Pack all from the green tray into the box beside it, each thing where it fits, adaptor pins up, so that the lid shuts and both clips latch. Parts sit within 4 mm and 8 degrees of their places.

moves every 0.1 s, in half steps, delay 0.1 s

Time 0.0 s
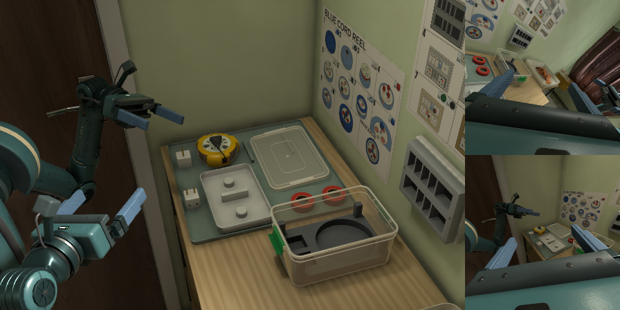C538 R445635402531510595593478472110e430688304 L459646472582507444452457424110e386712500

hold
R500494500 L500494500
R500480500e501480502 L500480500e501480502
R500464500e500464500 L500464500e500464500
R500454500e499456498 L500456500e499456498
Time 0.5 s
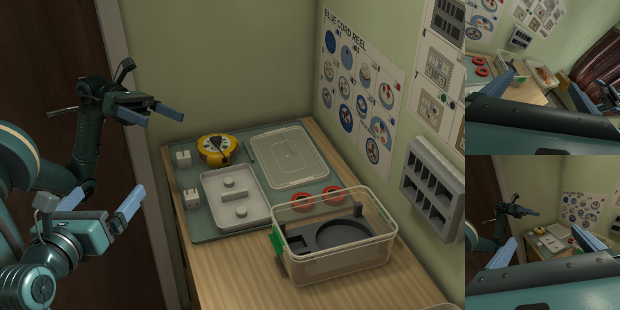C538 R445630402531510595593478472110e430684304 L459642472582507444452457424110e386708500

R500460500e499458498 L500460500e498458497
R500470500e496468498 L500470500e496468495
L500486500
hold
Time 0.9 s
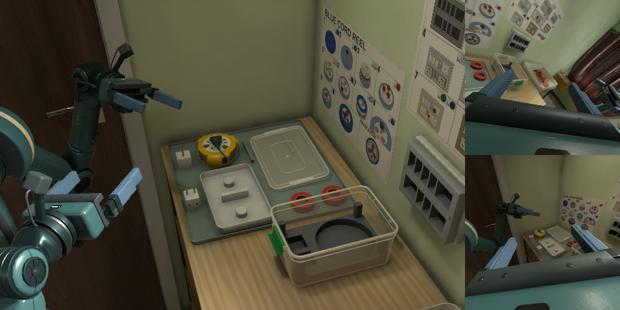C538 R445624402531510595593478472110e429678304 L459636472582508444452457424110e386701500

hold
hold
R500498500
hold
B501496505
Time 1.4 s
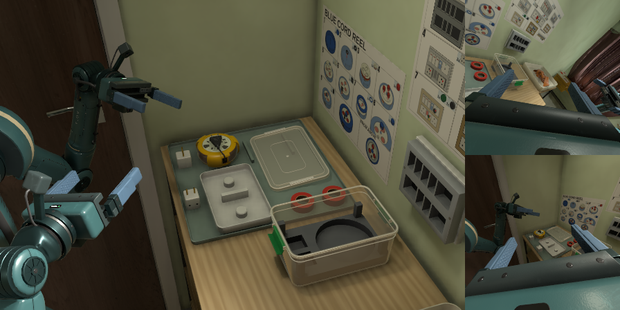C538 R445624402531510595593478472110e430678304 L459636472582507444452457424110e386702500

B504490513
B507483522
B509478529
B511473535
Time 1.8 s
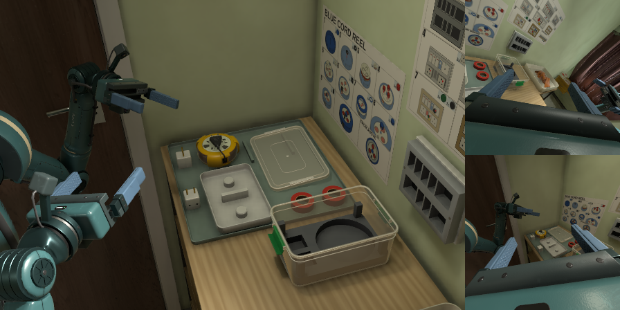C538 R447624401526510596595478477110e437678302 L457636471585507448456457421110e382702495

B513468541
B515465544
B515465546
L500500500 B515465546
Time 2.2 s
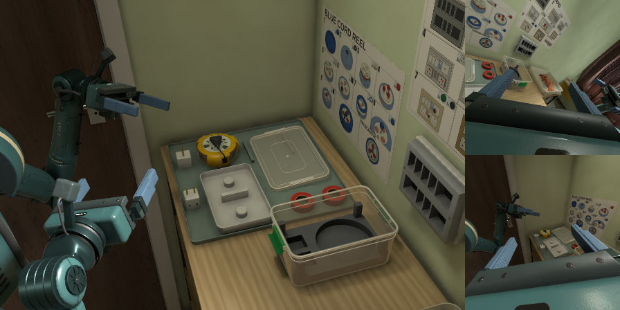C538 R452624398513510599597478489110e455678299 L453636469591507459466457416110e376702484

B514467544
B513469541
B512473536
B510477529
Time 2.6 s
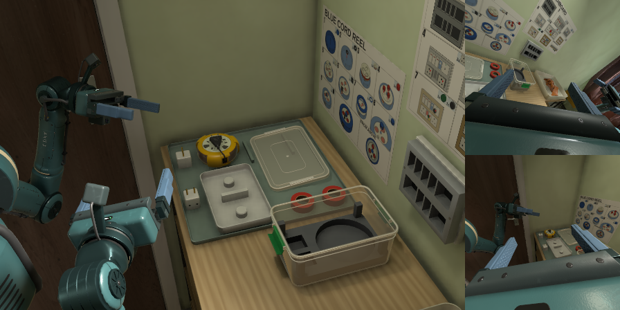C538 R457624397501510600597478501110e472678298 L450636467595507471476457413110e372702472

B507483521
B504490513
hold
hold
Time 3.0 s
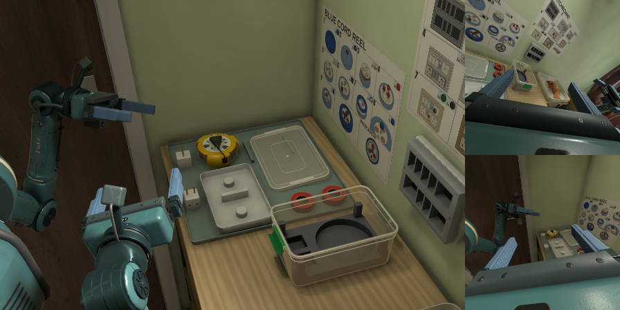C538 R459624396497510599597478505110e478678299 L449636466596507475480457412110e371702468

hold
hold
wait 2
L504516505502500509460
L510536510506498518460
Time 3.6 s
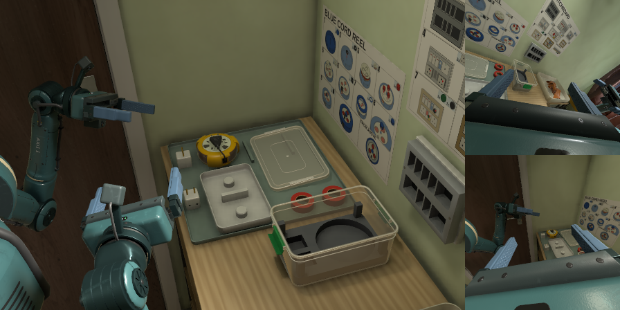C538 R459624396497510599597478505110e478678299 L449636466596508475480457412110e370701468

L515554514509498528460
L518564517511496534462
L519568518512496539500
L516568518512496539500
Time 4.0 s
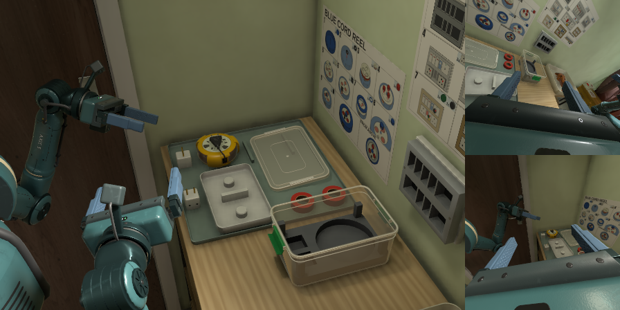C538 R459624396497510599597478505110e478678299 L453649470592533478493460408071e365696474

L516566518511496537500
L514568519511496537500
L514566519512498539500
L514566519512498539500
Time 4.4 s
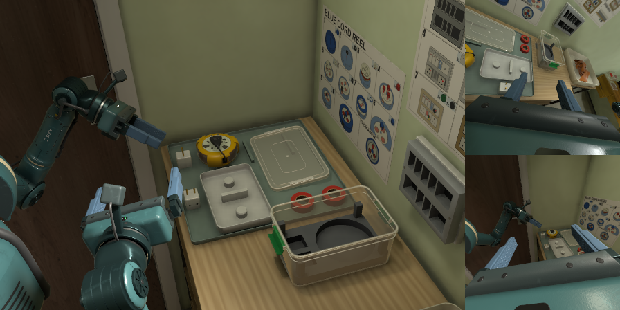C538 R459624396497510599597478505110e478678299 L456663474580558484505467406060e363688481

L514566519512496539500e511458532
L514564519511496537500
L513564518512498536500
L512564519512498536500
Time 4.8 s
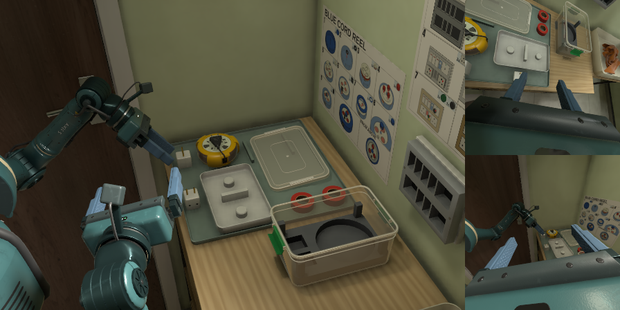C538 R459624396497510599597478505110e478678299 L459677478561579491514478404060e366680487

L512564519513496538500
L513562520512496539500
L512560519511496537500
L513558518511498534500
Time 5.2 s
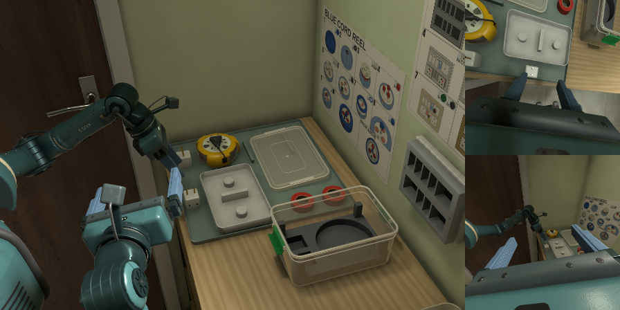C538 R459624396497510599597478505110e478678299 L461690482537593499522491403060e376676489

L511550514510498530500e544488502
L507540512508498524500e532480506
L503520508505498514500e516484505
L501506502
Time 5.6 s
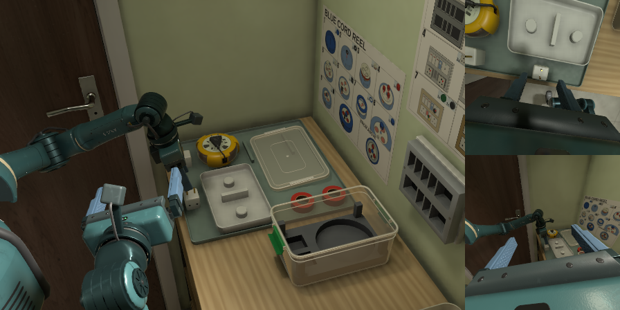C538 R459624396497510599597478505110e478678299 L463698484521598505524500403060e383673490

hold
hold
L500500500e495488506
Le489468516
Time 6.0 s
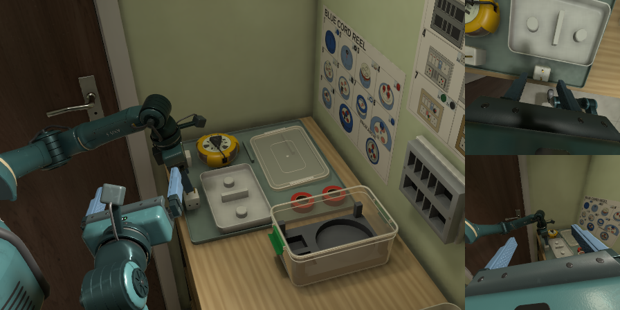C538 R459624396497510599597478505110e478678299 L463699484520598505524500403060e383672490

Le488452521
Le490450520
Le490452517
Le491454514
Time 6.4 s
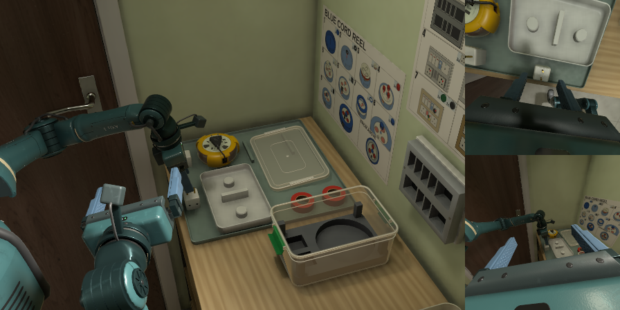C538 R459624396497510599597478505110e478678299 L463699485520598506524501403060e380663494

L500500500e492452513
Le496454511
Le496460508
Le499464506
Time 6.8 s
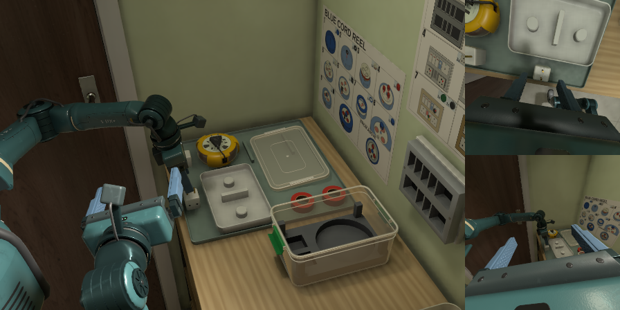C538 R459624396497510599597478505110e478678299 L463699485520598505524500403060e379654496

Le496464505
Le498468504
Le498464504
L498500501e500468503
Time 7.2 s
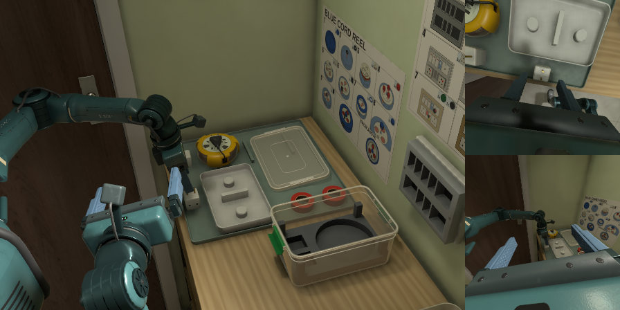C538 R459624396497510599597478505110e478678298 L463699484521598505524500403060e379646497

Le501476502
hold
hold
hold
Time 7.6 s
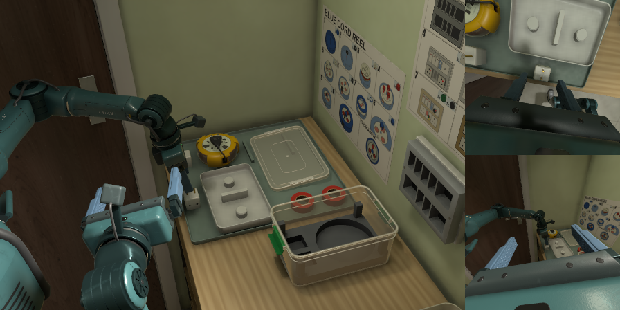C538 R459624396497510599597478505110e478678299 L463699485521598505524500403060e378643498

L500518500500500503500
L503534500
L503548500
L504550502
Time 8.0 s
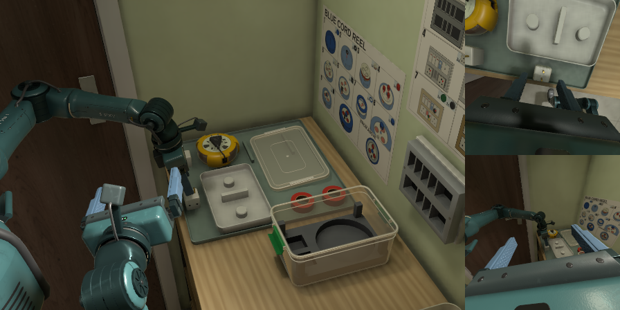C538 R459624396497510599597478505110e478678299 L463703485520598505524500403060e380645497

L504542502
L506530501
L503516500
hold
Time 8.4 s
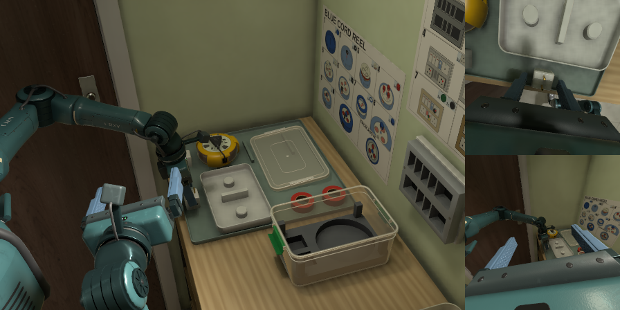C538 R459624396497510599597478505110e478678299 L464711485519598505524500403060e381647497

hold
L500500500500500500460
L500500500500500500460
L500500500500500500460
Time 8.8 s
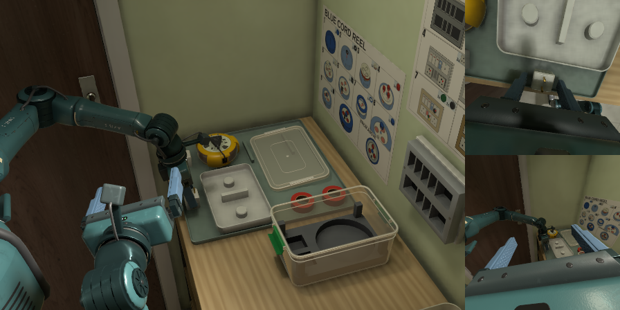C538 R459624396497510599597478505110e478678299 L464712485520598505524500403051e381647497

L500500500500500500460
L500500500500500500490
L500500500500500500490
L500496500500500500490
L500484500
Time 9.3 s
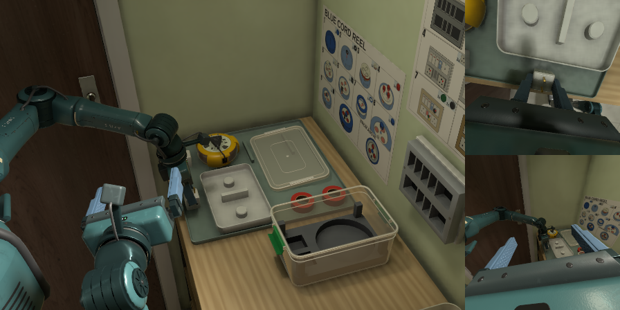C538 R459624396497510599597478505110e478678299 L464711485519598505524500403039e381647497

L499468498
L500448493500508500500
L504434485500518500500
L510440477500526500500
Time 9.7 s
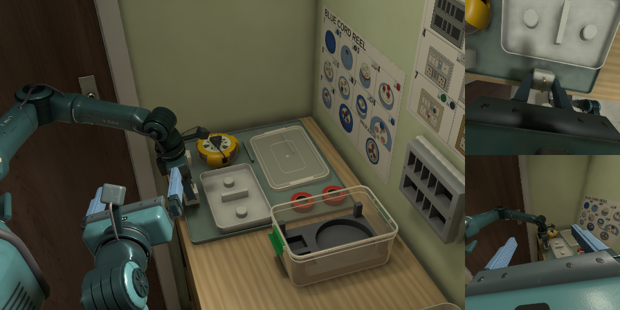C538 R459624396497510599597478505110e478678299 L464703484520598504520500402039e380645497

L515458474500532500500
L517472472500536500500
L519474473500538500500
L519474473500538500500e525490496
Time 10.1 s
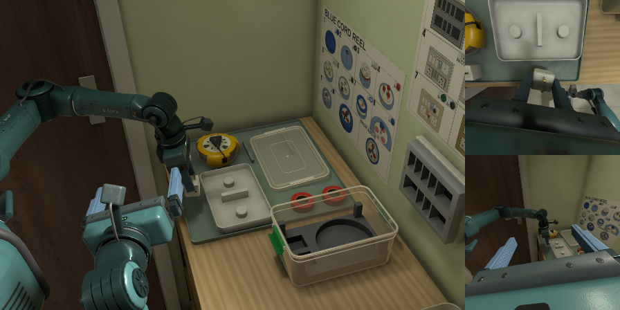C538 R459624396497510599597478505110e478678299 L467695479520598500497500400039e384643497

L518476471500536500500e525486496
L518476471499536498500
L518476471499538498500
L519474473500538500500
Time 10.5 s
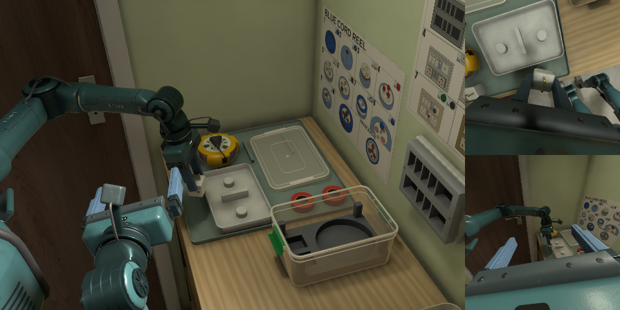C538 R459624396497510599597478505110e478678299 L471690473520598494470500405039e389641496

L518476471500536500500
L517476472500536500500
L517476472500536500500
L517476472500536500500
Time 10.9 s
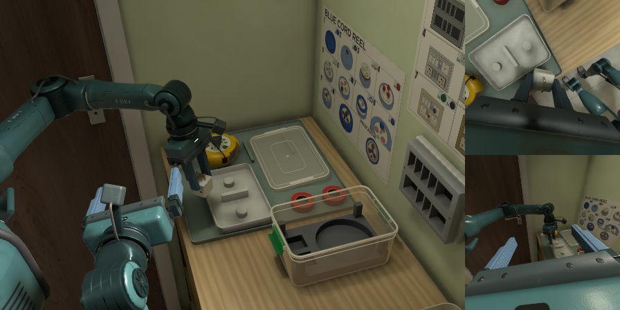C538 R459624396497510599597478505110e478678299 L475684466517598488443500418039e395640494

L517476472500536500500
L515478476500532500500
L513482480500526500500
L507490490500514500500
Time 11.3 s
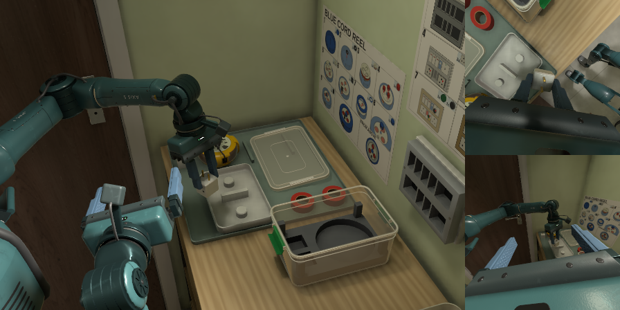C538 R459624396497510599597478505110e478678299 L478680461514598485427500431039e401639492

hold
hold
L500500500500500500500 B500501499
B502503492
B507507478
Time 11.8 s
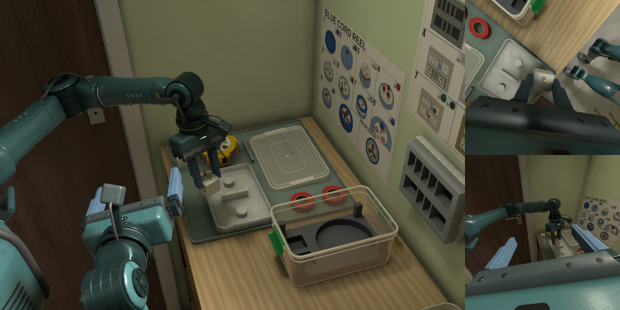C538 R459624396497510599597478505110e477678298 L479679460513598484424500435039e402638492

B513512461
B518516446
B521519436
B523521429
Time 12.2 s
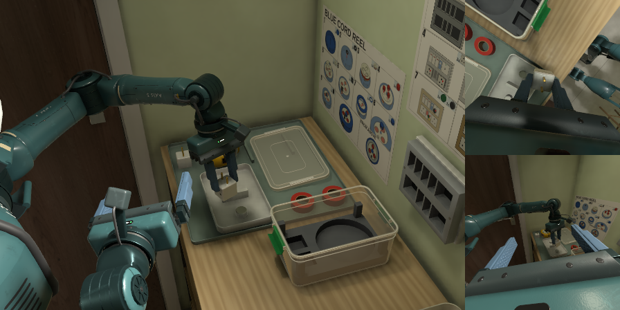C538 R468624392512510599597478490110e472678293 L497679453511598482415500447039e425638496

B524522427
B524521428
B522520433
B518516444
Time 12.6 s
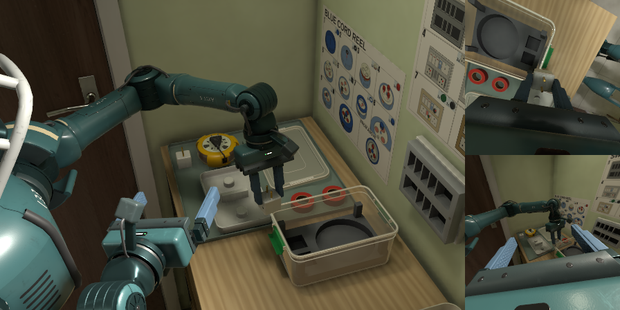C538 R478624386530510595594478473110e462678287 L517679440507598481407500463039e458638495

B513513456
B508508472
B504504488
hold
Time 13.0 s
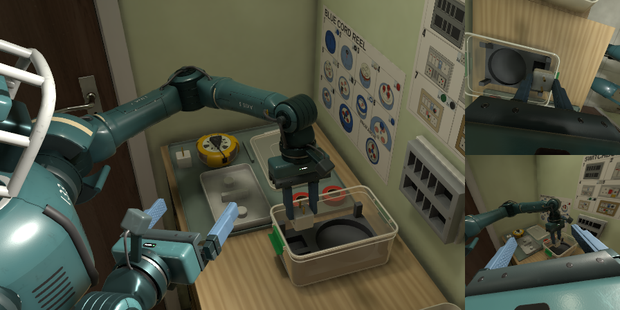C538 R483624381541510591590478462110e457678285 L528679430505598480403500474039e473638492

hold
hold
hold
hold
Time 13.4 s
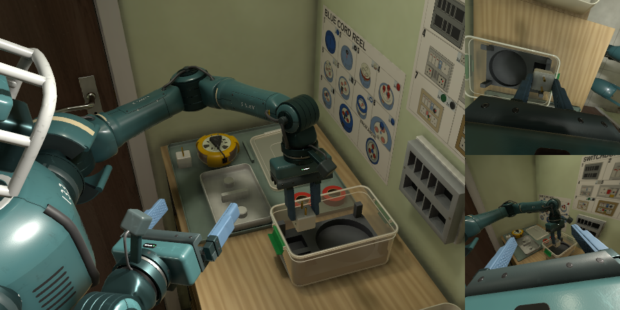C538 R483624381540510591590478462110e458678285 L528679431505598480404500474039e472638492

L504516499
L507534500503500500500
L507556500505502506500
L506568498506502511500
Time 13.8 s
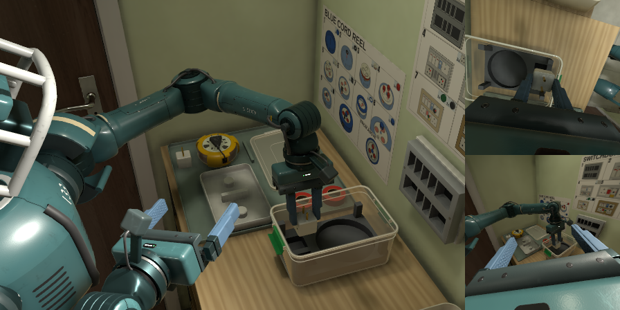C538 R483624381540510591590478462110e458678285 L529686431504598482403499474039e473641491

L504576499508500514500
L503576500510500513500
L502562499508500511500
L502546499503500508500
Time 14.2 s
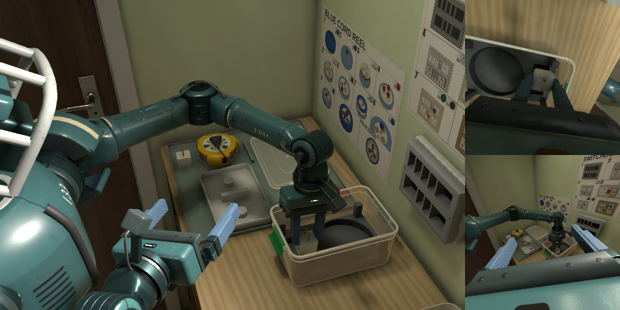C538 R483624381540510591590478462110e458678285 L530700430494599487404491474039e477646486

L500532500502500503500
L500524500
L503514498499500498500
L504508499496498495500
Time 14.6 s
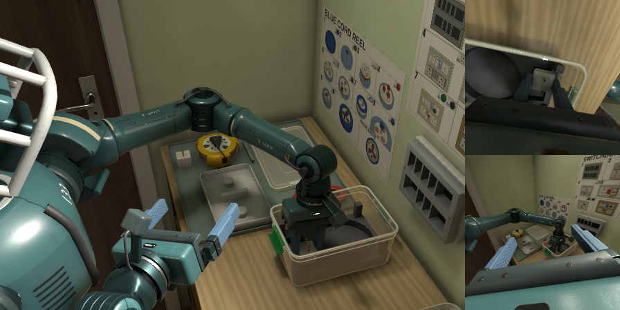C538 R483624381540510591590478462110e458678285 L530706430493599488404490474039e478648485

L500508500492498486500
L496514501487500480500
L494518502488502481500
L494520502494500489500
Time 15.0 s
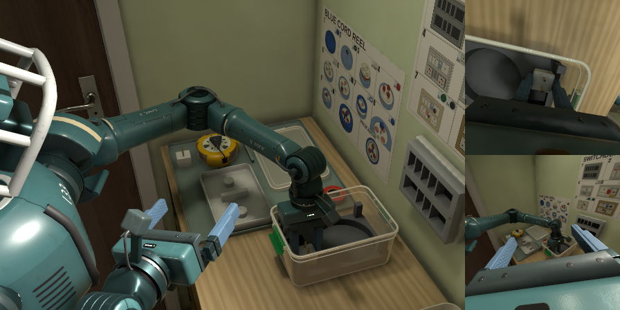C538 R483624381540510591590478462110e458678285 L530709431505598481403500475039e473650491

L496518501496500495500
L500512500
L501506502500500500500
hold
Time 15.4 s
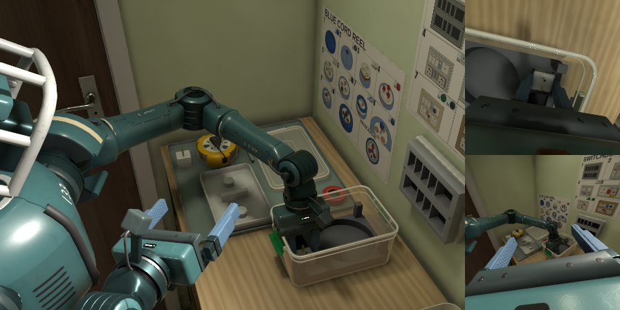C538 R483624381540510591590478462110e458678285 L530711431506598480403501474039e472651492

hold
L500504500500500500510
L500504500500500500506
hold
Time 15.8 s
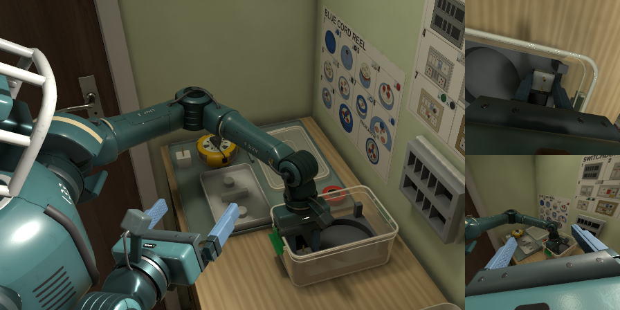C538 R483624381540510591590478462110e458678285 L530712431506598480403501474045e472651492

hold
L499490498
L500474500
L500450500
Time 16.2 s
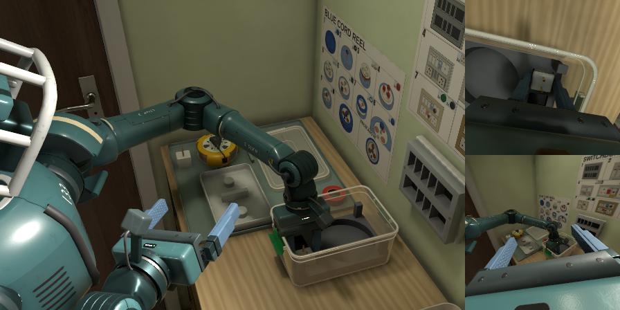C538 R483624381540510591590478462110e458678285 L530709431506598480403501474045e472650492

L500426500
L496412505500498500500
L492408513500496500500e492458513
L475430534501486502500
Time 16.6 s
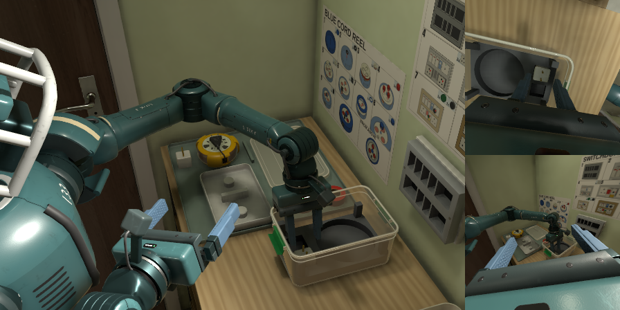C538 R483624381540510591590478462110e458678285 L529693432507598480404501473045e471644494

L453462561501474502500
L439488581500464500511
L433500591500462500500
L432502589498462501500
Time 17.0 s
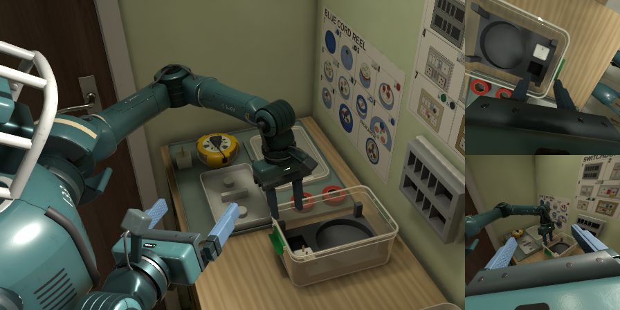C538 R483624381540510591590478462110e458678285 L518687447511598483412502452056e456642506

L434502588500462503500
L434500588500460503500
L434500588500460500500
L434500588500462500500
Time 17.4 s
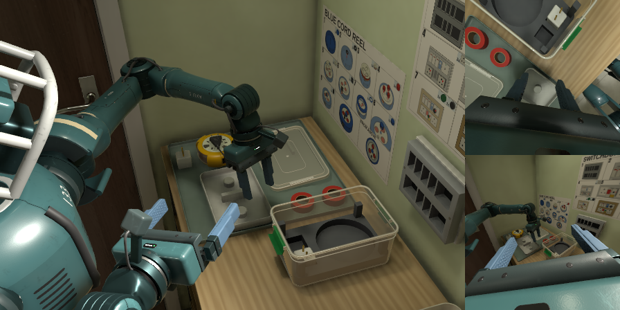C538 R483624381540510591590478462110e458678285 L503687465516598486430501429056e434641516

L434502588501464502500
L434502588500462503500
L434502588498462501500
L434502588500462500500
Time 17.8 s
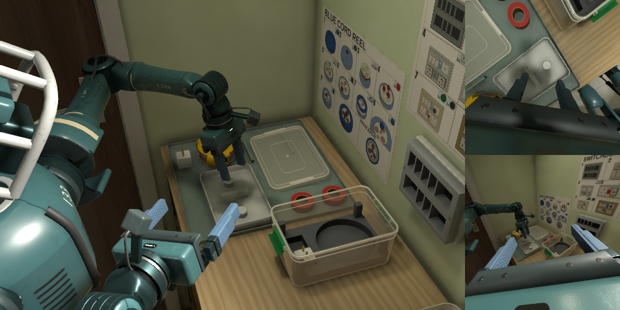C538 R483624381540510591590478462110e458678285 L489688483519598490452500412056e410640518

L435506589500462500500
L435514589501462502500
L434520588501462502500
L434526588500462500500e421496472
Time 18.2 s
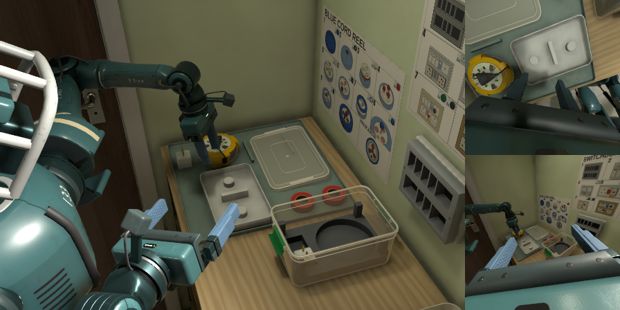C538 R483624381540510591590478462110e458678285 L475690502520598496477500403056e390637514

L435530587500462500500e428504472
L437534585500464500500
L437536583500464500500
L448528570500470500500
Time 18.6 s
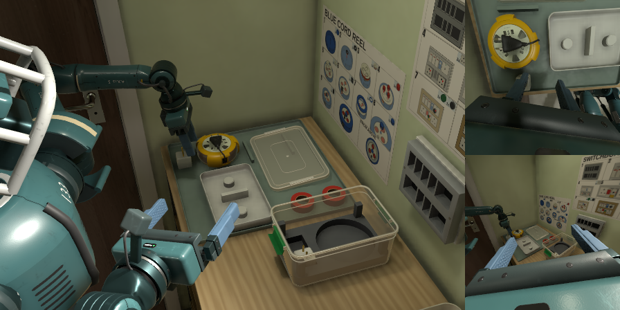C538 R483624381540510591590478462110e457678285 L461697520521598501504500400056e376638508

L462520549501478502500
L479512528501488502500
hold
hold
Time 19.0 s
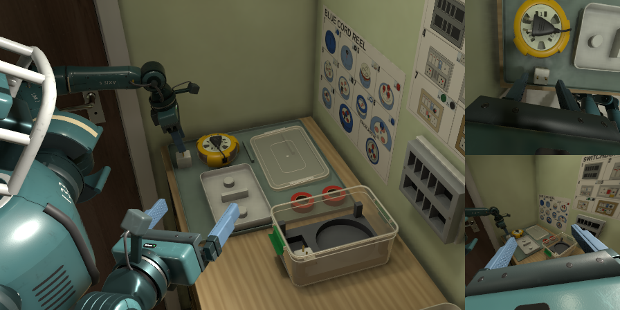C538 R483624381540510591590478462110e457678285 L456700527521598503515500401056e373637506

hold
hold
L500514500500494500500
L503530500500490500500e505512504
L504542499500490500500
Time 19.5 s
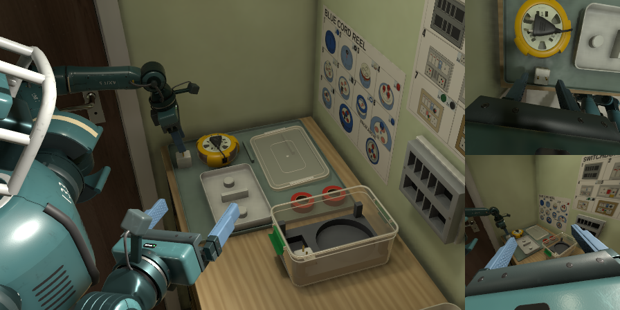C538 R483624381540510591590478462110e457678285 L456702527520598504517500402056e373638506

L506544501500494500500
L504538502
L504528502
L501514502
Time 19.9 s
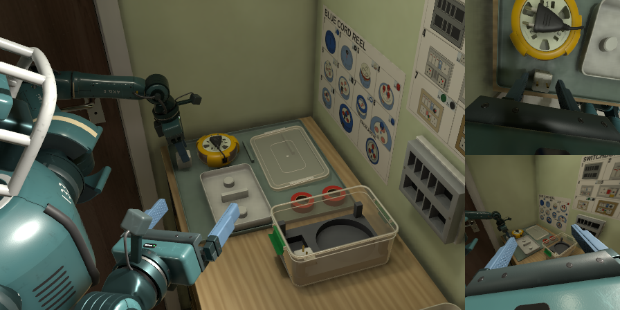C538 R483624381540510591590478462110e457678285 L457710527520598504521500402056e375639508

L500504500
hold
L500500500500500500460
L500500500500500500460
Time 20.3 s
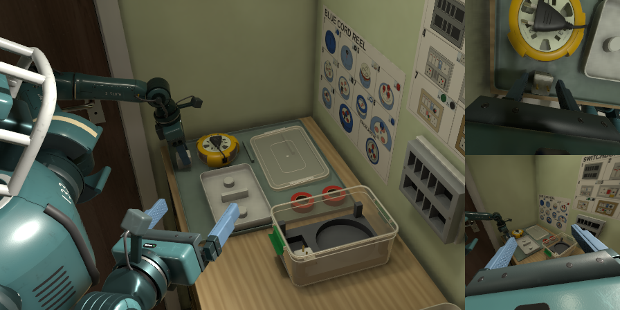C538 R483624381540510591590478462110e457678285 L457711527520598505521500402051e376639508

L500500500500500500460
L500500500500500500460
L500500500500500500463
hold
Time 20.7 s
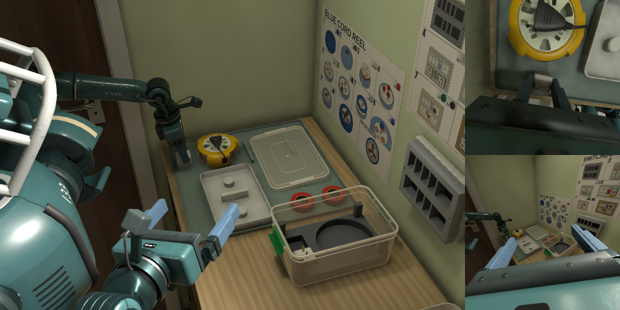C538 R483624381540510591590478462110e457678285 L457711527520598505521500402035e376639508

L500498500
L497484500
L498468497
L506446485e495496496
L521434469e504496502
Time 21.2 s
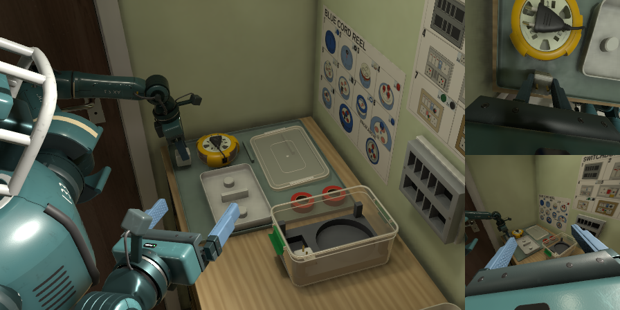C538 R483624381540510591590478462110e457678285 L457705526520598505521500402035e374638507

L542440446500498500500e525496513
L558460428e547498525
L568472421
L570474417500498500500
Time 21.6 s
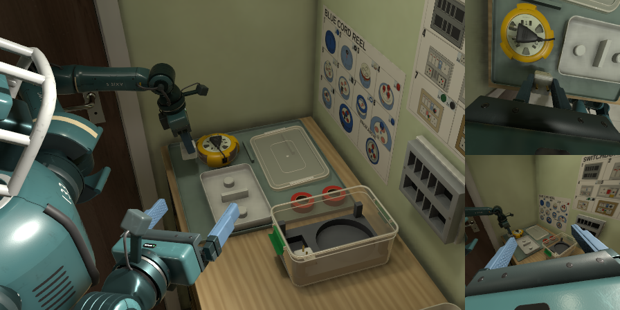C538 R483624381540510591590478462110e457678285 L468695513520598505522501402035e383637511

L567476416
L568474418
L570474420499498498500
L571472418e608514516
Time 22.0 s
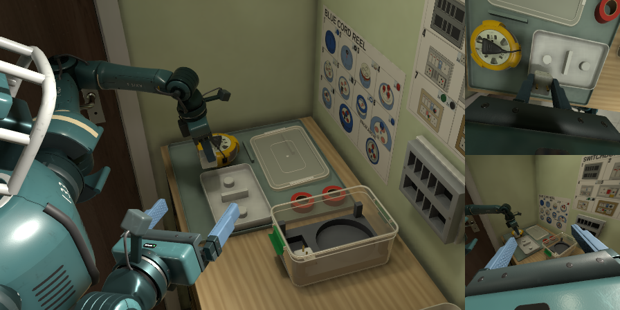C538 R483624381540510591590478462110e457678285 L483690496520598505523500403035e401637517

L570474420500498500500
L570474420
L568476418500498500500
L570478417
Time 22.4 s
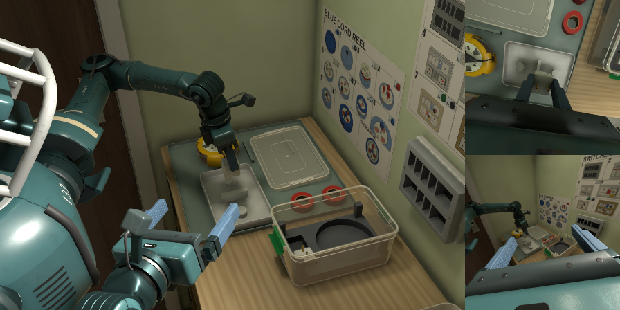C538 R483624381540510591590478462110e458678285 L496685481520598505524500403035e425640517

L570482417
L570486417500498500500
L572492416
L572496416
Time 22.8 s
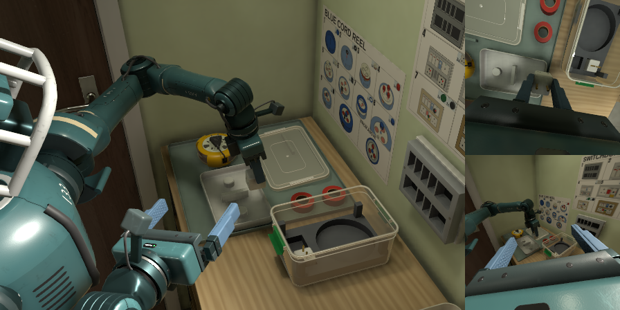C538 R483624381541510591590478462110e458678285 L513682461519598506526500403035e450641510

L571500418499498498500e594498442
L565500423e581496444
L549500443e558496454
L532500463
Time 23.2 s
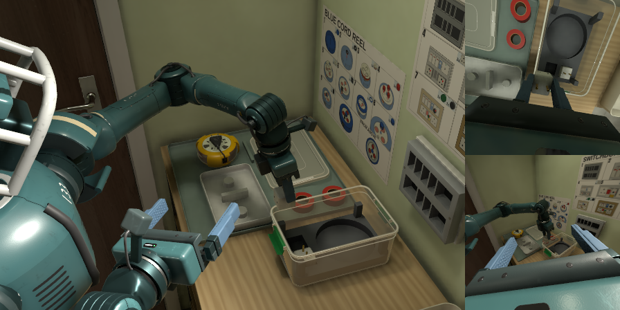C538 R483624381541510591590478462110e457678285 L526682446520598505527500404035e467640498

L515500484
hold
hold
hold
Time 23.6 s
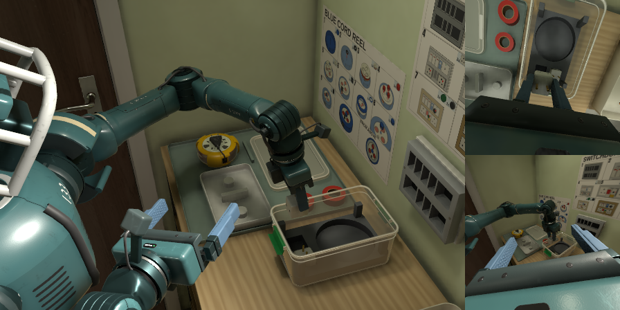C538 R483624381540510591590478462110e457678285 L528682444520598505527500404035e469640496

L500500500
L500502500
L500514500501500502500
L500528500502500503500
L502548499505500506500
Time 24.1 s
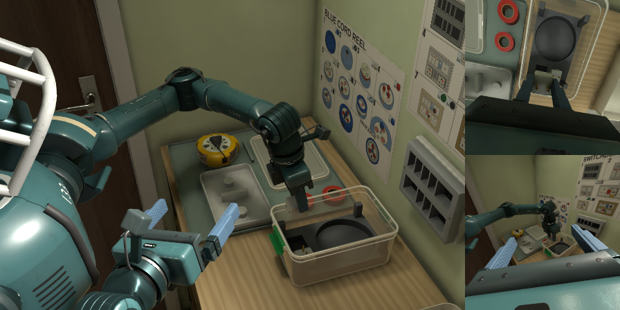C538 R483624381540510591590478462110e457678285 L528686444518598506527501404035e469641496

L502562499506500511500
L502570499508500514500
L503568500508500514500
L502554499506500511500
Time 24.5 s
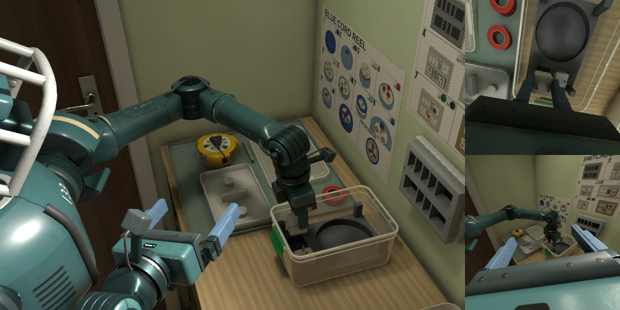C538 R483624381540510591590478462110e457678285 L528698443510599511527508404035e472646492

L500540500503500508500
L500528500502500503500
L500522500
L503514498
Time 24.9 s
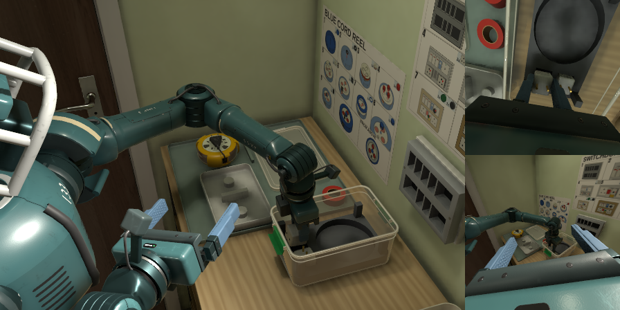C538 R483624381540510591590478462110e457678285 L528705443506599513526511404035e473648490

L505508496496500495500
L502508499492500486500
L495512504487500477500
L494518505488500481500
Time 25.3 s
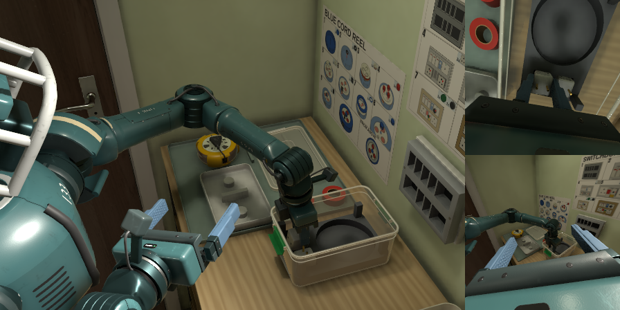C538 R483624381540510591590478462110e457678285 L529707443515598508527504404035e470650494

L494520502493500490500
L497518500498500497500
L500512500
hold
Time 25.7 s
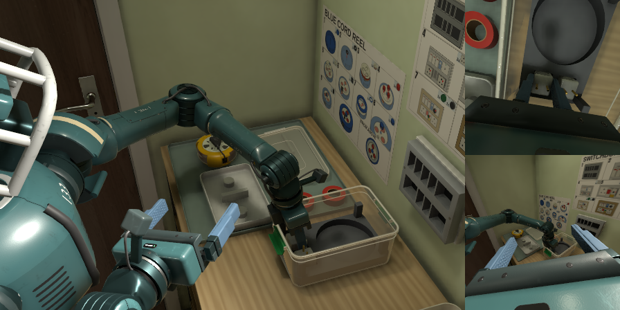C538 R483624381540510591590478462110e457678285 L528711444520598505527500404035e467651496

L500502500
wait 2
L500502500500500500510
L500502500500500500506
hold
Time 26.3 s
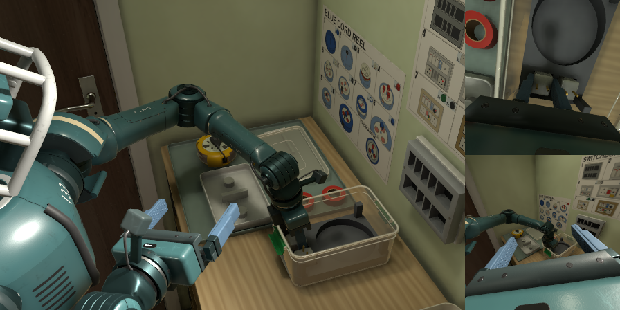C538 R483624381540510591590478462110e457678285 L528711444520598505527500404041e467651496

hold
L500490500
L500474500
L500448500
L500422500e502466503
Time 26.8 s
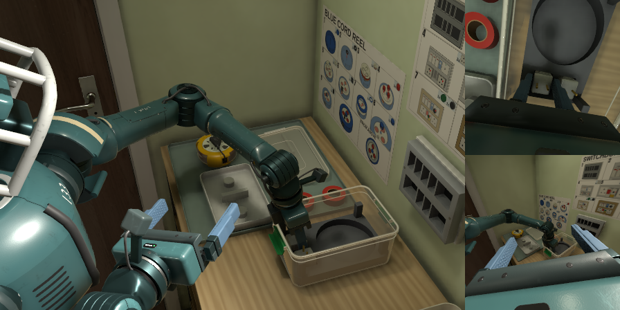C538 R483624381540510591590478462110e457678285 L528708444520598505527500404041e467650497

L496408508500496500500
L488410521502490499500
L478432544502482499500
L466466568503470500500
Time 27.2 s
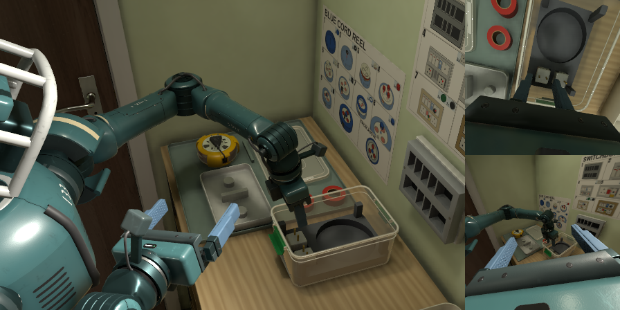C538 R483624381540510591590478462110e458678285 L526690446521598507531500405041e465643500

L458496584504462499515
L454508592503460498500
L453510591503460498500
L455512589504460499500
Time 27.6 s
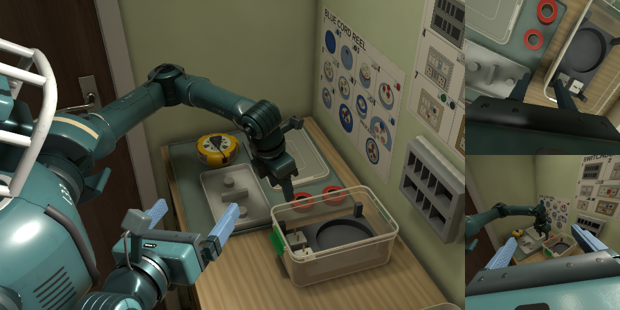C538 R483624381540510591590478462110e458678285 L517688464519597514555501417056e451642509

L455514589504460499500
L453514591504460499500
L453514591503460498500
L455514589503460498500
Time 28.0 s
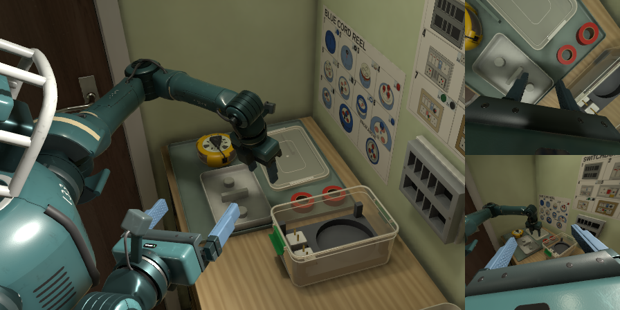C538 R483624381540510591590478462110e458678285 L506691485515596522579502439056e437642515

L454514588504462499500
L454514588504460499500
L452512589503460498500
L452512589503460498500
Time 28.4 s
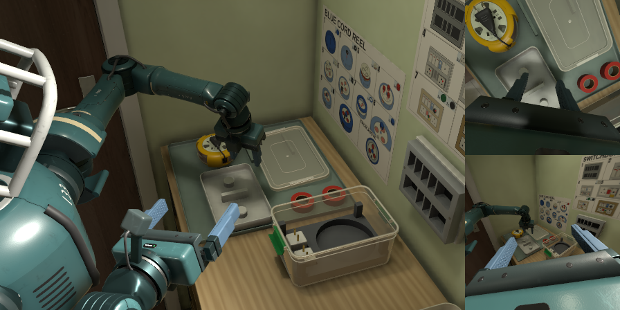C538 R483624381540510591590478462110e458678285 L498694501510596528592502461056e423640518

L452514589504460499500
L455514589504460499500
L454514588504460499500e456498501
L452512589505460496500e457500500
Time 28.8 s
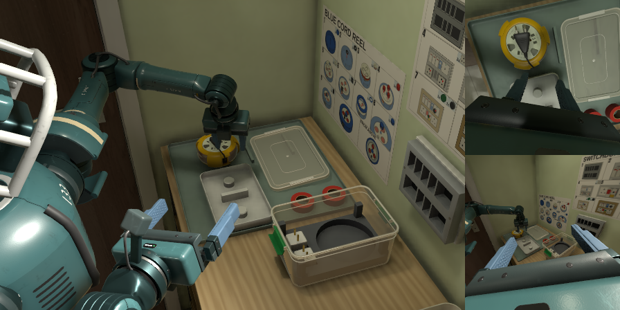C538 R483624381540510591590478462110e458678285 L486697522501595532600502493056e412638518

L460510576503466498500
L468508557503474498500
L481506534503484500500
L494502515
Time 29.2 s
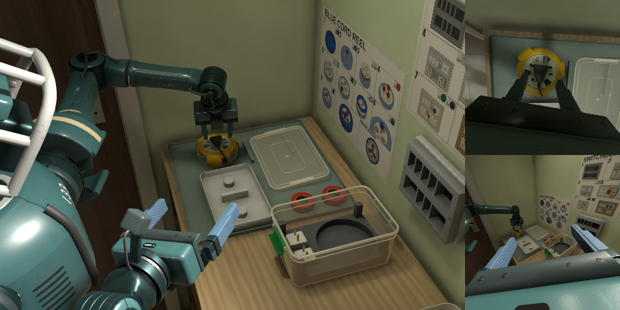C538 R483624381540510591590478462110e458678285 L479699534496594534599500512056e407638518

L500500503
hold
hold
L500500500500490500500
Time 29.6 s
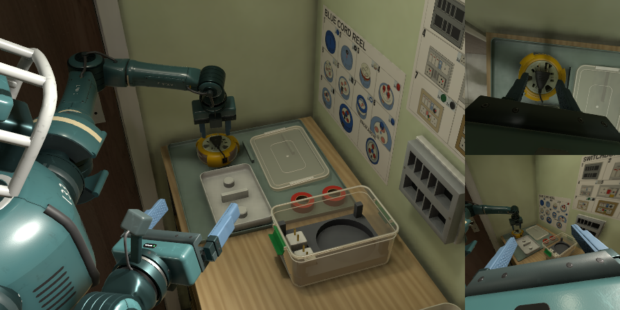C538 R483624381540510591590478462110e458678285 L479699535495594534599500513056e407638518

L500502500500478500500
L500516503500474500500
L498530507500478500500
L499534508500486500500
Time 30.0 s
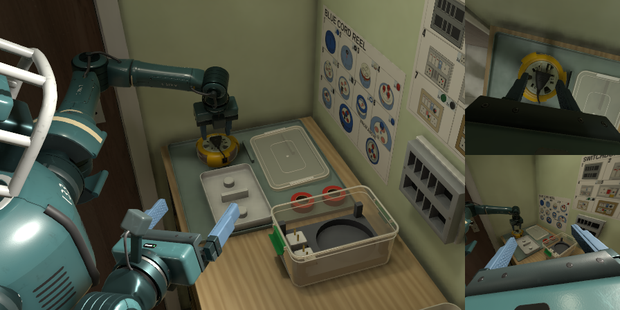C538 R483624381540510591590478462110e458678285 L479702536490594533596500528056e410638518

L498528507
L498516504
L498506501
hold
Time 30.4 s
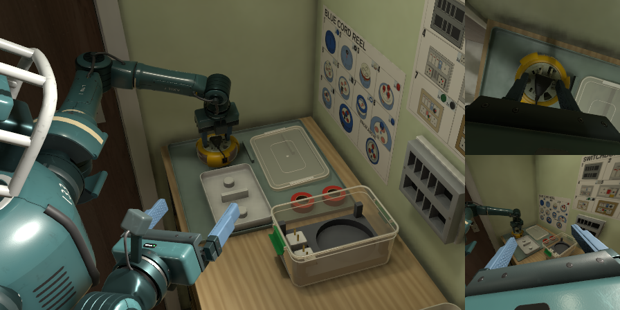C538 R483624381540510591590478462110e458678285 L478706537489594533595500531056e411638518

L500500500500500500460
L500500500500500500460
L500500500499500498460
L500500500499500498460
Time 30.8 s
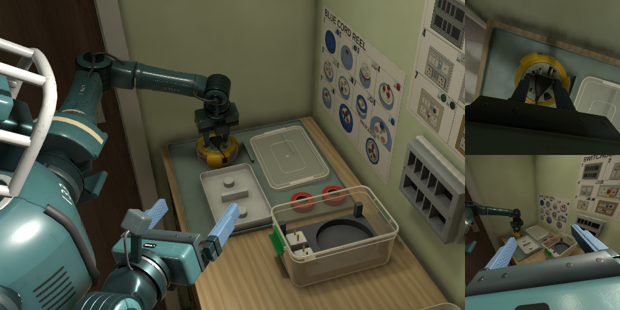C538 R483624381540510591590478462110e458678285 L478706537490594533595500531035e411638518

L500498500500500500465
hold
L500496500
L500484497
L504468492500502500500
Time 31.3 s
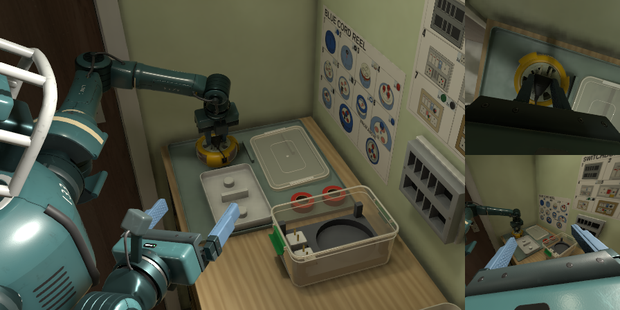C538 R483624381540510591590478462110e458678285 L478705537490594533595500531034e411638518

L514444482500506500500
L523430467500510500500
L542436446500522500500
L558452431500532500500
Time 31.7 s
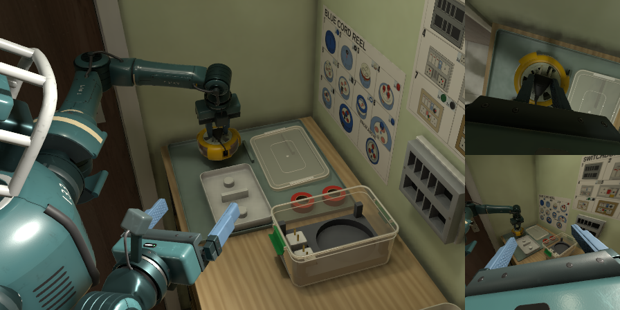C538 R483624381540510591590478462110e458678285 L482694532492594533597500525034e413638518

L568462421500536500500
L570464420500536500500
L568464421502536499500
L567464419502536499500
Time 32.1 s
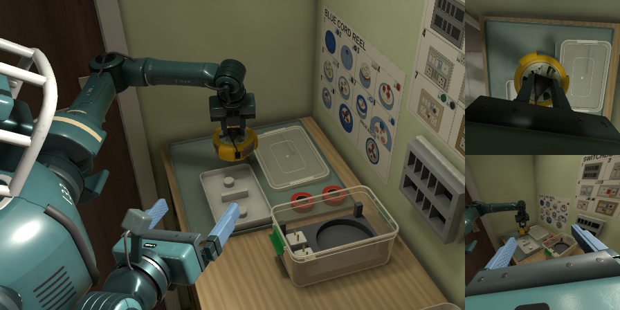C538 R483624381540510591590478462110e458678285 L496686516500594534600500500034e426640517

L568464418500538500500
L567466419500538500500e574500482
Re498500497 L568470418500538500500e575494476
L568474418500536500500
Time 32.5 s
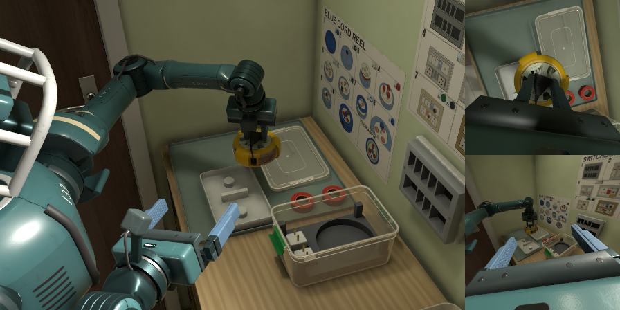C538 R483624381540510591590478462110e457678285 L510679499509594533596500473034e441640513

L570480417500536500500
L568486418499538498500
L569492415499538498500
L569496415499538498500
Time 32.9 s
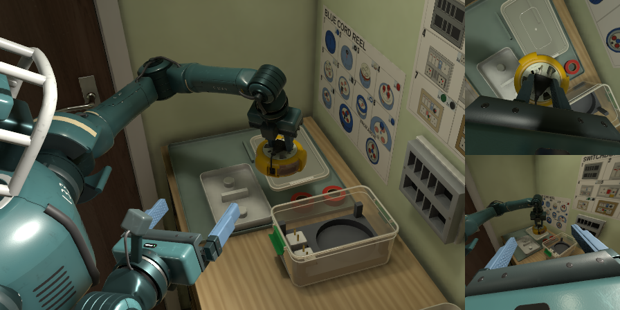C538 R483624381540510591590478462110e457678285 L527676480518594528584500446034e457640506

L569498415502538499500
L567498416502538499500
L567498416500536500500
Re501500502 L567498416499536498500e553492445
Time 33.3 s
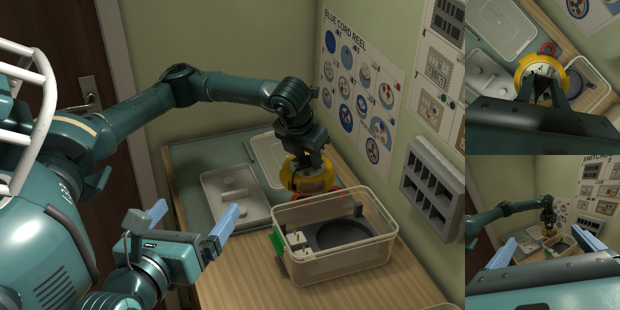C538 R483624381540510591590478462110e457678285 L539676464525594524569500427034e470640495

L566500418499536498500e548488444
L560498424499534498500e543496445
L547498439500526500500e532498453
L529500463502518499500
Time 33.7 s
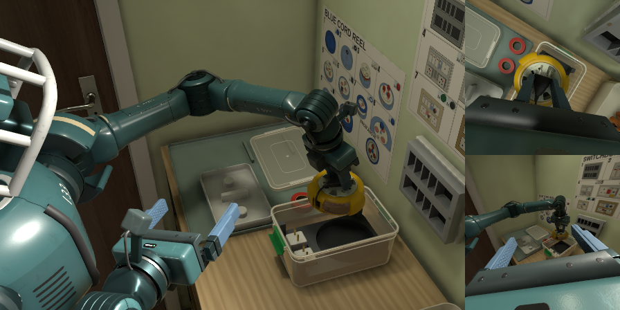C538 R483624381540510591590478462110e457678285 L553676448530594516548500412034e479639483

L515498484
hold
hold
hold
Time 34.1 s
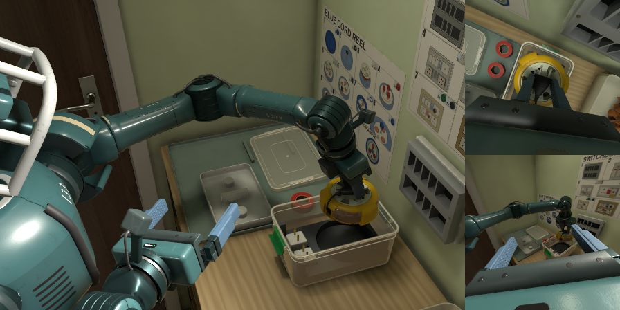C538 R483624381540510591590478462110e457678285 L556676445531594515544500410034e481638481

hold
hold
L497498500
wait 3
L500512500498500501500
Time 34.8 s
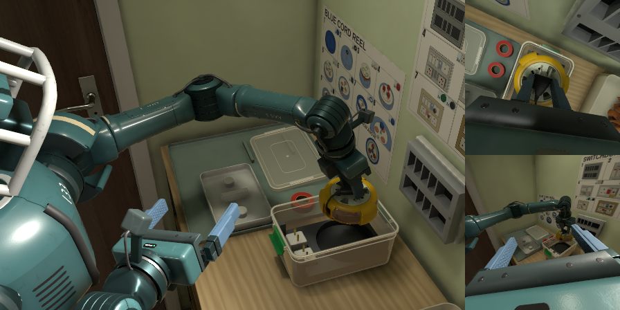C538 R483624381540510591590478462110e457678285 L555676445531594515544500410034e480638481

L502528499
L502550499498500501500
L500562500498500501500
L498570501498500504500
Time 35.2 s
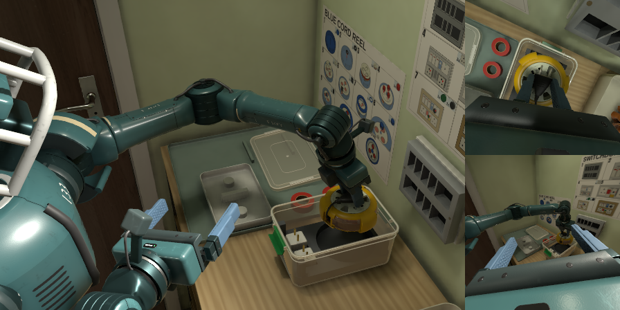C538 R483624381540510591590478462110e457678285 L556685445530594514544500410034e480643482

L500568500498500504500
L500554497498500504500
L500538497
L500526500
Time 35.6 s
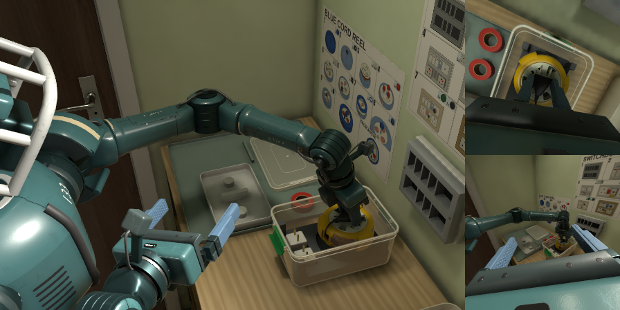C538 R483624381540510591590478462110e457678285 L556697445527595513544500410034e480648481

L500522500
L501512502
L501506502
L500506500502500496500
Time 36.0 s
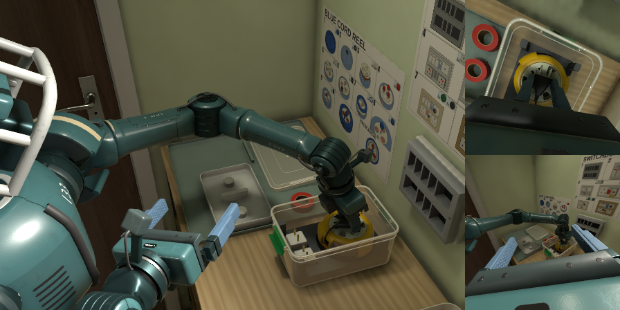C538 R483624381540510591590478462110e457678285 L556701445527595513544500410034e480649481

L498510497502500493500
L496516498
L497518500500500497500
L497516500
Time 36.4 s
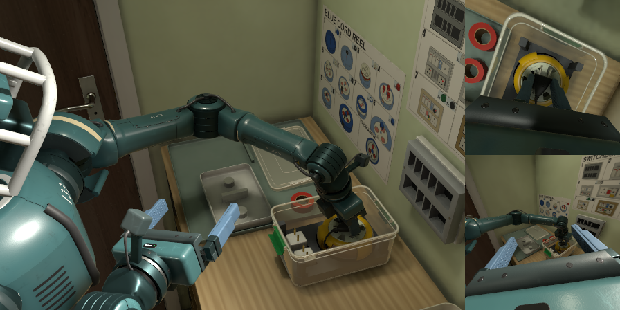C538 R483624381540510591590478462110e457678285 L556704445530594514544499410034e479651482

L499510498
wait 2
L500498500
hold
L500500500500500500512
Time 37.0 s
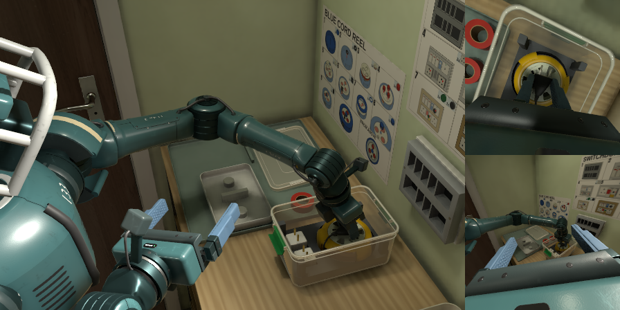C538 R483624381540510591590478462110e457678285 L555705445531594514544499410034e479651482

hold
hold
hold
L500498500
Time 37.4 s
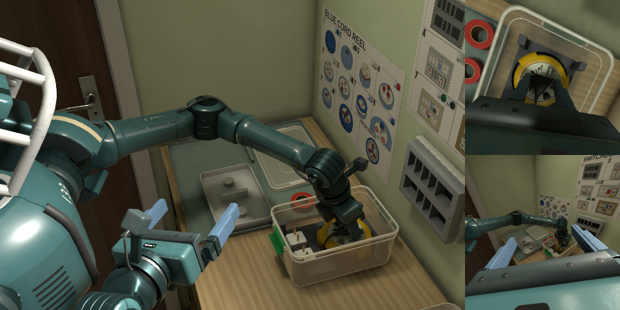C538 R483624381540510591590478462110e457678285 L555705445531594514544499410046e479651482

L500484500
L500466500
L500442500
L495424504502498499500
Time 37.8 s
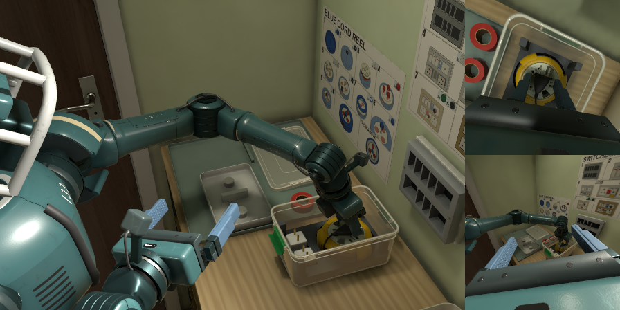C538 R483624381540510591590478462110e457678285 L556697445531594514544499410046e479649482

L481428514500488500500
L463448528500476500540
L449474539501468502540
L443492541501464502540
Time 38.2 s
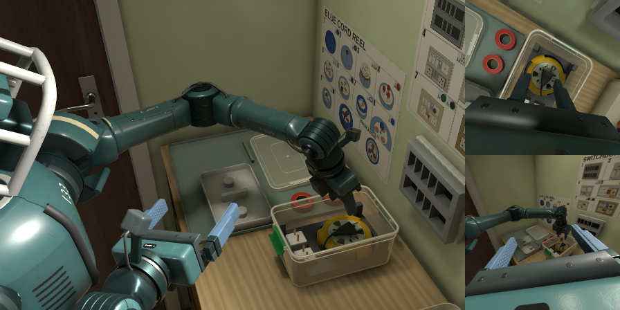C538 R483624381540510591590478462110e457678285 L549687449529594519556499417055e476644487

L441500542501462502533
L441502542500462500500
L441500542498462501500
L440500540498462501500
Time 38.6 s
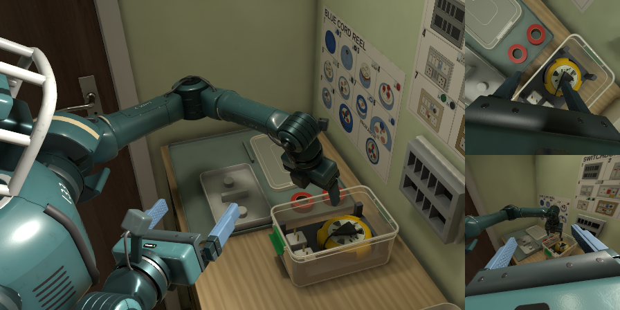C538 R483624381540510591590478462110e457678285 L536687458523594526577499436088e470645495

L442500539501462502500e467494533
L440502540501464502500
L440502540501462502500
L440506540500462503500
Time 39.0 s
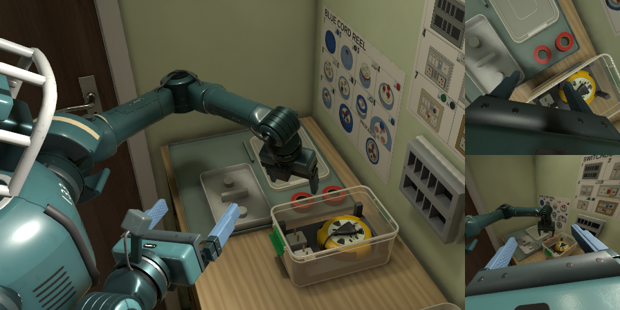C538 R483624381540510591590478462110e457678285 L524687466515594531591499459088e463644501

L440510540498462501500
L442514539498464501500
L442518539501464502500
L440524540501462502500
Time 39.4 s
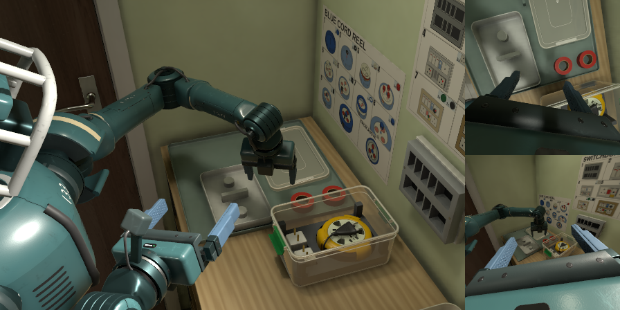C538 R483624381540510591590478462110e458678285 L511690474506594533599499484088e454645507

L439532539500462500500
L441538537498462501500
L441544537500464503500
L444546535501466502500
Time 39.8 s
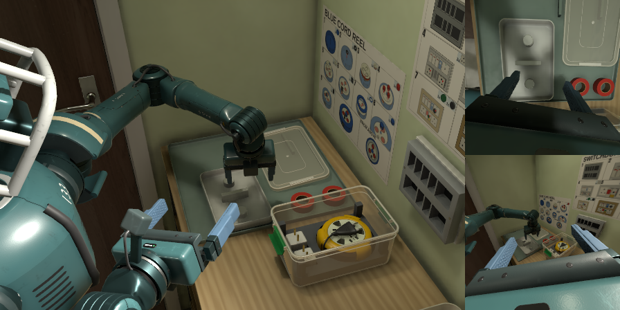C538 R483624381540510591590478462110e457678285 L497699483495594534599500515088e444645512

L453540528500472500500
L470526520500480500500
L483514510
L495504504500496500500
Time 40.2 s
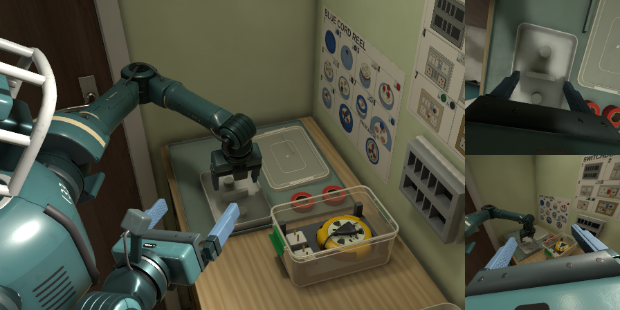C538 R483624381540510591590478462110e457678285 L492704487491594533596500527088e438645514

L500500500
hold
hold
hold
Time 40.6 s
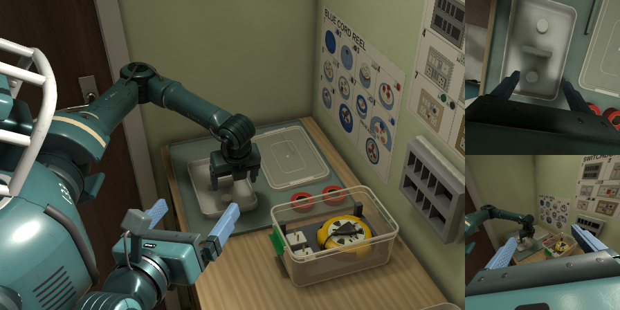C538 R483624381540510591590478462110e458678285 L491704487491594533596500527088e438645514

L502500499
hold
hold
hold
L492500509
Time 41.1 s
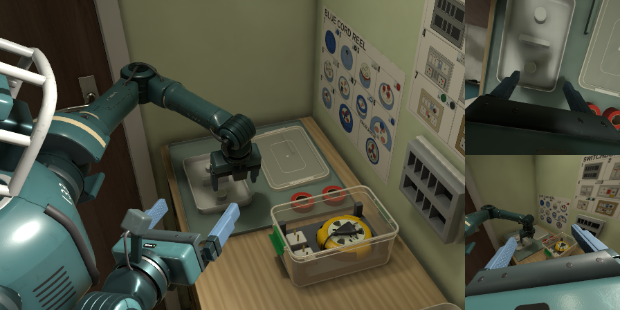C538 R483624381540510591590478462110e458678285 L492704487491594533596500527088e438645514

L481500522
L469500539
L462500549
L458500554
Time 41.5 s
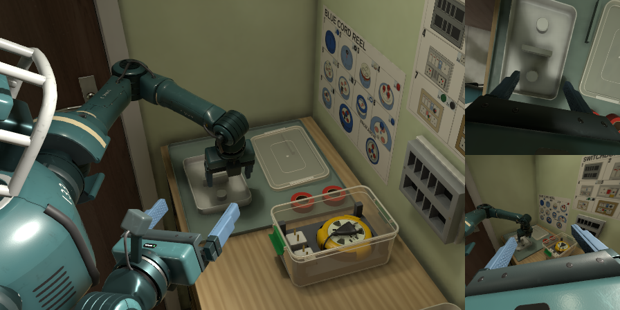C538 R483624381540510591590478462110e458678285 L486704494491594533596500527088e429642517

L458504554
L467518543
L479534531
L490544520
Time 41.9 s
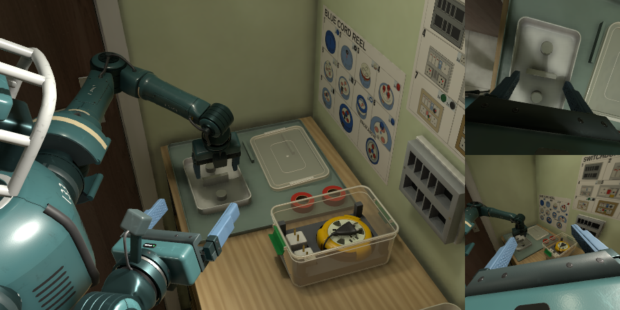C538 R483624381540510591590478462110e457678285 L479707503491594533596500527088e419638518

L494542512
L498534507498500501500
L499524506
L500514503500500500500
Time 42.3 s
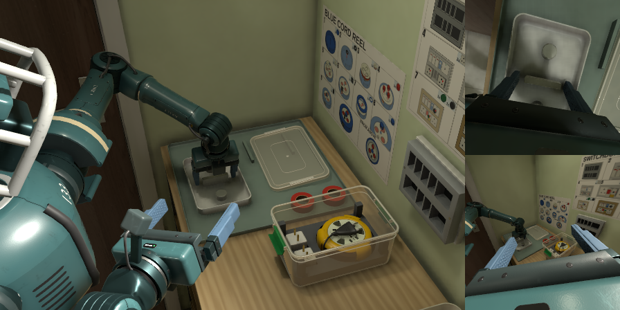C538 R483624381540510591590478462110e458678285 L478715505490594532596500527088e420639518

hold
hold
L500500500500500500460
L500500500500500500460
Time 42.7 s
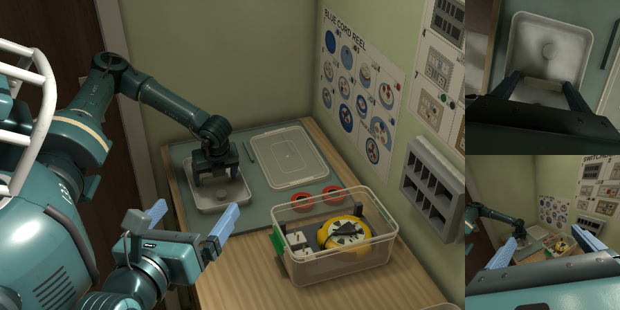C538 R483624381540510591590478462110e458678285 L478715505491594533596500527080e420639518

L500500500500500500460
L500500500500500500460
L500500500500500500490
L500500500500500500490
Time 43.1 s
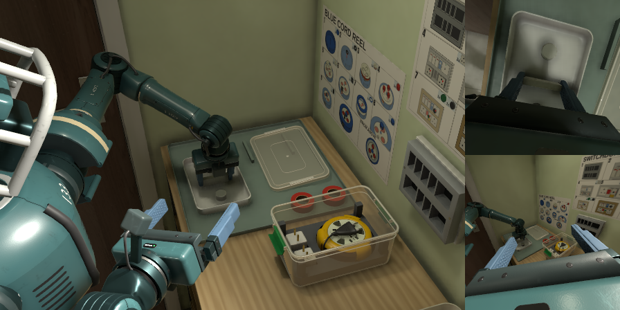C538 R483624381540510591590478462110e458678285 L478715505491594533596500527069e420639518

L500498500500500500490
L500484497
L504466495500502500500
L513442488500508500500
L527430482500518500500
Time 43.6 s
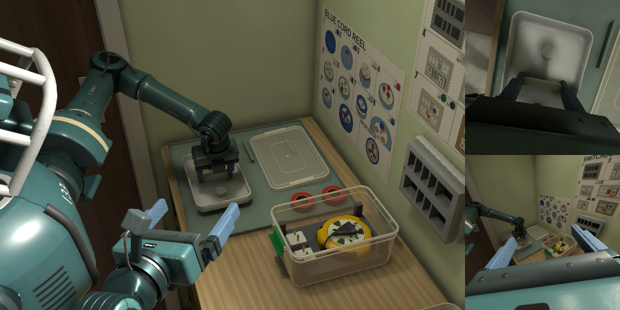C538 R483624381540510591590478462110e458678285 L479709504492594533597500525069e419638518

L539436478500528500500
L546454478500534500500
L550464477500538500500
L552466479500538500500
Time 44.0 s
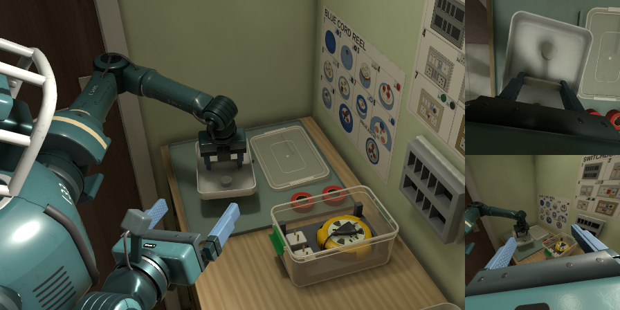C538 R483624381540510591590478462110e458678285 L488698499499594534600500502069e424640517

L552468479502538499500
L550470477502538499500
L550472477500538500500
L550474477499538498500
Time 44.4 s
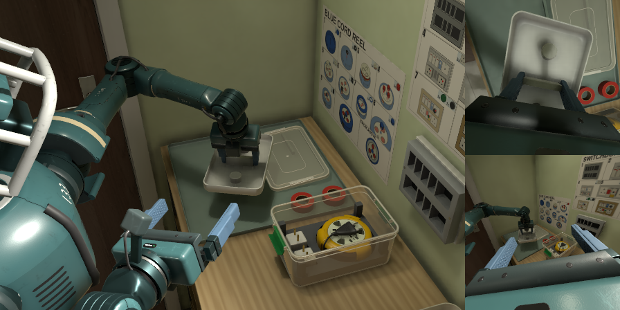C538 R483624381540510591590478462110e458678285 L499692494508594533597501474069e431642516

L550478477499538498500
Re501500502 L550482477502538499500e531500491
L550484477500538500500
L551484474499538498500
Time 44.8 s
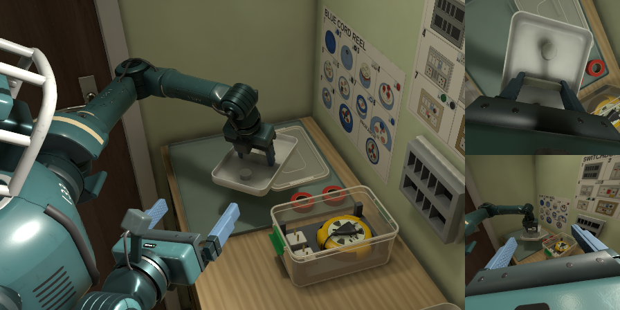C538 R483624381540510591590478462110e458678285 L510687490517594529586500448069e438642514

L549490475499538498500
L551492474502538499500
L549494475500538500500
L549496475499538498500
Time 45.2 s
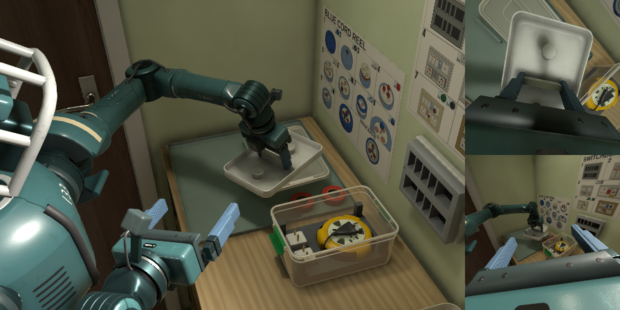C538 R483624381540510591590478462110e458678285 L521686484525594522566500425069e444643512

L547498477499538498500
L549500475502540499500
L551500474500540500500
L548500474500536500500
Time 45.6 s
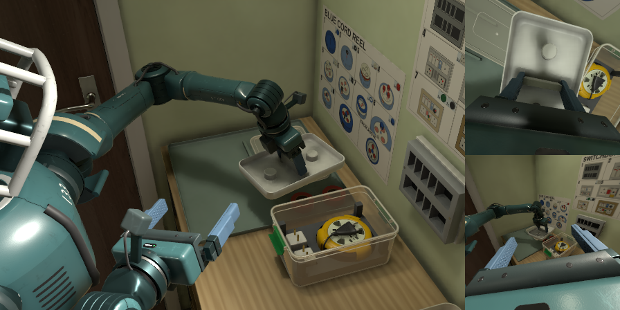C538 R483624381540510591590478462110e458678285 L530686480530594515545500411069e450644509

L542500476499532498500
L532500483500526497500
L518500491499516498500
L506500495500506500500
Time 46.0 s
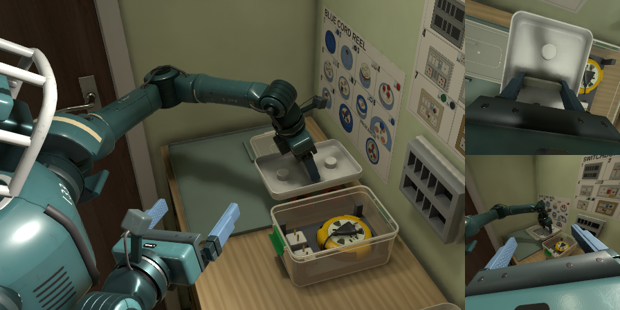C538 R483624381540510591590478462110e458678285 L537686476533594509527499404069e455645507

hold
hold
L504500485
L509498466
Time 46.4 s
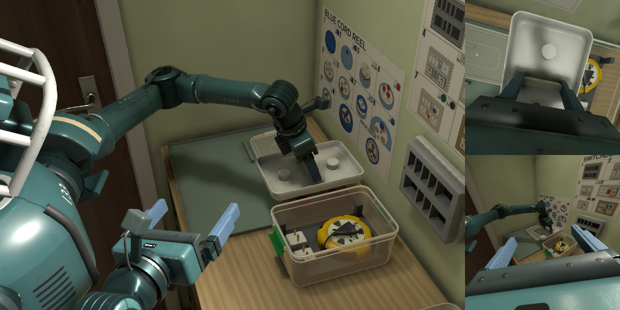C538 R483624381540510591590478462110e458678285 L538686475533594509527500404069e455645506

L517498440e536498475
L522498423e551494464
L525500413e558500454
L524500412e559506448
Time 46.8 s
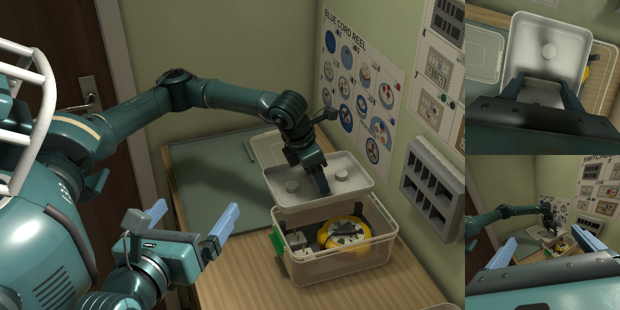C538 R483624381540510591590478462110e458678285 L543686458533594509527500404069e465645499

L524500412500500500500e556502445
L522504416e552504443
L517514440e536506458
L507526467500500500500e519510476
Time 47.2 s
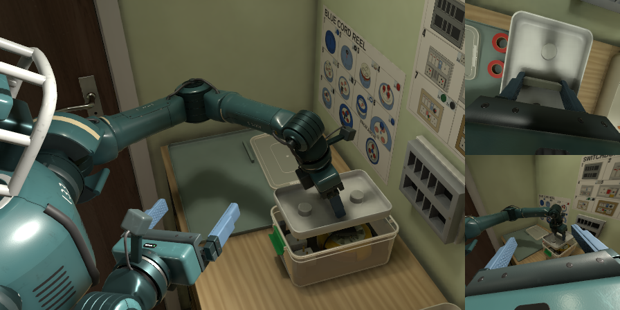C538 R483624381540510591590478462110e457677285 L547687443532594510527500404069e475646489

L503530490e504510495
L502526496
L500530500
L498534501
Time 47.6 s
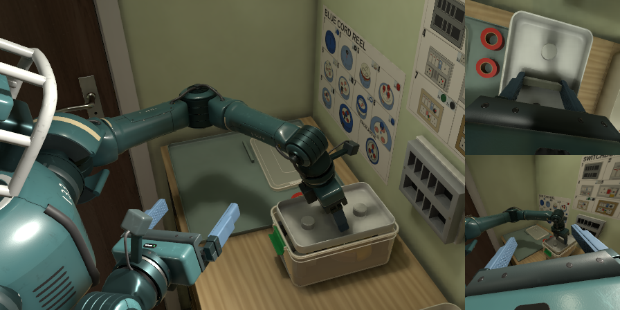C538 R483624381540510591590478462110e458678285 L547694442532594510528501404069e476648488

L498534501
L500526500
L500520500
L500514500
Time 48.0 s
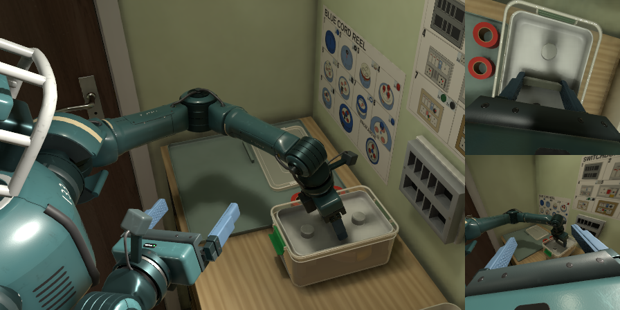C538 R483624381540510591590478462110e458678285 L547699442532594510528501404069e475650488

hold
hold
hold
L500502500500500500511
hold
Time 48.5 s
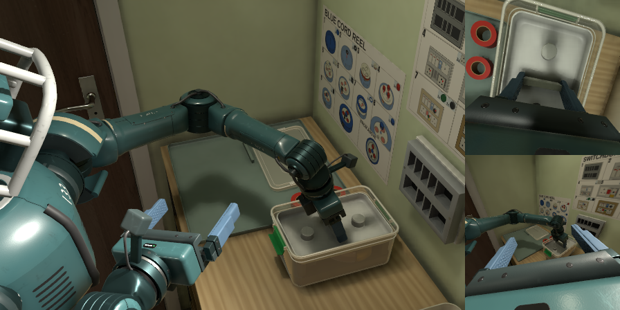C538 R483624381540510591590478462110e458678285 L547700442532594510528501404072e475651488

hold
hold
L500496500
L500482500
L500462500
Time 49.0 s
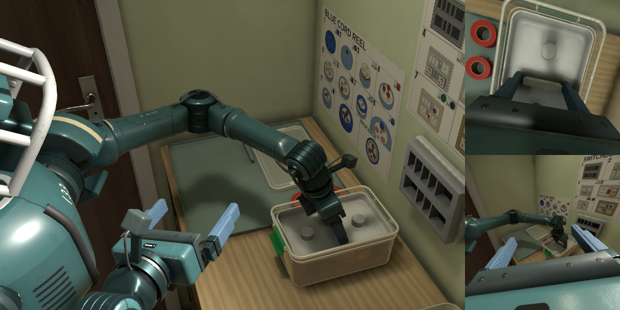C538 R483624381540510591590478462110e458678285 L547700442532594510528501404080e475650488

L500436500
L498416501
L487408510500502500500
L468418521500506500490
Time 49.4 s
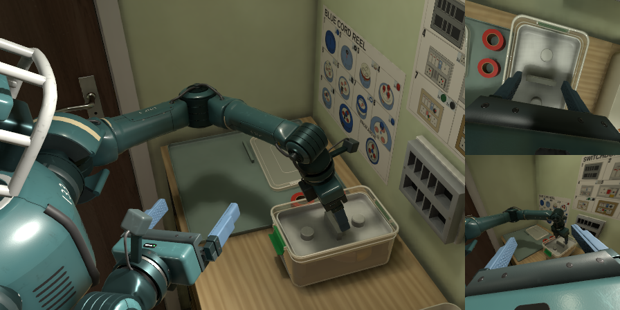C538 R483624381540510591590478462110e458678285 L547685442532594510527500404080e475644489

L443454543502510499500
L422490559500514497500
L411514568499516498500
L409524566499516498500
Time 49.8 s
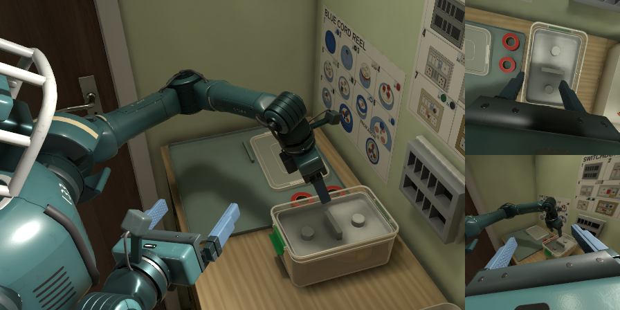C538 R483624381540510591590478462110e458678285 L534677452535593507520500402070e462643502

L418536570499518498500
L433546574499520498500
L472562572499518498500
L511574567500518497500
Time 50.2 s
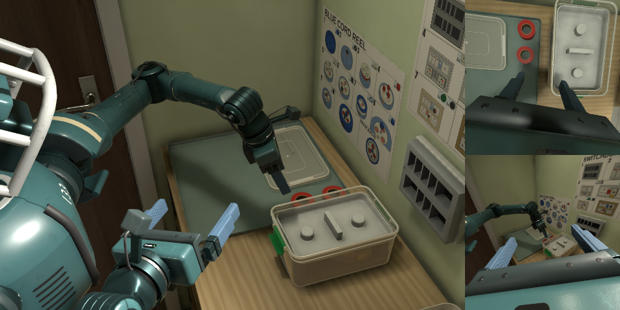C538 R483624381540510591590478463110e458678285 L518685466537593502506500400070e440643514

L546578558500514497500
L562572546500510497500
L553556530499508498500
L537536519
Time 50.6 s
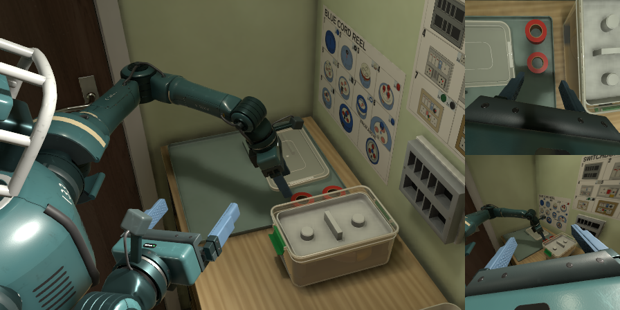C538 R483624381540510591590478462110e458678285 L527701478539592499497500400070e441646513

L519516508500502500500
hold
hold
L500500500
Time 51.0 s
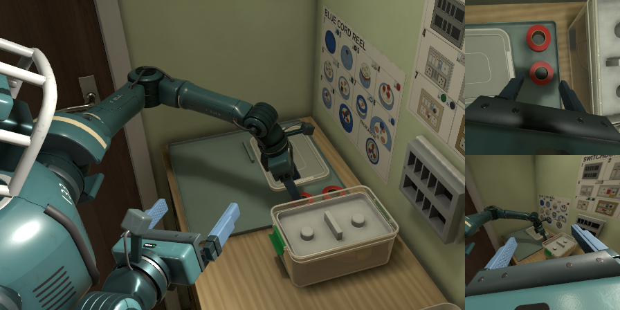C538 R483624381540510591590478462110e458678285 L531704479539592498495500400070e442647513

L501502502
L506516501
L511532502
L514544502502500499500e515506494
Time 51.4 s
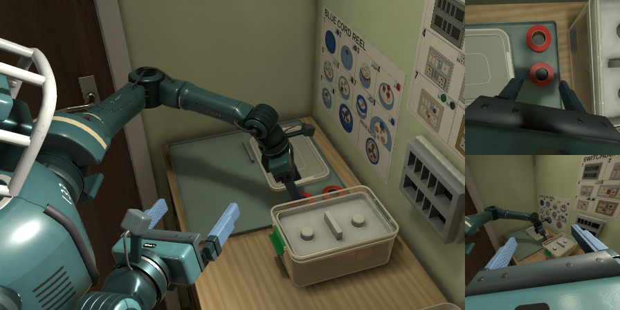C538 R483624381540510591590478462110e458678285 L532707480539592498495500400070e443648512

L516546501
L512538499
L507530500
L504516499
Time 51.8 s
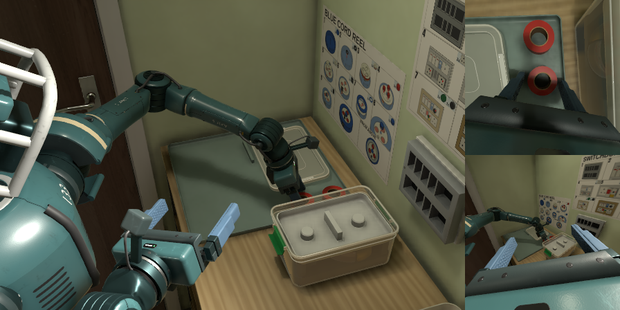C538 R483624381540510591590478462110e458678285 L534715480539592498495500400070e446649511

hold
hold
L498500501500500500460
L498500501500500500460
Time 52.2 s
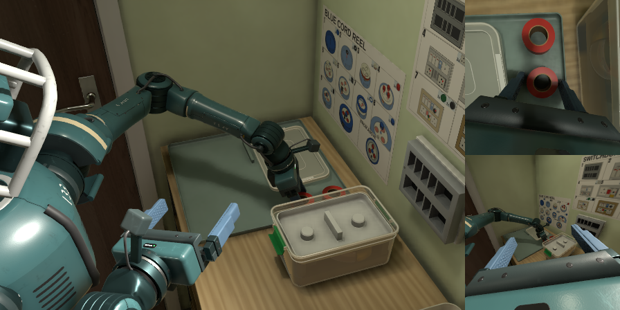C538 R483624381540510591590478462110e458678285 L535716480539592499495500400066e446650511

L500500500500500500460
L500500500500500500460
L500500500500500500490
L500500500500500500490
L500496500500500500490
L498484501
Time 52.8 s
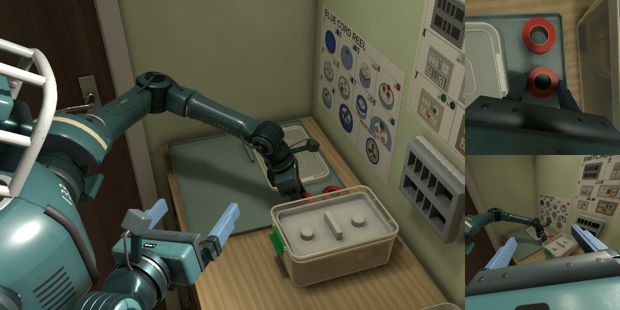C538 R483624381540510591590478462110e458678285 L534716480539592499495501400055e446650511

L494464499
L490438497
L488416491
L492402479500498500500
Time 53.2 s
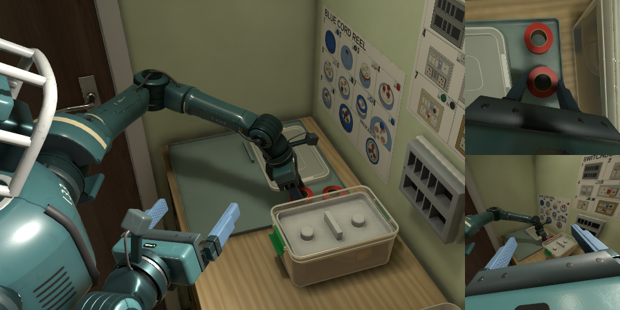C538 R483624381540510591590478462110e458678285 L533704479539592498495500400055e444647512

L497400462500496500500
L497418437498492501500
L498444414500492500500
L498472398500490500500e562498466
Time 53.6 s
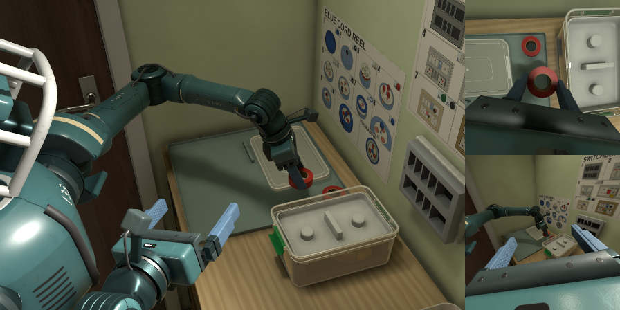C538 R483624381540510591590478462110e458678285 L532688469539592499499500400055e450645510

L499492393500488500500e569502458
L499502393500488500500e567500456
L498504398500490500500e567508449
L499500423500492500500e550504460
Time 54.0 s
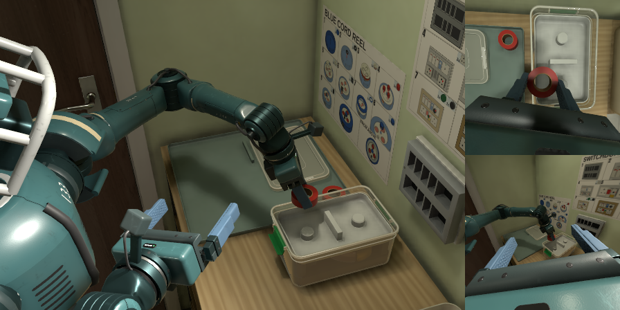C538 R483625381540510591590478462110e458678285 L532687447539592503507500400055e464645500

L497500447
L499502476
L500500493
hold
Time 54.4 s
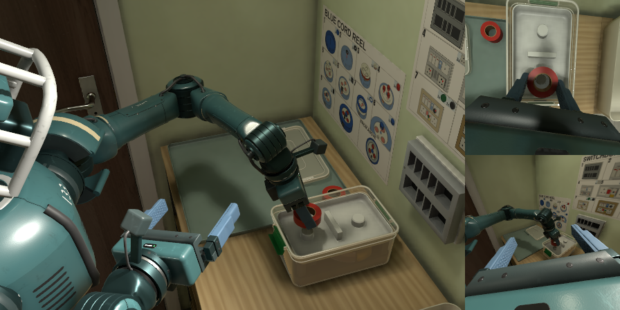C538 R483624381540510591590478462110e458678285 L532687438539592504510500400055e468646496

hold
L502514499499500506500
L504528499498498514500
L504534499498498517500
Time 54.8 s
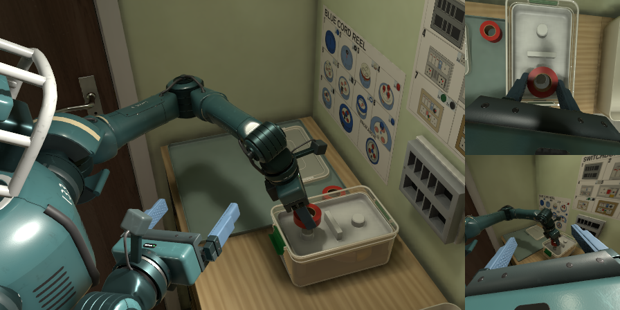C538 R483624381540510591590478462110e458678285 L532688438537593504510500400055e469646496

L503532500499500516500
L502528499
L500522500500500503500
L497514500
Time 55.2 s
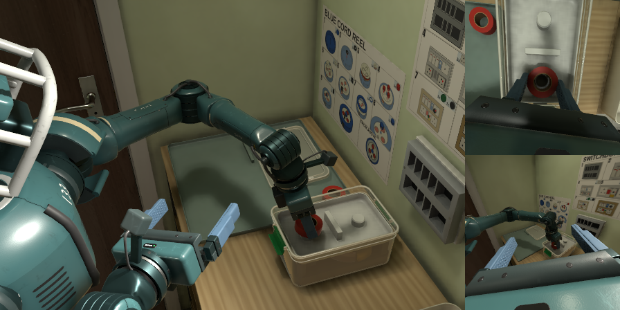C538 R483624381540510591590478462110e458678285 L533695438528596503510500401055e470648494

L496508501500500497500
L497506500502500489500
L498510501503500480500
L498514501502500483500
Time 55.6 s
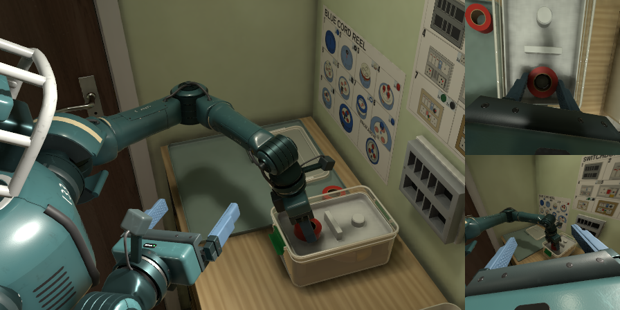C538 R483624381540510591590478462110e458678285 L532697438535593504510500401055e468649496

L500516500500500490500
L502512499
L500504500
hold
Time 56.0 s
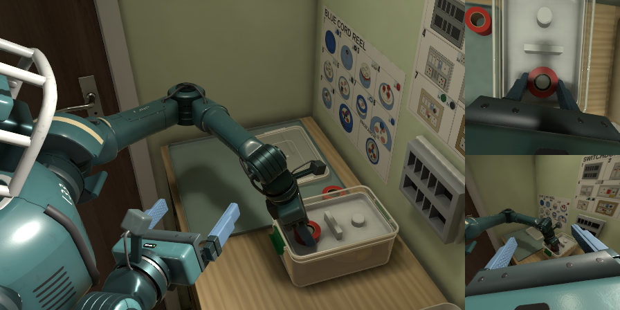C538 R483624381540510591590478462110e458678285 L532699438539592504510500401055e467651496

hold
L500500500500500500510
L500500500500500500509
hold
hold
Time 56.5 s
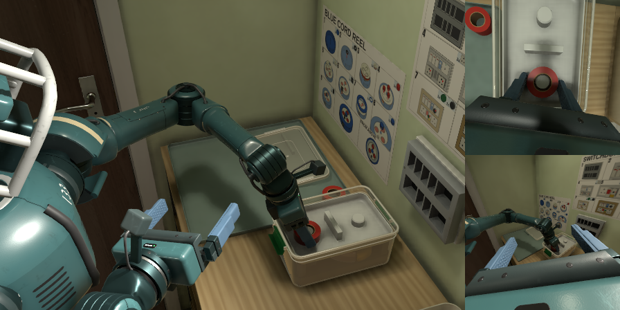C538 R483624381540510591590478462110e458678285 L532699438539592504510500401064e467651496

L500492500
L500478500
L501456502
L500432503
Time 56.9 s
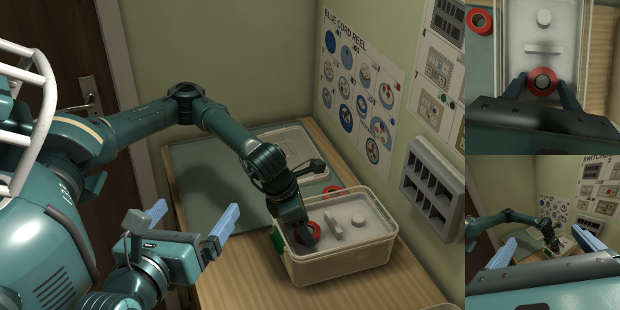C538 R483624381540510591590478462110e458678285 L532696438539592504510500401064e468649497

L493426520
L482442549500504500500
L475470577500506500506
L470494593500506500500
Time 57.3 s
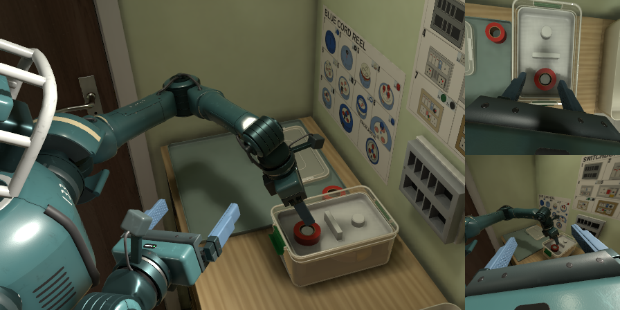C538 R483624381540510591590478462110e458678285 L529683447540592503508500400064e461645503

L475512599500506500500
L485524599501508502500
L508532597500508503500
L534540585498506501500
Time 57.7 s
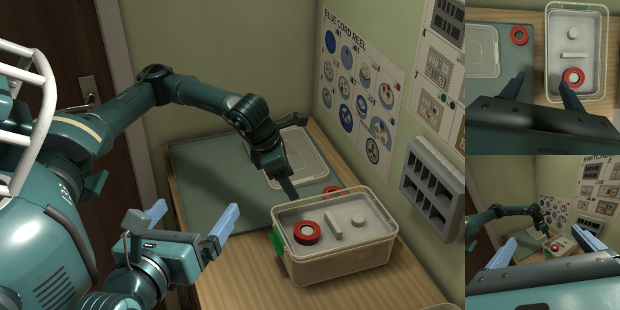C538 R483624381540510591590478462110e458678285 L525686465539592502504500400070e445644512

L559546571500504500500
L574550552500504500500e534506485
L583550540e549510475
L585548536500502497500
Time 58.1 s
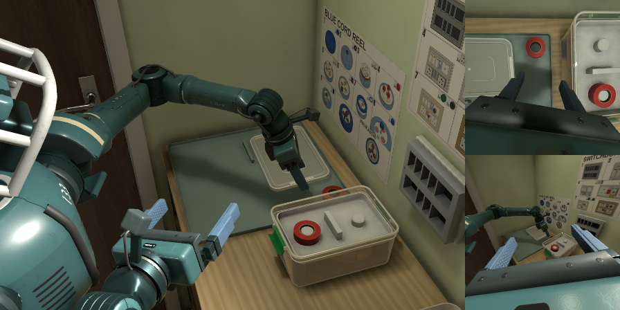C538 R483624381540510591590478462110e458678285 L540697480539592499500499400070e450646509

L571542527502502499500
L550528520
L529514508
L512506503
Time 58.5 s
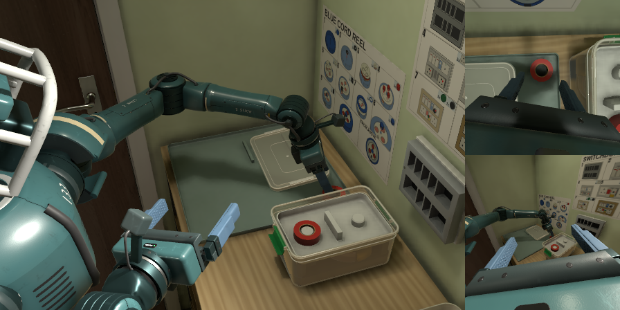C538 R483624381540510591590478462110e458678285 L551703485539592500499500400070e457649505

hold
hold
hold
L504514499500500500497
L509530498
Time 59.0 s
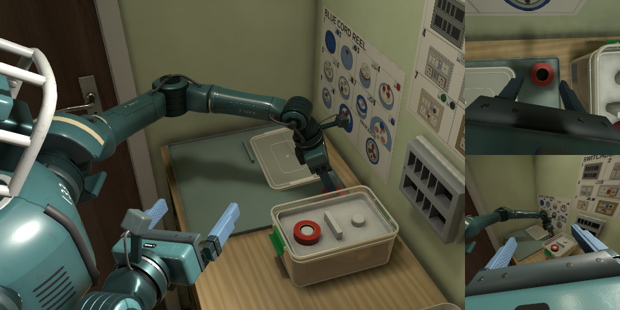C538 R483624381540510591590478462110e458678285 L552704485539592500499500400068e458649504

L513544498
L513548498
L512542499
L507530500
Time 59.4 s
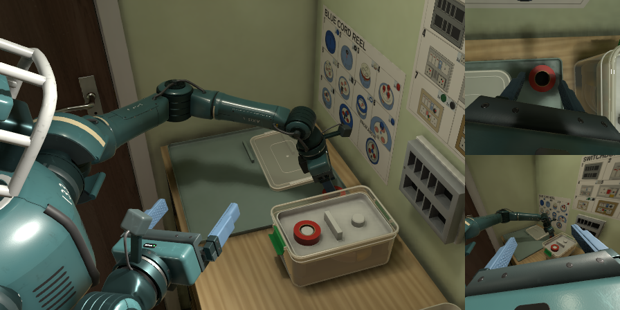C538 R483624381540510591590478462110e458678285 L554713485539592500499500400067e461653502

hold
L500504500
L500500500
L500500500499500498460
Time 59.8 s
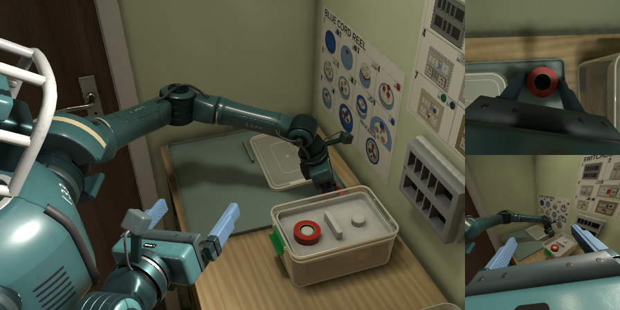C538 R483624381540510591590478462110e458678285 L555715485539592500499500400067e461653501

L500500500500500500460
L500500500500500500460
L500500500500500500490
L500500500500500500490
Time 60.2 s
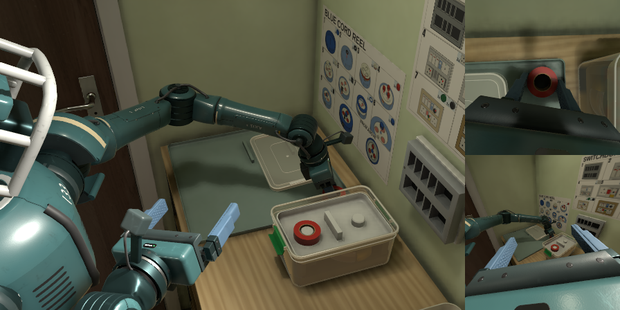C538 R483624381540510591590478462110e458678285 L555715485539592500499500400057e461653501

L500500500500500500490
L498492501
L496478501
L493452498
L491428494
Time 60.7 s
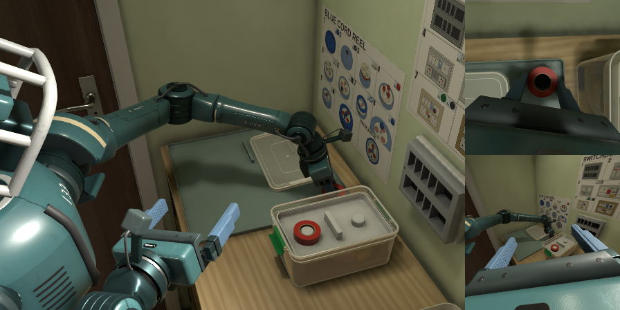C538 R483624381540510591590478462110e458678285 L554709484540592500499500400057e460652502

L493410488
L499400478
L507408457500496500500
L514426432500494500500
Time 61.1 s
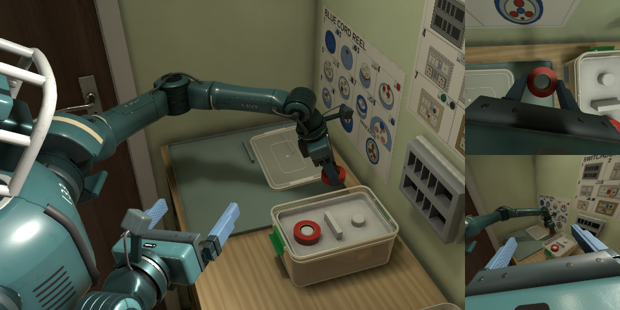C538 R483624381540510591590478462110e458678285 L554690478540592500501500400057e461646503

L518454414501492502500
L521478402501492502500
L523496397500492500500e554492449
L521502399500492500500
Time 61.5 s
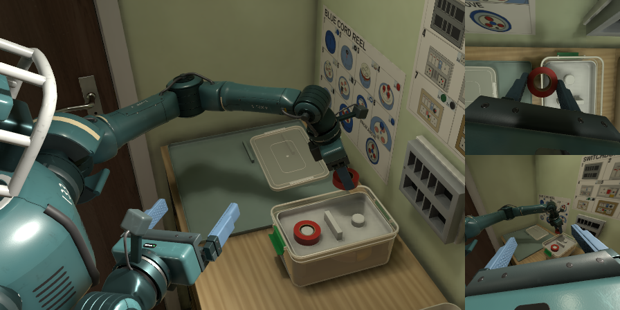C538 R483624381540510591590478462110e458678285 L558686460539592502506500400057e471645494

L518500414500492500500
L511500439499494498500
L507502467
L503502488
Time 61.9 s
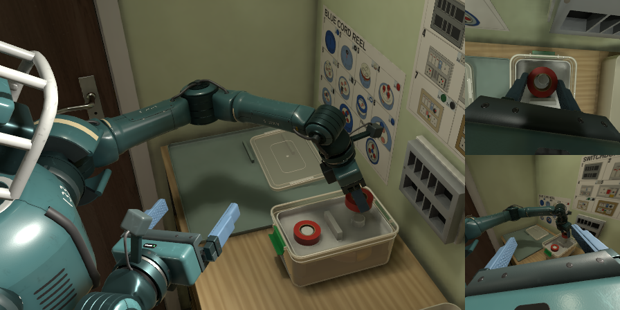C538 R483624381540510591590478462110e458678285 L561686447539592504510500401057e477644486

hold
hold
L502514499500500507500
L502528499499500516500
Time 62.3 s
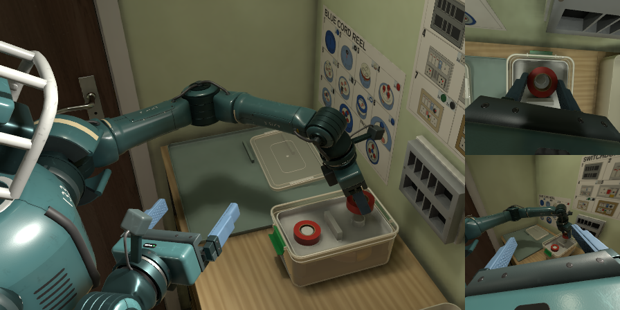C538 R483624381540510591590478462110e458678285 L561687446538592503510500401057e478644485

L504536499499500518500
L503532500499500516500
L502528499
L500522500
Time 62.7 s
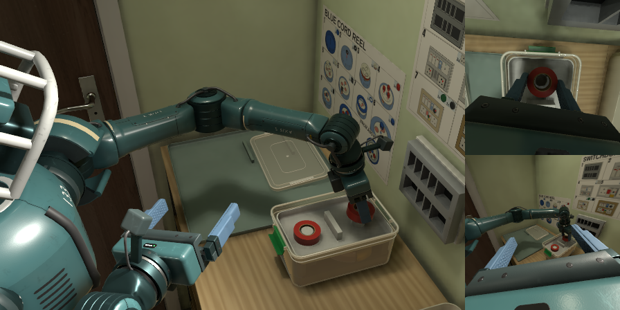C538 R483624381540510591590478462110e458678285 L562694446528596503510500401057e481646480

L498514501
L497506500500500497500
L497506500502500489500
L497510500501500482500
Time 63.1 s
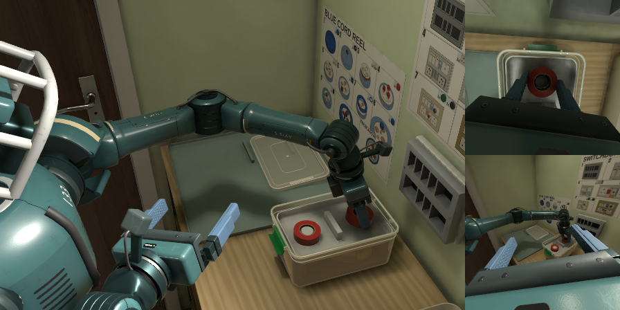C538 R483624381540510591590478462110e458678285 L561696446531595504510500401057e480647482

L497516500500500483500
L497518500500500490500
L500512500
hold
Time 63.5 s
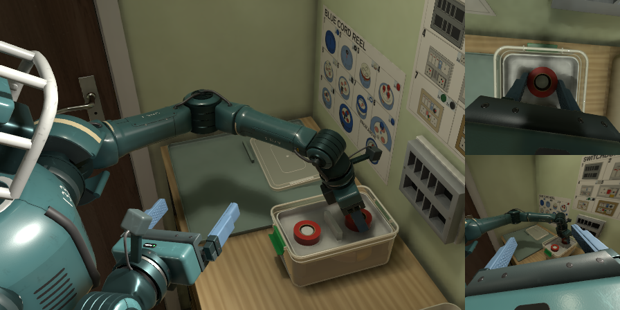C538 R483624381540510591590478462110e458678285 L561699446539592504510500401057e477649485

hold
L500500500
L500500500500500500510
L500500500500500500508
hold
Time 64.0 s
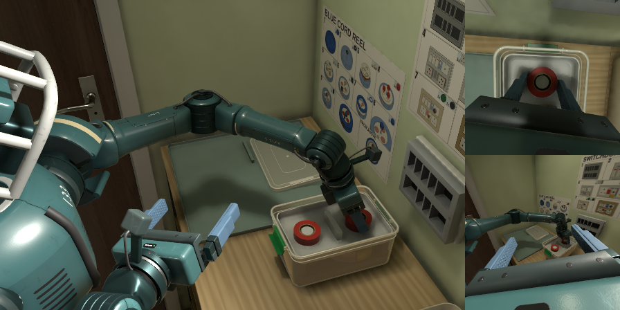C538 R483624381540510591590478462110e458678285 L561699446539592504510500401065e477649485

hold
L500498500
L500484500
L498466501500498500500
L492448513500490500500
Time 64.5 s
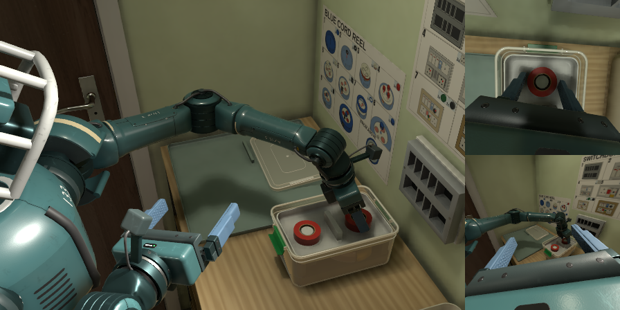C538 R483624381540510591590478462110e458678285 L561694446539592504511500401065e477648485

L483442528500482500500
L473458543499472498500
L465482554497466500466
L463498558497462500500
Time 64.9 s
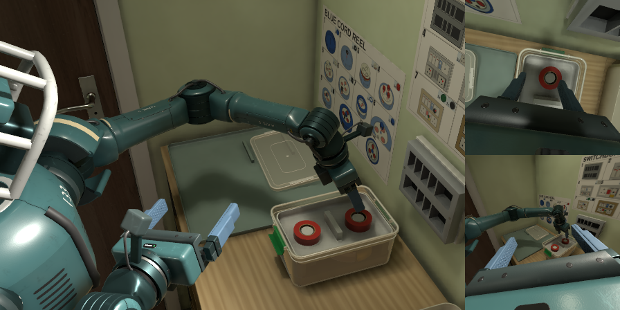C538 R483624381540510591590478462110e458678285 L556687454538592510528499404060e474645491

L462500559497460500500
L461500557497460500500
L460500560498462501500
L462500559498462501500
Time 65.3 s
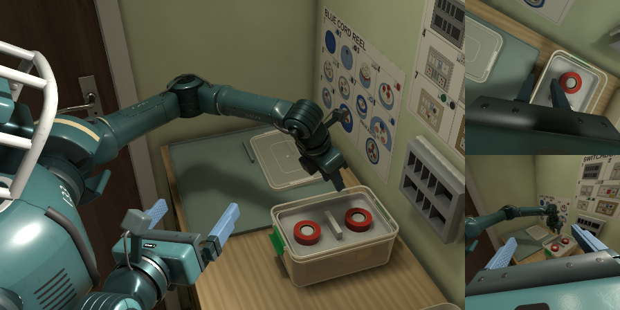C538 R483624381540510591590478462110e458678285 L547687466534592519554497416031e467645498

L462500559497462500500
L461498557497462500500
L459498559497460500500
L461500557497460500500
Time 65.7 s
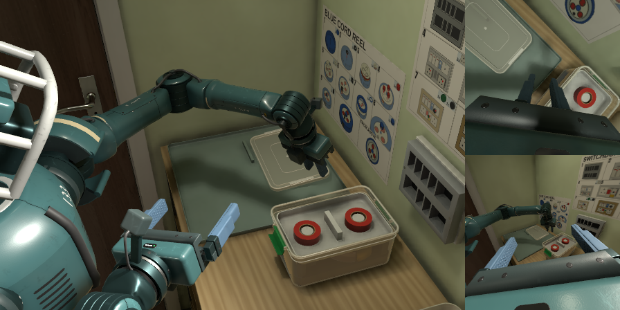C538 R483624381540510591590478462110e458678285 L538687480528592526578494437031e460645503

L461502557498462501500
L461504557498462501500
L459508559497462500500
L459512556497462500500
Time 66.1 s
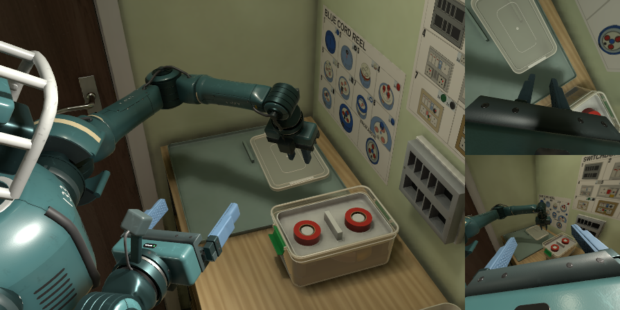C538 R483624381540510591590478462110e458678285 L529688492520593531592493461031e453645508

L459516556497460500500
L459522556497460500500
L461526557497462500500
L459532556498462501500
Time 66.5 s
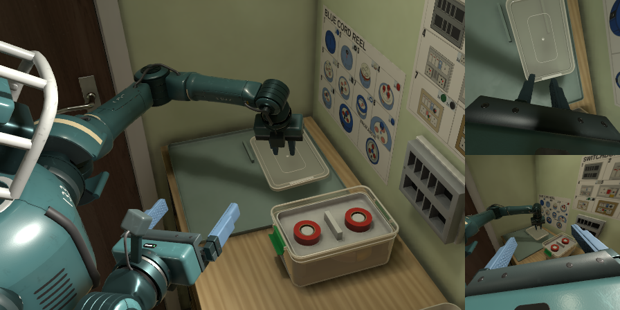C538 R483624381540510591590478462110e458678285 L521692504511593534599492489031e446645511

L459538556498462501500
L461542555497462500500
L463544553497462500500
L467538545497468500500
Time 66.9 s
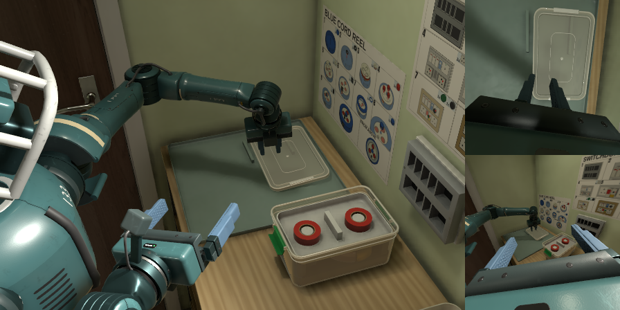C538 R483624381540510591590478462110e458678285 L513701515502594534598492516031e440645514

L476526531499478498500
L488512517500488500500
L496504505
hold
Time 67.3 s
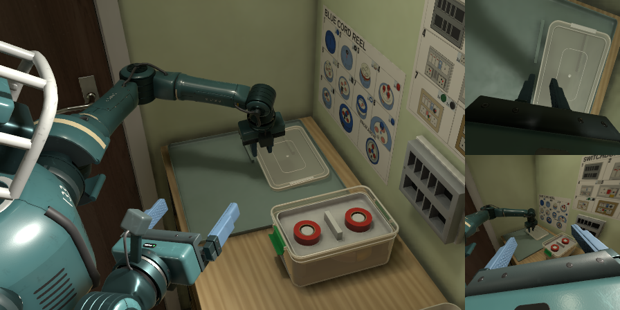C538 R483624381540510591590478462110e458678285 L510703518499594534597492524031e438645514

hold
L499516506
L497532512500500497500
L496544515
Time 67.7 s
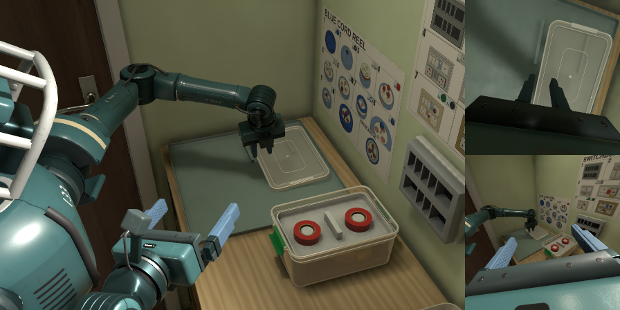C538 R483624381540510591590478462110e458678285 L510707519500594534597492523031e437646515

L498548514
L501542512
L500530507
L501514504
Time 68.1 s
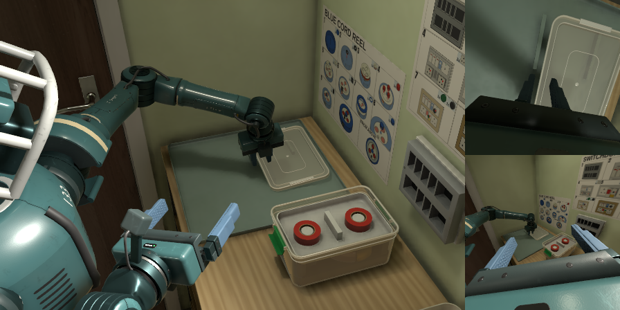C538 R483624381540510591590478462110e458678285 L510715522501594534597491523031e438647514

hold
hold
L500500500500500500469
hold
hold
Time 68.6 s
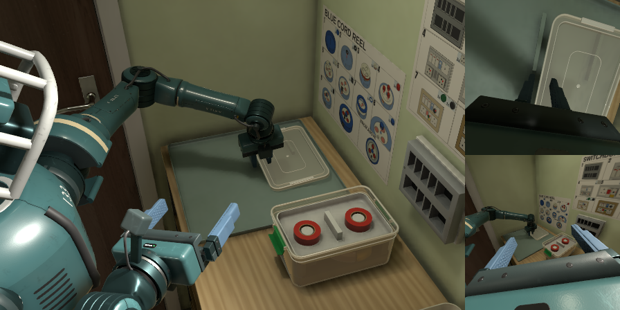C538 R483624381540510591590478462110e458678285 L510716522501594534597491523025e438647514

hold
hold
hold
L499498498
L498486497
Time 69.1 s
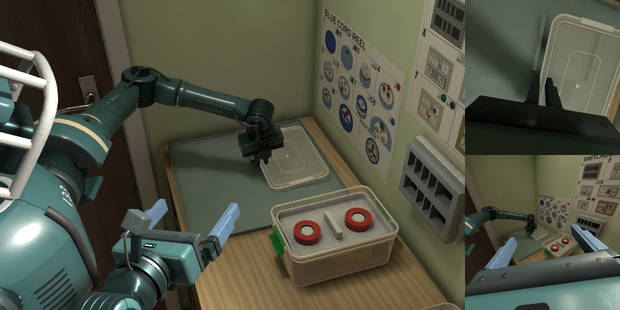C538 R483624381540510591590478462110e458678285 L510715522501594534597491523012e438647514

L497468492
L492442489
L490422483500502500500
L491412472501510502500
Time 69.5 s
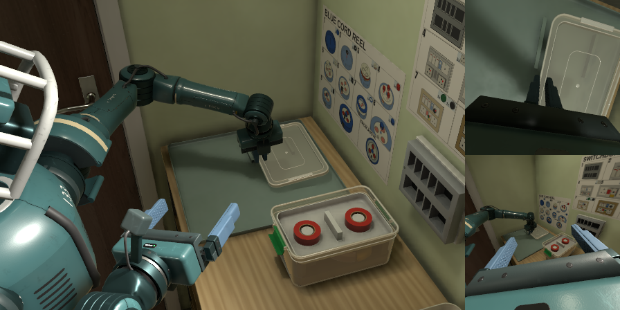C538 R483624381540510591590478462110e458678285 L508705519501594534597491523012e435645515

L495418461501520502500
L502436453501528502500
L507452450501532502500
L512466446501536502500
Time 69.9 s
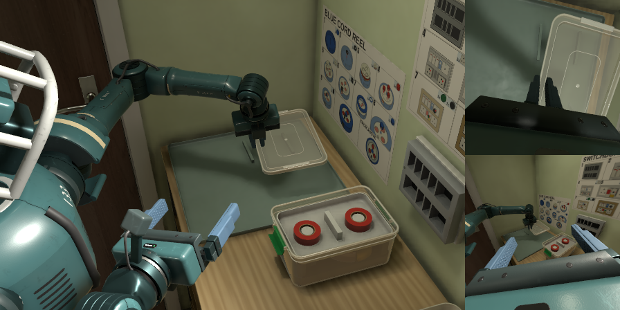C538 R483624381540510591590478462110e458678285 L508691510506594534600492505012e435643515

L511476449501538502500
L514484449501538502500e513494498
L515488451500536503500e518496497
L515490451500536503500e518498497
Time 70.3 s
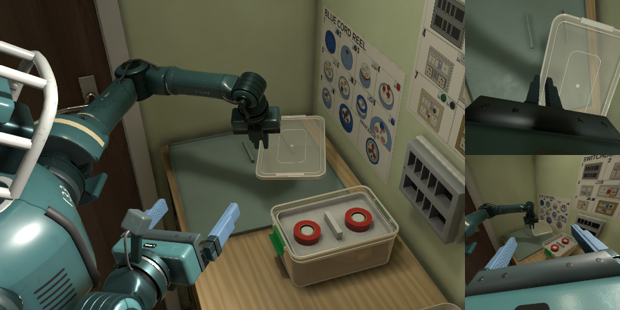C538 R483624381540510591590478462110e458678285 L511687501513594533598493481012e437643515

L515490451501538502500e516500495
L515490451501538502500
L515492451501538502500
L518492454501536502500
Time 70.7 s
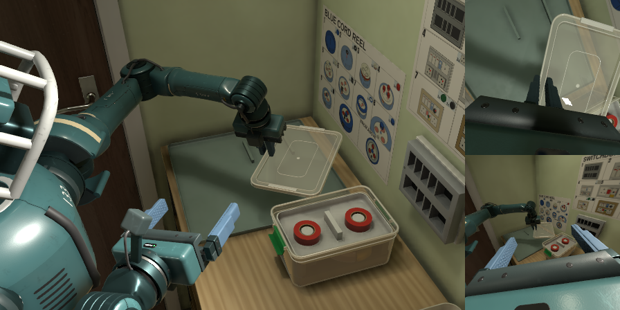C538 R483624381540510591590478462110e458678285 L515685489520594529588496452012e441643513

L522492456501536502500
L526494458500536503500
L528498461500538500500
L531500464500538500500
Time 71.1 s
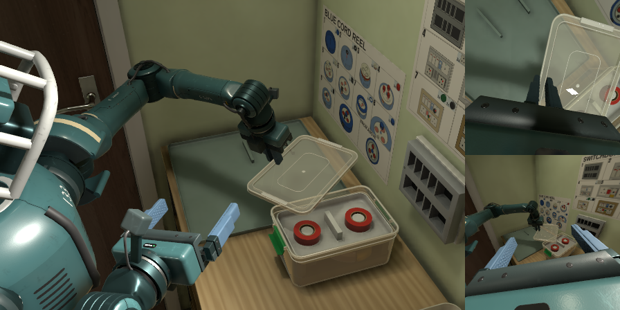C538 R483624381540510591590478462110e458678285 L519684481525594524574497433012e446643511

L532502466501538502500
L537502467501536502500
L540504470501536502500
L542508473501536502500
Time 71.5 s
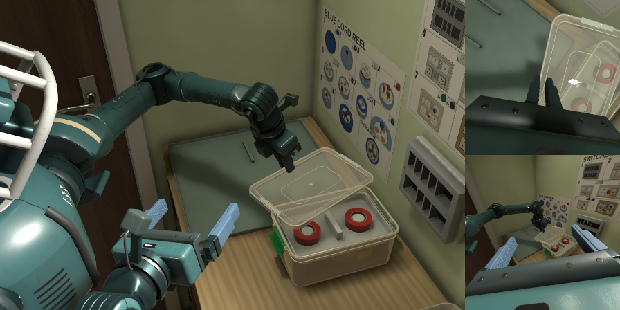C538 R483624381540510591590478462110e458678285 L526684474529594517554499416012e452644508

L545510476501536502500
L541508481500532500500
L533506487500526500500e519496488
L520504493500514500500
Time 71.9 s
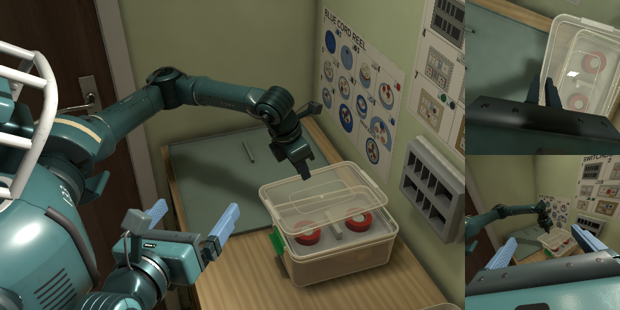C538 R483624381540510591590478462110e458678285 L535686470531594510531500405012e457645505

hold
hold
hold
hold
hold
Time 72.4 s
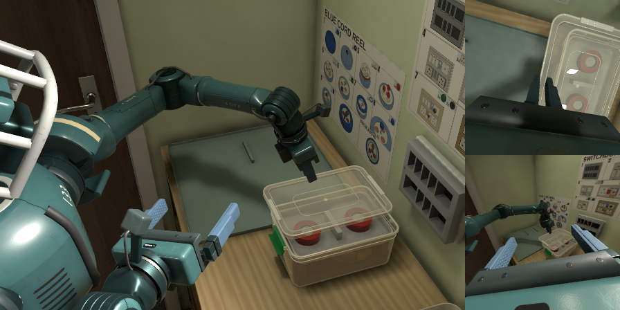C538 R483624381540510591590478462110e458678285 L537686469532594509528500404012e458644505

L501500492498500501500
L506500481496500501500
L513500468494500502500
L517502460494500502500
L513508468496500501500
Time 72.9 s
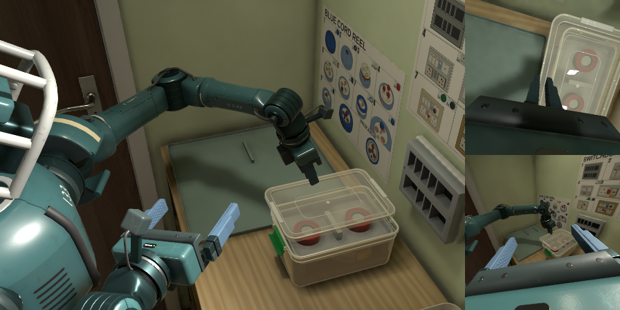C538 R483624381540510591590478462110e458678285 L539687463530595506528497404012e462645502

L507516482497500500500
L501518494497500500500
L499516498
L495510494
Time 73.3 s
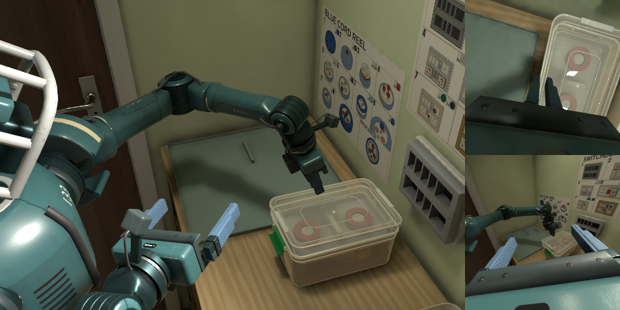C538 R483624381540510591590478462110e458678285 L540690461530595504528496404012e463646501

L493506488502500499500
L494506489506500498500
L498508494509500498500
L499508498506500498500
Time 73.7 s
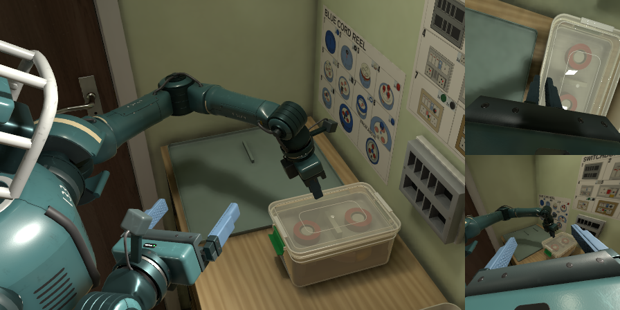C538 R483624381540510591590478462110e458678285 L539691460531595507528498404012e463647501

L501506502
hold
L501504502
hold
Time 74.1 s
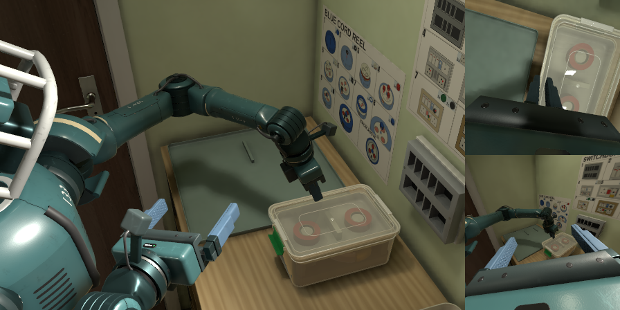C538 R483624381540510591590478462110e458678285 L539692460532594508528499404012e463647501

L500502500
hold
hold
L489502496500494503500
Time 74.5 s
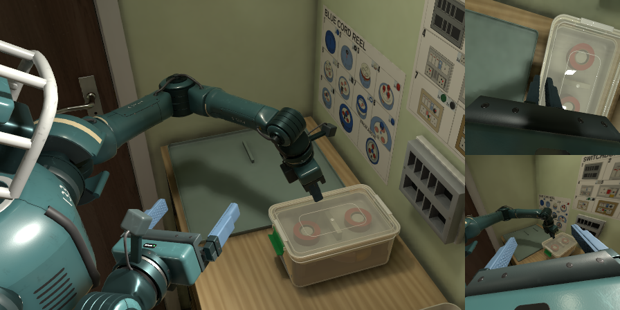C538 R483624381540510591590478462110e458678285 L539693460532594509528500404012e463647501

L478502491500488503500
L469502486498484501500
L465500484498480501500
L464500485500480500500
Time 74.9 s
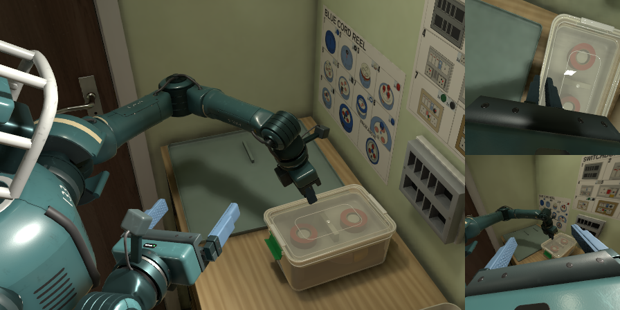C538 R483624381540510591590478462110e458678285 L533693457531594513540500408012e463647501

L466500485500480500500
L468500487498482501500
L473500488500484500500
L484500492
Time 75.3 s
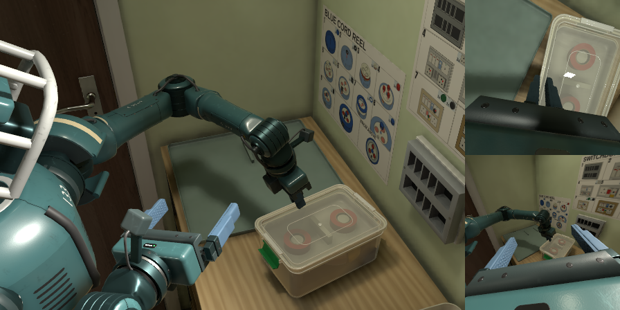C538 R483624381540510591590478462110e458678285 L527693454529594517551500414012e462648501

hold
L500500500498500501500
hold
hold
L500500500500500500511
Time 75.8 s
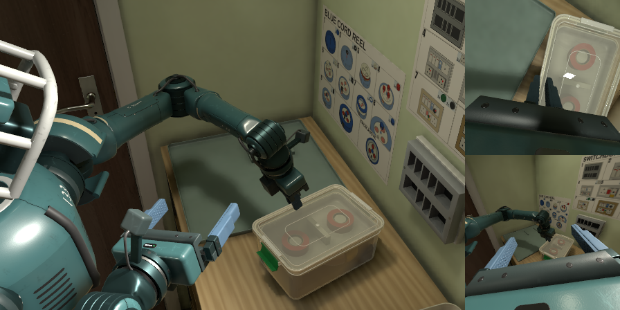C538 R483624381540510591590478462110e458678285 L527693454528594517551500414012e463648501

hold
hold
hold
L500498500
L500484500
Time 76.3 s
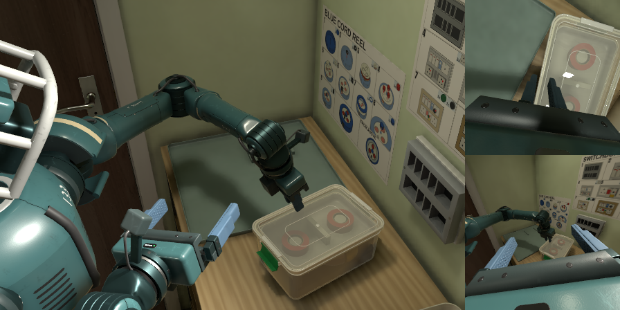C538 R483624381540510591590478462110e458678285 L527693454528594517551500414023e463648501

L503470500494500499500
L510468500482504499500
L517476502469508499477
L520490503463508498500
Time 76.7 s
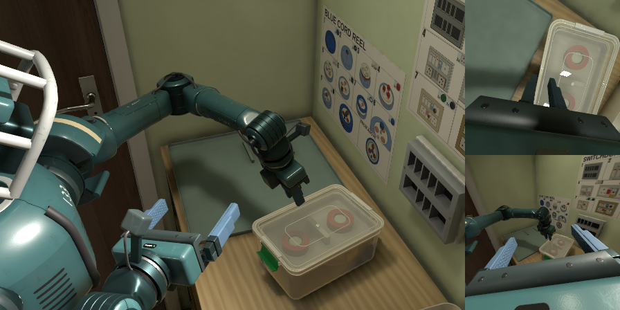C538 R483624381540510591590478462110e458678285 L528687454529595505549489413020e460646503

L520498503462508496500
L520502503461510495500
L520500503461510495500
L520500503460508497500
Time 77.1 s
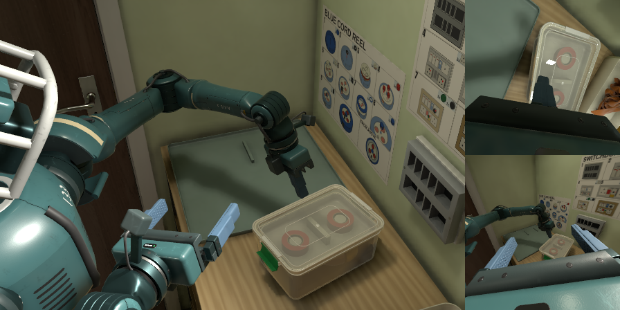C538 R483624381540510591590478462110e458678285 L532687455532593480543467416000e453648508

L520500503460508497500
L520500503461510495500
L520500503461510495500e489504506
L518498504462508496500
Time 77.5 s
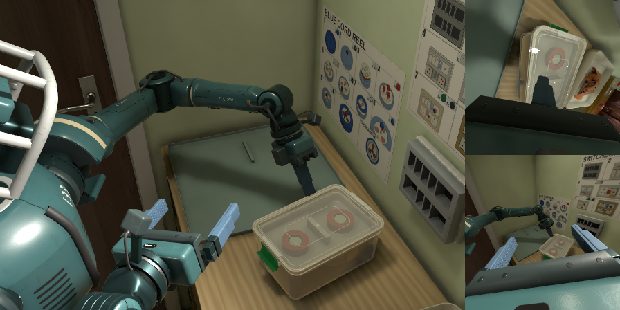C538 R483624381540510591590478462110e458678285 L536687455532581450536441428000e450649509

L519496506460508497500
L518496504460510497500
L518496504462510496500
L516498505466508495500
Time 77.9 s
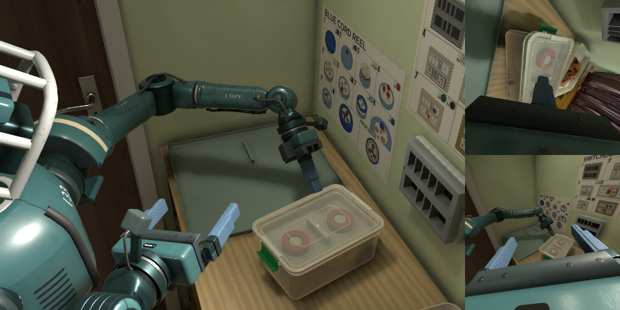C538 R483624381540510591590478462110e458678285 L540686456530565430531424442000e450653508

L514498505472506496500
L507498502483504498500
hold
hold
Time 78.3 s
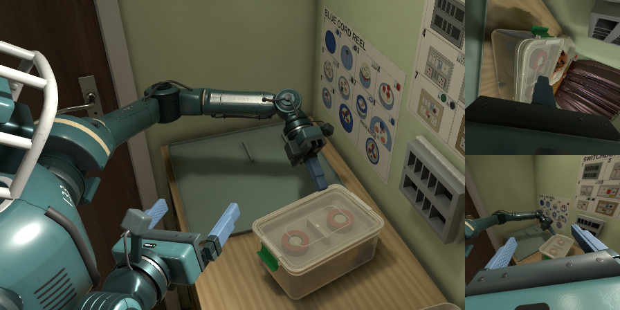C538 R483624381540510591590478462110e458678285 L542686457528552419527415455000e452655507

hold
L514500509502496499500
L533500517502492496500
L561502531504488495500
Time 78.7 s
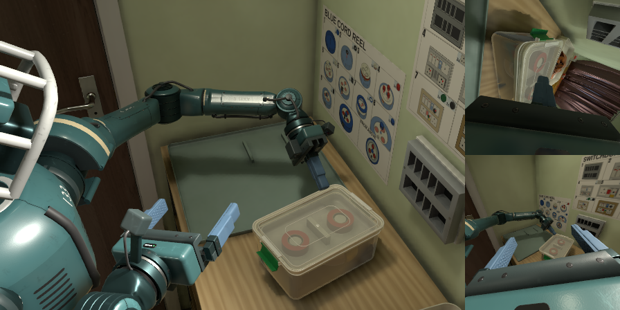C538 R483624381540510591590478462110e458678285 L545686459531552421527415455000e453656506

L583506543506484491500
L576522538504486492500
L557542525504490495500
L528564507502498499500
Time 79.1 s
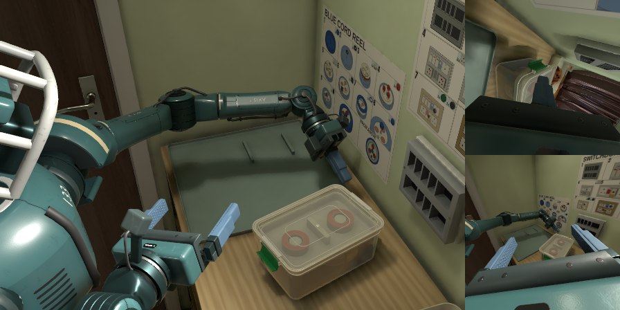C538 R483624381541510591590478462110e458678285 L559690466540553425527415455000e463658499

L505576494501504502500
L493566488500504503500
L494546489498502501500
L500534483498504501500
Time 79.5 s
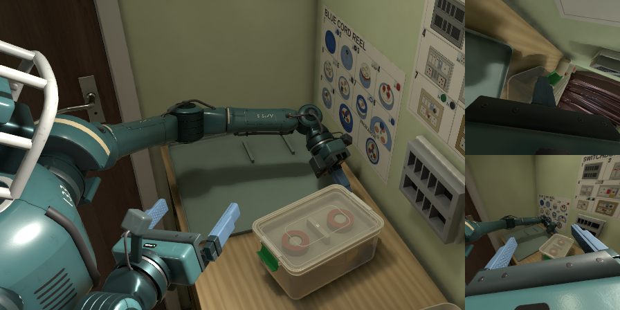C538 R483624381540510591590478462110e458678285 L559704464538553424527415455000e465663495

L503528475500504503500
L508514474
L509498486
L510490497500498497500
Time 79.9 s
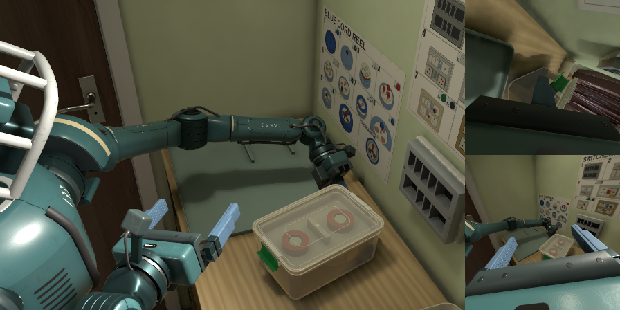C538 R483624381540510591590478462110e458678285 L561706460536553423527415454000e468665492

L512490503500494497500
L515490506502492496500
L516486508502492496500
L514480509502492496500
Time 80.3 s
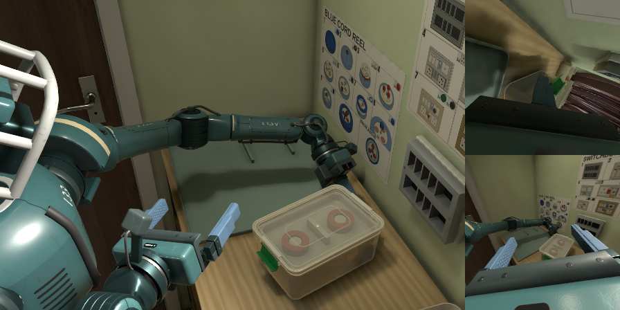C538 R483624381540510591590478462110e458678285 L564704462541553426527415455000e468664492

L512478509502494496500
L506476505500496497500
L504476502
L499474498500500500500
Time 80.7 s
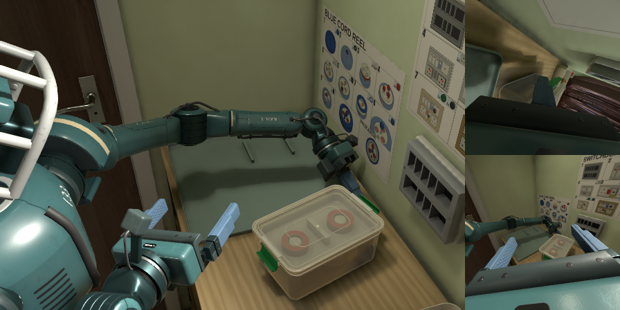C538 R483624381540510591590478462110e458678285 L565700463544553427527415455000e467662493

L496474495501502502500
L494472492500504503500
L493470488498506504500
L494466485497506502500
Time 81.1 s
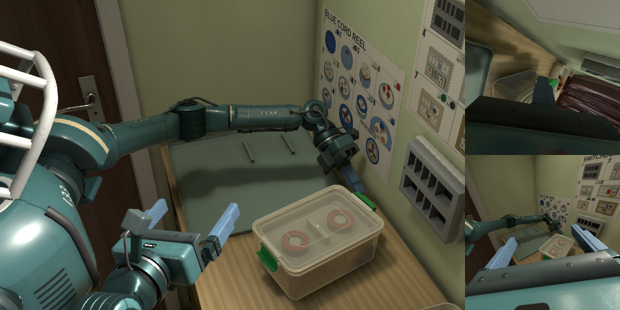C538 R483624381540510591590478462110e458678285 L564694461541553426527415454000e467660494

L497464482498506501500
L494472479498508504500
L489484476498510507500
L489500478496508505500
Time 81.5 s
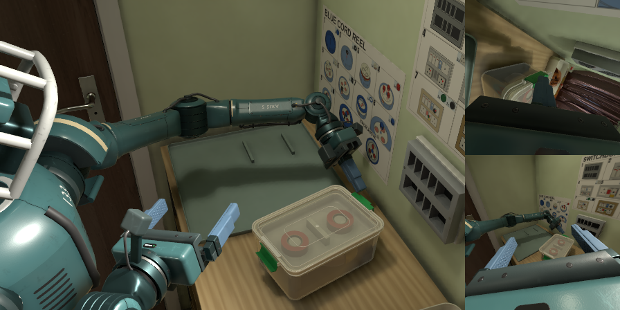C538 R483624381540510591590478462110e458678285 L563688456535553423527415454000e469658494

L491512484497506502500
L490514490498506504500
L491508494500506503500
L494508495
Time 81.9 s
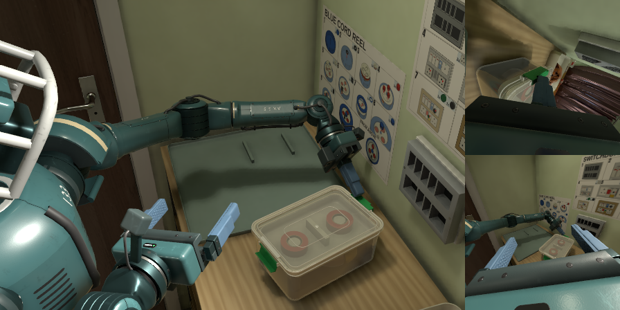C538 R483624381540510591590478462110e458678285 L561689455532552421527415455000e469658493

hold
L498508497
hold
L496506498
L492496496
L484486492
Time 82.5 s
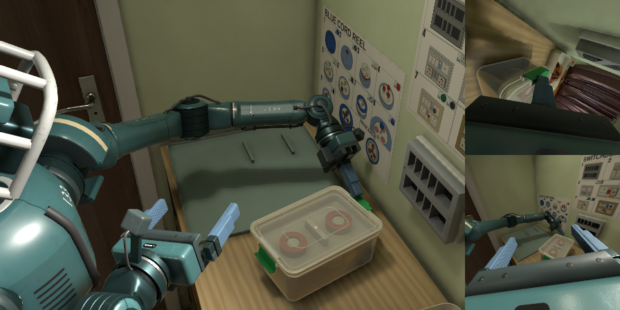C538 R483624381540510591590478462110e458678285 L560689454531552421527415454000e469658493

L458482484503498500500
L429488476506494501500
L406496468507494500500
L401498465507494500500
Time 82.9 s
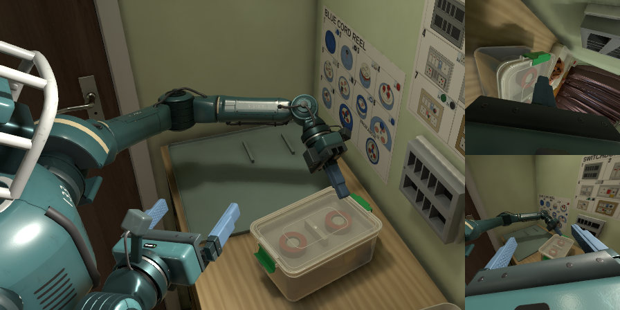C538 R483624381540510591590478462110e458678285 L548686449534555424528417452000e456656504

L399500463507494500500
L402500464507494500500
L399500463507494500500
L402500464507494500500
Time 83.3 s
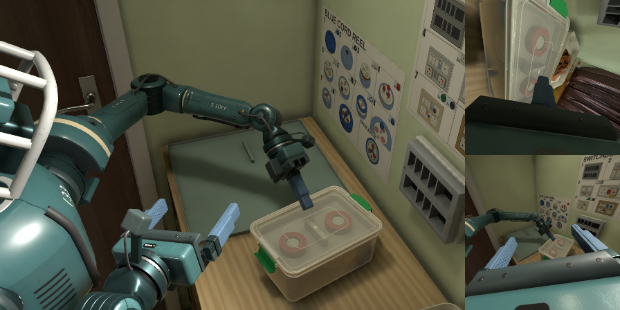C538 R483624381540510591590478462110e458678285 L527686441538559429530420449000e440650513

L402500464506494498500
L403500465506494498500
L403500465507496500500
L412500466507496500500
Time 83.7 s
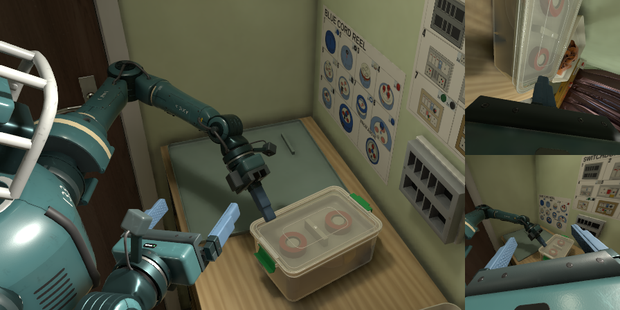C538 R483624381540510591590478462110e458678285 L507686434542562434531422446000e427642517

L433500475506496501500
L458500484503498500500
L480500493
hold
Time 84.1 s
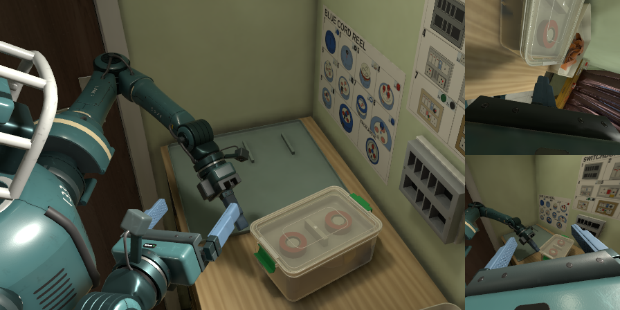C538 R483624381540510591590478462110e458678285 L497686430543564436532423445000e422639518

hold
hold
L503510500502500499500
L506522501502498499500
L510540500502496499500
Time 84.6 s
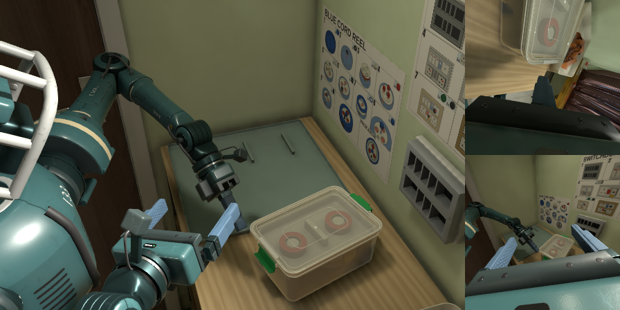C538 R483624381540510591590478462110e458678285 L498688430544564437532423444000e423639518

L513554500502494496500
L514562499502494496500
L513562500502494496500
L510546500
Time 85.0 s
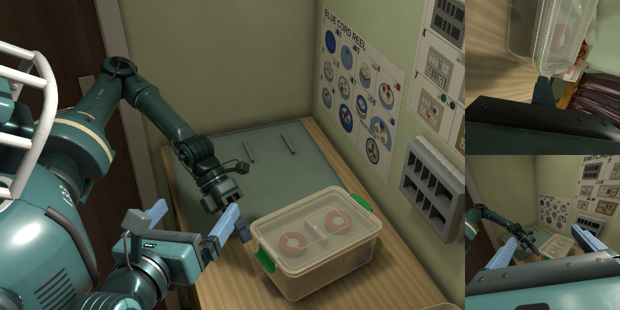C538 R483624381540510591590478462110e458678285 L500699430547564439532423444000e427644517

L507532500502498499500
L514526492502496499500
L518524484500496497500
L517512482
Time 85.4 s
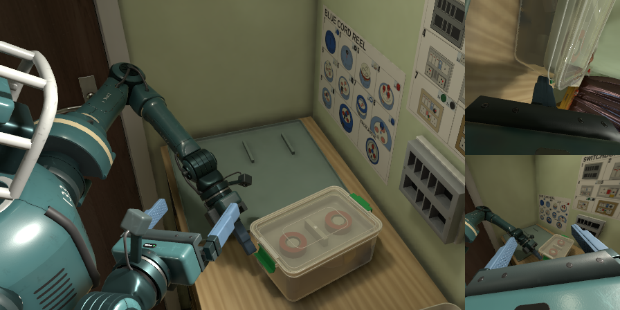C538 R483624381540510591590478462110e458678285 L503706428550564441532423445000e431648516

L509498486
L500490490501502502500
L491490492498506504500
L486488491496508505500
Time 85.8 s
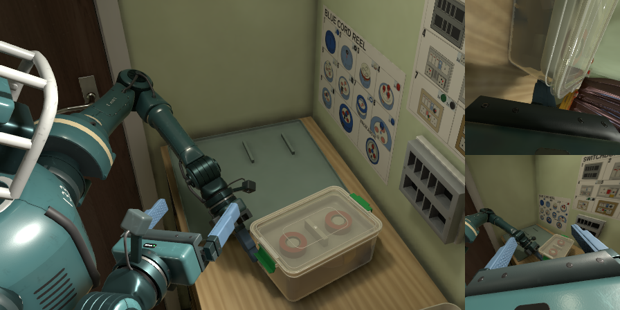C538 R483624381540510591590478462110e458678285 L504706426549564441533424444000e433650515

L483486490496508505500
L486482491498506504500
L488480494497504502500
L492478496498504501500
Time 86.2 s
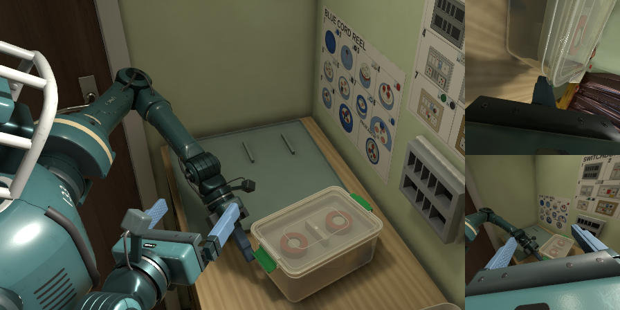C538 R483624381540510591590478462110e458678285 L501703424543564437532424444000e432648516

L496476498
L502474499500500500500
L506474501500498500500
L511472502502496499500
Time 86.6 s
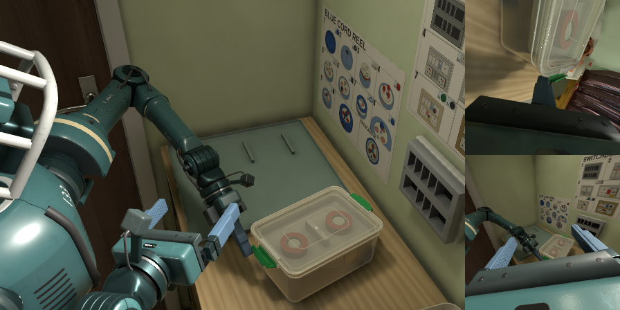C538 R483624381540510591590478462110e458678285 L500697424543564436532423444000e431647516

L516470501502494496500
L516466498502494496500
L516462495502496496500
L521470494504494495500
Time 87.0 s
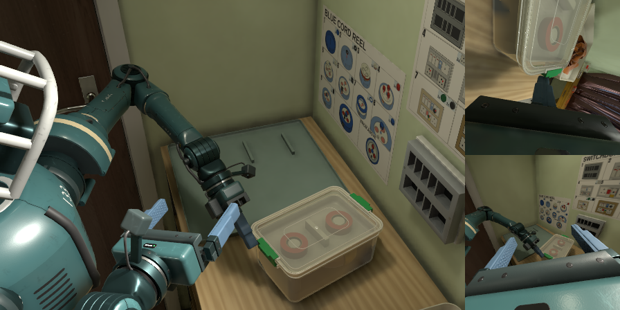C538 R483624381540510591590478462110e458678285 L503691424546564439532424444000e432646516

L526482495504492495500e522502496
L523500497504492495500
L520510500502494496500
L512514503
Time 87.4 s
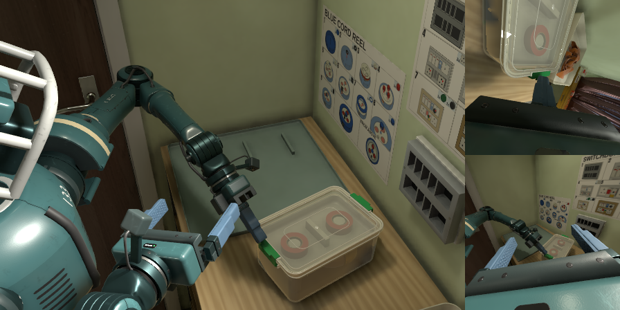C538 R483624381540510591590478462110e458678285 L508688423552564443532424444000e436648515

L511508504
L508508507
hold
hold
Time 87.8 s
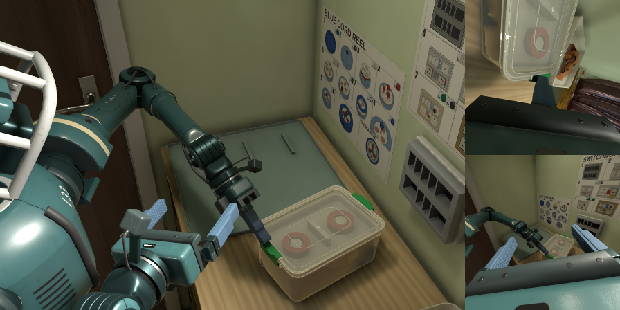C538 R483624381540510591590478462110e458678285 L509689423552563442532423445000e436648515

L504492505
L503476508506498501540
L500458517514496505540
L499452528523494510540
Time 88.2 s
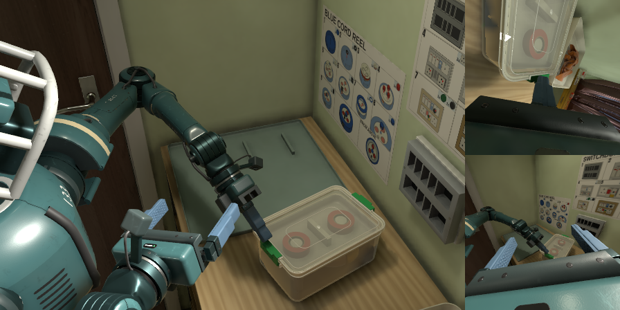C538 R483624381540510591590478462110e458678285 L510686424552565445533425443002e437647515

L499458538531494514540
L498468544533494517540
L497474545535492516540
L497474545536492518536
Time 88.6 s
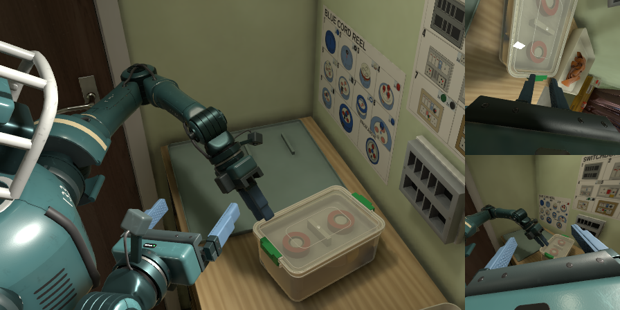C538 R483624381540510591590478462110e458678285 L509678433547580462544442431038e442645513

L498472547536492518500
L498474544535492516500
L497476540531492514500
L498480534527492512500
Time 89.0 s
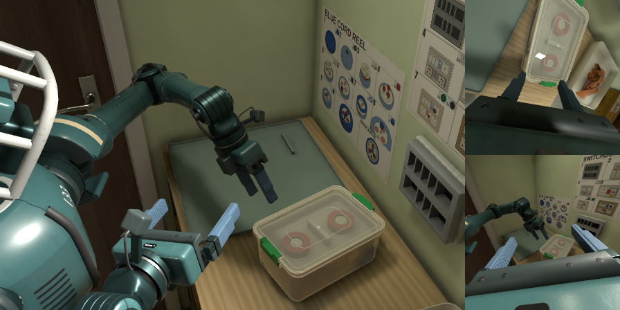C538 R483624381540510591590478462110e458678285 L508671443537592489554469422070e450644509

L500488520516496508500
hold
hold
hold
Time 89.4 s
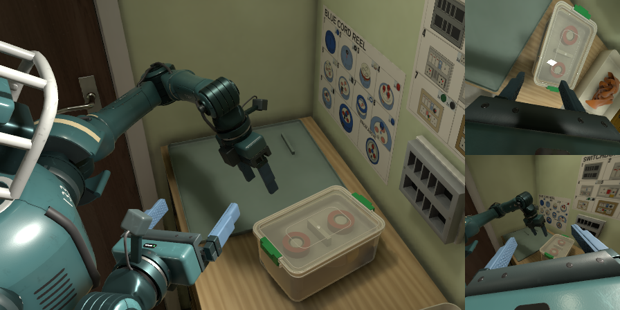C538 R483624381540510591590478462110e458678285 L508670445534594496557476421070e453643508

L500500500
hold
hold
hold
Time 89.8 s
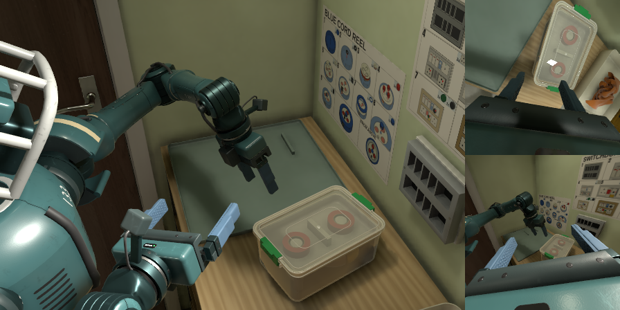C538 R483624381540510591590478462110e458678285 L508670445534594496557476421070e453643508

hold
hold
hold
hold
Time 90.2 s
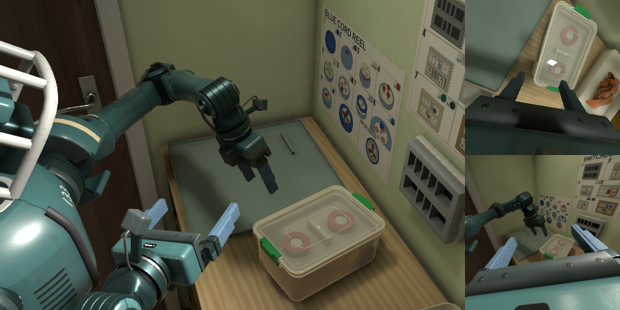C538 R483624381540510591590478462110e458678285 L508670445534594496557476421070e453643508

done
